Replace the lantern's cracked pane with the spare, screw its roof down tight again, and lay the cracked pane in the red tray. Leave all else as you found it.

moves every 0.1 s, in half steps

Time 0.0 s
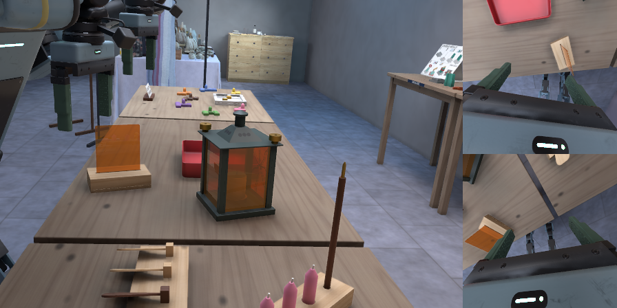C518 R443549431500600500474500403110e409505364 L449538518500600500475500403110e437497593

hold
R500492500e504512502 L500492500e508512500
R500476500500500498500e508524506 L498476500500500498500e520524494
R500458502e508516510 L500460500e524522487
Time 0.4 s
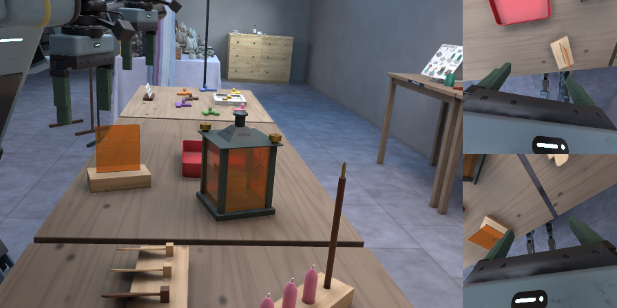C518 R443545431501600500474500403110e410508364 L448534518501600500475500403110e439500592

R500452502e504506514 L500454500e520514484
R498460500e500500514 L500460500e514508484
R500472500e496500512 L500472498e510510486
R500496500500500502500e500516510 L502494498500500502500e514526486
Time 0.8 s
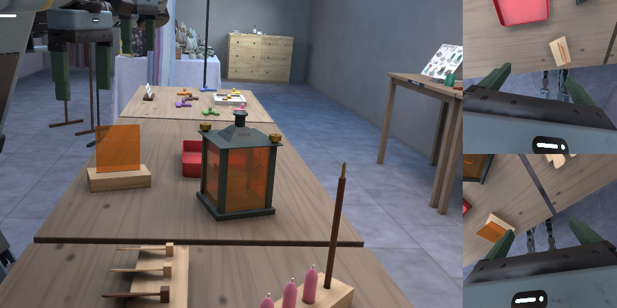C518 R442537431501600500474500403110e410508367 L448527518501600500475500403110e442502589

Re504520506 Le510526490
L502504500500500502500
R500494500
L498498500
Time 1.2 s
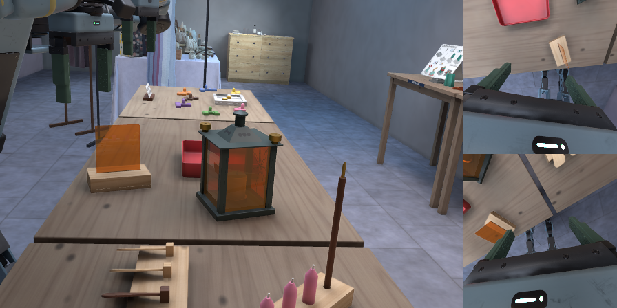C518 R442538431500600500474500403110e410510368 L449528518499600500475500403110e443505587

hold
B505504504
B515512511
B527521518
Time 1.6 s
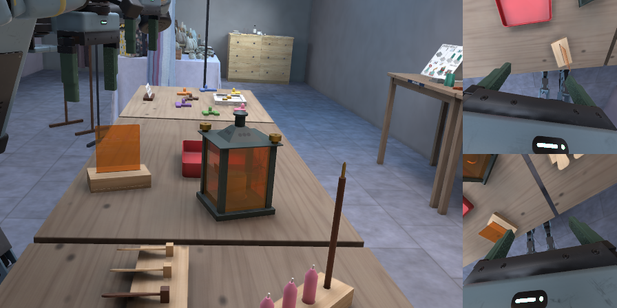C518 R447538434501600500476500403110e415510370 L451527522500600500477500403110e445505590

B535527523
B538529526
B536528525
B530524521
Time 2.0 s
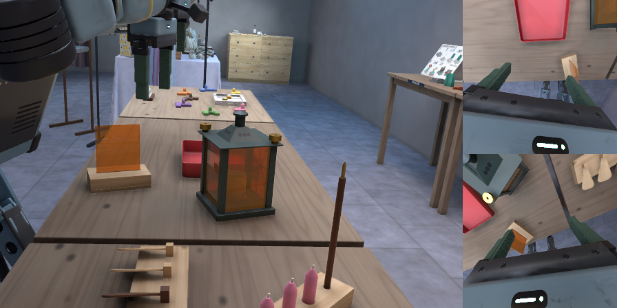C518 R468539449500600499483500402110e441510383 L466528536499600500483500401110e454505605

B521517515
B510508508
hold
hold
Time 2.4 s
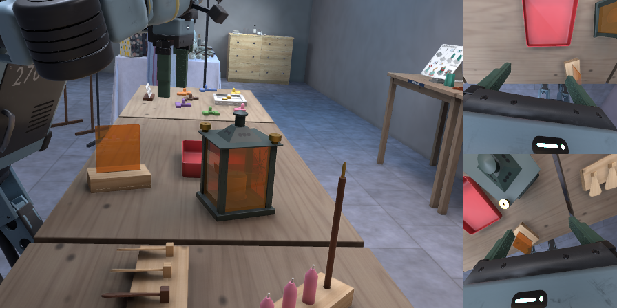C518 R475538455500600499486499401110e450510389 L471527543499600500486500401110e458505611

hold
hold
hold
hold
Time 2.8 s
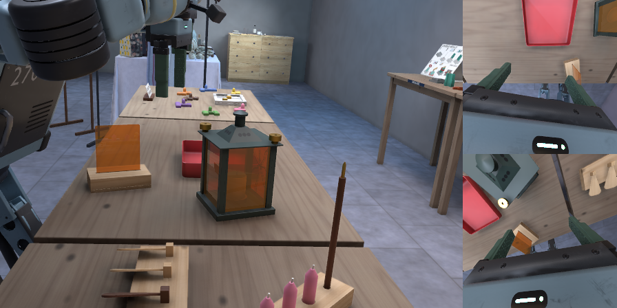C518 R475538455500600500485500401110e450510388 L471528543499600500486500401110e457505610

hold
R506500500500514500500e498486496
R514502502500534500460e496466494
R526502503500562500460e494438496
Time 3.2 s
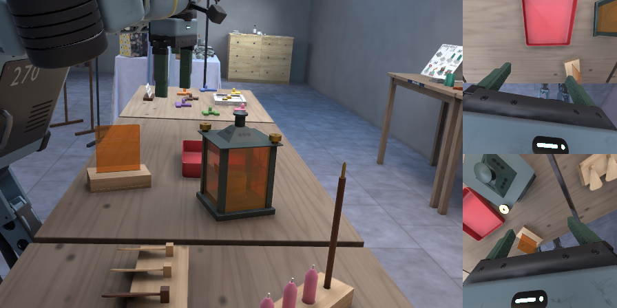C518 R477539455500600499468500405099e450507388 L471527542499600500486500401110e457505610

R538504503500586500460e496438504
R544504503500600500463e502464512
R544504505500604500500e508484520 L500502498500502500500
R546506505500608500500 L504504490500516500500e502488496
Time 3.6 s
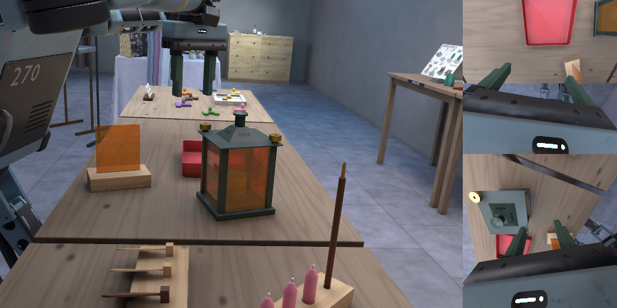C518 R486540456499600499413499451055e450498390 L471528542499600500484500401110e458505610

R546504505500608498500 L507504476500536500460e506472490
R544506503500608500500 L513510456500564500460e513458478
R544504503502608500500 L519516438500588500460e521450465
R546506505500608498500 L524518429500604500469e535468445
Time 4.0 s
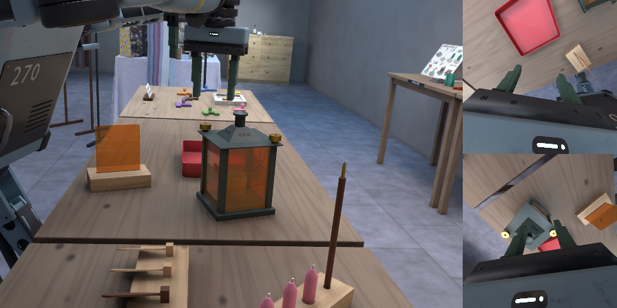C518 R496541457499600500405499530055e452497395 L474530532499600500437500423064e461497605

R546504505500608498500 L524518427500610498500e543496437
R546504505500608500500 L524520425500612498500e540496433
R544504505500608500500 L522518425500612498500e534494435
R544504505500608498500 L522518423500612500500e534504431
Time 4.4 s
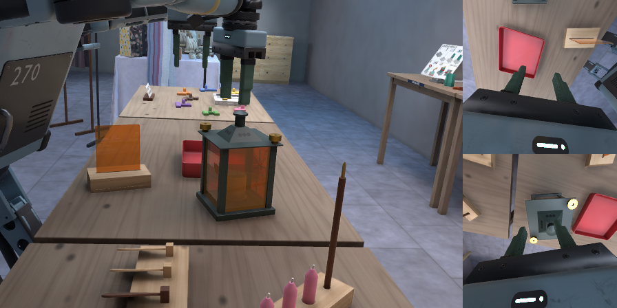C518 R506542458499600500455500590055e455496401 L479534516500600501400500495055e469495591

R546506505500608498500 L522520425500610500500e532516431
R546508505500608500500 L524520425498612500500e528520431
R546504505500608500500 L524516423498612498500e524516427
R544506503500608500500 L522520423500612498500e520516428
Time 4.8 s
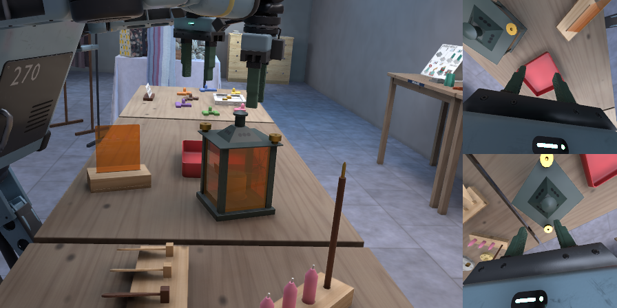C518 R516543459499600500534500594055e457495409 L485538499500600500429500570055e476499575

R544504503500608498500 L522520423500612500500e516516426
R544504505500608498500 L524518425500612500500e512516428
R544506505500606500500 L524520427498610498500e508514430
R540508505500604500500 L520522431498608498500e504514434
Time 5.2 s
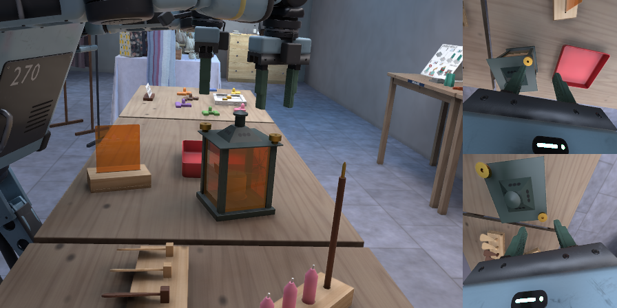C518 R525544460499600500591500541055e459496420 L490543483500600500503500600055e478502559

R532512503500596498500 L519522440500600498500e501512442
R518516502500572498500 L513520460500578500500e501512458
R508512500500546500500 L505518478500552500500e500510482
R502506500500522500500 L502510492498526500500
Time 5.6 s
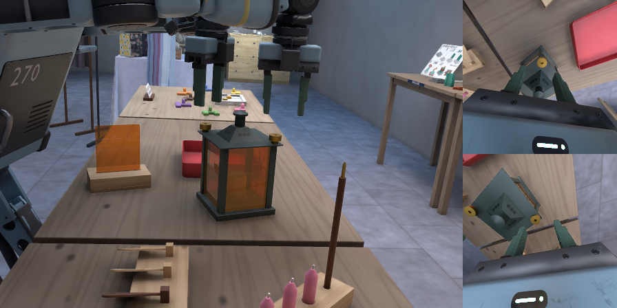C518 R529547460500600500600500495055e460498426 L492547475500600500552500586055e479505550

R500500502 L502502498
R500504500
R500502500500500500500 L500502500
hold
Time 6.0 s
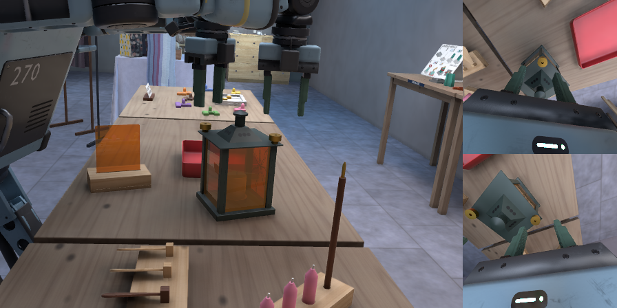C518 R528547460500600500600500494055e460498426 L492547475500600500552500585055e479505550

hold
hold
R496510500500518500487 L498510504500522498487
R490524500500540500500 L494522508500546498500
R486544500500558500500 L492540510500568500500
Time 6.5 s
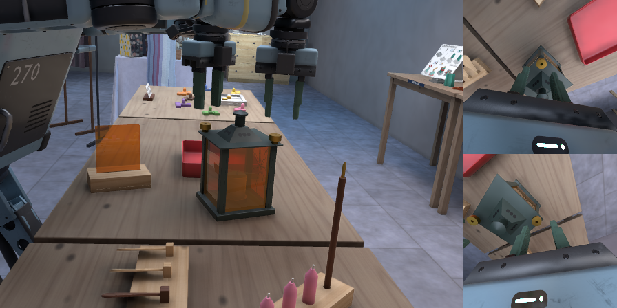C518 R527550460500600500598500480042e460498424 L492550476500600500565500576042e479506551

R486554500500564500500 L494550510502578500500
R492548500502548502500 L496548508502560500500
R498534500502528502500 L498536504500536500500
R500518500500512500500 L500520500500516500500
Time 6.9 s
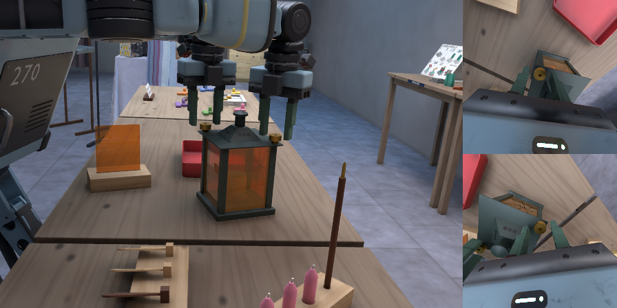C518 R526559460500600500586500449042e460503421 L491558478500600500590500543042e479512553

L500508500
hold
R500502500500500500500
R500502500
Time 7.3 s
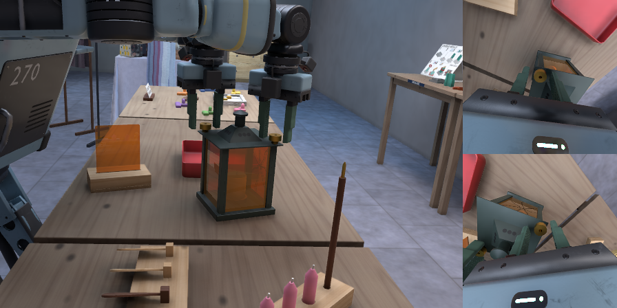C518 R525560460500600500584500446042e460503421 L491560478500600501592500539042e479513553

hold
hold
R500498498 L502498500
R500498498500500500471 L504498498500500500470e500490498
R500498498 L504498498
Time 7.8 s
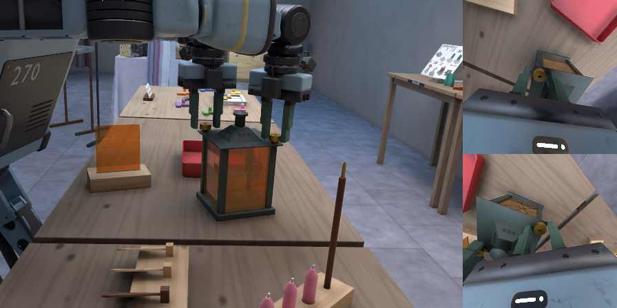C518 R526560460500600500584500446025e460503421 L491560478500600501592499539031e479512553

hold
hold
hold
hold
R498500500500452500500 L502500500500452500500
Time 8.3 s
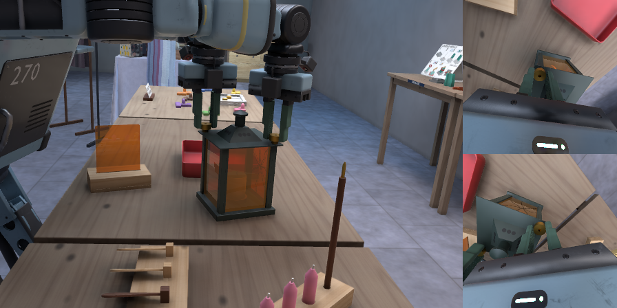C518 R526560460500600500586500449024e460503421 L491560478500600501591500542023e479511553

R500500500500404500500 L502500500500404500500
R500500500498386500500 L502500500500384498500
R500500500498384500500 L502500500500384498500e500500502
R500500500498384500500 L502500500500384498500
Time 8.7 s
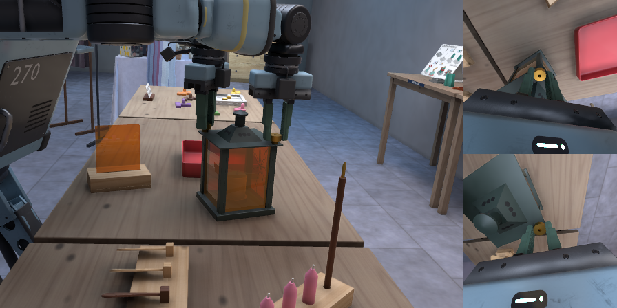C518 R526560460500600500598500519024e460504421 L491560478500600501540499592023e479512552

R500500500498384500500 L502500502500384498500
R500500500498386500500 L502500502500384498500e500500502
R500500500498384498500 L502500502500382498500
R500500500498386498500 L502500502500384498500
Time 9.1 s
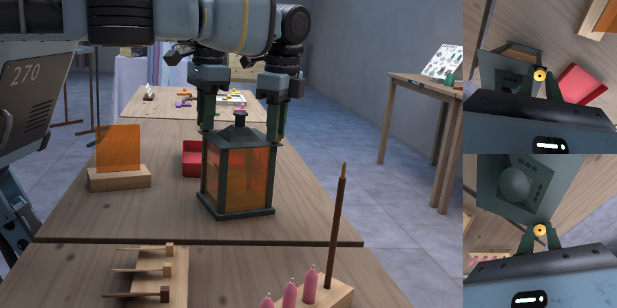C518 R526560460500600500540500592024e460504421 L491560477500600501447499585023e479513552

R500500500500386500500 L502500502500384498500e500502502
R500500500500384500500 L502500502500384498500
R500500500500384500500 L502500502500384498500
R500500500500386500500 L502500502500384498500e500500502
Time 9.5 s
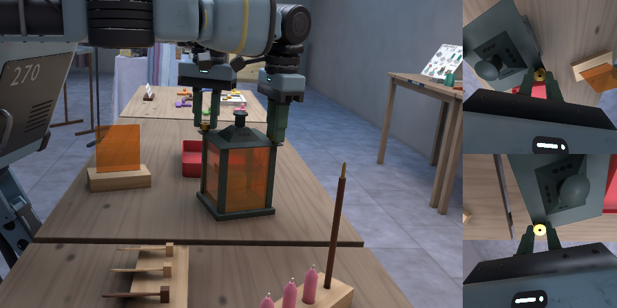C518 R526560460500600500457500590024e460505421 L491560477500600501401500516023e479514552

R500500500500384498500 L500500504500384498500
R500500500500384498500 L500500504500384498500
R500500500498384498500 L500500504500384498500
R500500500498384498500 L500500504500382498500e500502502
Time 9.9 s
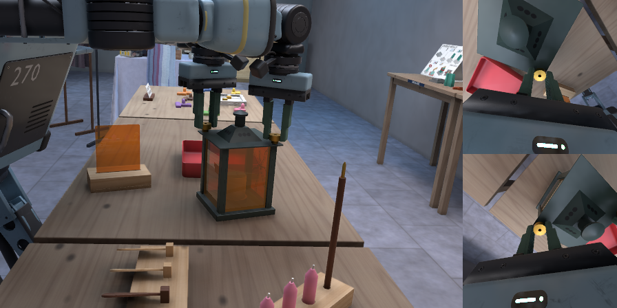C518 R526560460499600500404499527024e460506420 L491560477500600500423500436023e479515552

R500500500498386498500 L500500502500384498500
R500500500498384498500 L500500502500384500500
R500500500500384498500 L500500502500384500500e500502500
R500500500500384498500 L500500502500384500500
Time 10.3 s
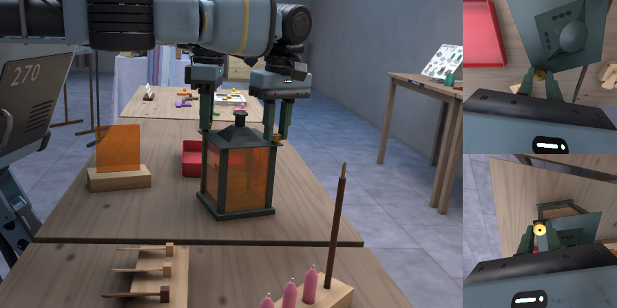C518 R526560460499600500416499445024e460506421 L491560477500600500498500400023e479515552

R500500500500384498500 L500500502500384500500
R500500500500390498504 L500500502500390500504
R500500500500428498500 L500500502500428500500
R500500500500474498510 L500500500500474500510e500492502
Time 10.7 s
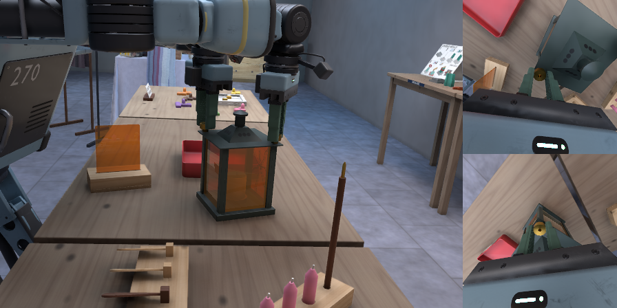C518 R526560460499600500466499406031e460506421 L491560478500600501558500419030e479517552

R500500500500536500500 L500500500500536500500e502470506
R500500500502586500500 L498500500500586500500
R500500502502610500500 L498500502500610500500e500486504
R500498500500614500500 L500500500500614500500
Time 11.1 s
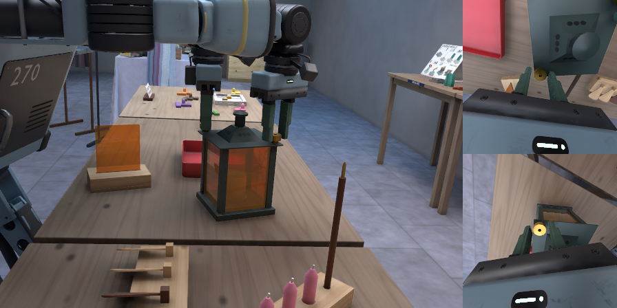C518 R526560460500600500424500435034e460506420 L491560478500600500511500401033e479513553

R500500500500616500500 L502498500502616500500
R500502500500616500500 L500502500502616500500
R500500500500616500500 L500500500500616500500e500494504
R500498500500616500500 L500500500500616500500
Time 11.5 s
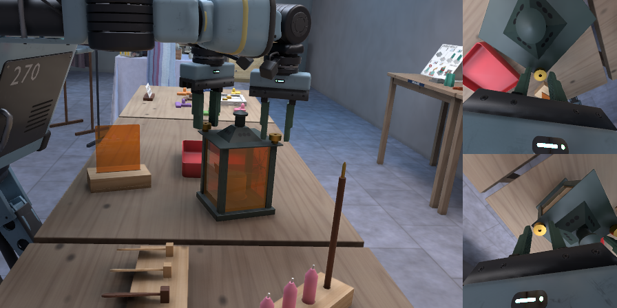C518 R525560460500600500403500526034e460506420 L491560478500600500424501435033e479512553

R500500502500614500500 L500500500500614500500
R500500500500614500500 L500500500500614500500
R500500500500614500500 L500500500502614500500e500494500
R500500500500616500500 L500500500502616500500
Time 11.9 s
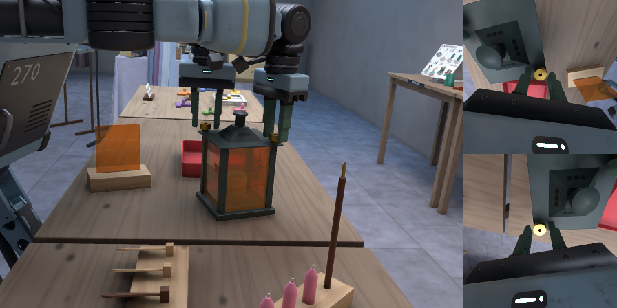C518 R526560460500600500446500584034e460506421 L491560478500600501400500503033e479512553

R500500500500616500500 L500500498500616500500
R500500500500616500500 L500500500500616500500
R500500500500614500500 L500500500500614500500e500494502
R500500500500614500500e498492498 L500500500500616500500
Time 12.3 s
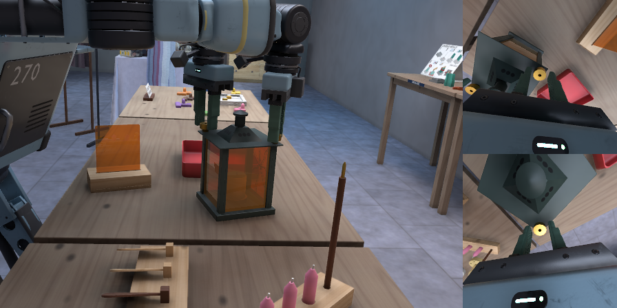C518 R526560460500600500538501592034e460505421 L491560478500600500446500584033e479511553

R500500500500616500500 L500500500500616500500
R500500500500616500500 L500500500502614500500
R500498500502616500500 L500498500500616500500e500494500
R500500500502616500500 L500500500500616500500
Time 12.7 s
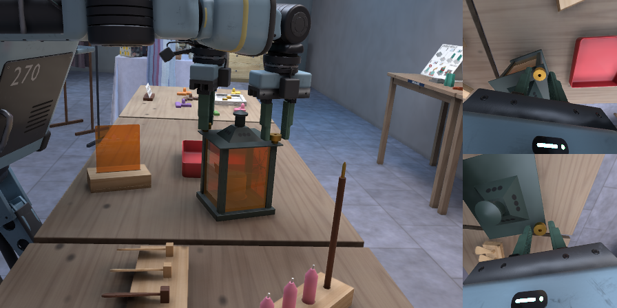C518 R525560460500600500595500532034e460504420 L491560478500600500528500596033e479511553

R500500500500616500500 L500500500500614500500
R500500500500616500500 L500502500500616500500
R500500500500612500500 L500500500500612500500e500496502
R500500500500576500500 L500500500500576500500
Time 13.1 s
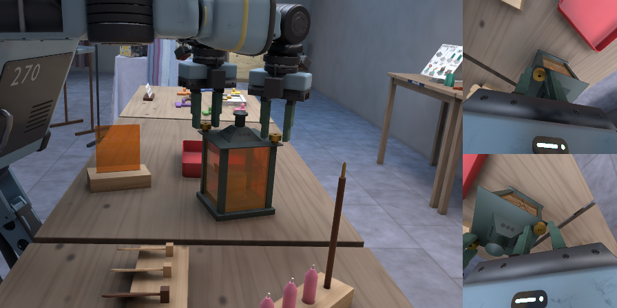C518 R526560460500600500588500452034e460504420 L491560478500600500589500546033e479511553

R500500500500530500500 L500498500500532500500
hold
hold
R500500500500502500484 L500500500500500500484
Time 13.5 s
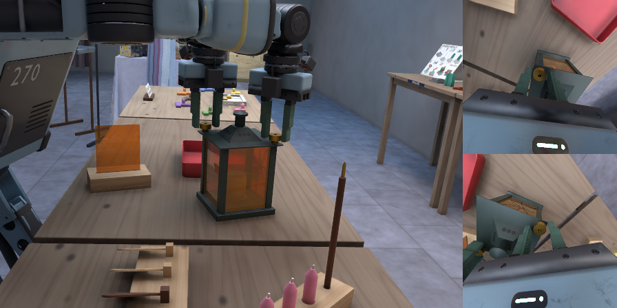C518 R526560460500600500585500447033e460504420 L491560478500600500592500539033e479510553

R500500500500494500500 L500500500500494500500
R500500500500454500500 L500500500500454500500
R500500500500410500500 L500500500500410498500
R500500500500388500500 L500500500500388498500e500498500
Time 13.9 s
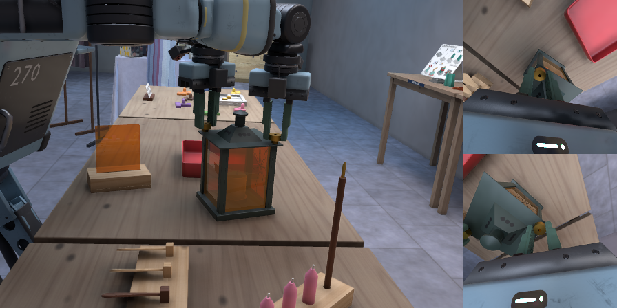C518 R526560460500600500599500488024e460504420 L491560478500600500567499575023e479511553

R500500500498386500493 L500500500500384500494
R500500500498386500504 L500500500500384500500
R500500500498384500500 L502500502500386500500e500500500
R500500500500384500500 L502500502500384500500
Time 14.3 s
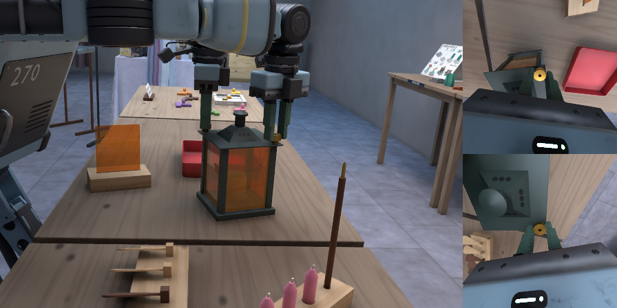C518 R526560460500600500574500567024e460505420 L491559478500600501487499599023e479511552

R500500500498384500500 L502500502498384500500
R500500500498384500500 L502500502498384500500e500500502
R498500500498386500500 L502500502500386500500
R498500500498386500500 L500500502500384498500
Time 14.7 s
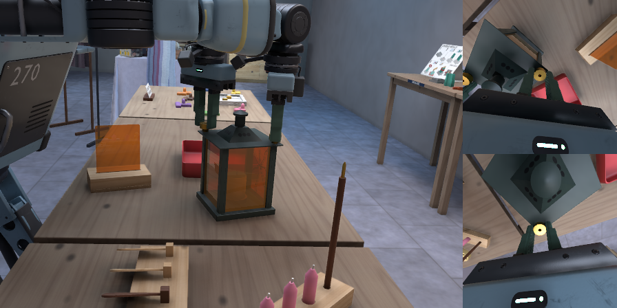C518 R526560460500600500499500600024e460505420 L491559477500600501417500555023e479511552

R498500500498384500500 L500500502500384498500e500500502
R500500500498384500500 L500500502500386500500
R500500500498384500500 L500500502500384500500
R500500500498384500500 L500500502500384498500e500500502
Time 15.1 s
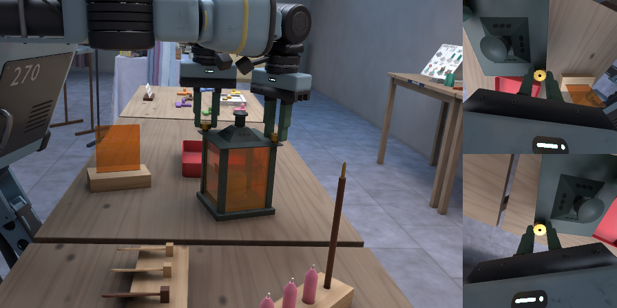C518 R526560460499600500423499564024e460506421 L491559477500600501404500473023e479512552

R500500500498384498500 L500500502500384498500
R500500500500386498500 L500500502500386500500
R500500500500386500500 L500500502500386500500e500500502
R500500500500386500500 L500500502500384500500
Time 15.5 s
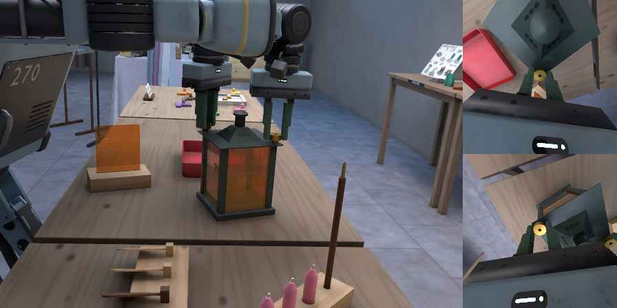C518 R526560460499600500400499495024e460506421 L491559477500600501447501415023e479512552

R500500500500384498500 L500500502500384500500
R500500500500384498500 L500500502500386500500
R500500500500386500500 L500500502500386498500e500500502
R500500500500392500500 L500500502500390498500
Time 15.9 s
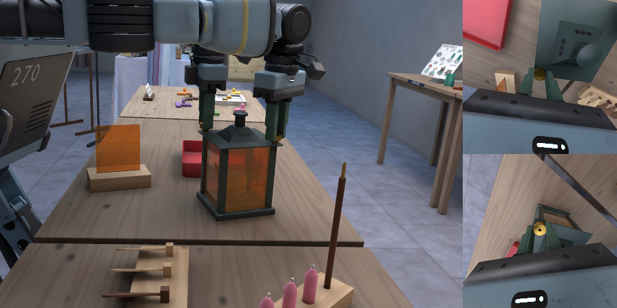C518 R526560460500600500446500416024e460506421 L491559478500600501539501408023e479513552

R500500500500426498500 L500500502498426500500
R500500500500474500510 L500500500498474500510
R500500500500536500500 L500500500500536500500
R498500502500586500500 L500500500500588500500e500494502
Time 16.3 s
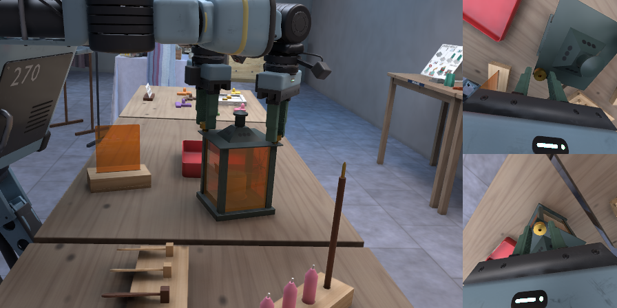C518 R526560460500600500456500410034e460506421 L491559478500600501549501413033e479513552

R500500500500610500500 L500500500500610500500
R500500500500614500500 L500500500500614500500
R500500500500616500500 L500502500500616500500e500496502
R500500500500616500500 L500500500500616500500
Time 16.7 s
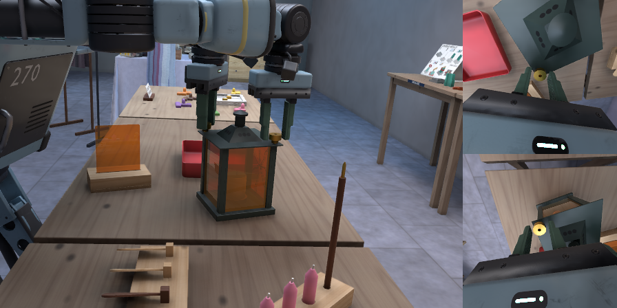C518 R525560460500600500401499483034e460506421 L491559478500600500458500409033e479512552

R500500500500616500500 L500500500500614500500
R500500500500614500500e498492500 L498500500500614500500
R500500500500614500500 L500500500502616500500
R500498500502616498500 L500500500502616500500e500492500
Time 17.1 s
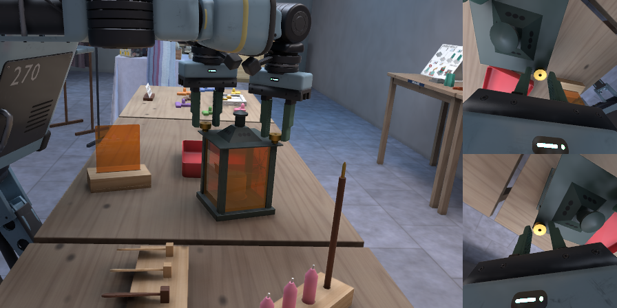C518 R525560460500600500422500563034e460505421 L491559478500600501404500472033e479512552

R500502500502616500500 L500502500500616500500
R500500500500614500500 L500500500500614500500
R500500502500614500500 L500498500500614500500
R500500500500616500500 L500500500500616500500e500494500
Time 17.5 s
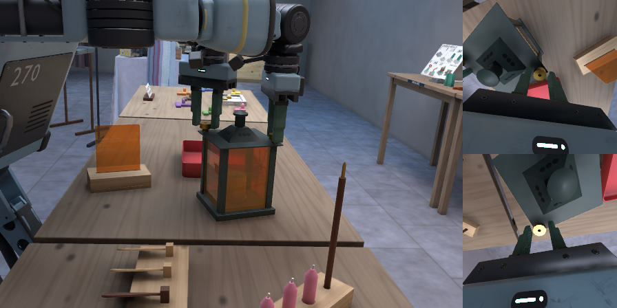C518 R525560460500600500497500600034e460505420 L491559478500600500416500554033e479512553

R500500498500616500500 L500500500500616500500
R500498500500614500500 L500500500500614500500
R500500500500616500500 L500500500500614500500
R500500500500616500500 L500500500500616500500e500494500
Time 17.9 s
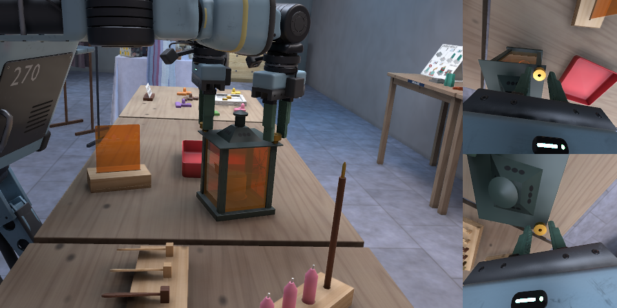C518 R525560460500600499573500568034e460505420 L491560478500600500485500599033e479512553

R500500500502614500500 L500500500500616500500
R500500500502616500500 L500500500500616498500
R500500500500616500500 L500500500502616498500
R500500502500616500500 L500500500502616500500e500494498
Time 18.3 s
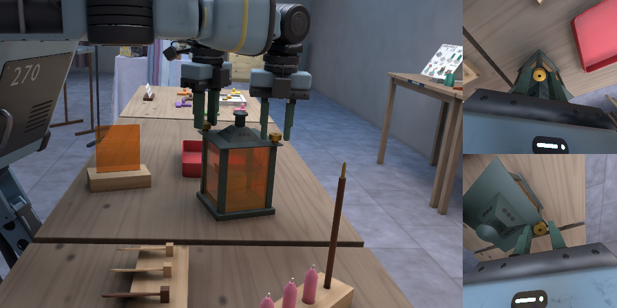C518 R525560460500600499599500489034e460504420 L491559478501600501565499576033e479511553

R500500500502612500500 L500500500500612502500
R500500500502576500500 L500500500500576500500
R500500500500532500500 L500500500500530500500
R500500500 L500500500500506500500
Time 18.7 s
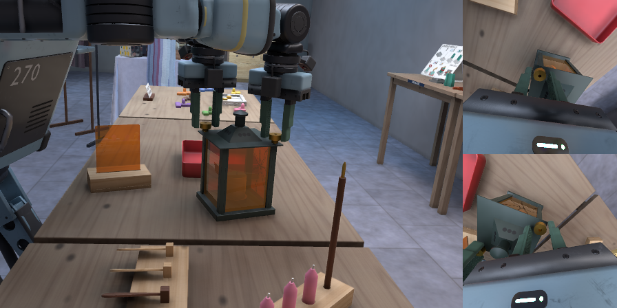C518 R525560460500600500584500446034e460504420 L491559478500600501592500540033e479511553

hold
R500500500500498502484 L500500500500500500484
R500500500500500500500
R500500500500498500500 L500500500500498500500
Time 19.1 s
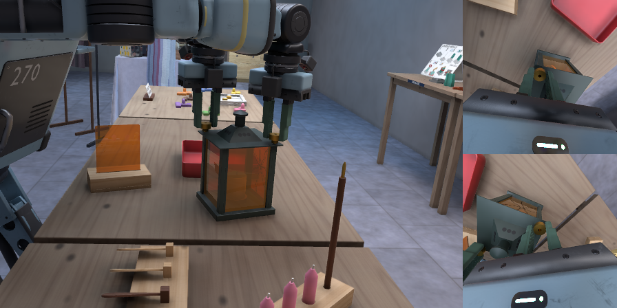C518 R526560460500600500584500447024e460504420 L491560478500600501592500540024e479511553

R500500500500462500500 L500500500500464500500
R500500500500418500500 L500500500500418500500e500498500
R500500500500392500494 L502500500500390500500
R500500500500386500500 L502500500500386500500
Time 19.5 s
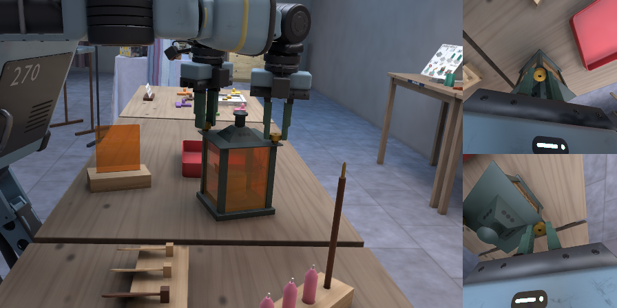C518 R526560460500600500600500505024e460504420 L491559478500600501553499585023e479511552

R500500500500386500500 L502500500498386500500e500498502
R500500500498384500500 L502500500498384498500
R498500500498384500500 L502500502500384498500
R498500500500384500500 L502500502500384500500
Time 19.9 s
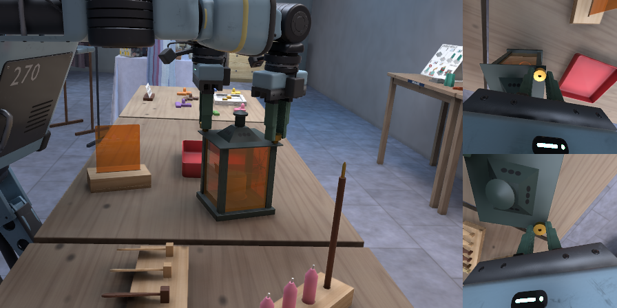C518 R526560460500600500562500578024e460505421 L491559477500600501471499596023e479511552

R498500500500386500500 L502500502500386500500e500500502
R498500500500384500500 L502500502500384500500
R498500500500384500500 L502500502500384498500
R498500500500384500500 L502500502500384498500e500500502
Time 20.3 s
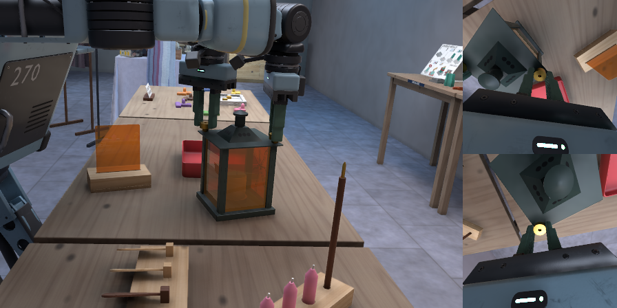C518 R526560460500600500482500598024e460505421 L491559477500600501409500541023e479511552

R498500500500386500500 L502500502500384498500
R498500500500384498500 L500500502500384498500
R498500500500384498500 L500500502500384498500e500500504
R498500500498384500500 L500500502500384498500
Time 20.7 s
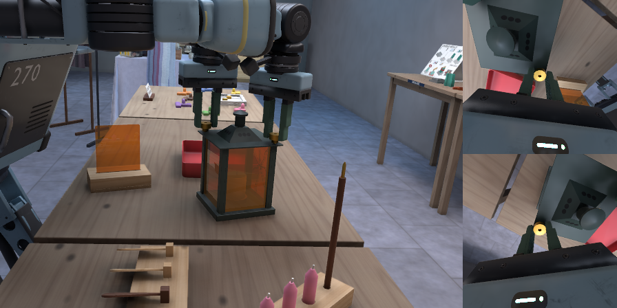C518 R526560460500600500414500550024e460506420 L491559477500600501410500457023e479512552

R500500500498386500500 L500500502500386498500
R500500500498384500500 L500500502500384498500e500500502
R500500500498384498500 L500500502500384498500
R500500500500386498500 L498500502500386500500
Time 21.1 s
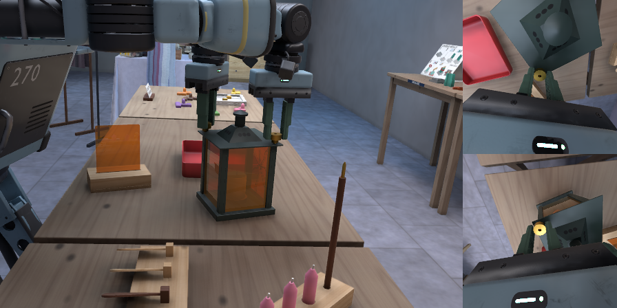C518 R526560460500600500405500468024e460506420 L491559477500600500473500404023e479512552

R500500500500386500500 L498500502500386500500
R500500500500386498500 L498500502500386500500e500498500
R500500500500386498500 L498500502500386500500
R500500500500418500500 L498500500500418500500
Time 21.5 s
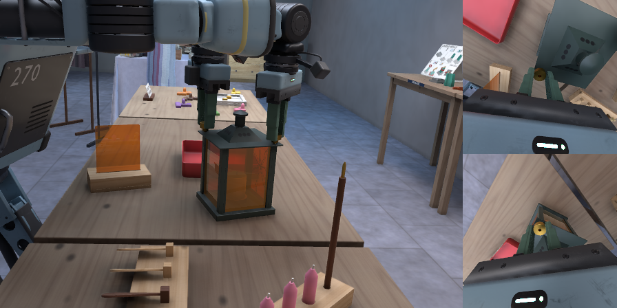C518 R526560460500600500459500409024e460506420 L491559478500600501552500415023e479512552

R500500500500464500510 L500500500500464500510
R500500500500524500500 L500500500500524500500
R500500500500578500500 L500500500500578500500
R500500500500608500500 L500500500500608500500e500494502
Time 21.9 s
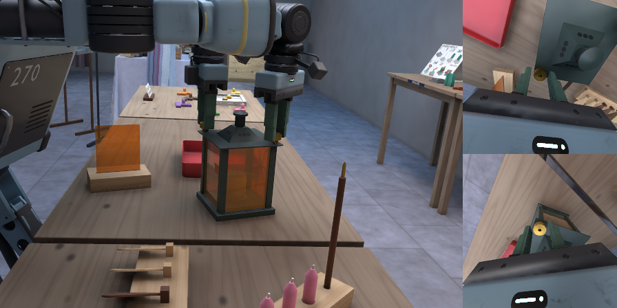C518 R526560460500600500443500418034e460506420 L491559478500600501535501406033e479513552

R500500500500614500500 L500500500500614500500
R500500500500614500500 L500498500500614500500
R500500500500616500500e498492498 L500500500502616500500
R500500500500616500500 L500500500502616500500e500492500
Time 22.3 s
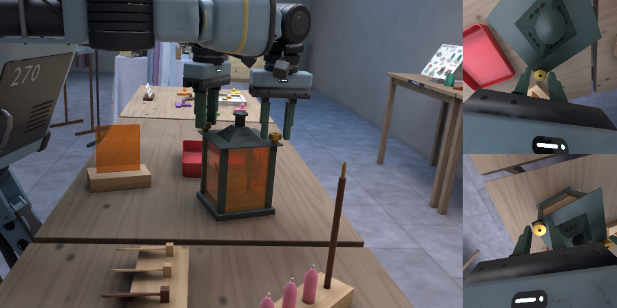C518 R526560460500600500400500500034e460506420 L491559478500600501444501417033e479512552

R500500500500616500500 L500500500500616500500
R500500502502616500500 L500500500500616500500
R500500502500616500500 L500500500500616500500
R500500500500616500500 L500500500502616500500e500494500
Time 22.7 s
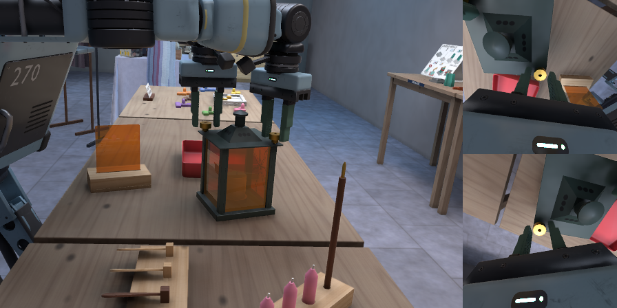C518 R525560460499600500435500576034e460505421 L491559478500600500401500489033e479512553

R500500500500614500500 L500500500502614500500
R500500498500614500500 L500500500500614500500
R500500500500616500500 L500500500500616500500e500496502
R500500500500614500500 L500500500500614500500
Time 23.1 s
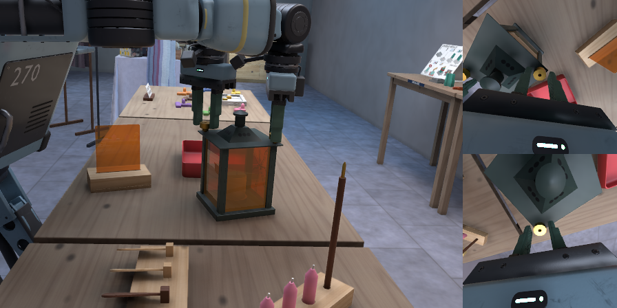C518 R525560460500600500503500600034e460505420 L491559478500600501419500559033e479511553

R500498500500616500500 L500500500500616500500
R500500500500616500500 L500500500502614500500
R500500500500616500500 L500500500502616500500e500494500
R500500500500614500500 L500500500500616500500
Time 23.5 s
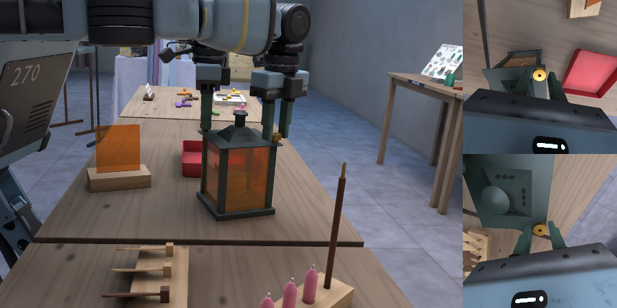C518 R525560460500600500584500555034e460504420 L491559478500600501503499600033e479511552

R500500500500614500500 L500500500500616500500
R500500500500616500500 L500500500500616500500
R500500500502616500500 L500500500500614500500e500494500
R500500500502614500500 L500500500500614500500
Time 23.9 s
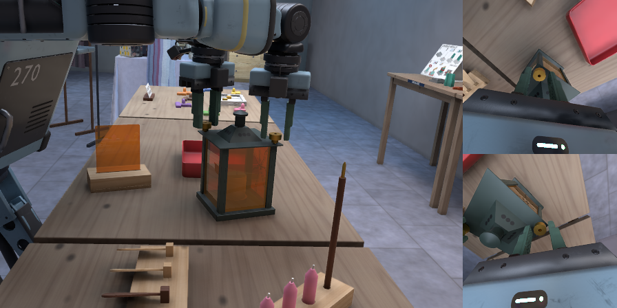C518 R526560460500600500596500472034e460504420 L491559478500600500577499564033e479511553

R500500500500586500500 L500500500500586500500
R500500500500540500500 L500502500502540500500
R500500500
L500500500500500500500
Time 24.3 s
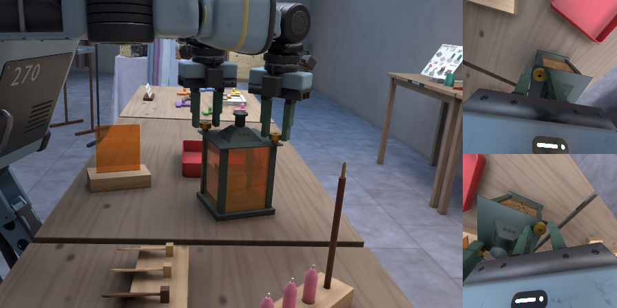C518 R526560460500600500585500447034e460504420 L491559478500600501592499539033e479510552

R500502500500500500484 L500500500500500500484
hold
R500500500
R500500500500472500500 L500500500498470500500
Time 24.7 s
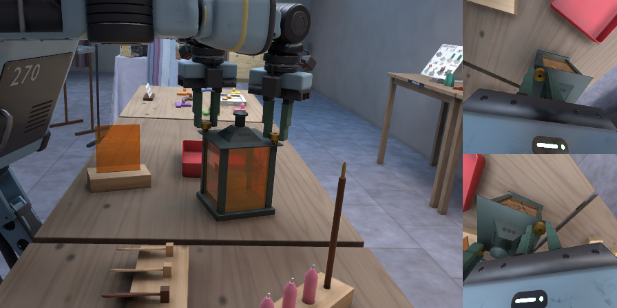C518 R526560460500600500586500448024e460504420 L491559478500600501591499541023e479510552

R500500500500424500500 L500500500498424500500
R500500500498394500500 L500500500500394500493e500496500
R500500500498386500500 L500500500500386500504
R500500500498384500500 L502500500500384500500
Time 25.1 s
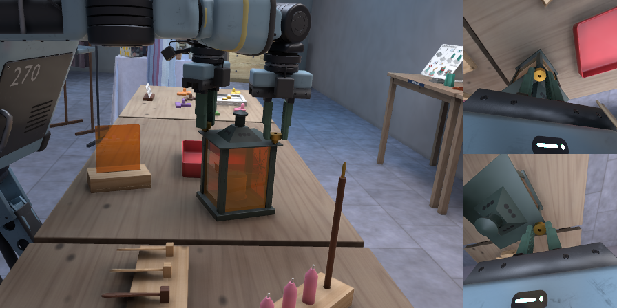C518 R526560460500600500598500522024e460504420 L491559478500600501537499593023e479510553

R500500500500384500500 L502500500500384500500
R500500500500384500500 L502500500498384500500e500498502
R498500500498384500500 L502500502498384498500
R498500500500384500500 L502500502500384498500
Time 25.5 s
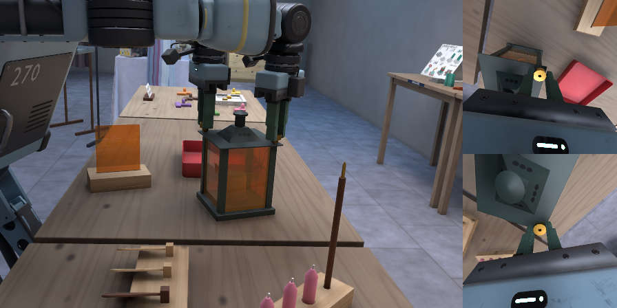C518 R526560460500600500547500588024e460505420 L491559477500600501454499589023e479511552

R498500500500384500500 L502500502500384500500
R498500500498384500500 L502500502498384498500e500498502
R498500500500382500500 L502500502500382498500
R498500500500384500500 L500500502500382500500
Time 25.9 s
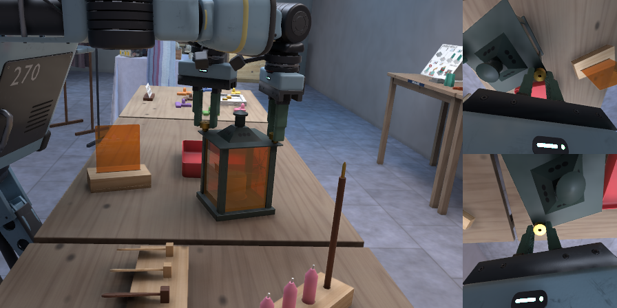C518 R526560460500600500473500596024e460505420 L491559477500600501406500533023e479511552

R498500500498384500500 L500500502500384498500e500500502
R498500500500384500500 L500500502500384498500
R498500500500384498500 L500500502500384500500
R500500500498384498500 L500500502500384500500e500500502
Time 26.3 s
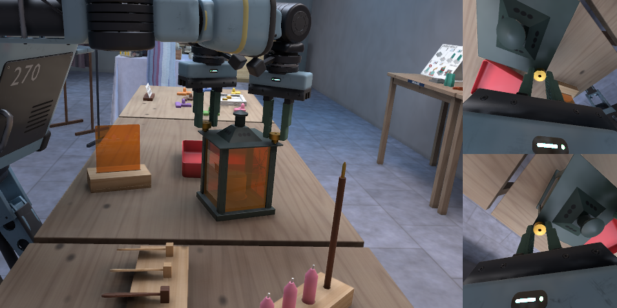C518 R526560460500600500406500533024e460506420 L491559477500600501420500441023e479512552

R500500500498384500500 L500500502500384500500
R500500500500384500500 L500500502500384500500
R500500500500382500500 L500498502500384500500
R500500500500384498500 L500498502500384500500e500498502
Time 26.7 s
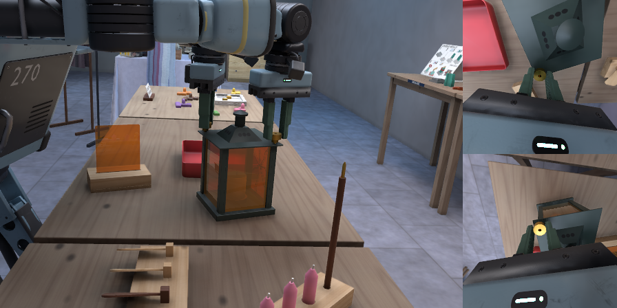C518 R526559460499600500414500450024e460506421 L491559478500600501492501400023e479513552

R500500500500384498500 L498498502500384498500
R500500500498384498500 L498498502500384498500
R500500500500384498500 L500498500500384500500
R500498500500384500500 L500498500498384500500e500498502
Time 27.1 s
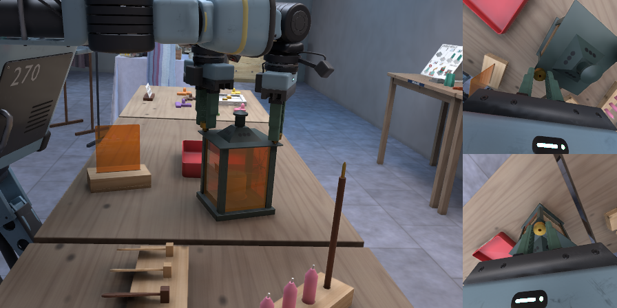C518 R526559460500600500481500402024e460506420 L491559477500600501570501429023e479513552

R500496500498384500500 L498496500498384498500
R500498500500412498500 L500496502498412500500
R500498500500460500500 L500498500500460500500
R500498500500490500500 L500500500500490500500
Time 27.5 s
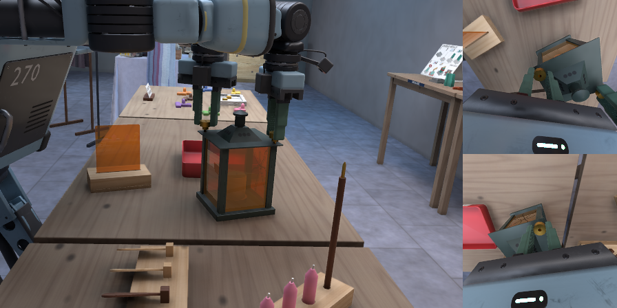C518 R526559460500600500531500405024e460506420 L491559478501600501596500472023e479513552

L500500500
hold
R500494500 L500494500
R500486500 L500486500
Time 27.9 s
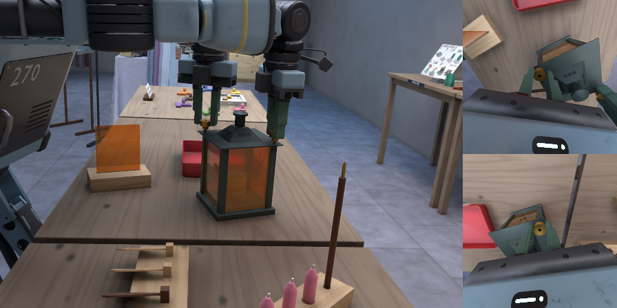C518 R526558460500600500531500405024e460506420 L491558478500600501596500472023e479513552

R500478500 L500478500
R500476500 L500474500
R494480492 L506478510
R483488476 L517488524
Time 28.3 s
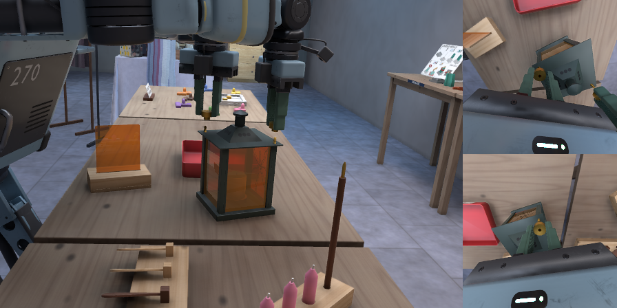C518 R525554459500600499531499405024e460504420 L492553479501600501596500472023e479510553

R467496461 L533496537
R447500451e478496408 L551500547
R431502456500500502500e472496407 L569502540
R419504474e468496415 L581504524
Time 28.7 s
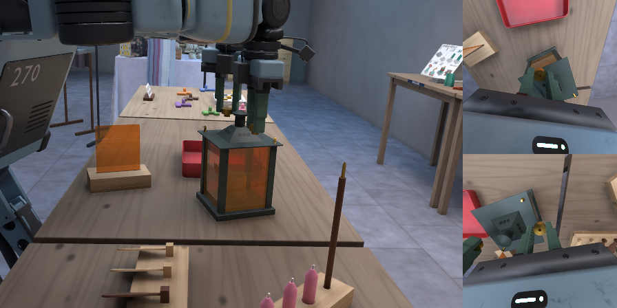C518 R512554450500600499531499405024e456503402 L504553488500600500596500472023e479510559

R422512492 L576510506
R436520504 L564518494
R458524511 L542526493
R484524506 L518526496e500502484
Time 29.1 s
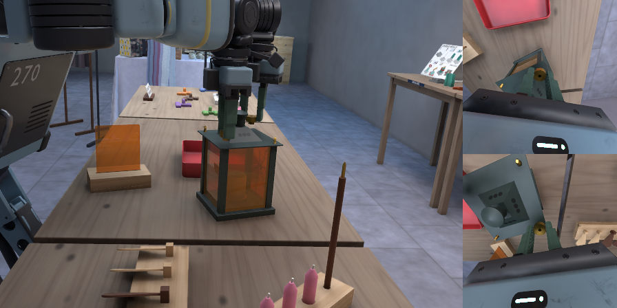C518 R501558450500600499531499405024e452504393 L516557487500600501596500472023e479511554

R496520500 L504520498
R500514500 L500512500
L498508500
hold
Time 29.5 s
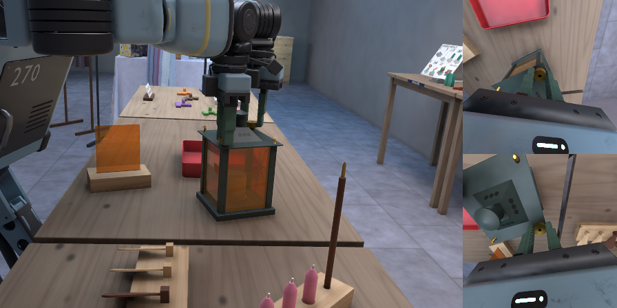C518 R501560450500600499531500405024e452506392 L516560487500600501596500472023e479512554

hold
R500502500
L500502500
L500506500
L500510500
R500500500 L500500500
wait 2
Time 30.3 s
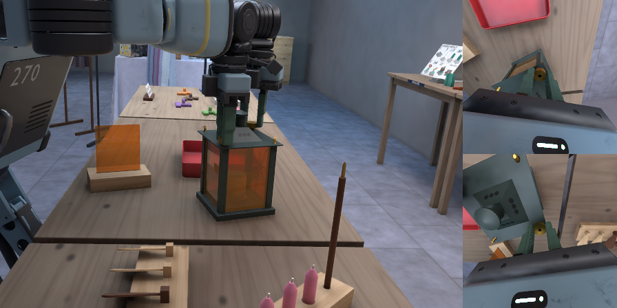C518 R501560450500600499531500405024e452506392 L516560487500600501596500472023e479512554

hold
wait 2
R500500500500500500513 L500500500500500500513
hold
hold
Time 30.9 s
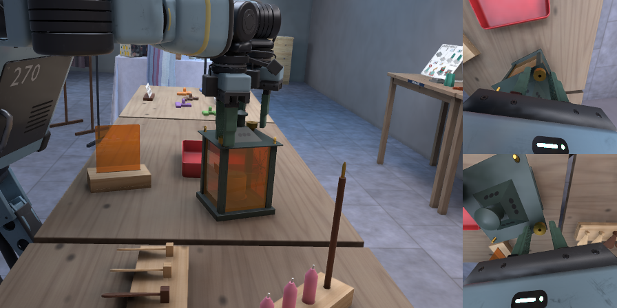C518 R501560450500600499531500405037e452506392 L516560487500600501596500472036e479512554

R500496500 L500496502
R500486500500504500500 L500486504500504500500
R502472502500512500500 L500476510500512500500
R502456504500532500500 L499470530500532500500
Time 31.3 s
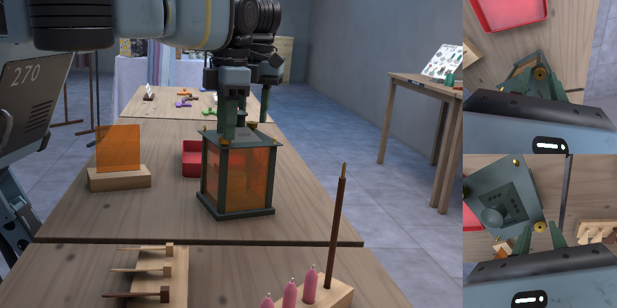C518 R501556451500600500525500403037e452504393 L516557489501600501594500465036e479511555

R502446506500556500521 L497468554500556500500
R504446510500580500500 L494476576500578500500
R504452514500594500500 L492488588500594500500e490494584
R506458514500602500500 L494492594500602500500e484494588
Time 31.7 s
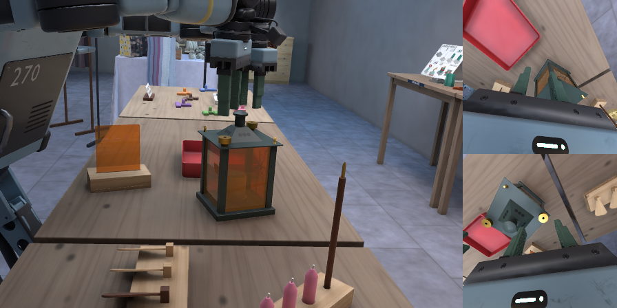C518 R502545453500600500465500406058e452498395 L514552506501600500557499418036e478509569

R506462516500604500500 L494492594502602500500e480496582
R511474524500604500500 L492492590502598502500e476500577
R513486534502604500500 L494494582502588502500e476500569
R517494540500604500500 L497496562500566500500
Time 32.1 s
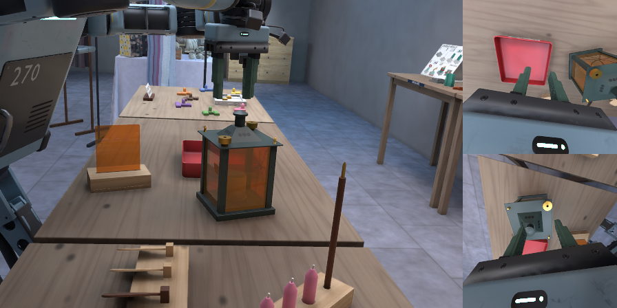C518 R504540459500600500409500458058e454494401 L513551524501600500493500400036e473508586

R517500542500602500500 L497498540500544500500
R517500540500598500500e509486542 L498496518500522500500
R515504532500590500500 L500500504502506502500
R511506522500568498500
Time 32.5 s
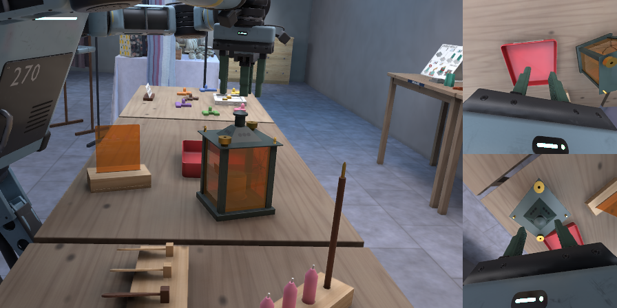C518 R508540466500600500403500525058e456491410 L513550528500600500478500402036e471509591

R504508512500544498500
R502504506500522500500
R500502502
hold
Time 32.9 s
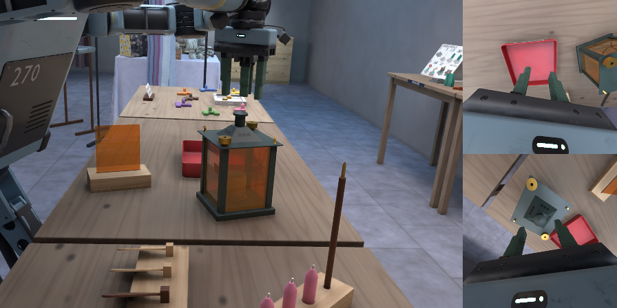C518 R508541468500600500408500539058e457492412 L513550528500600500479500402036e471509590

R500502498 L500500500
hold
hold
hold
R502520500
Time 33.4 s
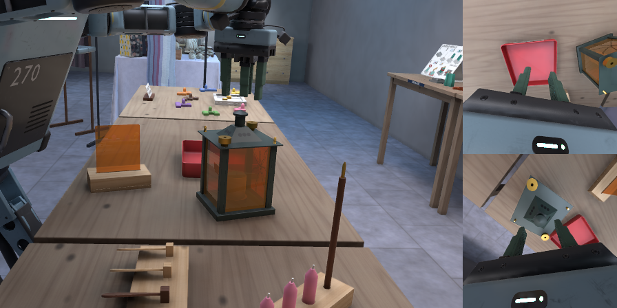C518 R508541467500600500408500539058e457492411 L513550528500600500479500402036e471509590

R502542500
R502552500
R502546500 L500500500
R500530500
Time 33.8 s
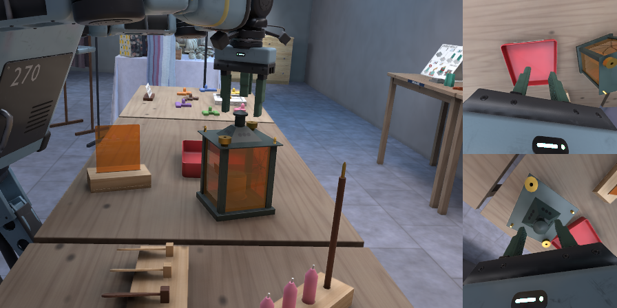C518 R509551467500600500408500539058e458497411 L513550528500600500479500402036e471509590

R500512500
hold
R500500500502500500461
hold
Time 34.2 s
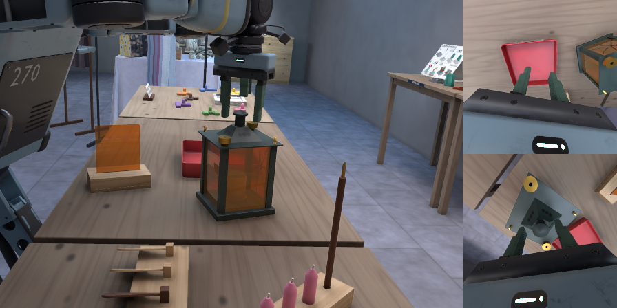C518 R508552467500600500408500539054e458497410 L513550528500600500479500402036e471509590

hold
R500500502
hold
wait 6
R500494500
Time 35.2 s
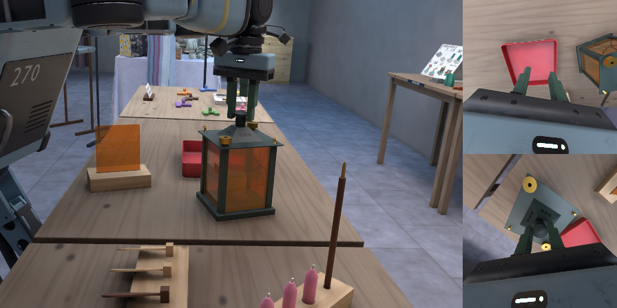C518 R508552467500600500408499539030e458498410 L512550528500600500479500402036e471509590

R500486500
R500474500
R500468500
R494470498
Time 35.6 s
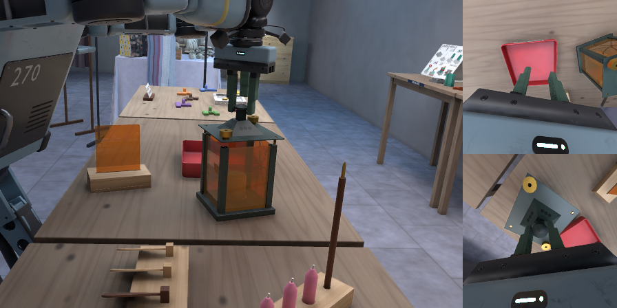C518 R508548467500600500408500539030e457496411 L513550528500600500479500402036e471509590

R482470496
R460468489
R434464482 L500500498500502500500
R413470474 L500500486500508500500
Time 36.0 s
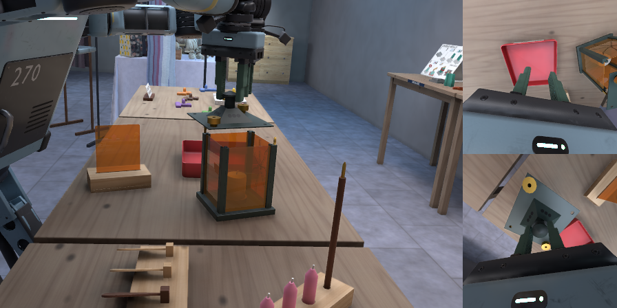C518 R500542465500600500408500539030e455492404 L513550528500600500478500402036e471509590

R403478472e468480435 L503500466500516500487
R403500472e469486441 L509502438500532500500
R413522476 L514504414500544500500
R428552480 L515506394500554498500
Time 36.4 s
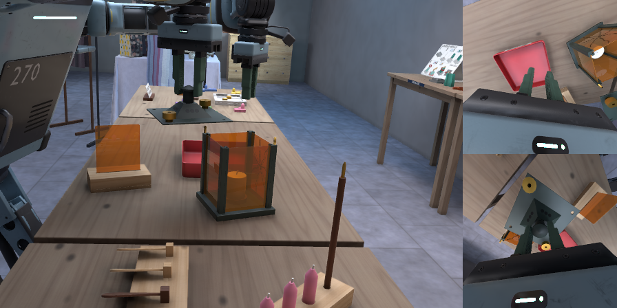C518 R480541460501600500408501539030e448489390 L515550515500600500458500409023e475508580

R442580483 L515510388500558498500
R452592485 L517506386500560500500
R456594487 L517506386500560500500
R456596487 L515508394500556498500e501490390
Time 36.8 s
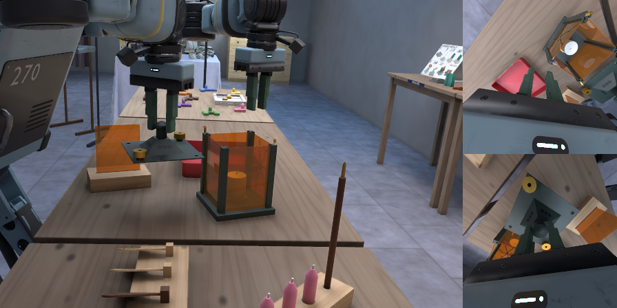C518 R469560457500600500408500539030e446499384 L518552491499600500423500436023e479508555

R456596487e496544486 L512508406500550498500e494490400
R460592489 L508506434500538498500e490496426
R466584491 L507506460498524498500e493498454
R476566495 L506508484498510500500
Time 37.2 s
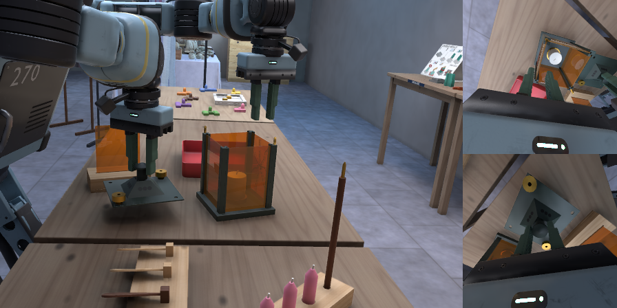C518 R460581454500600501408500539030e445509381 L521554476500600500408500461023e477507539

R488544498 L502506498500504500500
R498524500
R498518500
R500514500
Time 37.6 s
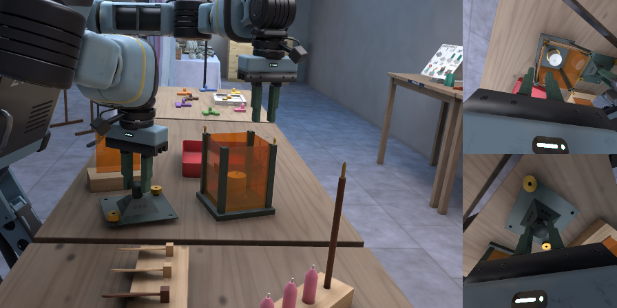C518 R459588454500600500408500539030e445513381 L521554475500600500407500463023e477507538

R500512500
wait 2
R500500500
R500502500
R500506500
R500498500
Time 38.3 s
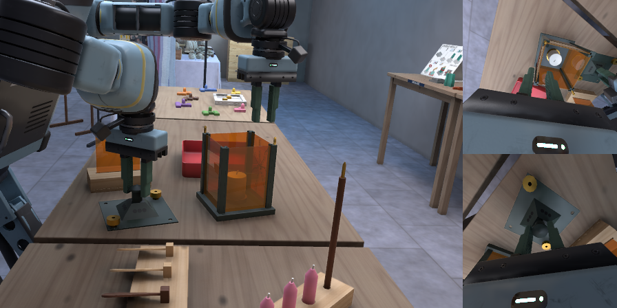C518 R459590454500600501408500539030e445515381 L521554475500600500407500462023e477507538

hold
hold
hold
hold
hold
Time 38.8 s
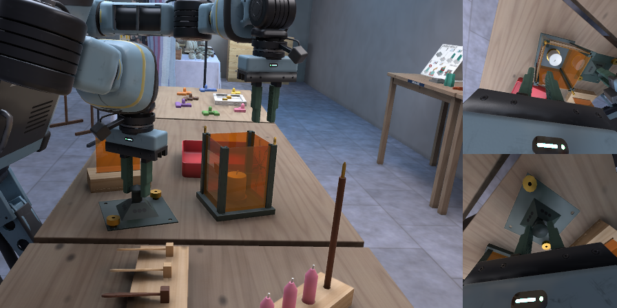C518 R459590454500600501408500539030e445515381 L521554475500600500407500462023e477507538

R502500500500500500520
R502500500502500500500
hold
hold
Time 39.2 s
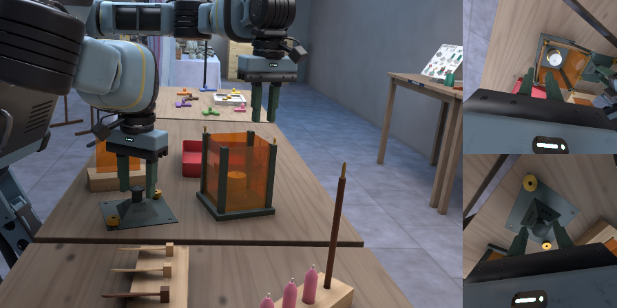C518 R459590454500600501408499539050e445515381 L521554475500600500407500462023e477507538

R500498500
R500496500
R498484502500502500500
R494470506500504500500
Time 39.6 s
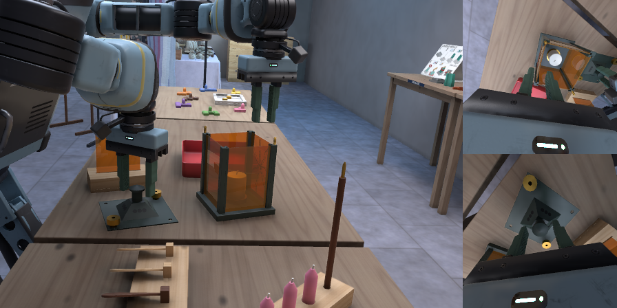C518 R459588454500600501408499539050e445514381 L521555475500600500407500462023e477507538

R489450524500514500500
R479436545500526500478
R468432567498540500500
R460436581498550502500e542462575
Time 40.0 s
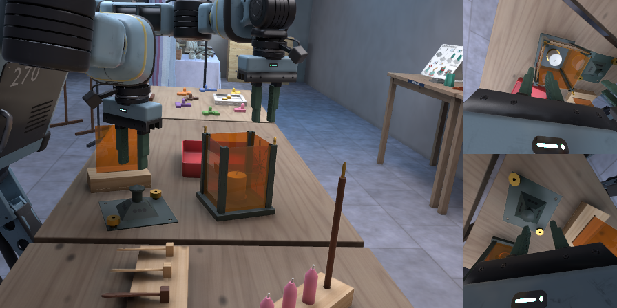C518 R455576463501600501417500556033e449509387 L521554475500600500407500462023e477507538

R456438589500554502500
R456438589500556500500
R458444583500552500500
R464452573500548502500
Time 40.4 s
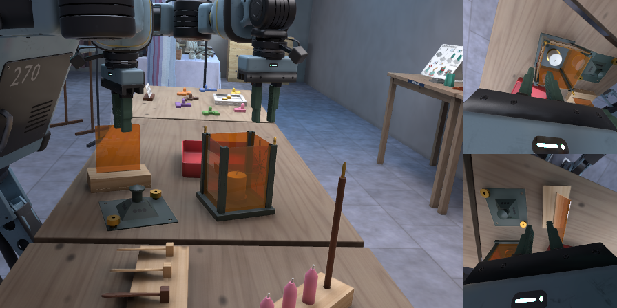C518 R446563481501600501445500583028e457500406 L521555475500600500407500462023e477507538

R473470553500536502500
R485486530500524500500
R494496514
hold
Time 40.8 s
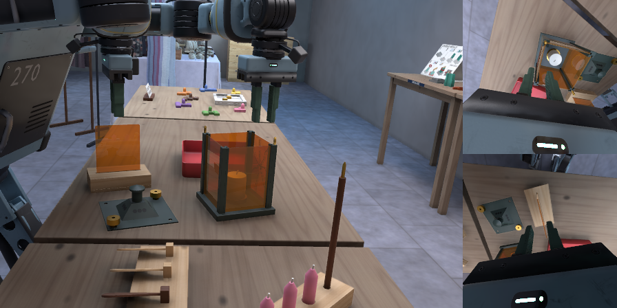C518 R442558489501600500462500592028e459497415 L521555476500600500407500462023e477507538

hold
R500502500
hold
hold
hold
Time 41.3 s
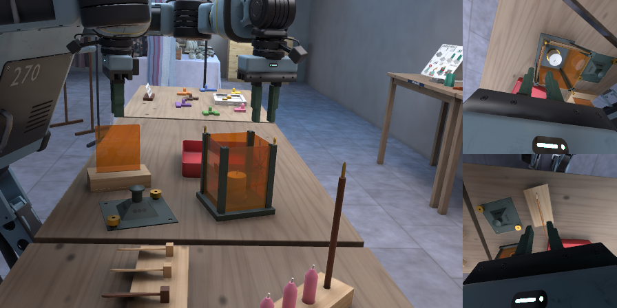C518 R442559490501600501462500592028e459497415 L521554475500600500407500462023e477507538

R500522502 L500512500
R502542502 L500528500
R502550502 L500548500
R502544502 L500554500
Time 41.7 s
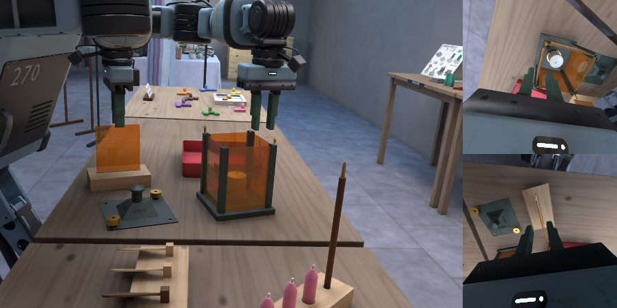C518 R442566490500600500462500592028e459502416 L521560475500600500407500462023e477510538

R502530502 L498548502500498500500
R502514500 L498530500
L500518500
L500508500
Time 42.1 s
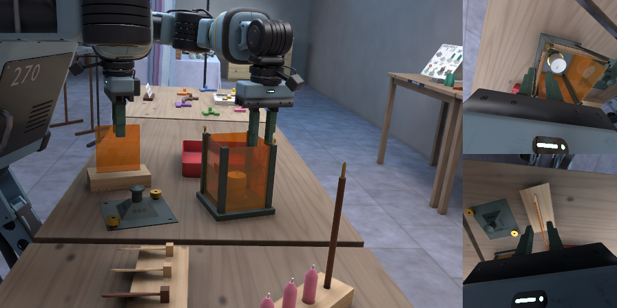C518 R442570490500600500462500592028e460504416 L521568476500600500408500462023e477514539

hold
hold
hold
R500500500500500500472 L500500500500500500476
hold
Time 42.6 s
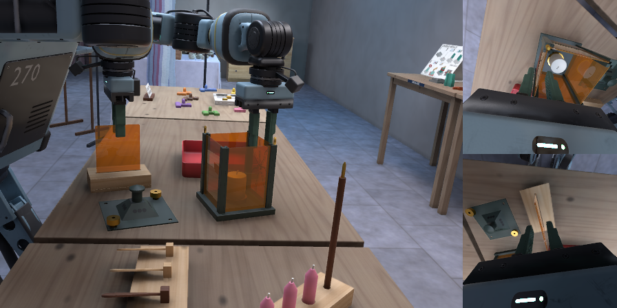C518 R442570490500600501462500592021e460504416 L521568476500600500408500462019e477515539

hold
hold
hold
hold
L500492500
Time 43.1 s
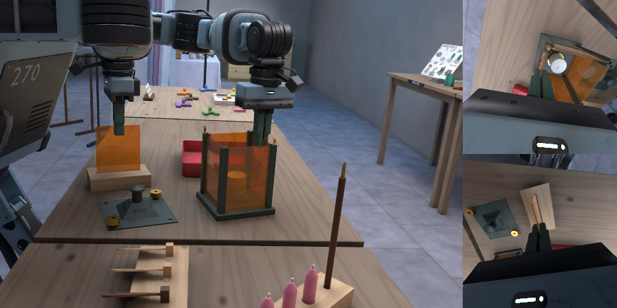C518 R442570490500600501462500592002e460504416 L521568476500600500408500462002e477515539

L500478500
L500456500
L500434500
L500418498
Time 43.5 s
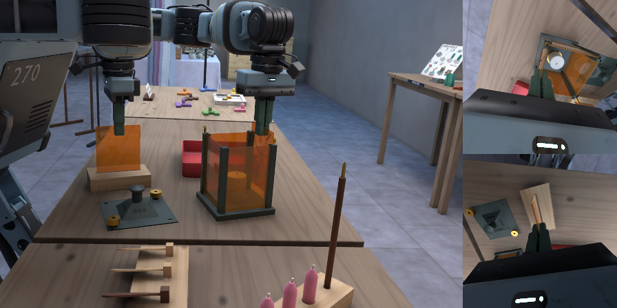C518 R442570490500600501462500592002e460504416 L521559476500600500408500462002e477511539

L500416500e496450496
Re500492502 L498418500e496450492
L500420500e492454490
L500430500
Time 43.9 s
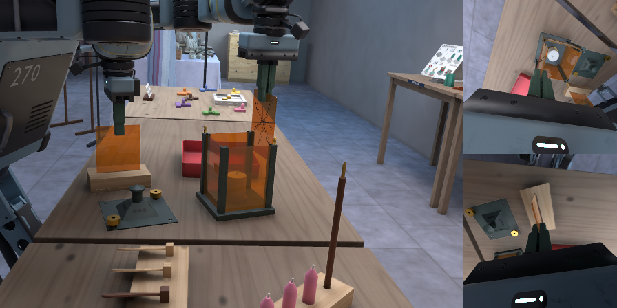C518 R442570490500600501462500592002e460503417 L521544476500600500408500462002e477500537

L500446500
L498462500
L498470502
L496478514502502496500
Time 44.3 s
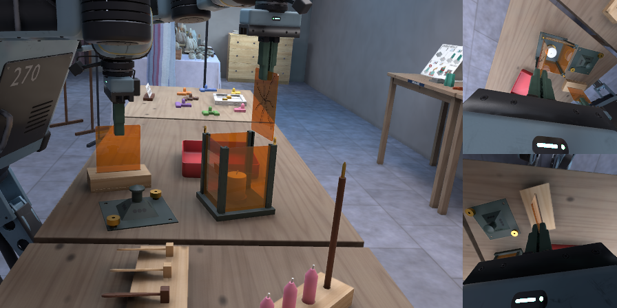C518 R442570490500600501462500592002e460503417 L520532476500600500408500462002e475495535

L491486532504504490500
L485500550504506484500
L480520565504508480500
L476536575505510478500e507516610
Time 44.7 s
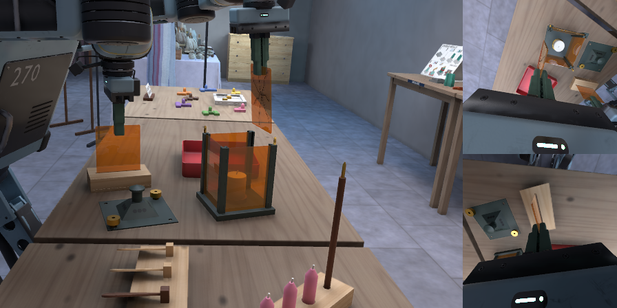C518 R442570490500600501462500592002e460503416 L517532485512599503407512466002e478496550

L472544581507510476500e499516610
L470544585507512474500e493518606
L470546585507512474500e486522600
L470548585507512474500e478522601
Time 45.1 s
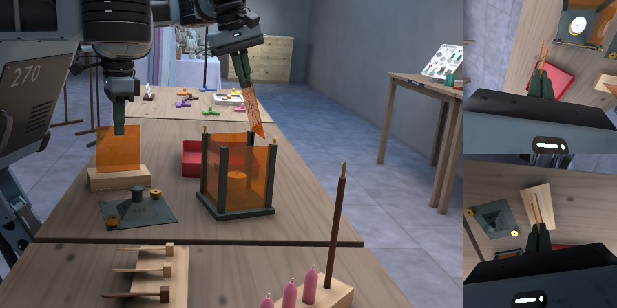C518 R442570490500600501462500592002e460503416 L511542503531595506409532475002e476501574

L470544585507512474500
L470544585507510474500
L470546585507510474500
L472546581507510474500
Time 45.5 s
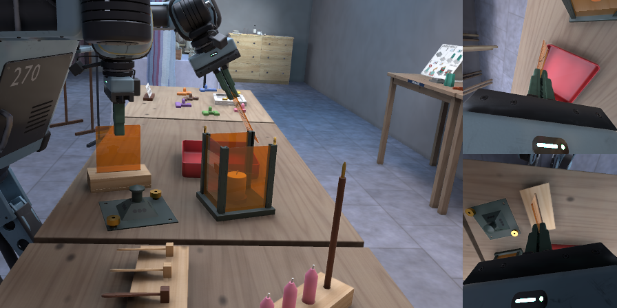C518 R442570490500600501462500592002e460503417 L505552522550586507415551484002e469506594

L474544575505510476500
L477540561506508480500
L485532540504506488500
L492522520502502494500
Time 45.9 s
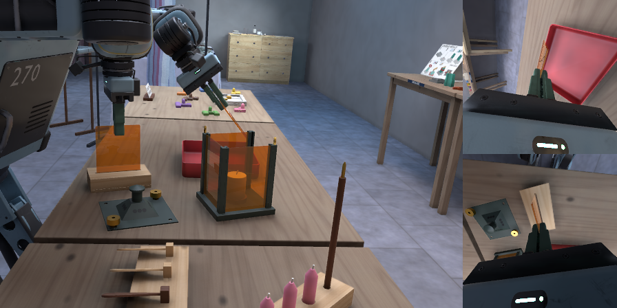C518 R442570490501600500462500592002e460503417 L500561535563577507423563491002e460512607

L496512508
L498504502502500498500
L500500500
hold
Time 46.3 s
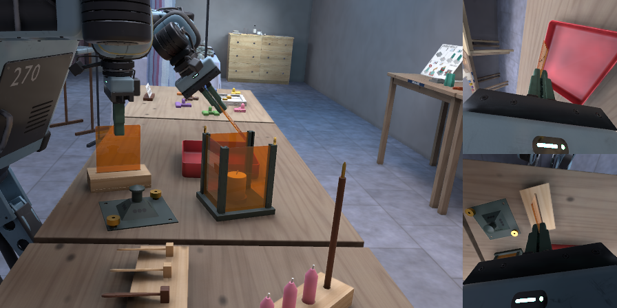C518 R442570490500600501462500592002e460503416 L499562536564577507424564492002e460513608

hold
L500500500
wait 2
R500490500
R500478500
R500466500
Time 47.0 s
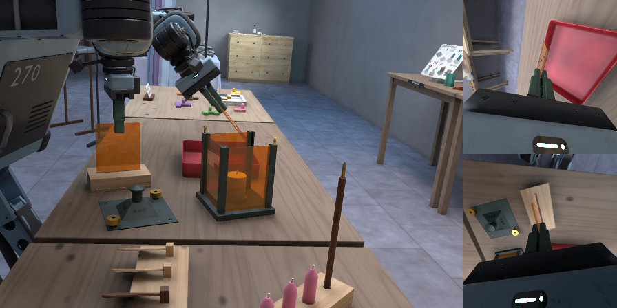C518 R442568490500600500462500592002e460502416 L499563536564577507424564492002e460513608

R500458500
R504462498500496500500
R512468498500492500500
R526464495500484500500
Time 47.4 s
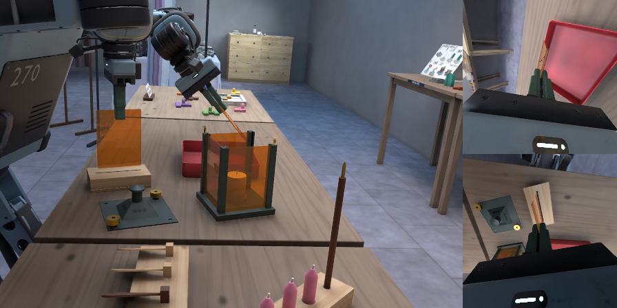C518 R443561490501600501460500592002e459498415 L499563536564577507424564492002e460513608

R542456491500474500500
R554454487500466500500
R560456487500464500500
R562454489500462500500
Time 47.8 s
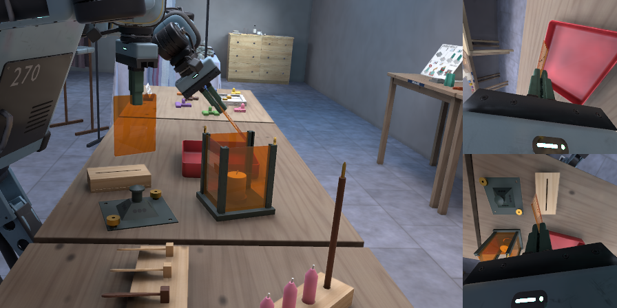C518 R454551487500600501439500580002e457495411 L499563536564577507424564492002e460513608

R564454486500460500500
R562456487500460498500
R562456487500462498500
R562454487500462500500
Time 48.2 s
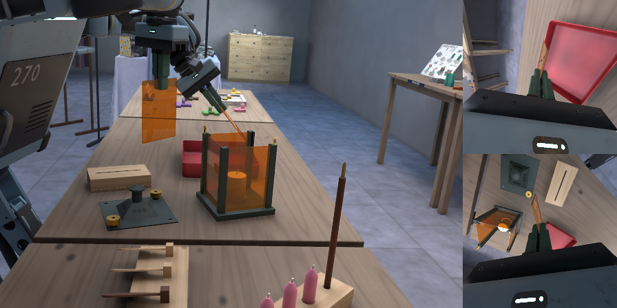C518 R466542485500600501421500561002e457493409 L499563536564577507424564492002e460513608

R562454487500462500500
R562456489500462498500
R562456489500460498500
R562460487500460498500
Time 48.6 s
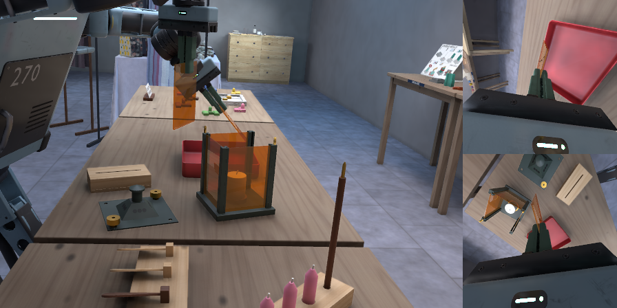C518 R481531481500600501406500533002e456491411 L499563536564577507424564492002e460513608

R564464486500462498500
R568476484500462500500
R570486484500460500500
R574494484500460498500
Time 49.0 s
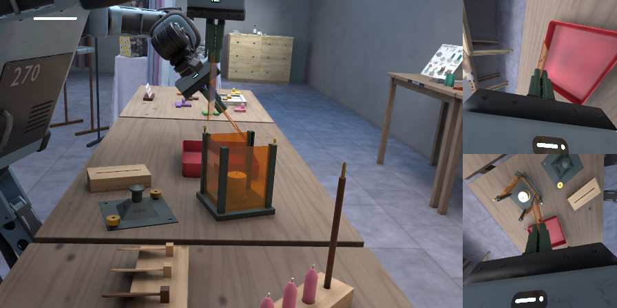C518 R495526478499600501400499505002e457490415 L499563536564577507424564492002e460513608

R576496484500462498500
R576500484500462498500
R574502486500462498500
R566508486498466498500
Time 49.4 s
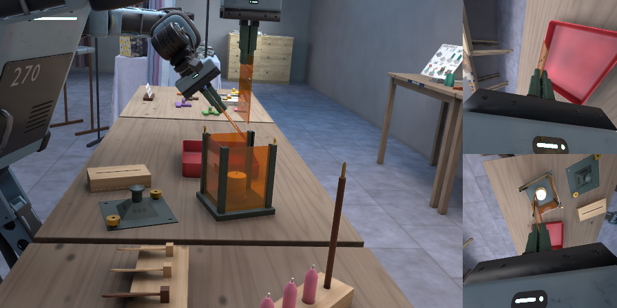C518 R510526475500600501402500480002e458490423 L499563536564577507424564492002e460513608

R554516489498470498500
R536522491500480498500
R518522496
R506518500500498500500
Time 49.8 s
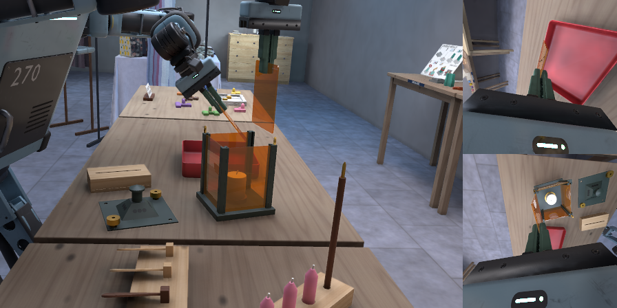C518 R520530473500600501407500463002e459492429 L499563536564577507424564492002e460513608

R500514500500498500500
R500508500
hold
hold
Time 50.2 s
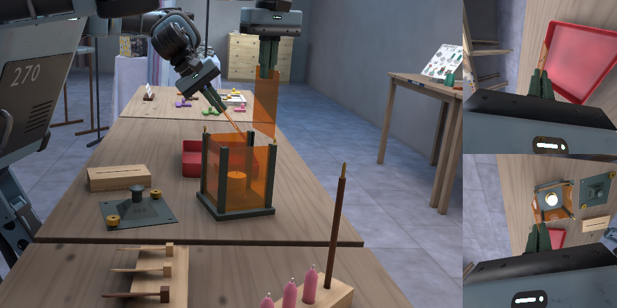C518 R520532473500600501407500462002e459493429 L499563536564577507424564492002e460513608

hold
R500500500
R500502500
R500504500
R500508500
R500510500
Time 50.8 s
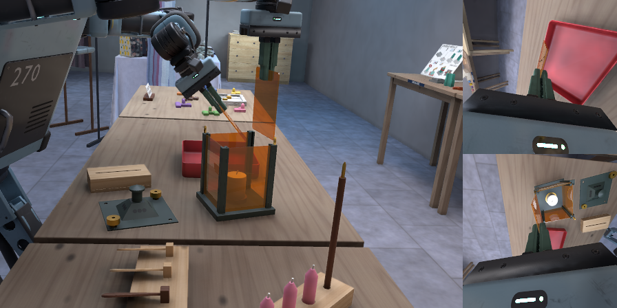C518 R520533473500600501407500462002e459494429 L499563536564577507424564492002e460513608

R500510500
R500508500
R500508500
R500508500
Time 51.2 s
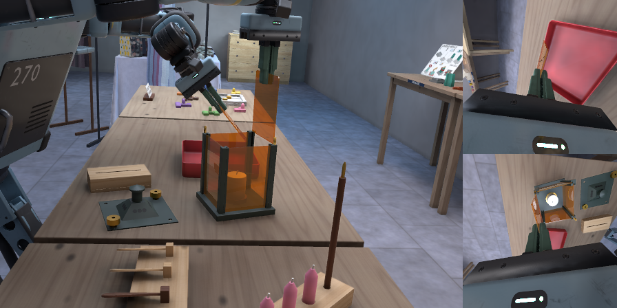C518 R520534473500600501407501462002e460495428 L499562536564576507424564492002e460513608

R500498500
hold
R500498500
hold
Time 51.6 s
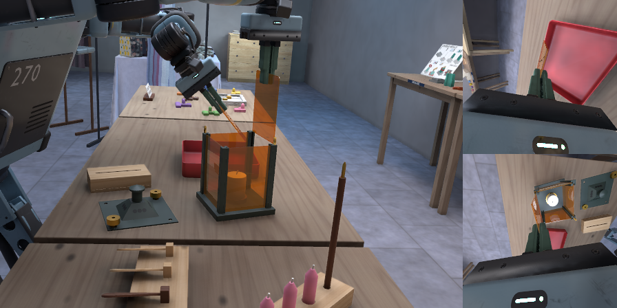C518 R520534473500600500407500462002e460495428 L499563536564577507424564492002e460513608

hold
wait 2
R498500500
hold
R498502502
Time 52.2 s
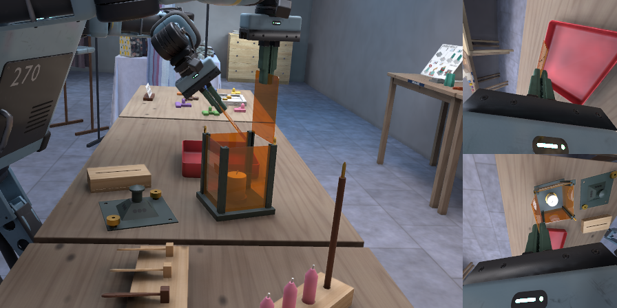C518 R520535473500600501407500462002e460495428 L499563536564577507424564492002e460513608

R498504502
R500506500
R500506500
hold
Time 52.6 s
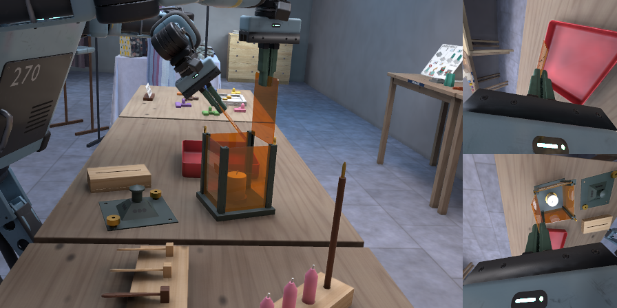C518 R520536473500600501407500462002e460495428 L499563536564577507424564492002e460513608

R500500500
hold
hold
R500512500
R500528500
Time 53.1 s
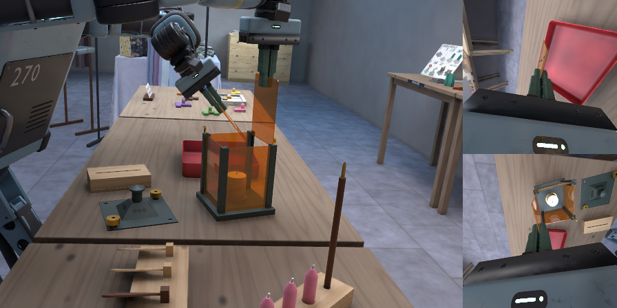C518 R520537473500600501407500462002e460496428 L499563536564577507424564492002e460513608

R500550500
R500564500
R500572500
R500574500
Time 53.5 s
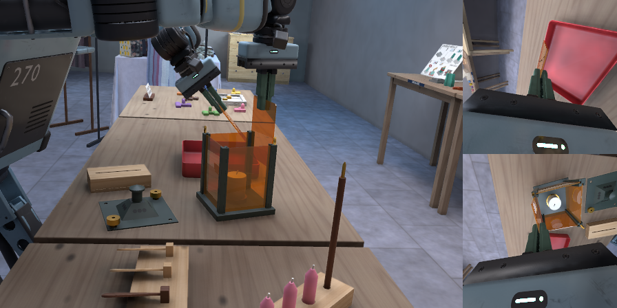C518 R520550473500600500407500462002e461503425 L499563536564577507424564492002e460513608

R500574500
R500570500
R500554500
R500536500
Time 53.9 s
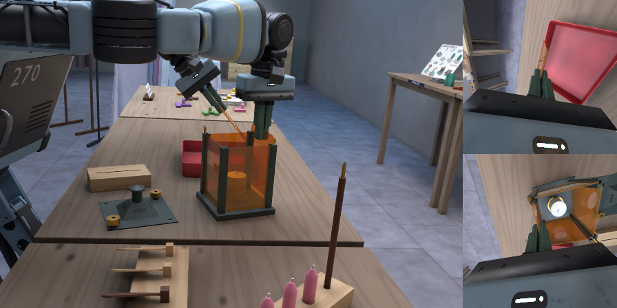C518 R520565473500600500407500462002e461511424 L499563536564577507424564492002e460513608

R500520500
R500512500
R500506500
hold
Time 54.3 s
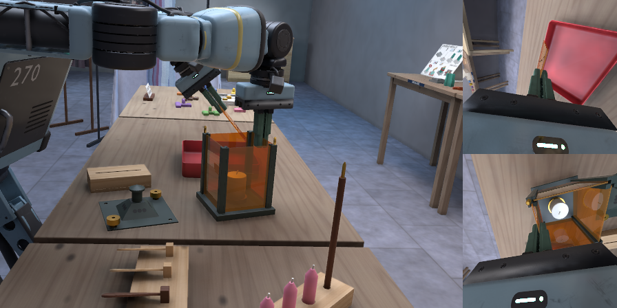C518 R520568473500600500407500462002e461512424 L499563536564577507424564492002e460513608

hold
R500498500
R500498500500500500520
R500500500
hold
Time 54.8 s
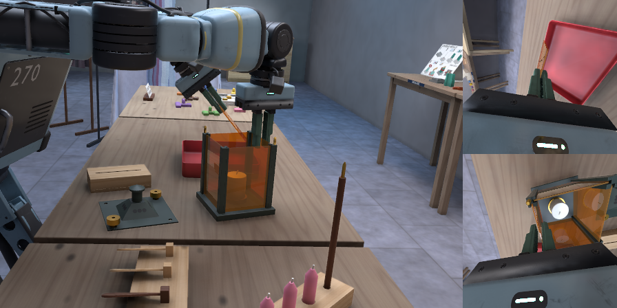C518 R520568473500600500408500462018e461512424 L499563536564577507424564492002e460513608

hold
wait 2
R500496500
R500482500
R496466498
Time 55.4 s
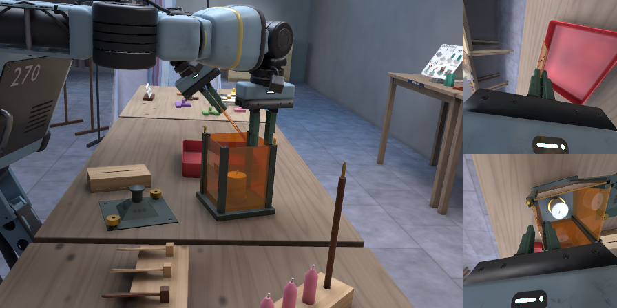C518 R520567473500600500407500462022e461512424 L499563536564577507424564492002e460513608

R480454494500506500500
R460450487500514500536
R431464478500522500500
R407482470500530500500
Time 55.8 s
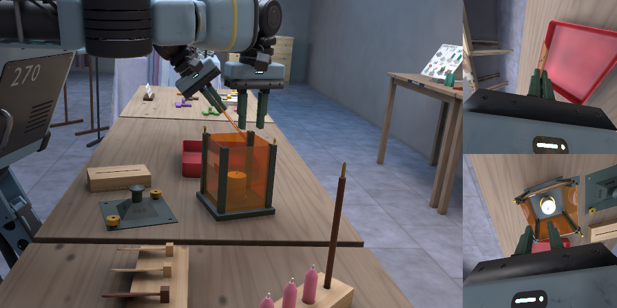C518 R512557470501600500404501471036e460507414 L499563536564577507424564492002e460513608

R393496467500536502500
R387502465500538502500
R387516465500538502500
R391530467500538502500
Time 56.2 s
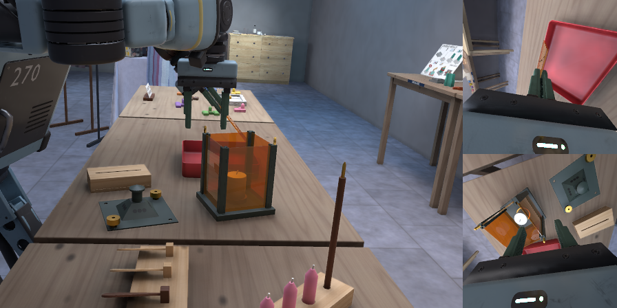C518 R488558463501600500400501498058e453508395 L499563536564577507424564492002e460513608

R399548468500538504500
R405564470500538502500
R411572474500538502500
R421568476500534502500
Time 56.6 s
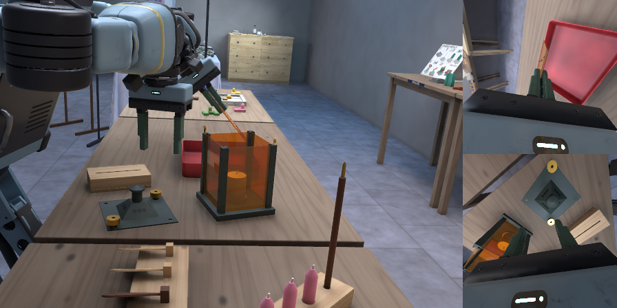C518 R468570457501600500403501526058e447516383 L499563536564577507424564492002e460513608

R444552483500526502500
R466536489500518502500
R484520494e494504492
hold
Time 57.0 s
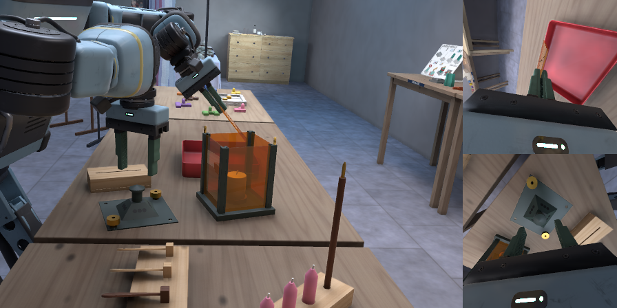C518 R459579454500600500408500539058e443520380 L499563536564577507424564492002e460513608

hold
R500502500500500500500
hold
hold
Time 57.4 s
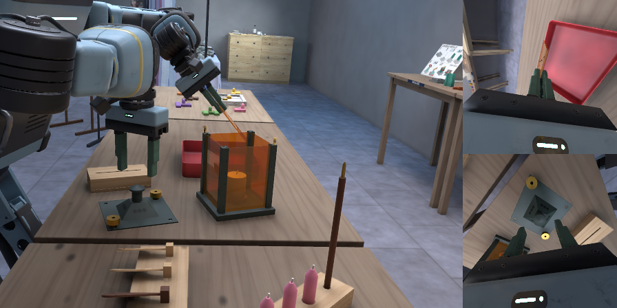C518 R459579454500600500408500539058e443520380 L499563536564577507424564492002e460513608

hold
R500522500
R502544500
R502552500
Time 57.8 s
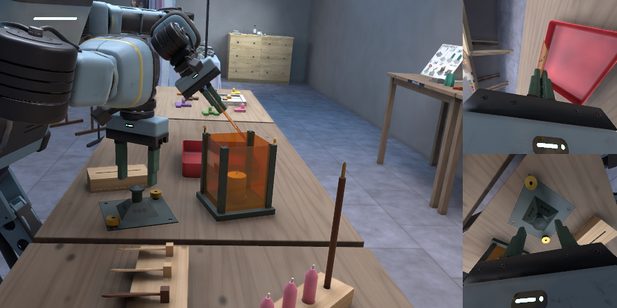C518 R459585454500600500408500539058e443523380 L499563536564577507424564492002e460513608

R502546500
R500530500
R500512500
hold
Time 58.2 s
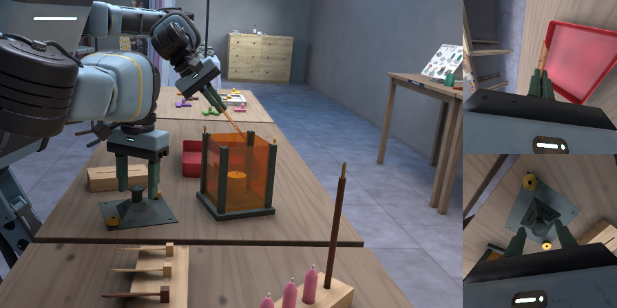C518 R459590454500600500408500539058e443526380 L499563536564577507424564492002e460513608

hold
R500500500500500500460
hold
hold
hold
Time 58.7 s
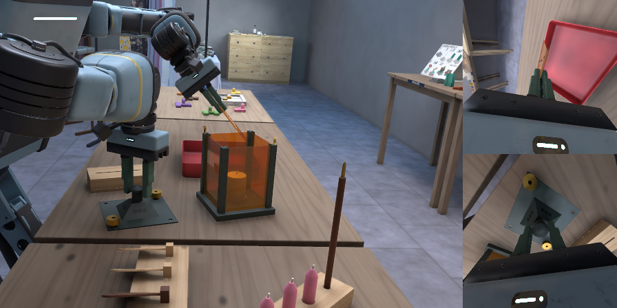C518 R459590454500600500408500539030e443527380 L499563536564577507424564492002e460513608

hold
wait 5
R502486500
R508466502
R518436506
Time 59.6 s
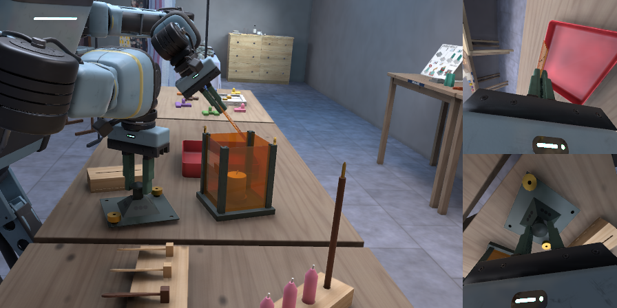C518 R460587454500600500408500539030e443525380 L499563536564577507424564492002e460513608

R526414509
R534400511e516442512
R538398511e516440516
R542396511e516442520
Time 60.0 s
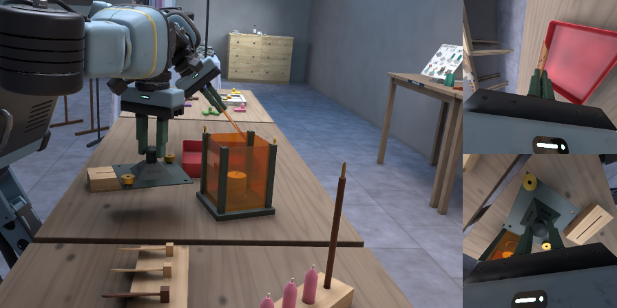C518 R467567456500600500408500539030e446514383 L499562536564576507424564492002e460513608

R542398513e517446522
R542398513e515446526
R546404513e515448532
R558422517e517458538
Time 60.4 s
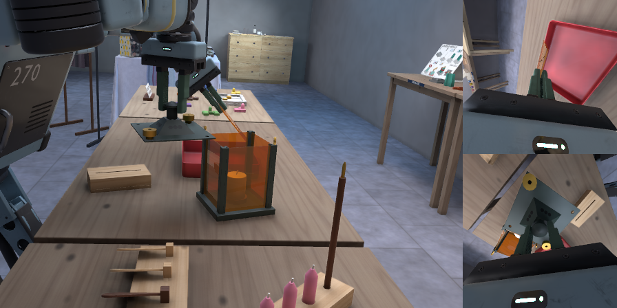C518 R477546459500600500408500539030e450502389 L499562536564576507424565492002e460513608

R571450522e521474546
R587480526e525488555
R597504528e528500563
R597520526e526508565
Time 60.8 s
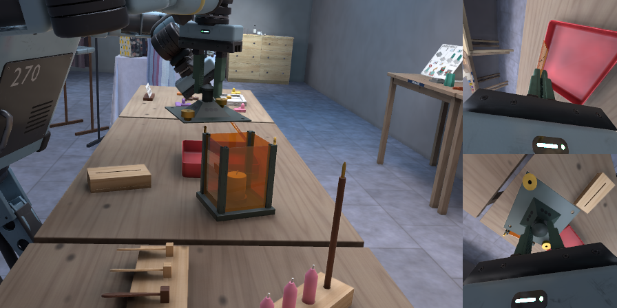C518 R494540464499600500408499539030e455499400 L499563536564577507424564492002e460513608

R585526524e519510560
R558526517
R534522509
R514516504
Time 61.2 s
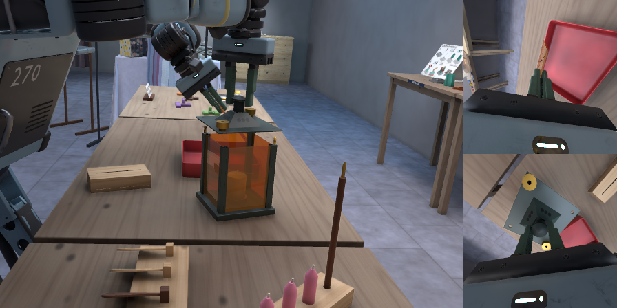C518 R508546468499600500408499539030e458501411 L499563536564577507424564492002e460513608

R502512502
R500506500
hold
hold
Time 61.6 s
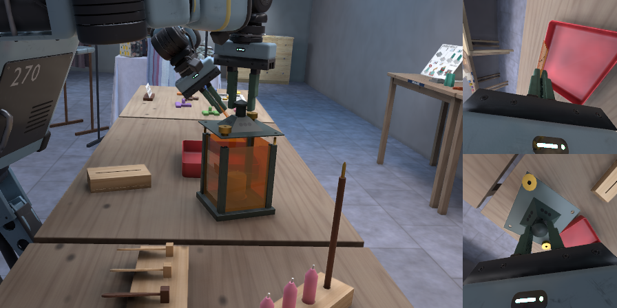C518 R508548468500600500408500539030e458502411 L499563536564577507424564492002e460513608

hold
R498500500
R498504500
R498508500
R500508500
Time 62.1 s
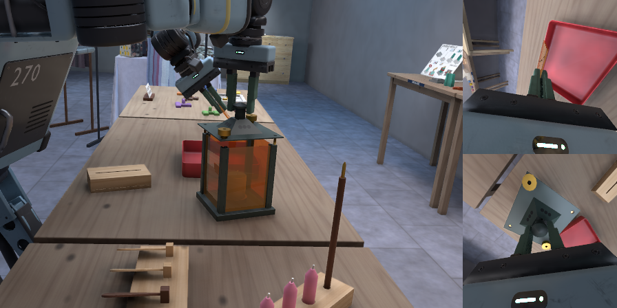C518 R508549468500600500408500539030e458503411 L499563536564577507424564492002e460513608

R500508498
R500506500
R500506500502500500500
R500506500
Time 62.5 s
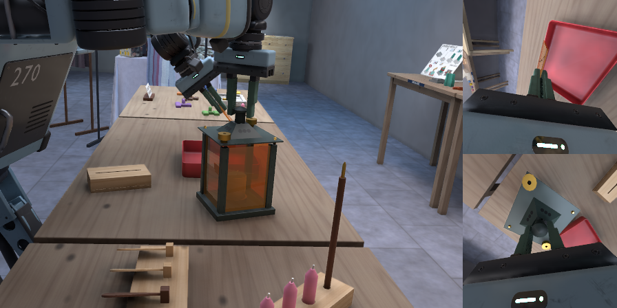C518 R508551468500600501408499539030e459504411 L499563536564577507424564492002e460513608

R500508500
R498508500
R498506502
hold
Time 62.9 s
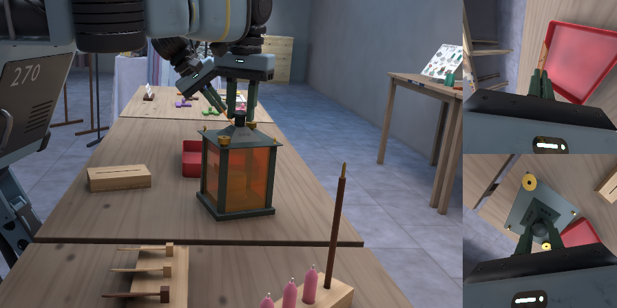C518 R508553468500600500408500539030e458505410 L499563536564577507424564492002e460513608

hold
R500500500
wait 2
R500502500500500500520
R500500500
hold
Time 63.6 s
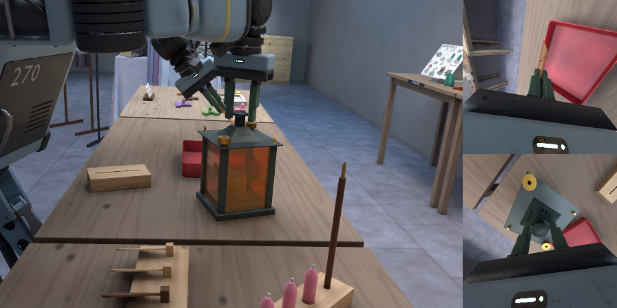C518 R508553468500600500408500539045e459505410 L499563536564577507424564492002e460513608

hold
R500498500
R500496500
R498484496500496500500
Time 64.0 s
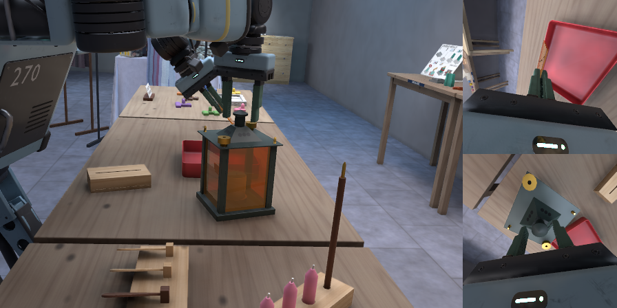C518 R508553468500600500408500539050e459505410 L499563536564577507424564492002e460513608

R496472490500488500500
R489468472500466500500
R481472454500442500492
R474486437500420500500
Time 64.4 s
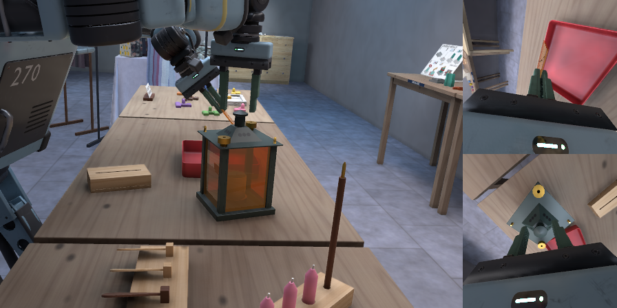C518 R506546462500600500401500515042e457502405 L499563536564577507424564492002e460513608

R474502433500412500500
R479510446500428500500
R487510466500452500500
R494506486500476500500
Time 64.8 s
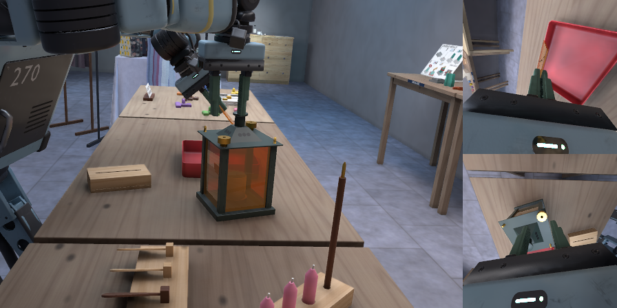C518 R501547451500600501407500464042e453504394 L499563536564577507424564492002e460513608

R498504496
hold
hold
hold
R500512500
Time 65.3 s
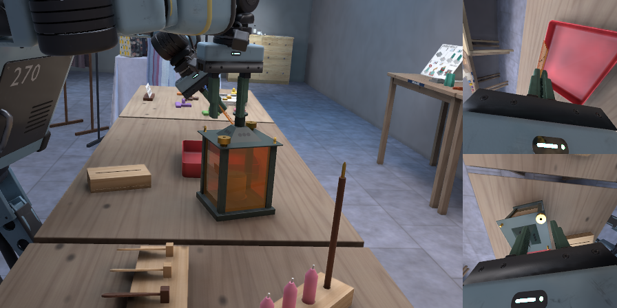C518 R501548451500600501408500461042e452505393 L499563536564577507424564492002e460513608

R498524498
R496540498
R496548498
R498542498
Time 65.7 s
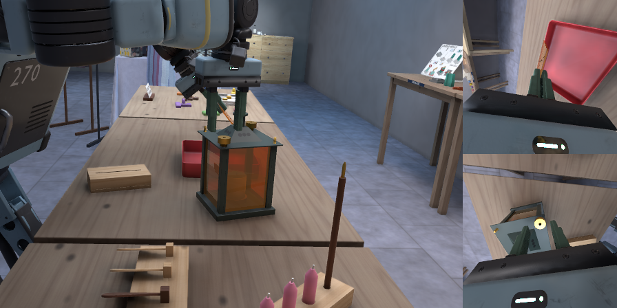C518 R500556450500600500408500461042e452509392 L499563536564577507424564492002e460513608

R500528500
R500516500
R500508500
hold
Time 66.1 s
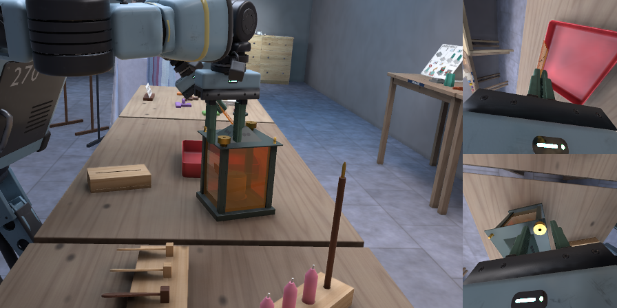C518 R500560450500600500408500461042e452511392 L499563536564577507424564492002e460513608

hold
R500500500500500500476
hold
hold
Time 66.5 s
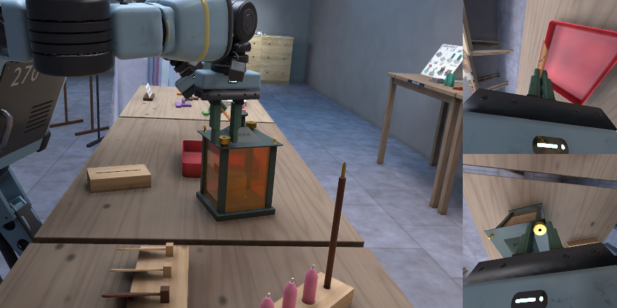C518 R501560450500600500408500461024e452511392 L499563536564577507424564492002e460513608

hold
R500494500500496500500
R504484502500492500493
R514474506500476500504
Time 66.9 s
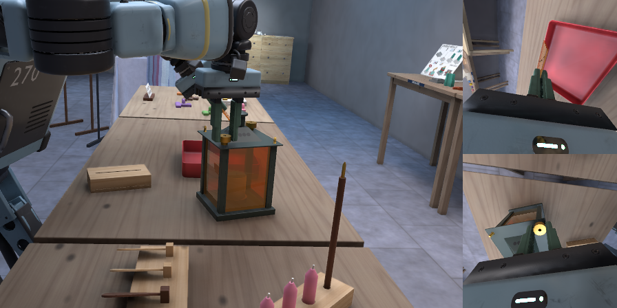C518 R501559450500600500409500459024e452510392 L499563536564577507424564492002e460513608

R526470511498454500500
R540470517498432498500
R551476521500416498500
R555482523500408500500
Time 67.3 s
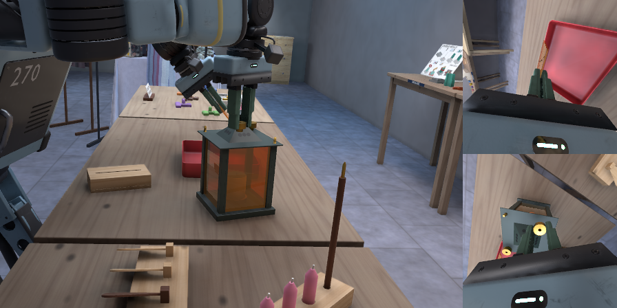C518 R509553454500600500437500422024e455507400 L499563536564577507424564492002e460513608

R555484523500404498500
R555484523500404498500
R553486521500408498500
R544488519500420498500
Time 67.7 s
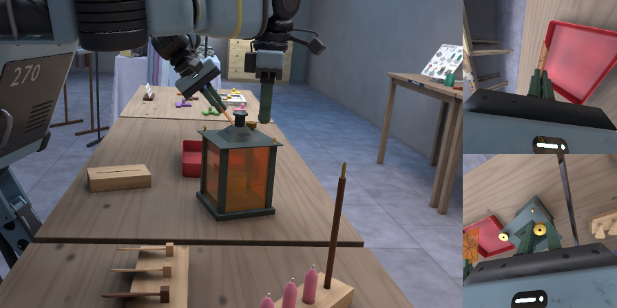C518 R521549458499600500502500400024e459504414 L499563536564577507424564492002e460513608

R532492513500442498500
R520494508498464498500
R510498502
R502500500500496500500
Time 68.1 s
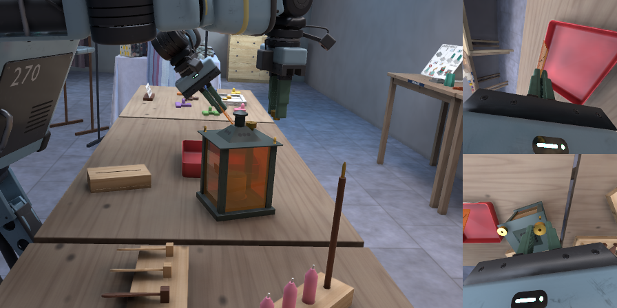C518 R526548460500600500531500405024e460503421 L499563536564577507424564492002e460513608

hold
hold
R500502500
hold
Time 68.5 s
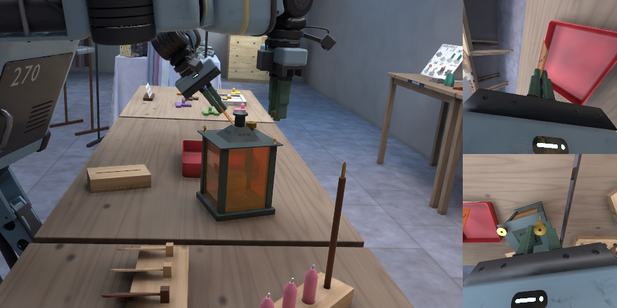C518 R526549460500600500531500405024e460503421 L499563536564577507424564492002e460513608

hold
hold
R500514500
R500530500
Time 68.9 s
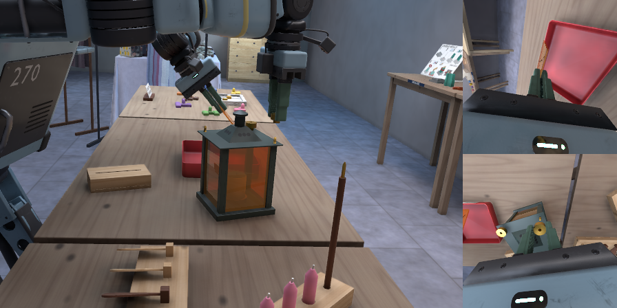C518 R526551460500600500531500405024e460504421 L499563536564577507424564492002e460513608

R500536500
R500530500
R500522500
R500514500
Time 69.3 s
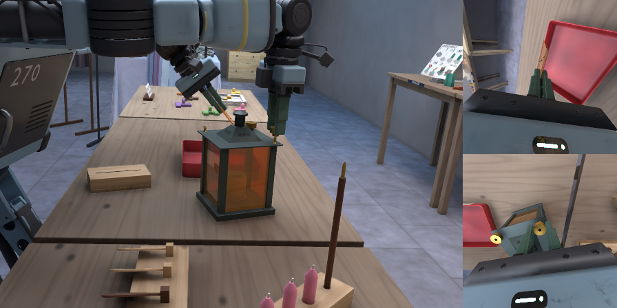C518 R526556460500600500531500405024e460507421 L499563536564577507424564492002e460513608

R500508500
hold
hold
hold
R500506500
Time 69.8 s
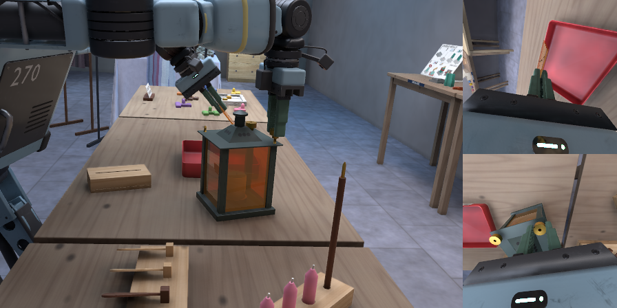C518 R526557460500600500531500405024e460508420 L499563536564577507424564492002e460513608

R500510500500510500500
R500510500500550500500
R500504500500590500500
R500500500500610500500
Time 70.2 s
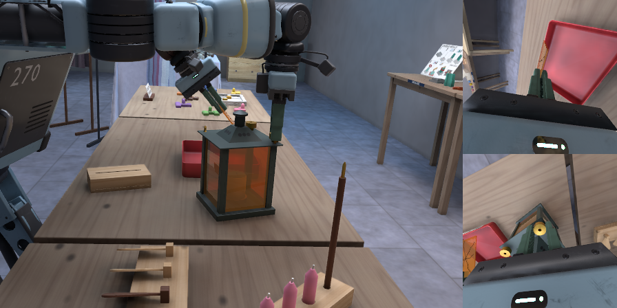C518 R526559460500600500486500401024e460509420 L499563536564577507424564492002e460513608

R500498500500614500500
R500498500502614500500
R500498500502616500500
R500498500500616500500
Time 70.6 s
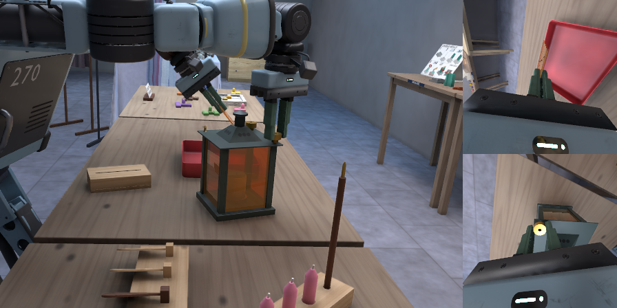C518 R526559460500600500416500445024e460509420 L499563536564577507424564492002e460513608

R500498500500614500500
R500498500502614500500
R500498500502616500500
R500498500500616500500
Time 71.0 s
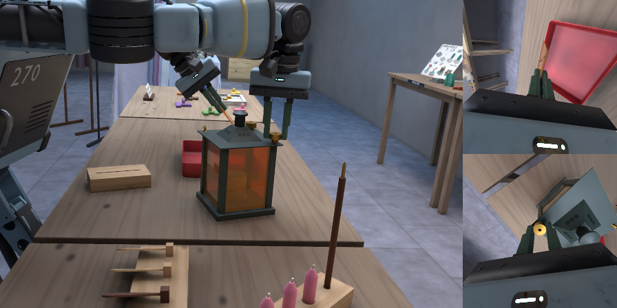C518 R526559460500600500404500527024e460509420 L499563536564577507424564492002e460513608

R500498500500616500500
R500498500502616500500
R500498500502614500500
R500498500502616500500
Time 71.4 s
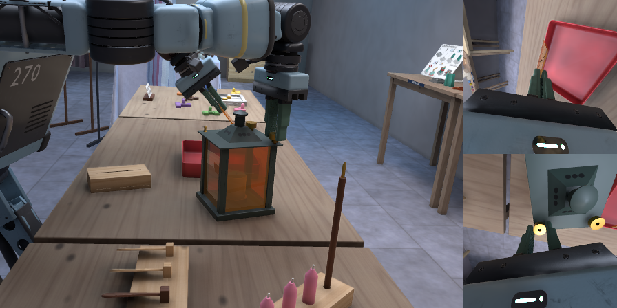C518 R526559460500600500457500590024e460509420 L499563536564577507424564492002e460513608

R500498500502616500500
R500498500502616500500
R500498500502614500500
R500498500502614500500
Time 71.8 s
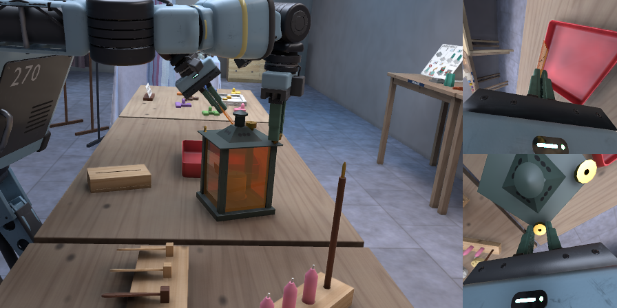C518 R526559460500600499540500592024e460510420 L499563536564577507424564492002e460513608

R500498500502616500500
R500498500502616500500
R500498500502616500500
R500498500502610500500
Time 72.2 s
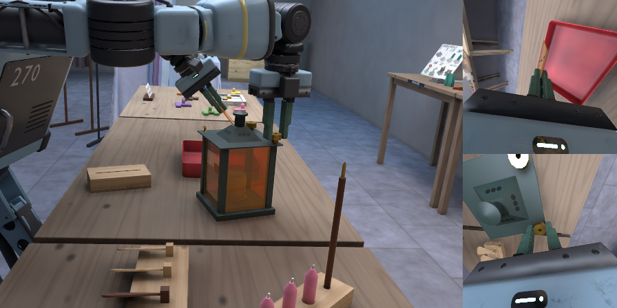C518 R526559460500600499595500530024e461510421 L499563536564577507424564492002e460513608

R500498500502572500500
R500498500502522500510
R500498500500460500500
R500500500500412500500
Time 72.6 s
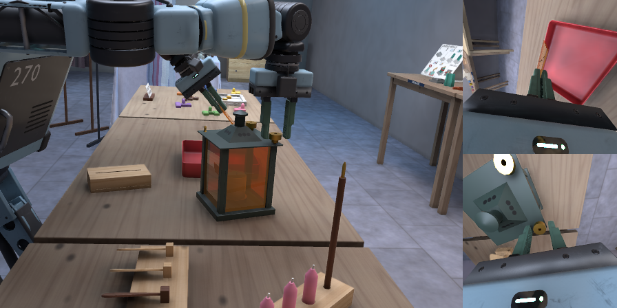C518 R526559460500600500598500521034e461510421 L499563536564577507424564492002e460513608

R498502502500390500500
R500500500500384498500
R500500500500384498500
R500500500500384500500
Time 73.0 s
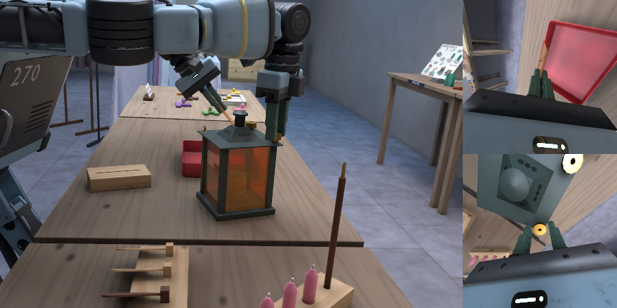C518 R526559460500600500540500592034e460510420 L499563536564577507424564492002e460513608

R500500500500384500500
R500500500500386498500
R500500500500386498500
R500498500498384500500
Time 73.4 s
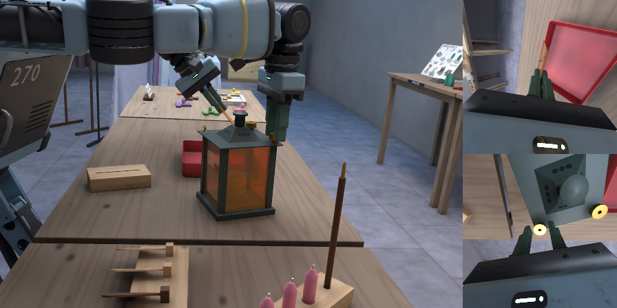C518 R526559460500600500457500590034e460510420 L499563536564577507424564492002e460513608

R500498500498384500500
R500500500500386500500
R500500500500384500500
R500498500500384500500
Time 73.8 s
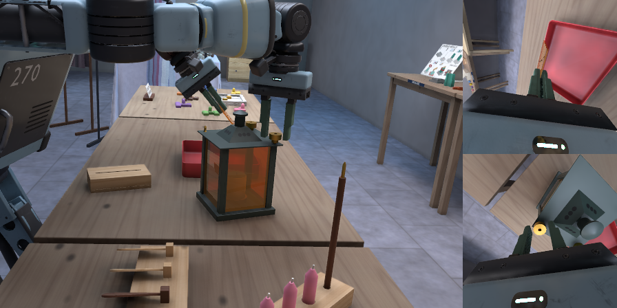C518 R526559460500600500404500527034e461509421 L499563536564577507424564492002e460513608

R500498500500386498500
R500500500500384498500
R500500498500384500500
R500500500498386500500
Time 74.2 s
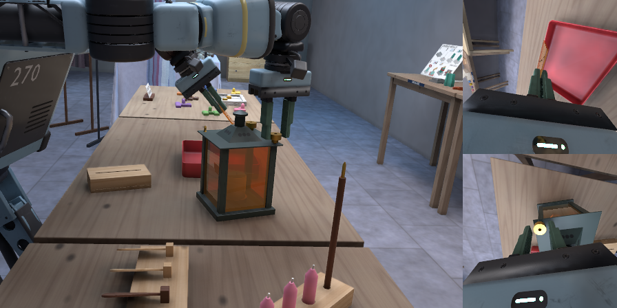C518 R526559460500600500416500445034e460509420 L499563536564577507424564492002e460513608

R500500500498386500500
R500500500500384500500
R500498500500384500500
R500500500500384500500
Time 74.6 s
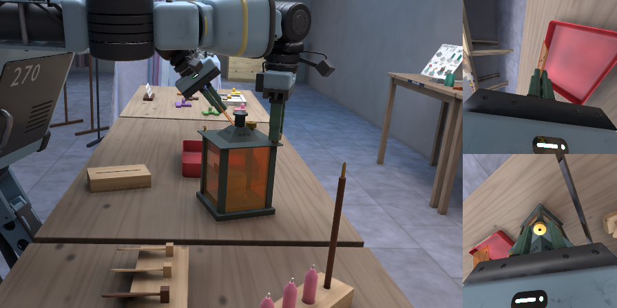C518 R526559460500600500486500401034e460508420 L499563536564577507424564492002e460513608

R500500500500388500500
R500500500500422500500
hold
R498500500500494500500
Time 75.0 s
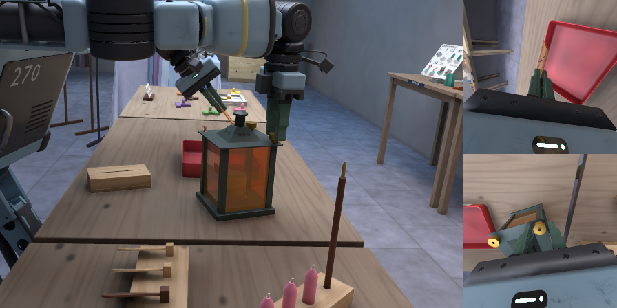C518 R526559460500600500531500405034e460508420 L499563536564577507424564492002e460513608

hold
R500500500
hold
R500500500500500500484
R500500500500502500500
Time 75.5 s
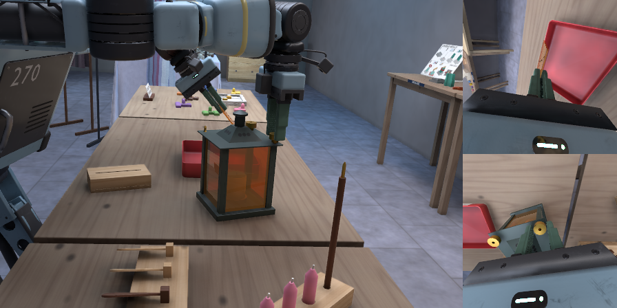C518 R526559460500600500532500405024e460508420 L499563536564577507424564492002e460513608

R500500500500506500500
R500500500500540500500
R500500500500584500500
R500500500500608500494
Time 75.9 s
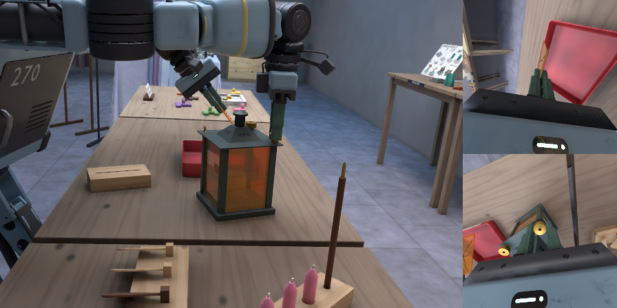C518 R526559460500600500490500400023e460508420 L499563536564577507424564492002e460513608

R500500500500614500500
R500500500500616500500
R500500500500616500500
R500500500500614500500
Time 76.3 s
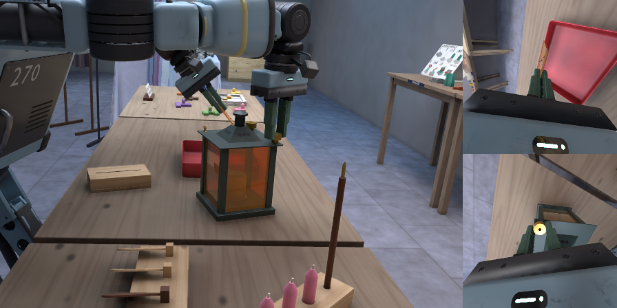C518 R526559460500600500426500433023e460509420 L499563536564577507424564492002e460513608

R500500500502616500500
R500500500502616500500
R500500500502614500500
R500500500502614500500
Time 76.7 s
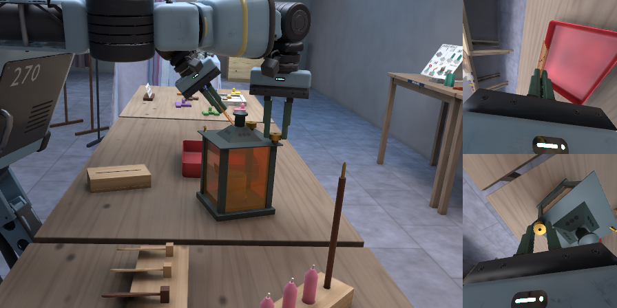C518 R526559460500600500403500523023e460509420 L499563536564577507424564492002e460513608

R500500500502616500500
R500500500502616500500
R500500500502616500500
R500500500502616500500
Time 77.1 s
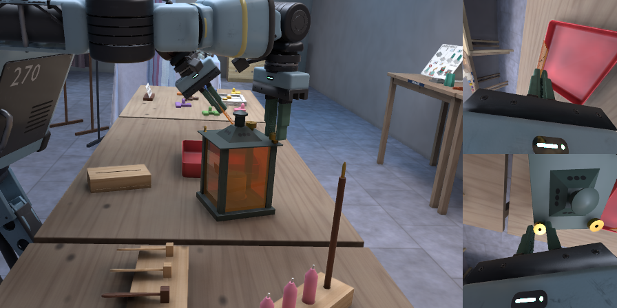C518 R526559460500600500454501589023e460509420 L499563536564577507424564492002e460513608

R500500500502616502500
R500500500502614502500
R500500500502614500500
R500500500502616500500
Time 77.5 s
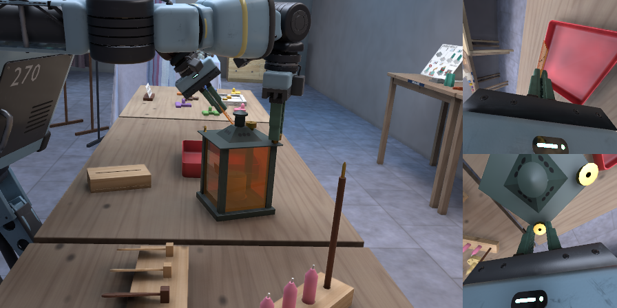C518 R526559460500600499536501593023e460509421 L499563536564577507424564492002e460513608

R500500500502616500500
R500500500502616500500
R500500500502616500500
R500500500502612500500
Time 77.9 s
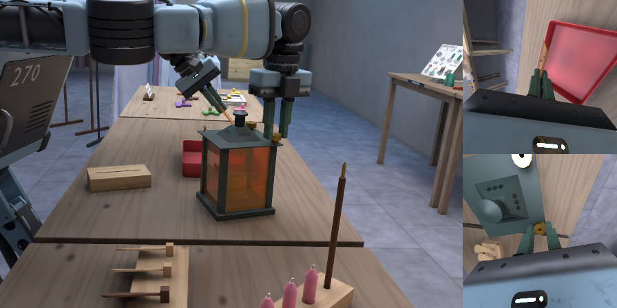C518 R526559460500600499594500533023e461510421 L499563536564577507424564492002e460513608

R500500500502580500500
R500500500502532500511
R500500500500472500500
R500500500500420500500
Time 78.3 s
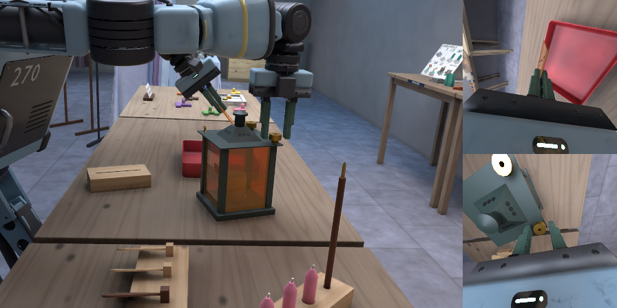C518 R526559460500600500596500526034e461510421 L499563536564577507424564492002e460513608

R500500500500392498500
R500500500500386498500
R500500500500386500500
R500500502500384500500
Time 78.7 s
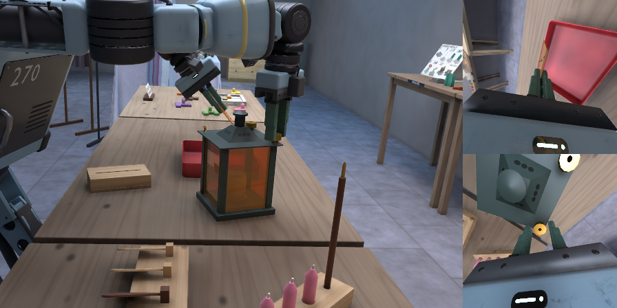C518 R526559460500600500544500590034e460510420 L499563536564577507424564492002e460513608

R500498500500384500500
R500498500500384500500
R500500500500384498500
R500500500500384498500
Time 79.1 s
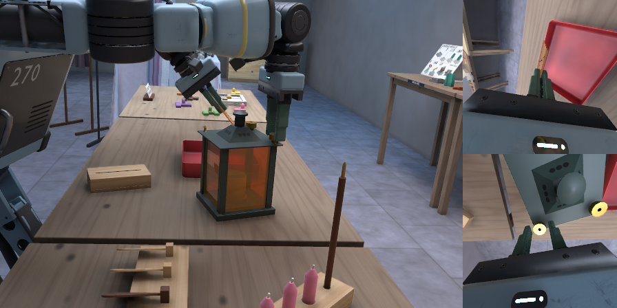C518 R526559460500600500461500592034e460509420 L499563536564577507424564492002e460513608

R500500500498386500500
R500500500498386500500
R500500500500386500500
R500500498500384500500
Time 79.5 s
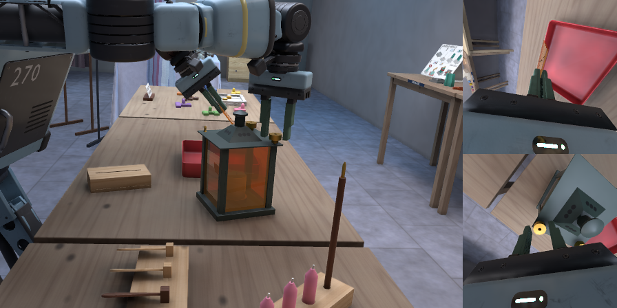C518 R526559460500600500405500531034e460509421 L499563536564577507424564492002e460513608

R500500500500384500500
R500500500500384500500
R500500500500386500500
R500500500500386498500
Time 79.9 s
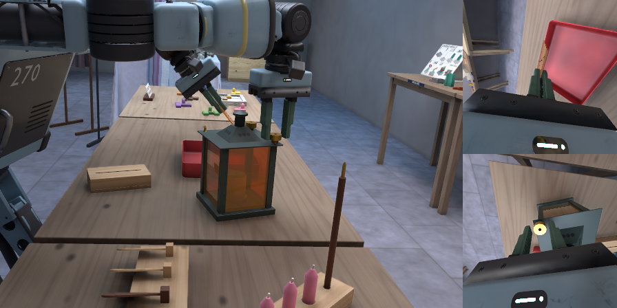C518 R526559460500600500414500449034e460509421 L499563536564577507424564492002e460513608

R500498500500384498500
R500498500500384500500
R500500500498384500500
R498502500498386500500
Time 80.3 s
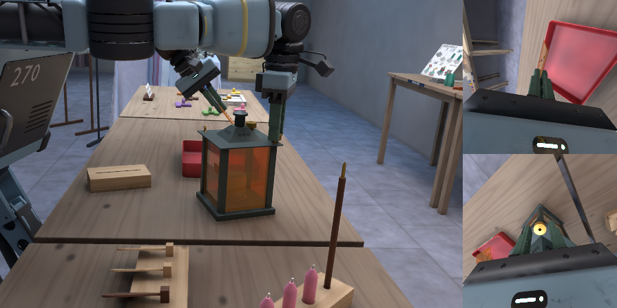C518 R526559460500600500472500404034e460508420 L499563536564577507424564492002e460513608

R498500500500386500500
R500500500500414500500
R500500500500460500500
hold
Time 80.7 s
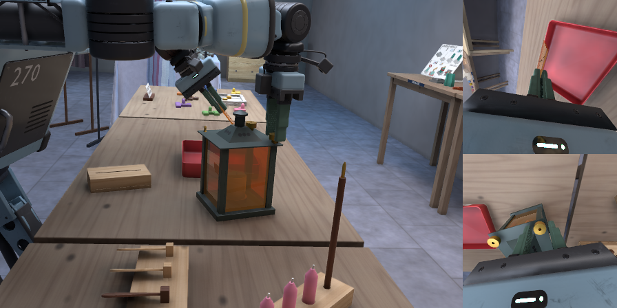C518 R526559460500600500532500405034e460508420 L499563536564577507424564492002e460513608

R500500500
R500500500500500500484
hold
R500500500500502500500
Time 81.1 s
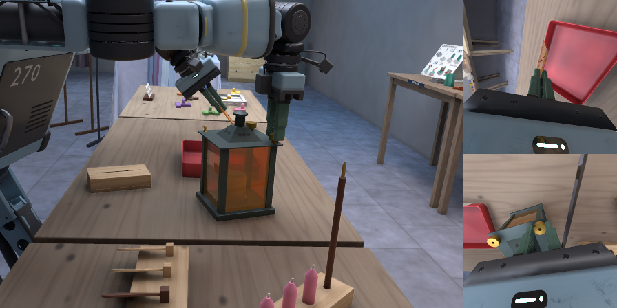C518 R526559460500600500532500405024e460508420 L499563536564577507424564492002e460513608

R500500500500532500500
R500500500500578500493
R500500500500606500504
R500500500500614500500
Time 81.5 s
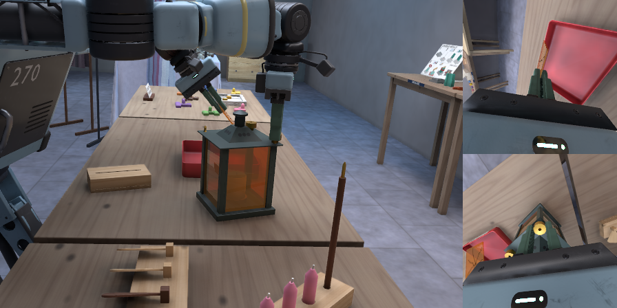C518 R526559460500600500484500401024e460508420 L499563536564577507424564492002e460513608

R500500500500616500500
R500500500502616500500
R500500500502614500500
R500500500502614500500
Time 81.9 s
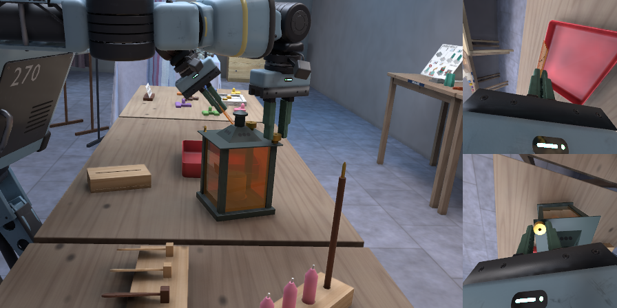C518 R526559460500600500410500456024e460509420 L499563536564577507424564492002e460513608

R500500500502616500500
R500500500502616500500
R500500500502614500500
R500500500500614500500
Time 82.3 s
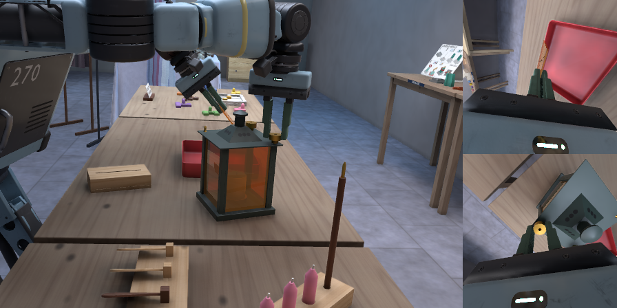C518 R526559460500600500404500529024e460509420 L499563536564577507424564492002e460513608

R500500500500616500500
R500500500502616500500
R500500500502616500500
R500500500502616502500
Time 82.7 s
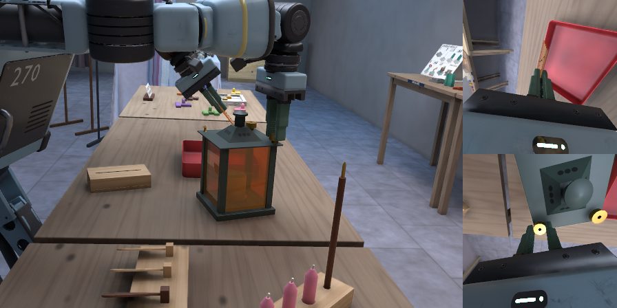C518 R526559460500600500469500595024e460509420 L499563536564577507424564492002e460513608

R500500500502616502500
R500500500502616500500
R500500500502614500500
R500500500502616500500
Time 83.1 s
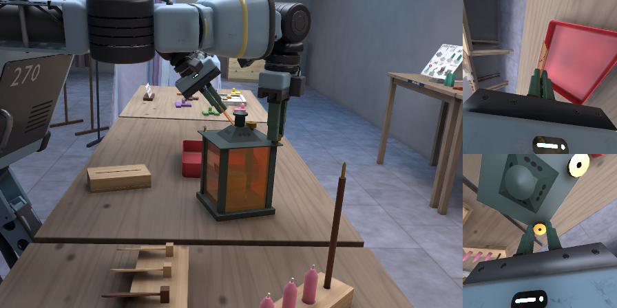C518 R526559460500600499551500586024e461509420 L499563536564577507424564492002e460513608

R500500500502616500500
R500500500502616500500
R500500500502614500500
R500500500502590500500
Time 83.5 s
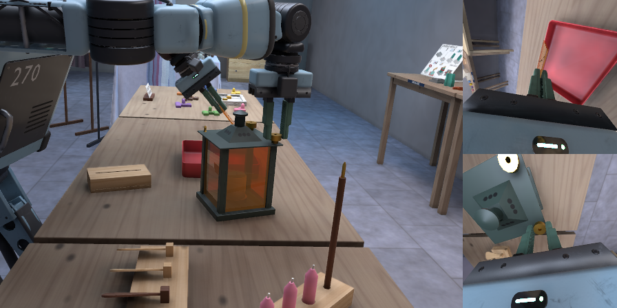C518 R526559460500600500598500519024e461510421 L499563536564577507424564492002e460513608

R500500500502542500500
R500500500500484500510
R500500500500430500500
R500500500500396498500
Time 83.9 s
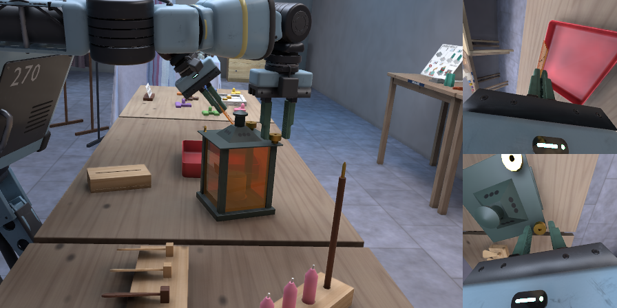C518 R526559460500600500595500532034e461510421 L499563536564577507424564492002e460513608

R500500500500386498500
R500500500500384500500
R500500500500384500500
R500498502500386500500
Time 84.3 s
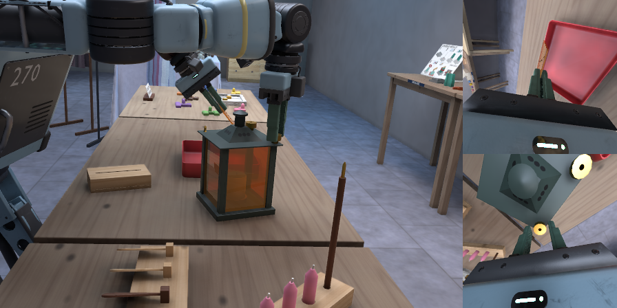C518 R526560460500600500538500592034e460509420 L499563536564577507424564492002e460513608

R500498500500384498500
R500500500500384498500
R500500498498384500500
R500500500498384500500
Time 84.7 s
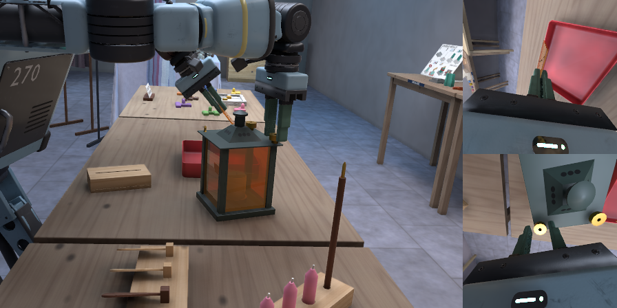C518 R526559460500600500446500584034e460509420 L499563536564577507424564492002e460513608

R500500502500386500500
R500500500500386500500
R500500500500384498500
R500500500500384498500
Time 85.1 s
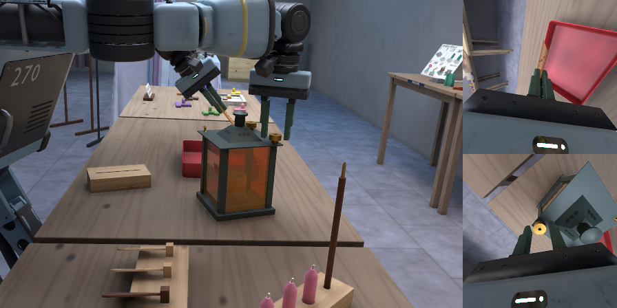C518 R526559460500600500401500514034e460509420 L499563536564577507424564492002e460513608

R500500498500386500500
R500500500498386500500
R500500500498384500500
R500500500500386500500
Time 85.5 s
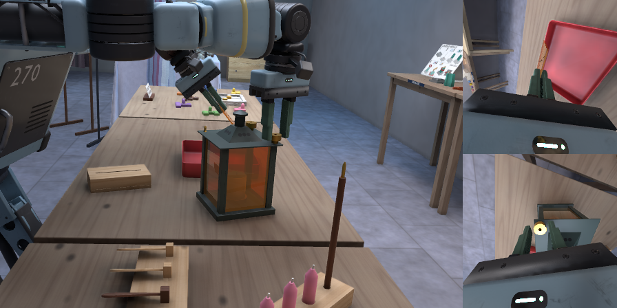C518 R526559460500600500424500435034e460509420 L499563536564577507424564492002e460513608

R500500500500384500500
R498500500500384500500
R498500500500384500500
R500500500500386500500
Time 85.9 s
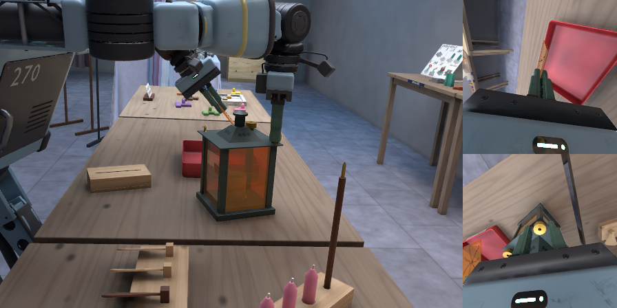C518 R526559460500600500489500401034e460508420 L499563536564577507424564492002e460513608

R500500500500406500500
R500500500498452500500
R500500500498486500500
hold
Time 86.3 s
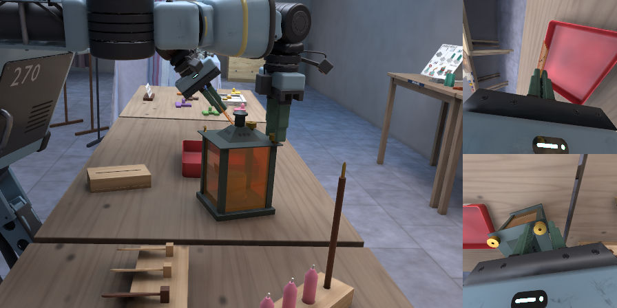C518 R526559460500600500532500405034e460508421 L499563536564577507424564492002e460513608

hold
R500500500500502500479
R500500500502510500500
R500500500502550500500
R500500500500594500500
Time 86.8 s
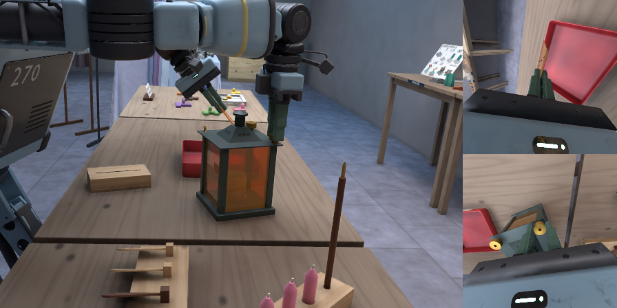C518 R526559460500600500517500401024e460508420 L499563536564577507424564492002e460513608

R500500500500616500500
R500500500502618500500
R500500500502620500500
R500500500502618500500
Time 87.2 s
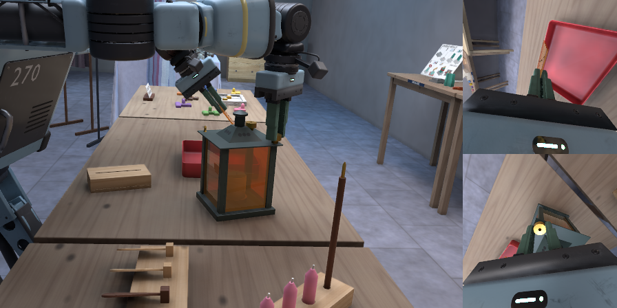C518 R526560460500600500435500424024e460508420 L499563536564577507424564492002e460513608

R500500500502618500500
R500500500502620500500
R500500500502620500500
R500500500502618500500
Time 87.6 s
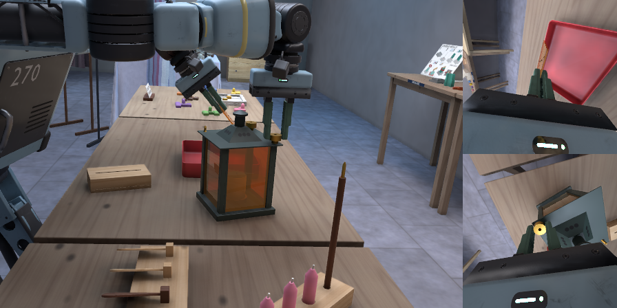C518 R526560460500600500400500501024e460509420 L499563536564577507424564492002e460513608

R500500500502618500500
R500500500500620500500
R500500500500620500500
R500500500502618500500
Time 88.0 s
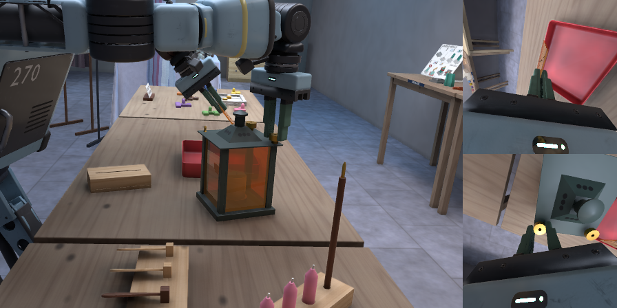C518 R526560460500600500438500578024e460509420 L499563536564577507424564492002e460513608

R500500500502618500500
R500500500502620500500
R500500500502618500500
R500500500502618500500
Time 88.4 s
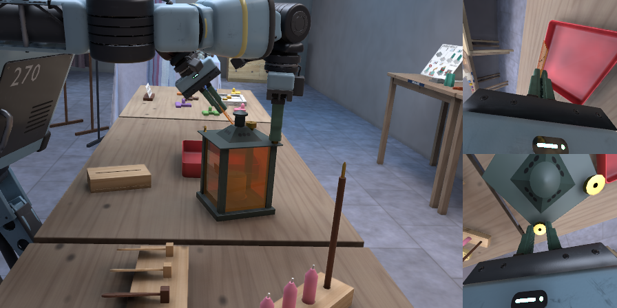C518 R526560460500600499510501600024e461509421 L499563536564577507424564492002e460513608

R500500500502618500500
R500500500502620500500
R500500500502620500500
R500500500502618500500
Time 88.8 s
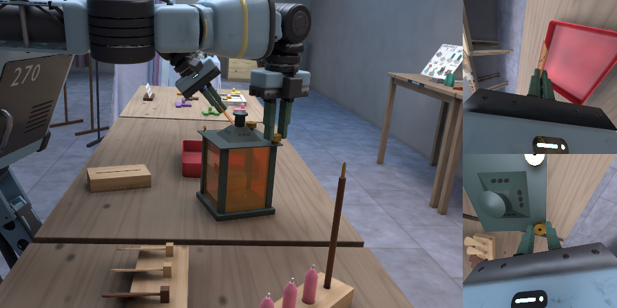C518 R526560460499600499589501546024e461509421 L499563536564577507424564492002e460513608

R500500500502618498500
R500500500502620498500
R500500500502620500500
R500500500500610500500
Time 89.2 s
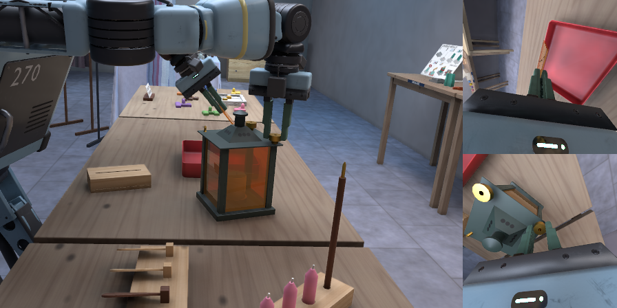C518 R526560460500600500592500461024e461510421 L499563536564577507424564492002e460513608

R500500500500570500500
R500500500500484500500
hold
hold
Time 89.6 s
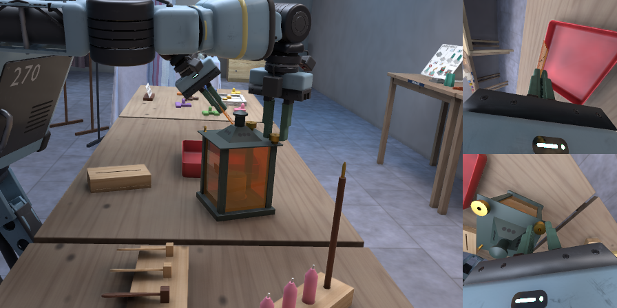C518 R526560460500600500586500450024e461510421 L499563536564577507424564492002e460513608

hold
hold
R500500500500452500511
R500500500500404500500
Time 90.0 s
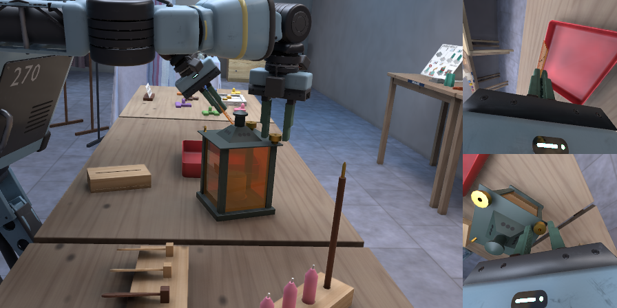C518 R526560460500600500592500462032e461510421 L499563536564577507424564492002e460513608

R500500500500386500500
R500500500500386498500
R500500500500422498500
R500500500500468500500
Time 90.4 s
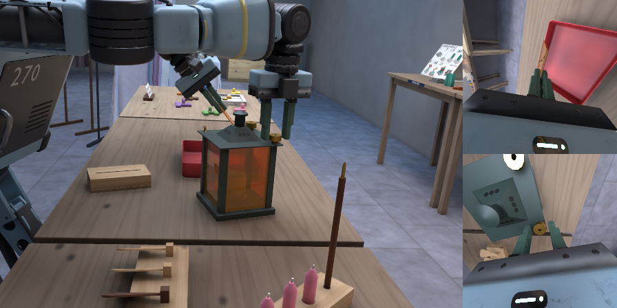C518 R526560460500600500593500537034e460510420 L499563536564577507424564492002e460513608

hold
hold
R500498500500502500478
R500498500500506500500
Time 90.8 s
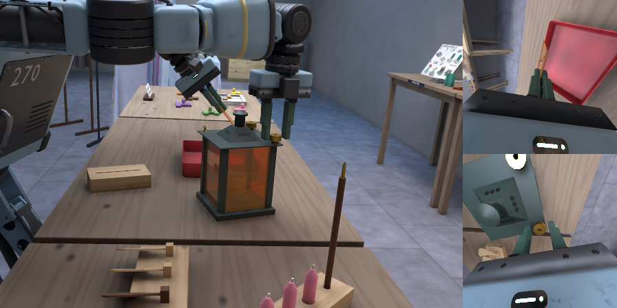C518 R526560460500600500593500537034e461510421 L499563536564577507424564492002e460513608

R500500500500518500500
R500500500500532500500
R500500500500540500500
R500500500500538500500
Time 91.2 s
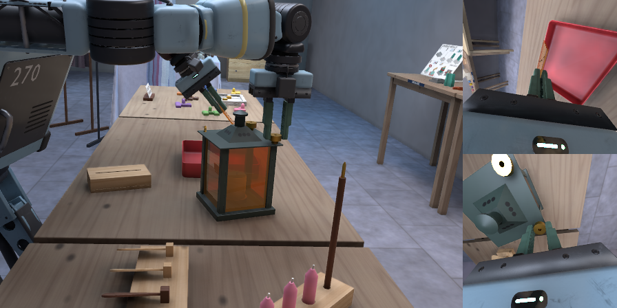C518 R526560460500600500599500515024e461510421 L499563536564577507424564492002e460513608

R500500500500524500500
hold
hold
R500500500500502500513
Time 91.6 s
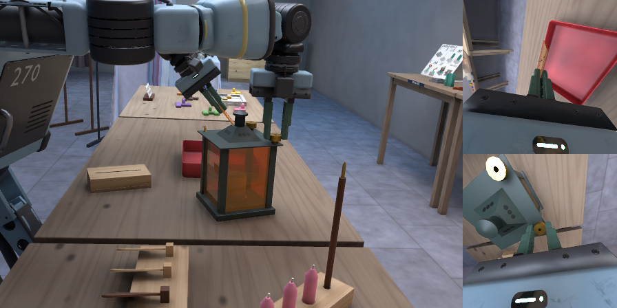C518 R526560460500600500600500509024e461510421 L499563536564577507424564492002e460513608

hold
R500500500500500500500
R500498500
hold
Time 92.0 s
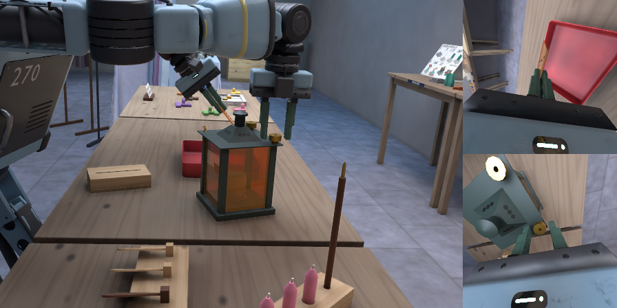C518 R526559460500600500600500509037e461510421 L499563536564577507424564492002e460513608

R500496500
R500486502500496500500
R498476504500488500500
R494468508500468500500
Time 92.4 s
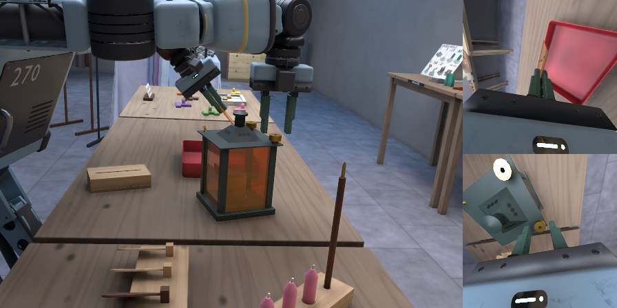C518 R525556461500600500599500516037e461508421 L499563536564577507424564492002e460513608

R492468514500444500505
R492478520500420500500
R491488524498406500500
R489492524498398500500
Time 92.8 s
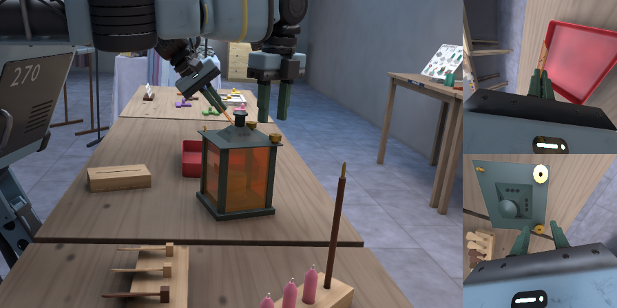C518 R524551465500600499572501570042e461505423 L499563536564577507424564492002e460513608

R489494526500396500500
R489494526500396500500
R489494526500396500500
R489494526500396500500
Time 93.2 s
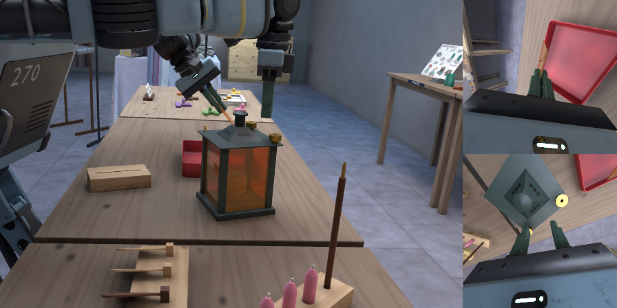C518 R521550471500600499502501600042e461504425 L499563536564577507424564492002e460513608

R489494526500396500500
R489492526500396500500
R489492524500396500500
R489492524500396500500
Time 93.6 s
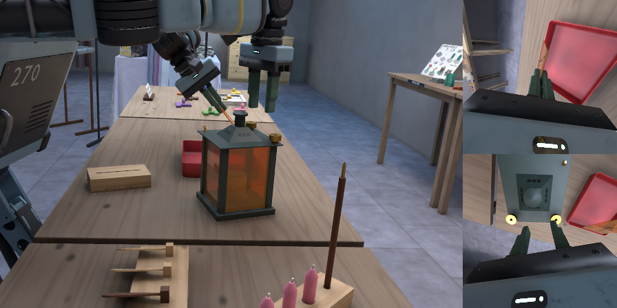C518 R519549476500600499432500573042e461504428 L499563536564577507424564492002e460513608

R489494526500396500500
R489494526500396500500
R489494526500398500500
R491494522500402500500
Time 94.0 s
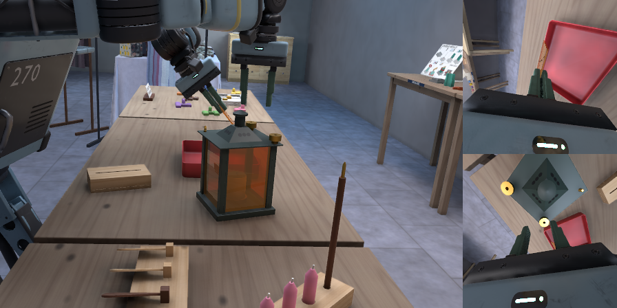C518 R516547482500600499400500505042e461503431 L499563536564577507424564492002e460513608

R492498518500412500500
R494502512500432500500
R496504508500456500500
R500504502500478500500
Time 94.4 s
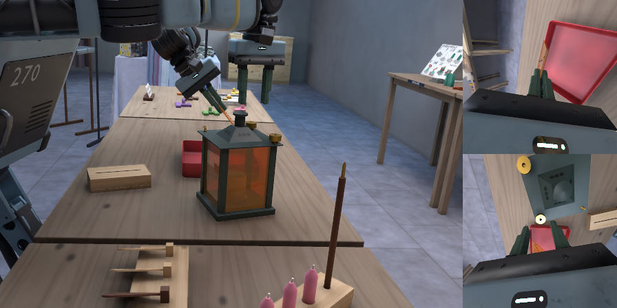C518 R515547484500600500407500462042e461503432 L499563536564577507424564492002e460513608

R500502500
R500502500
hold
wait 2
R500510500
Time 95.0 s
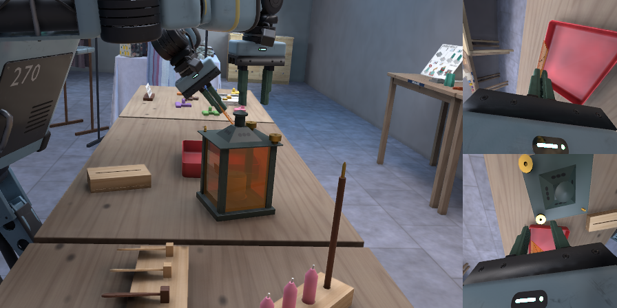C518 R516548484500600500408500461042e461503432 L499563536564577507424564492002e460513608

R498524500
R498540500
R498548500
R498542500
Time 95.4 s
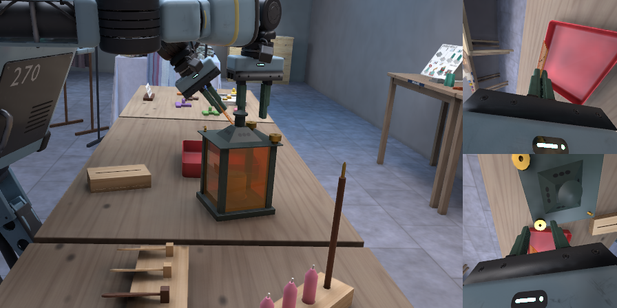C518 R515556485500600500408500461042e461507431 L499563536564577507424564492002e460513608

R500528500
R500516500
R500508500
R500502500
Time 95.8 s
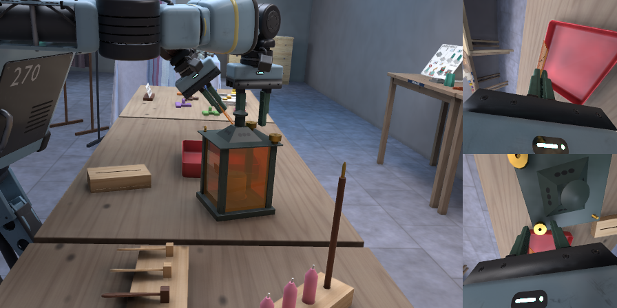C518 R515560484500600500408500461042e461509431 L499563536564577507424564492002e460513608

hold
hold
R500500500500500500476
hold
hold
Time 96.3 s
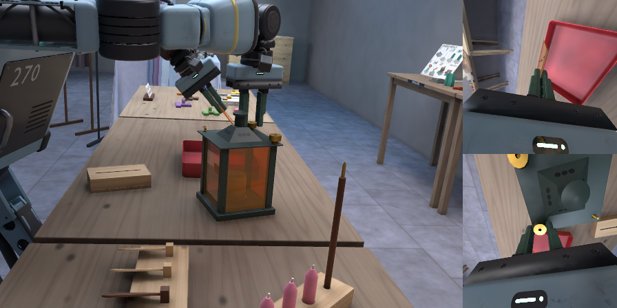C518 R515560484500600500408500461026e461509431 L499563536564577507424564492002e460513608

hold
R498492500500498500500
R498480500500492500493
R494462498500472500504
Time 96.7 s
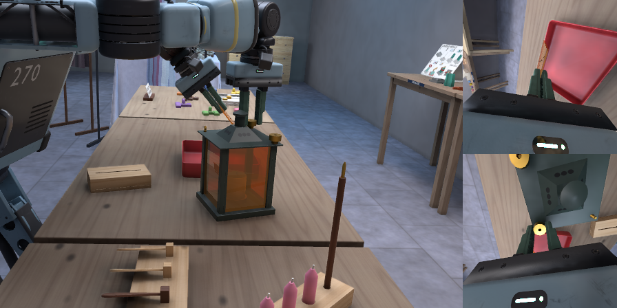C518 R515558484500600500409500459024e461508431 L499563536564577507424564492002e460513608

R488448494500446500500
R480442490500422502500
R474446489500404502500
R466460487500394500500
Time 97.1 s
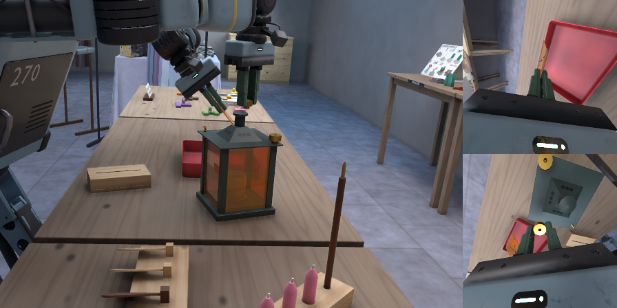C518 R512548483500600500435500424024e461503427 L499563536564577507424564492002e460513608

R458478483500392500500
R449496479500392500500
R445510479500394500500
R443516479500396502500
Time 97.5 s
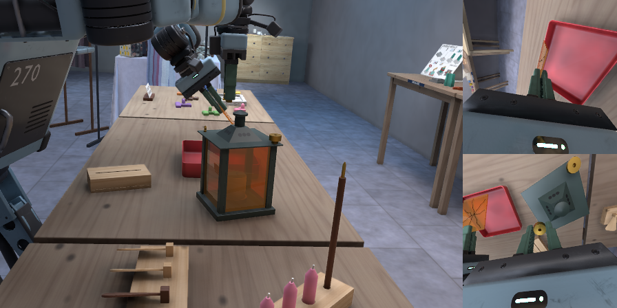C518 R501545479501600500520500402024e459503416 L499563536564577507424564492002e460513608

R447518479498400502500
R456514483498414500500
R470510489500442500500
R484506494500468502500
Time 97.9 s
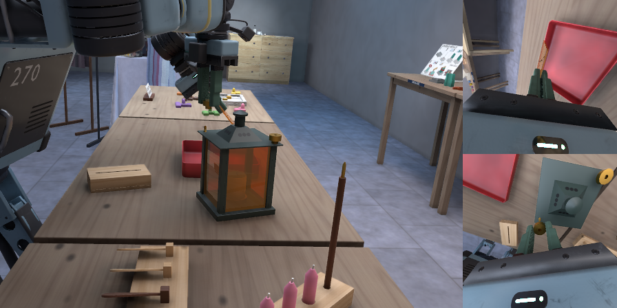C518 R491548475500600500572500431024e458506408 L499563536564577507424564492002e460513608

R494504496500486502500
hold
hold
R500500502
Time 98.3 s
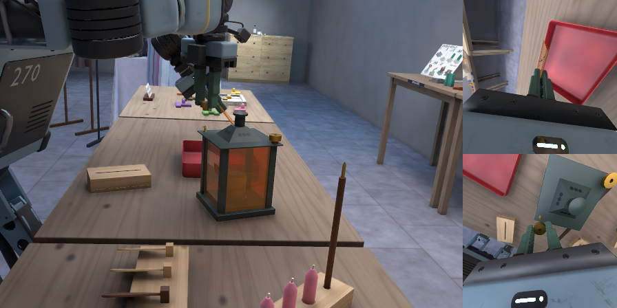C518 R491548475499600500577500436024e458506407 L499563536564577507424564492002e460513608

hold
hold
hold
R500516500
R502530500
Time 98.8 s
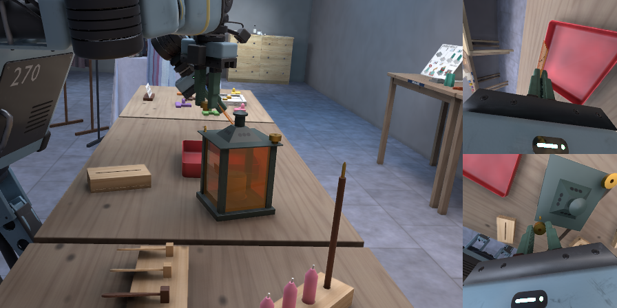C518 R491549475500600500577500436024e458507408 L499563536564577507424564492002e460513608

R502536500
R500530498500500498500
R500522500
R500514500
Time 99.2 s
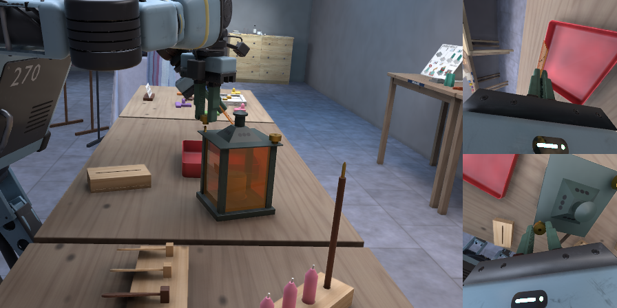C518 R491556475500600500577500436024e458510407 L499563536564577507424564492002e460513608

R500508500
hold
hold
hold
R500506500
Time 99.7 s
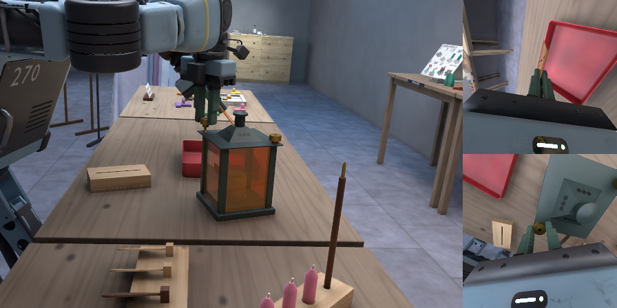C518 R491557475500600500577500436024e458511407 L499563536564577507424564492002e460513608

R500510500500510500500
R500508500500550500500
R500504500500590500500
R500502500500610500500
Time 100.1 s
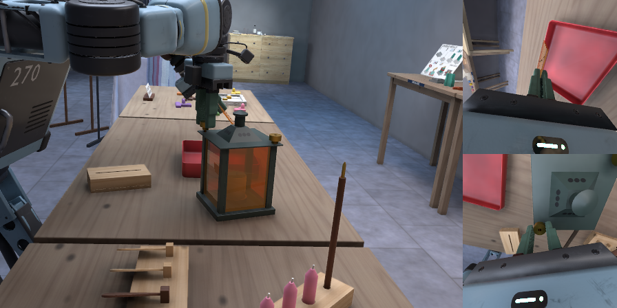C518 R491559475500600500550499413024e458512407 L499563536564577507424564492002e460513608

R500502500502614502500
R500500500502616502500
R500498500500616500500
R500498500500616500500
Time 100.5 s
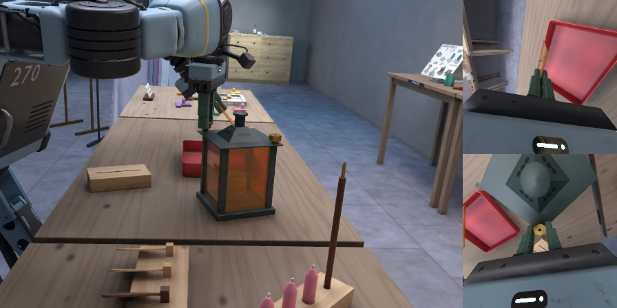C518 R491559475500600500467500405024e458513407 L499563536564577507424564492002e460513608

R500498500500614500500
R500498500500616500500
R500498500500616500500
R500498500500614500500
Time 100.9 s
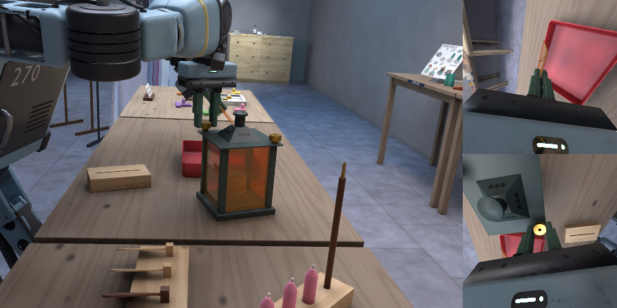C518 R491559475500600500412500453024e458514407 L499563536564577507424564492002e460513608

R500498500500614500500
R500498500502616500500
R500498500502616500500
R500498500500616502500
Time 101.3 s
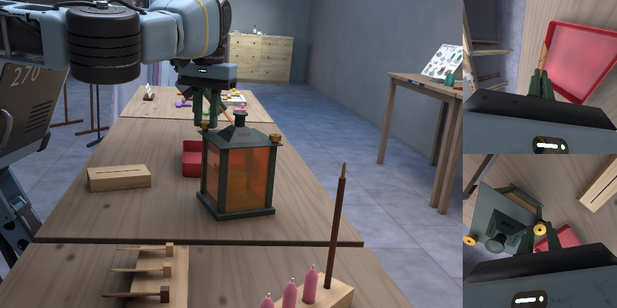C518 R491559475501600500411500545024e458515407 L499563536564577507424564492002e460513608

R500498500500614502500
R500498500502600500500
R500498500502558500500
R500498500500504500510
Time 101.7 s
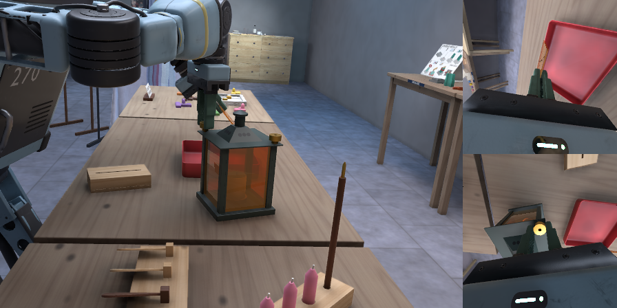C518 R491559475500600500459500591024e458515407 L499563536564577507424564492002e460513608

R500498500500444500500
R500500500500402500500
R500502500500388500500
R500500500500386500500
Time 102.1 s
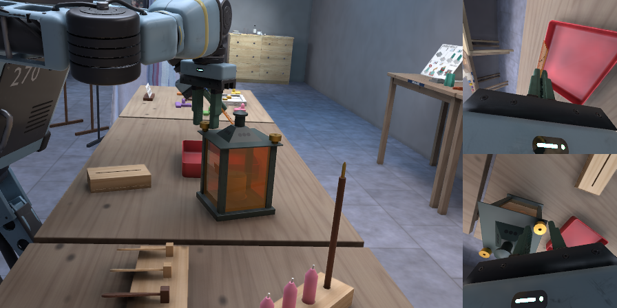C518 R491559475501600500415501553034e458515407 L499563536564577507424564492002e460513608

R500500500500384500500
R500500500500384500500
R498500500500384500500
R500500500500386500500
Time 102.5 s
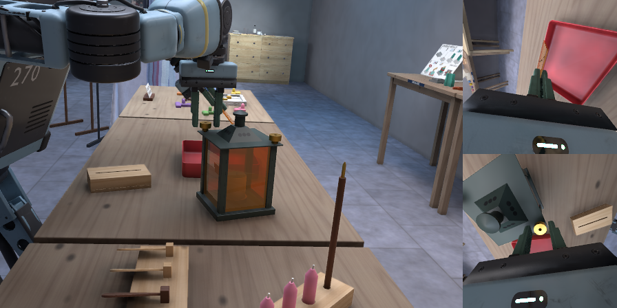C518 R491559475500600500402500481034e458514407 L499563536564577507424564492002e460513608

R500500500500384500500
R500498500500386500500
R500498500500384500500
R500500500500384498500
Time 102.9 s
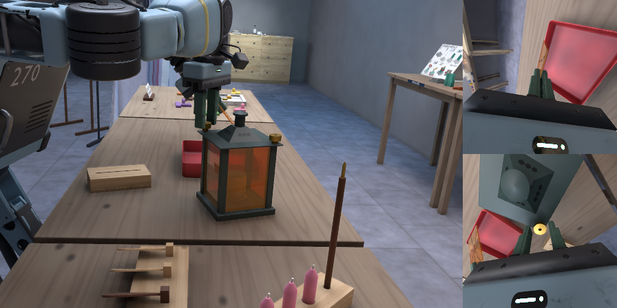C518 R491559475500600500460500408034e458513407 L499563536564577507424564492002e460513608

R500500500500386498500
R500500498500384500500
R500500498498384500500
R500500500500384500500
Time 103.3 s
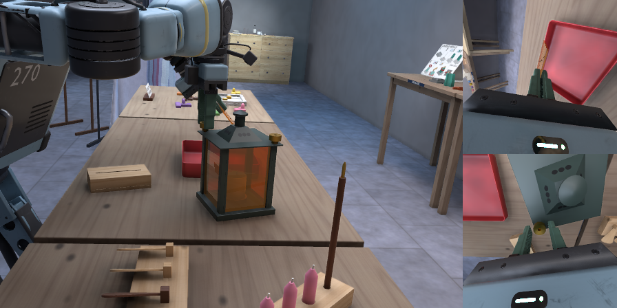C518 R491559475500600500543500410034e458513407 L499563536564577507424564492002e460513608

R500498502500406500500
R500500500500452500500
hold
hold
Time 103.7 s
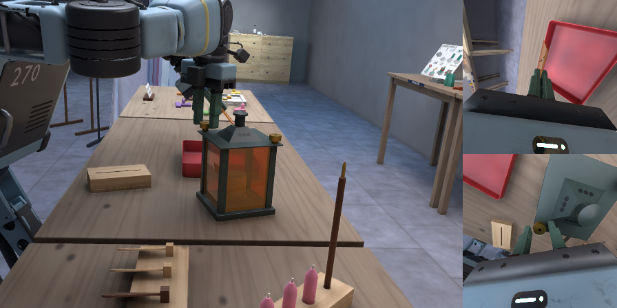C518 R491559475500600500577500436034e458513407 L499563536564577507424564492002e460513608

R500500500500500500500
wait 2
R500500500500502500484
R500500500500510500500
R498500500500548500500
R500500500500590500500
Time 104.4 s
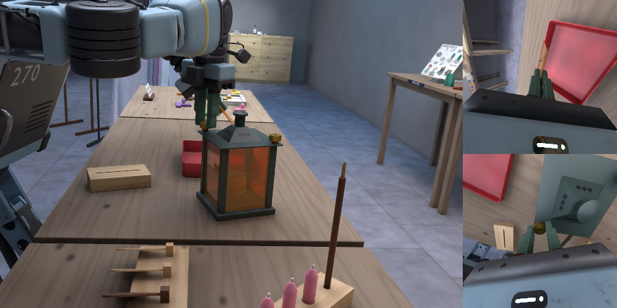C518 R491559475500600500566500425024e458513407 L499563536564577507424564492002e460513608

R500500500500612500500e500494500
R500500500500616500493
R500500500500616500504
R500500500500616500500
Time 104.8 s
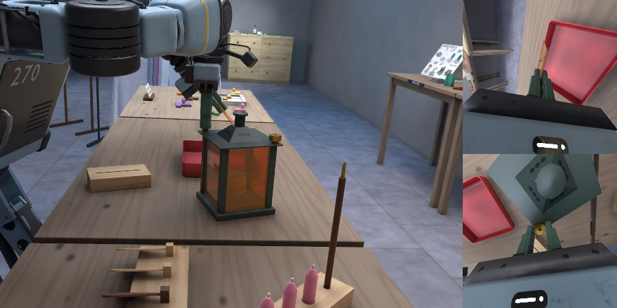C518 R491559475500600500488500401024e458512407 L499563536564577507424564492002e460513608

R500500500500614500500
R500500500500614502500
R500500500500616502500
R500500500500616500500
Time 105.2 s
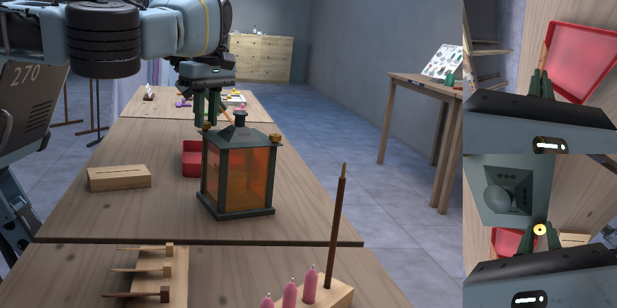C518 R491559475500600500417500444024e458513407 L499563536564577507424564492002e460513608

R500500500500614500500
R500500500500614500500
R500500500500616500500
R500500500500616500500
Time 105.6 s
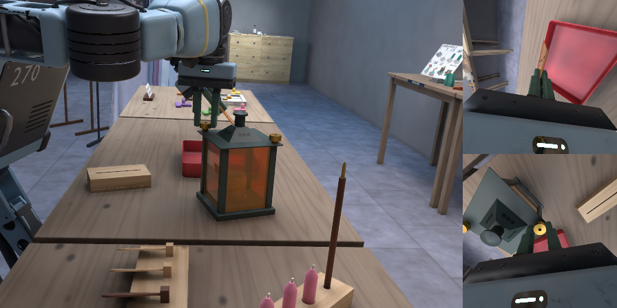C518 R491559475500600500403500526024e458514407 L499563536564577507424564492002e460513608

R500500500500614500500
R500500500502616500500
R500500500502616500500
R500500500502616502500
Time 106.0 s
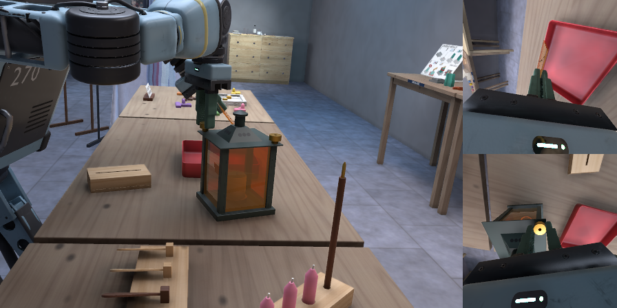C518 R491559475501600500456501590024e458515407 L499563536564577507424564492002e460513608

R500500500502604502500
R500500500500562502500
R500500500500508500510e500486498
R500500500500450500500e500470494
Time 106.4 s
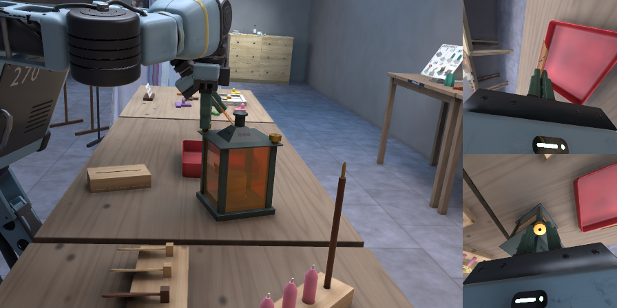C518 R491559475500600500500500600026e458514407 L499563536564577507424564492002e460513608

R500500500500406500500
R500498500500388500500
R500498500500386500500
R500500500500386500500
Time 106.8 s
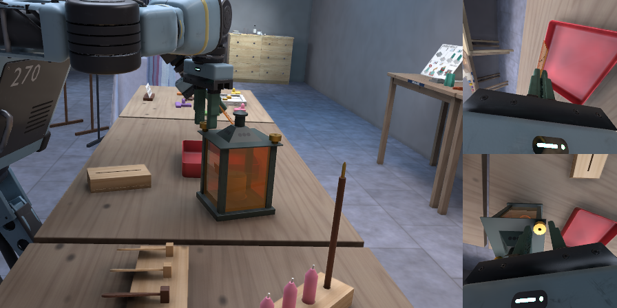C518 R491559475500600500431500572034e458511407 L499563536564577507424564492002e460513608

R500500500500384500500
R500500500500384500500
R500500500500386500500
R500500500500384500500
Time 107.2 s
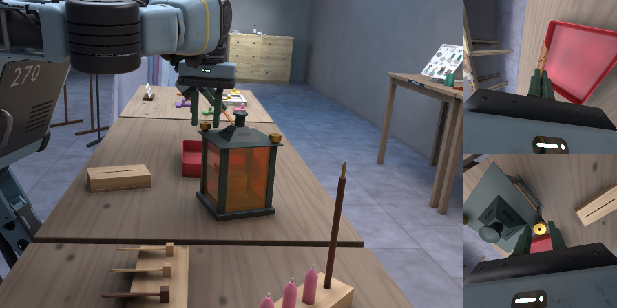C518 R491559475500600500400500496034e458511407 L499563536564577507424564492002e460513608

R500500500500384500500
R500500500500384500500
R500500500500384500500
R500500500500386500500
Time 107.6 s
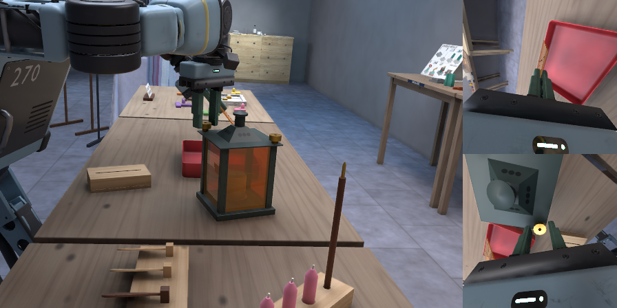C518 R491559475500600500438500421034e458511407 L499563536564577507424564492002e460513608

R500500500500386500500
R500500500500386500500e500492500
R500500500500384500500
R500498500500384500500
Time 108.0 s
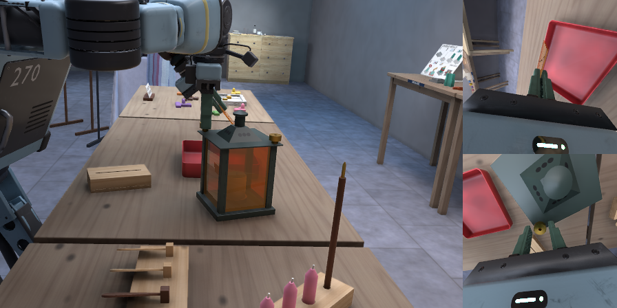C518 R491559475500600500519500402034e458510407 L499563536564577507424564492002e460513608

R500500498500386500500
R500500500500400500500
R500502500500442500500
R500500500500480500500
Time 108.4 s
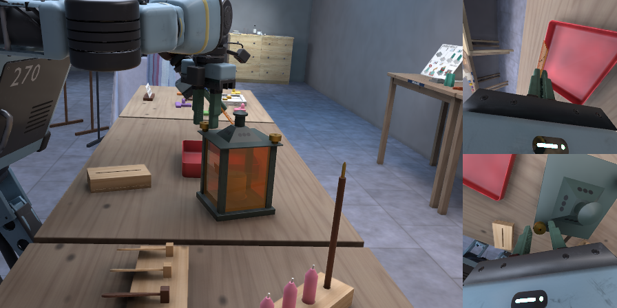C518 R491559475500600500576500435034e458511407 L499563536564577507424564492002e460513608

hold
hold
R500500500500502500484
R500500500500510500500
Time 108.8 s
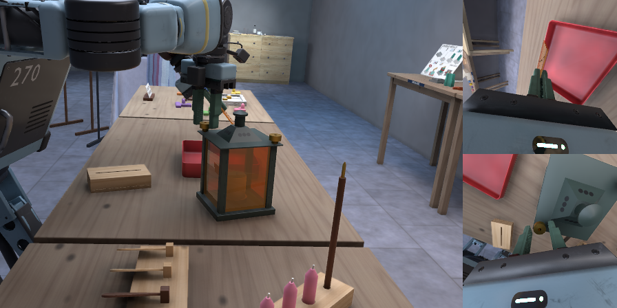C518 R491559475500600500577500436034e458511407 L499563536564577507424564492002e460513608

R500500500500550500500
R500500500500592500500
R500500500500612500500
R500500500500614500494
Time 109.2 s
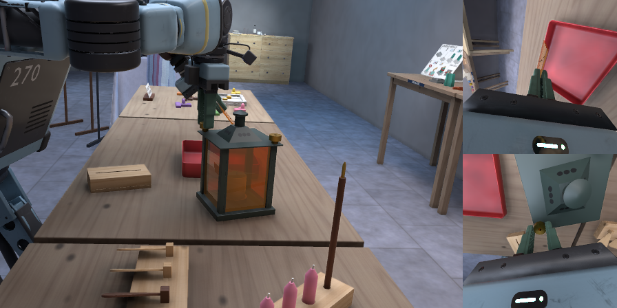C518 R491559475500600500531500405023e458511407 L499563536564577507424564492002e460513608

R500500500500616500500
R500500500500616500500
R500500500500614500500
R500500500500616500500
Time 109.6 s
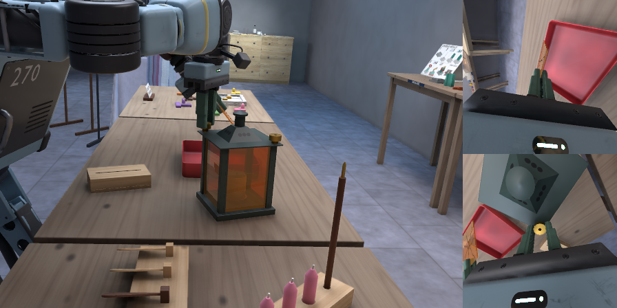C518 R491559475500600500448500414023e458511407 L499563536564577507424564492002e460513608

R500500500500616500500e500494500
R500500500502616500500
R500500500502614500500
R500500500502614500500
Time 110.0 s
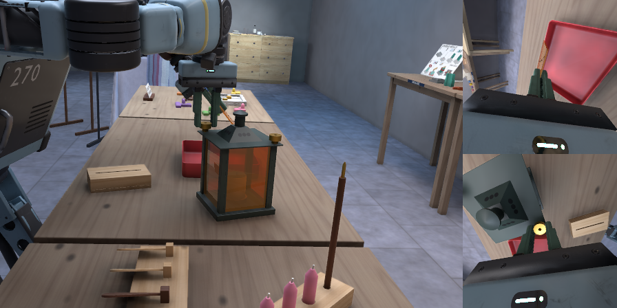C518 R491559475500600500402500483023e458511407 L499563536564577507424564492002e460513608

R500500500500616500500
R500500500500616502500
R500500500502616502500
R500500500502616500500
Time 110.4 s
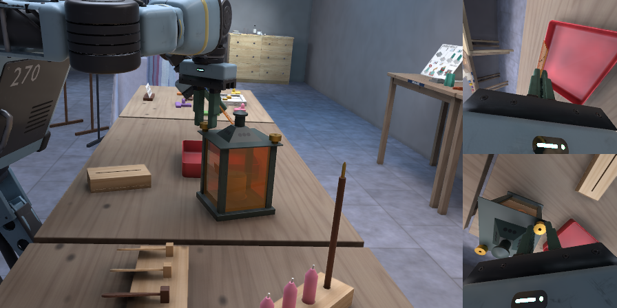C518 R491559475500600500423500564023e458511407 L499563536564577507424564492002e460513608

R500500500500614500500
R500500500500614502500
R500500500500604502500
R500500500500564500500
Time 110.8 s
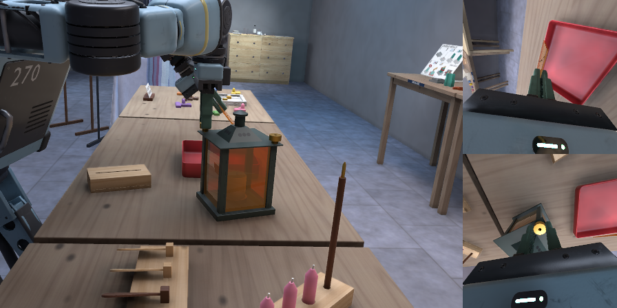C518 R491559475500600500485500599023e458512407 L499563536564577507424564492002e460513608

R500500500500510500511
R500500500500450500500
R500500500500406500500
R500500500500388500500
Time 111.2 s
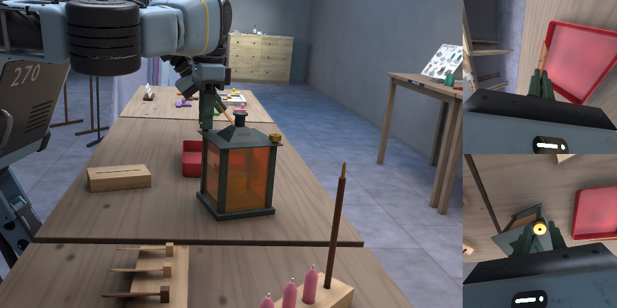C518 R491559475500600500467500594034e458512407 L499563536564577507424564492002e460513608

R500500500500386500500
R500500500500384500500
R500500500500384500500
R500500500500386500500
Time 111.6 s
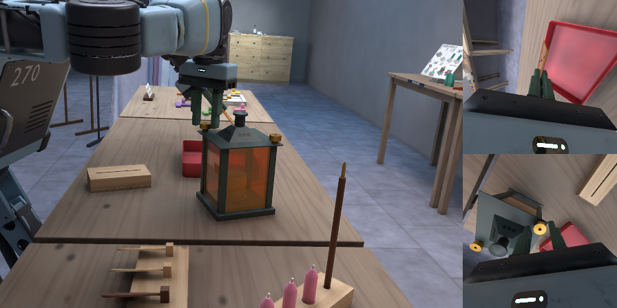C518 R491559475500600500407500538034e458512407 L499563536564577507424564492002e460513608

R500500500500384500500e500492498
R500500500502384500500
R500500500502384500500
R500500500500384498500
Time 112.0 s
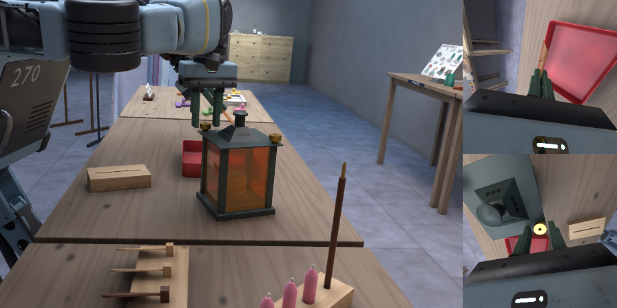C518 R491559475500600500411500454034e458511407 L499563536564577507424564492002e460513608

R500500500500386498500
R500500500500386500500
R500500500498384500500
R500500500498384500500
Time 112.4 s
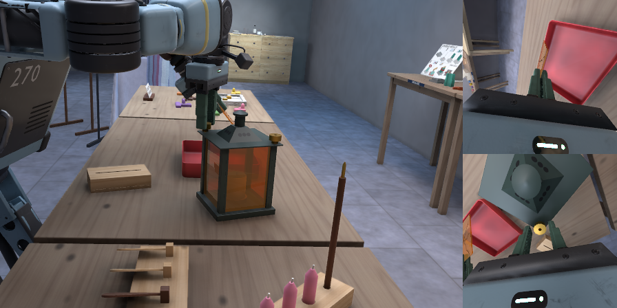C518 R491559475500600500476500403034e458511407 L499563536564577507424564492002e460513608

R500500500500386500500
R500500500500386500500
R500500498500384500500
R500500500500398500500
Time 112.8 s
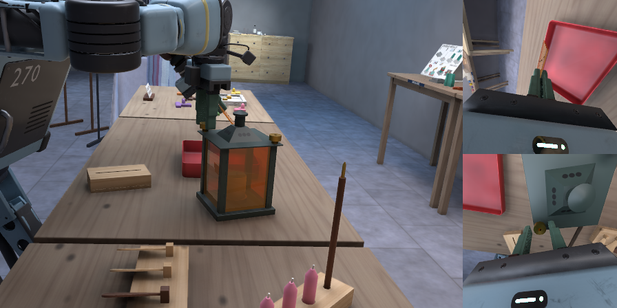C518 R491559475500600500558500418034e458511407 L499563536564577507424564492002e460513608

R500500500500442500500
hold
hold
R500500500500502500484
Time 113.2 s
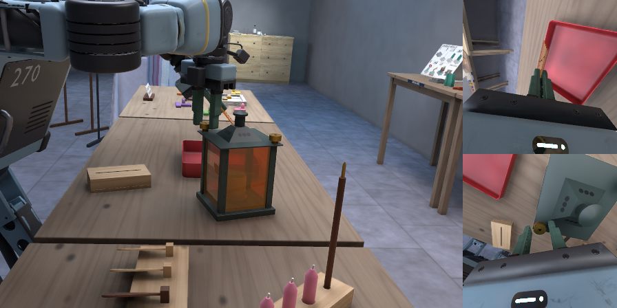C518 R491559475500600500577500436034e458511407 L499563536564577507424564492002e460513608

R500500500500510500500
R500500500500548500500
R500500500500590500500e498494498
R500500500500612500500
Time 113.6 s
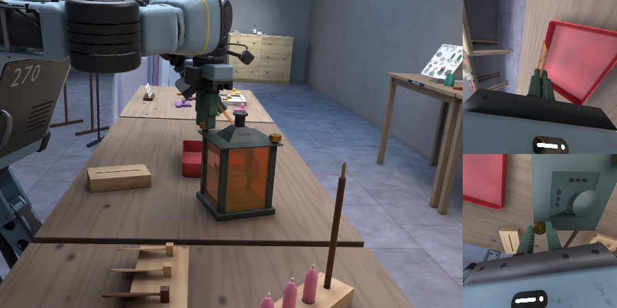C518 R491559475500600500550500414024e458511407 L499563536564577507424564492002e460513608

R500500500500616500493
R500500500500616500504
R500500500500616500500
R500500500500616500500
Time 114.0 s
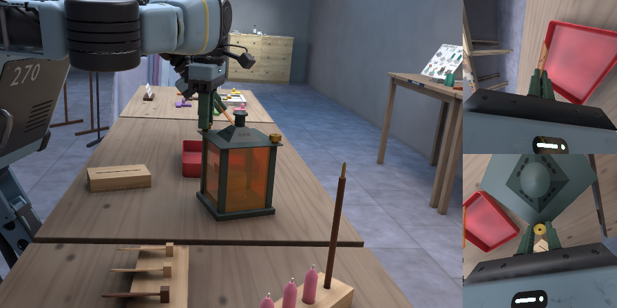C518 R491559475500600500467500406024e458511407 L499563536564577507424564492002e460513608

R500500500500614500500
R500500500500616500500
R500500500500616500500
R500500500500614500500
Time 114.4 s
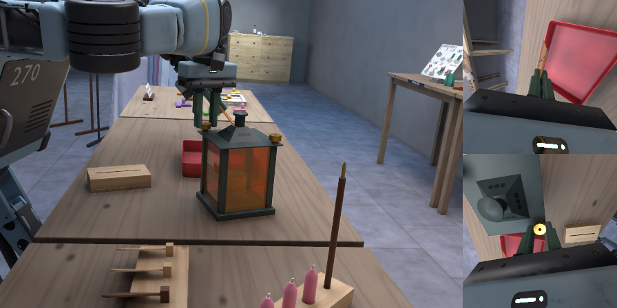C518 R491559475500600500407500463024e458511407 L499563536564577507424564492002e460513608

R500500500502614500500
R500500500502616500500
R500500500500616500500
R500500500500614502500e500494500
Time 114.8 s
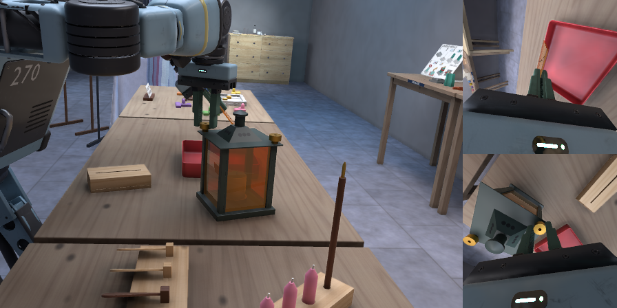C518 R491559475500600500411501546024e458512407 L499563536564577507424564492002e460513608

R500500500500614502500
R500500500502616502500
R500500500502616500500
R500500500500604500500
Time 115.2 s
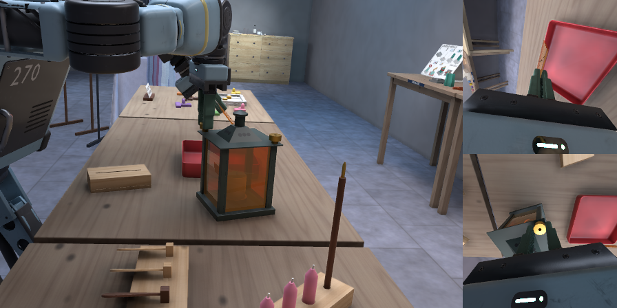C518 R491559475500600500476500597024e458511407 L499563536564577507424564492002e460513608

R500500500500562500500
R500500500500510500510
R500500500500450500500
R500500500500406500500
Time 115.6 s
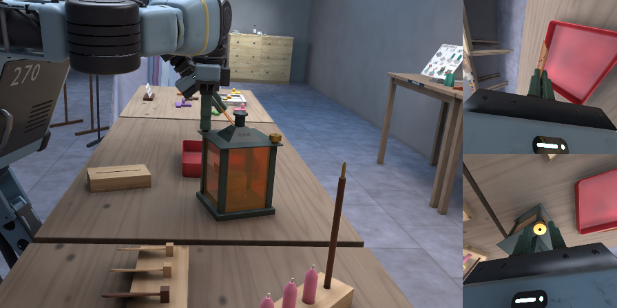C518 R491559475500600500487500599034e458512407 L499563536564577507424564492002e460513608

R500500500500388500500
R500500500500384500500
R500500500500384500500
R500500500500384500500
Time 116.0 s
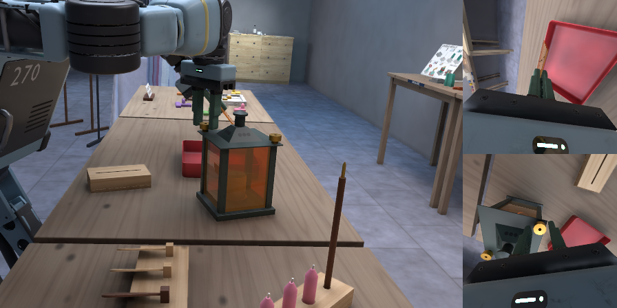C518 R491559475500600500417500556034e458511407 L499563536564577507424564492002e460513608

R500500500500384500500
R500498500500384500500
R500498500500386500500
R500500500500386500500
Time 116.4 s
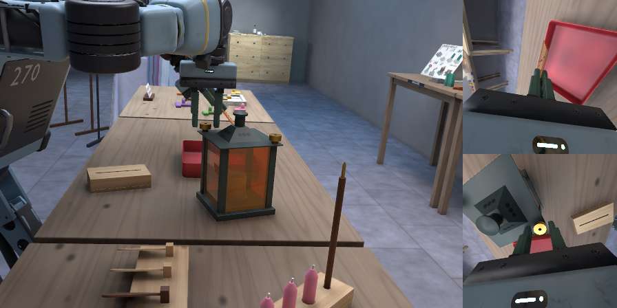C518 R491559475500600500403500475034e458511407 L499563536564577507424564492002e460513608

R500500500500384500500
R500500500500384500500
R500500500500386500500
R500500500500386500500
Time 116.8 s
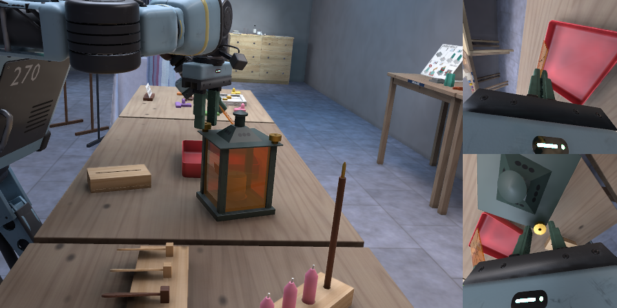C518 R491559475500600500456500410034e458511407 L499563536564577507424564492002e460513608

R500500500500384500500
R500500500500384500500
R500500500500384498500
R500500500500386498500
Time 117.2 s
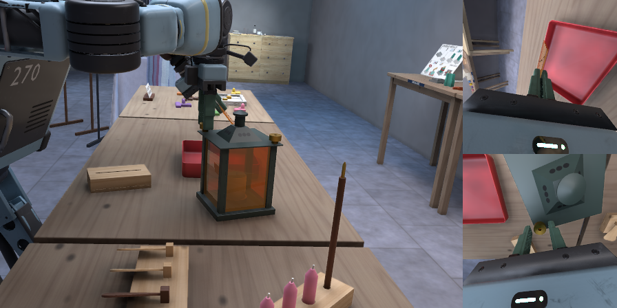C518 R491559475500600500539500408034e458511407 L499563536564577507424564492002e460513608

R500500500500400500500
R500500500500440500500
hold
hold
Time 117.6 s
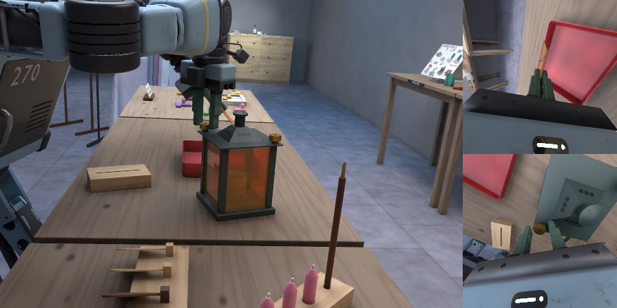C518 R491559475500600500577500436034e458511407 L499563536564577507424564492002e460513608

R500500498500502500479
R500500498500510502500
R500500500500550502500
R500500500500594500500e500494500
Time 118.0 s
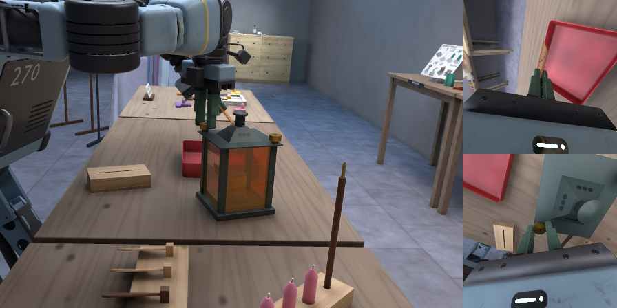C518 R491559475500600500566500425024e458511407 L499563536564577507424564492002e460513608

R500500500500614500500
R500500500500618500500
R500500500500620500500
R500500500500620502500
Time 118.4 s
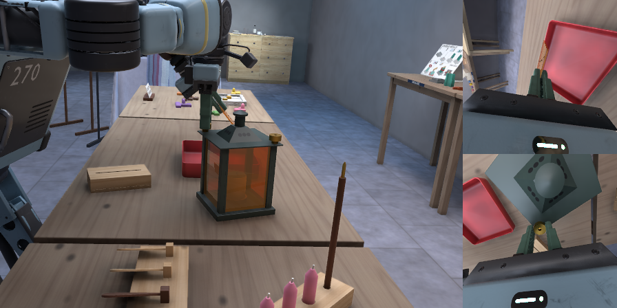C518 R491559475500600500485500401024e458511407 L499563536564577507424564492002e460513608

R500500500500618502500
R500500500500618500500
R500500500500618500500
R500500500500618500500
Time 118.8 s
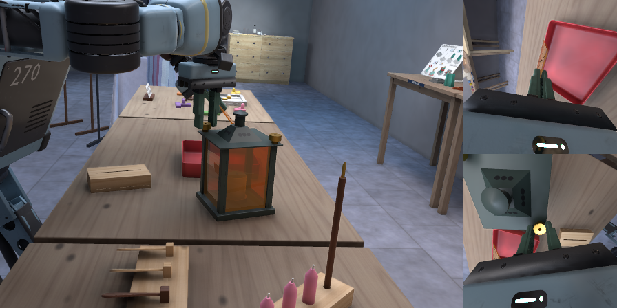C518 R491559475500600500421500439024e458511407 L499563536564577507424564492002e460513608

R500500500500618500500
R500500500502618500500
R500500500502618500500e500496498
R500500500500620500500
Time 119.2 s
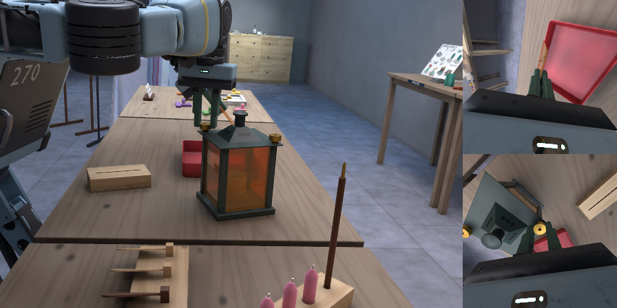C518 R491559475500600500402500522024e458511407 L499563536564577507424564492002e460513608

R500500500500618500500
R500500500500620500500
R500500500502620500500
R500500500502618500500
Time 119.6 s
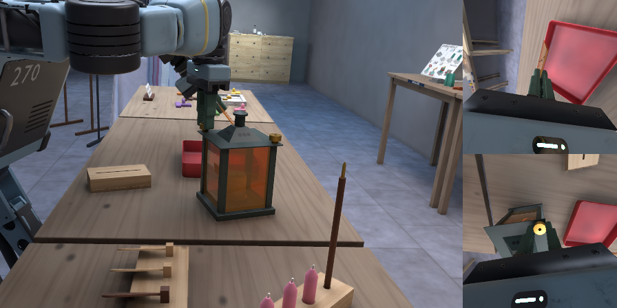C518 R491559475500600500465500594024e458512407 L499563536564577507424564492002e460513608

R500500500502618502500
R500500500502618502500
R500500500502618500500
R500500500502618500500
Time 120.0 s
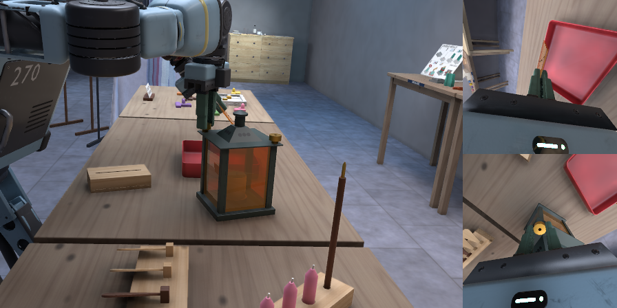C518 R491559475500600499540500592024e458512407 L499563536564577507424564492002e460513608

R500500500502618500500
R500500500502620500500
R500500500500500500500
hold
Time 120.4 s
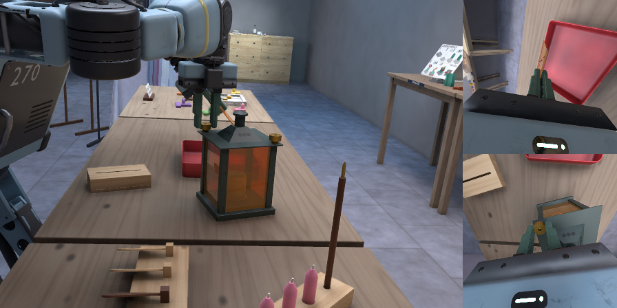C518 R491559475500600500589500546024e458513407 L499563536564577507424564492002e460513608

hold
hold
hold
R500500500500502500500
R500500500500524500500
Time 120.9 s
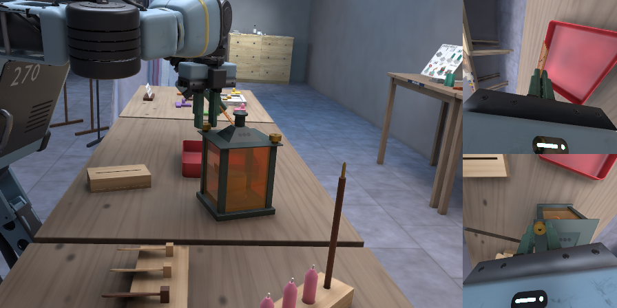C518 R491559475500600500582500558024e458513407 L499563536564577507424564492002e460513608

R500500500500544500500
R500500500500536500500
hold
hold
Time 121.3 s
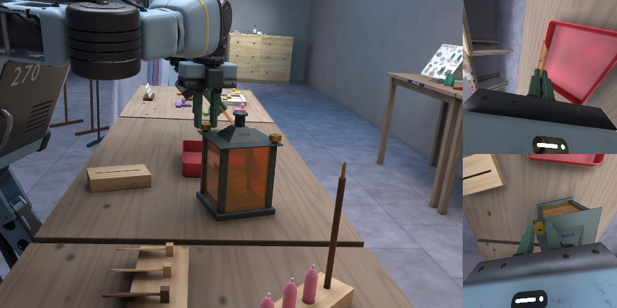C518 R491559475500600499592500540024e458513407 L499563536564577507424564492002e460513608

R500500500500502500513
R500500500500500500500
hold
R500498500
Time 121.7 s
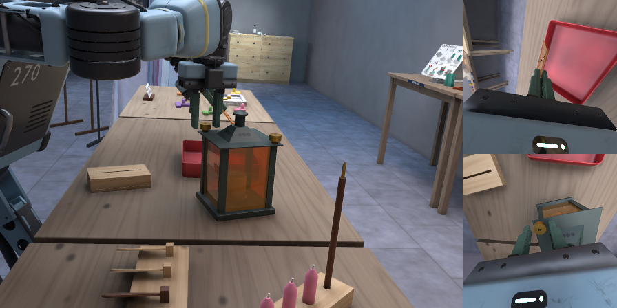C518 R491559475500600499592500540037e458513407 L499563536564577507424564492002e460513608

hold
R500494500
R500484500
R500470498
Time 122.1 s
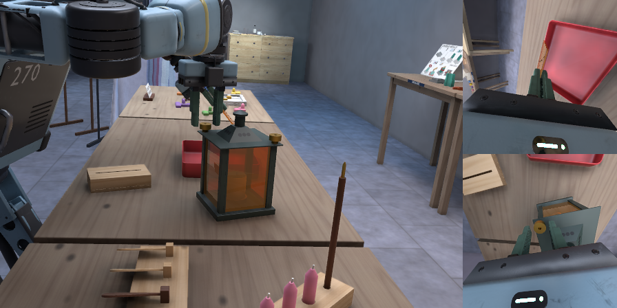C518 R491558475500600499592500540037e458512407 L499563536564577507424564492002e460513608

R498448492
R496432482e494448484 L500502500
R493430462e487436470 L498514500
R493440440 L494530502500500498500
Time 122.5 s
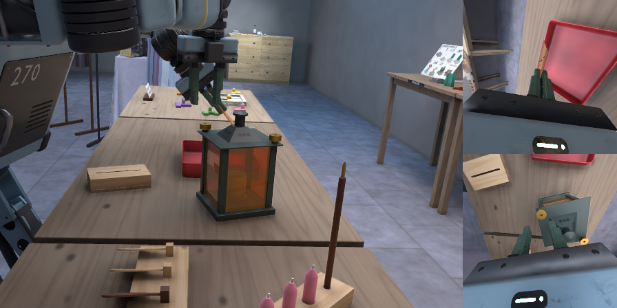C518 R490545471500600500592500540037e456503404 L499564536564577507424564492002e460513608

R488460420 L494548502
R488478410e464480427 L496556502
R488486408e456474423 L498548500
R488490416e456484431 L498532500
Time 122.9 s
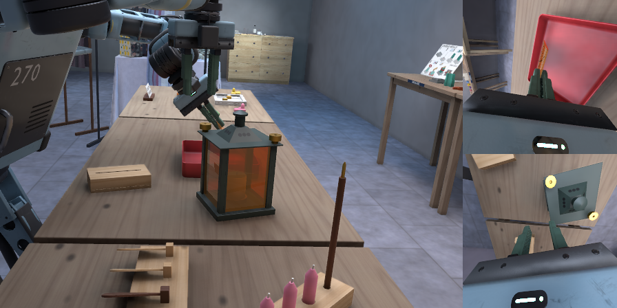C518 R487539453500600500592500540037e449497388 L498574536565576507424565492002e459519608

R491494438 L498520500
R495496460500500500500 L500512500
R498500482
R500500494 L500502500
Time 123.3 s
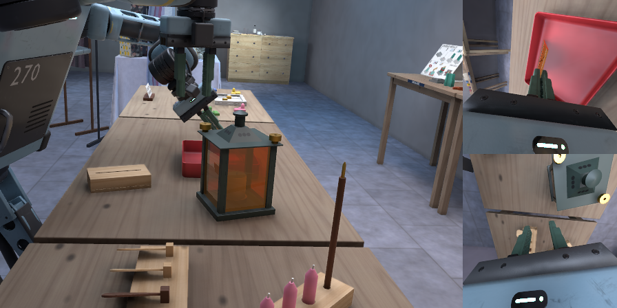C518 R486538443500600500592500540037e444497381 L498578537565576507425565492002e459521608

hold
hold
L502500500500500500522
L502500500500500500540
L502500500500500500539
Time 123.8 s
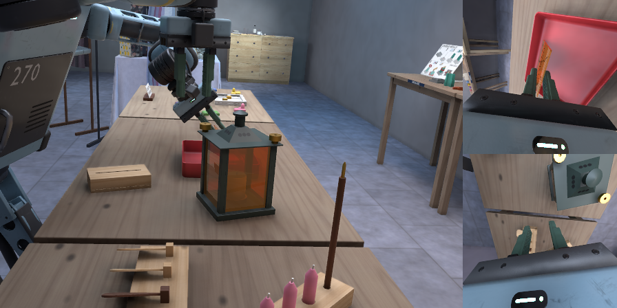C518 R486538443500600500592500540037e444497381 L498578536565576508425566492013e459521607

L502502500500500500540
L502504500500500500530
L502506500500500500536
L502508500
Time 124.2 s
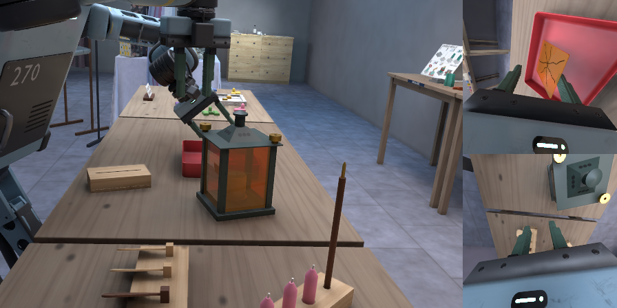C518 R486538443500600500592500540037e444497381 L499579537565576508425566492078e459521607

L498514500
L494522498
L490530498
L488532498
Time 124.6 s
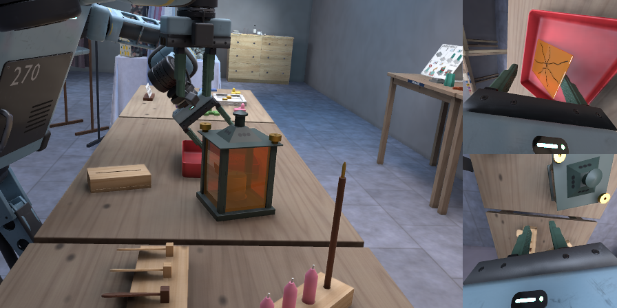C518 R486538443500600500592500540037e444497381 L498583536565576508425565492085e459524607

L490530500
L492524500
L494520500498500502500
L494514498498500512500e502492500
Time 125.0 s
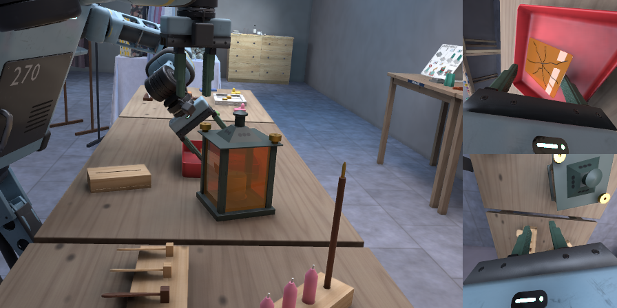C518 R486538443500600500592500540037e444497381 L496589536565576507425565492085e459527606

L494508498499500522500
L492506498497500524500
L490508500497500526500
L494504500499500526500
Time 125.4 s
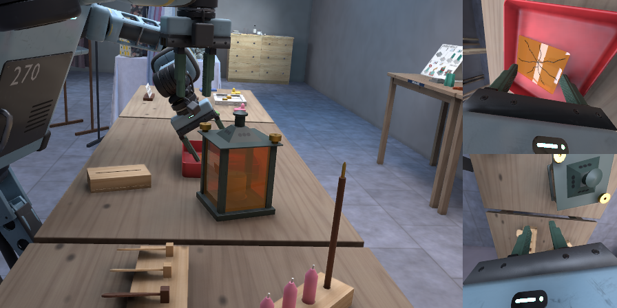C518 R486538443500600500592500540037e444497381 L494591536551586506415551491085e459524607

L498496500499500524500
L498478500498500516500
L498456500
L498436500
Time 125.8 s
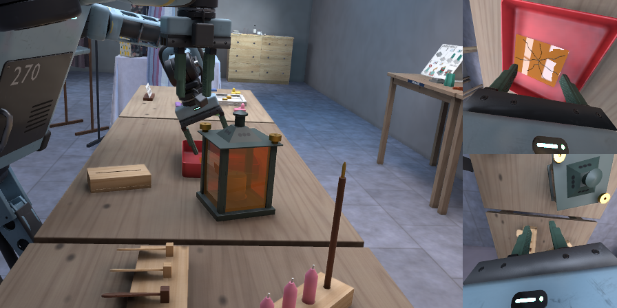C518 R486538443500600500592500540037e444497381 L494588536540591505409541490085e459521607

L500424500e500462508
L500424500e500458506
L500432502
L502446502
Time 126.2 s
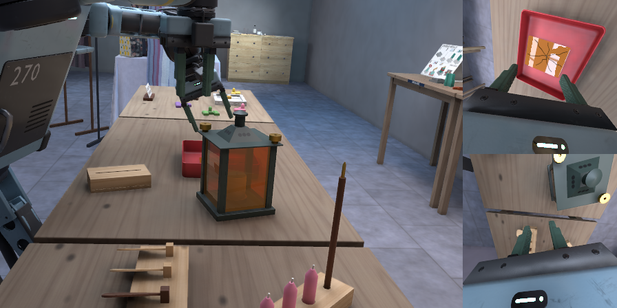C518 R486537443500600500592500540037e444497381 L494570536541591505409541490085e459513609

L500466500
L500484500
hold
hold
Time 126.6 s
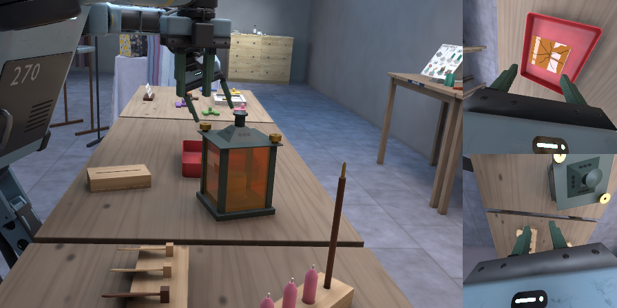C518 R486538443500600500592500540037e444497381 L494566536540591505409541490085e459511609

hold
hold
hold
hold
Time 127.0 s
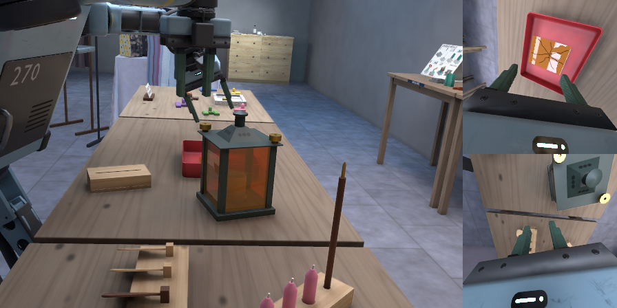C518 R486538443500600500592500540037e444497381 L494566536540591505409541490085e459511609

hold
hold
hold
hold
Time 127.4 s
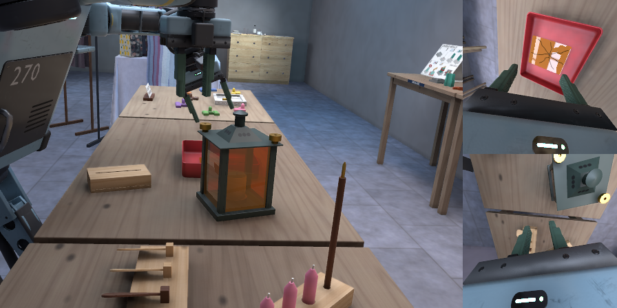C518 R486538443500600500592500540037e444497381 L494566536540591505409541490085e459511609

done
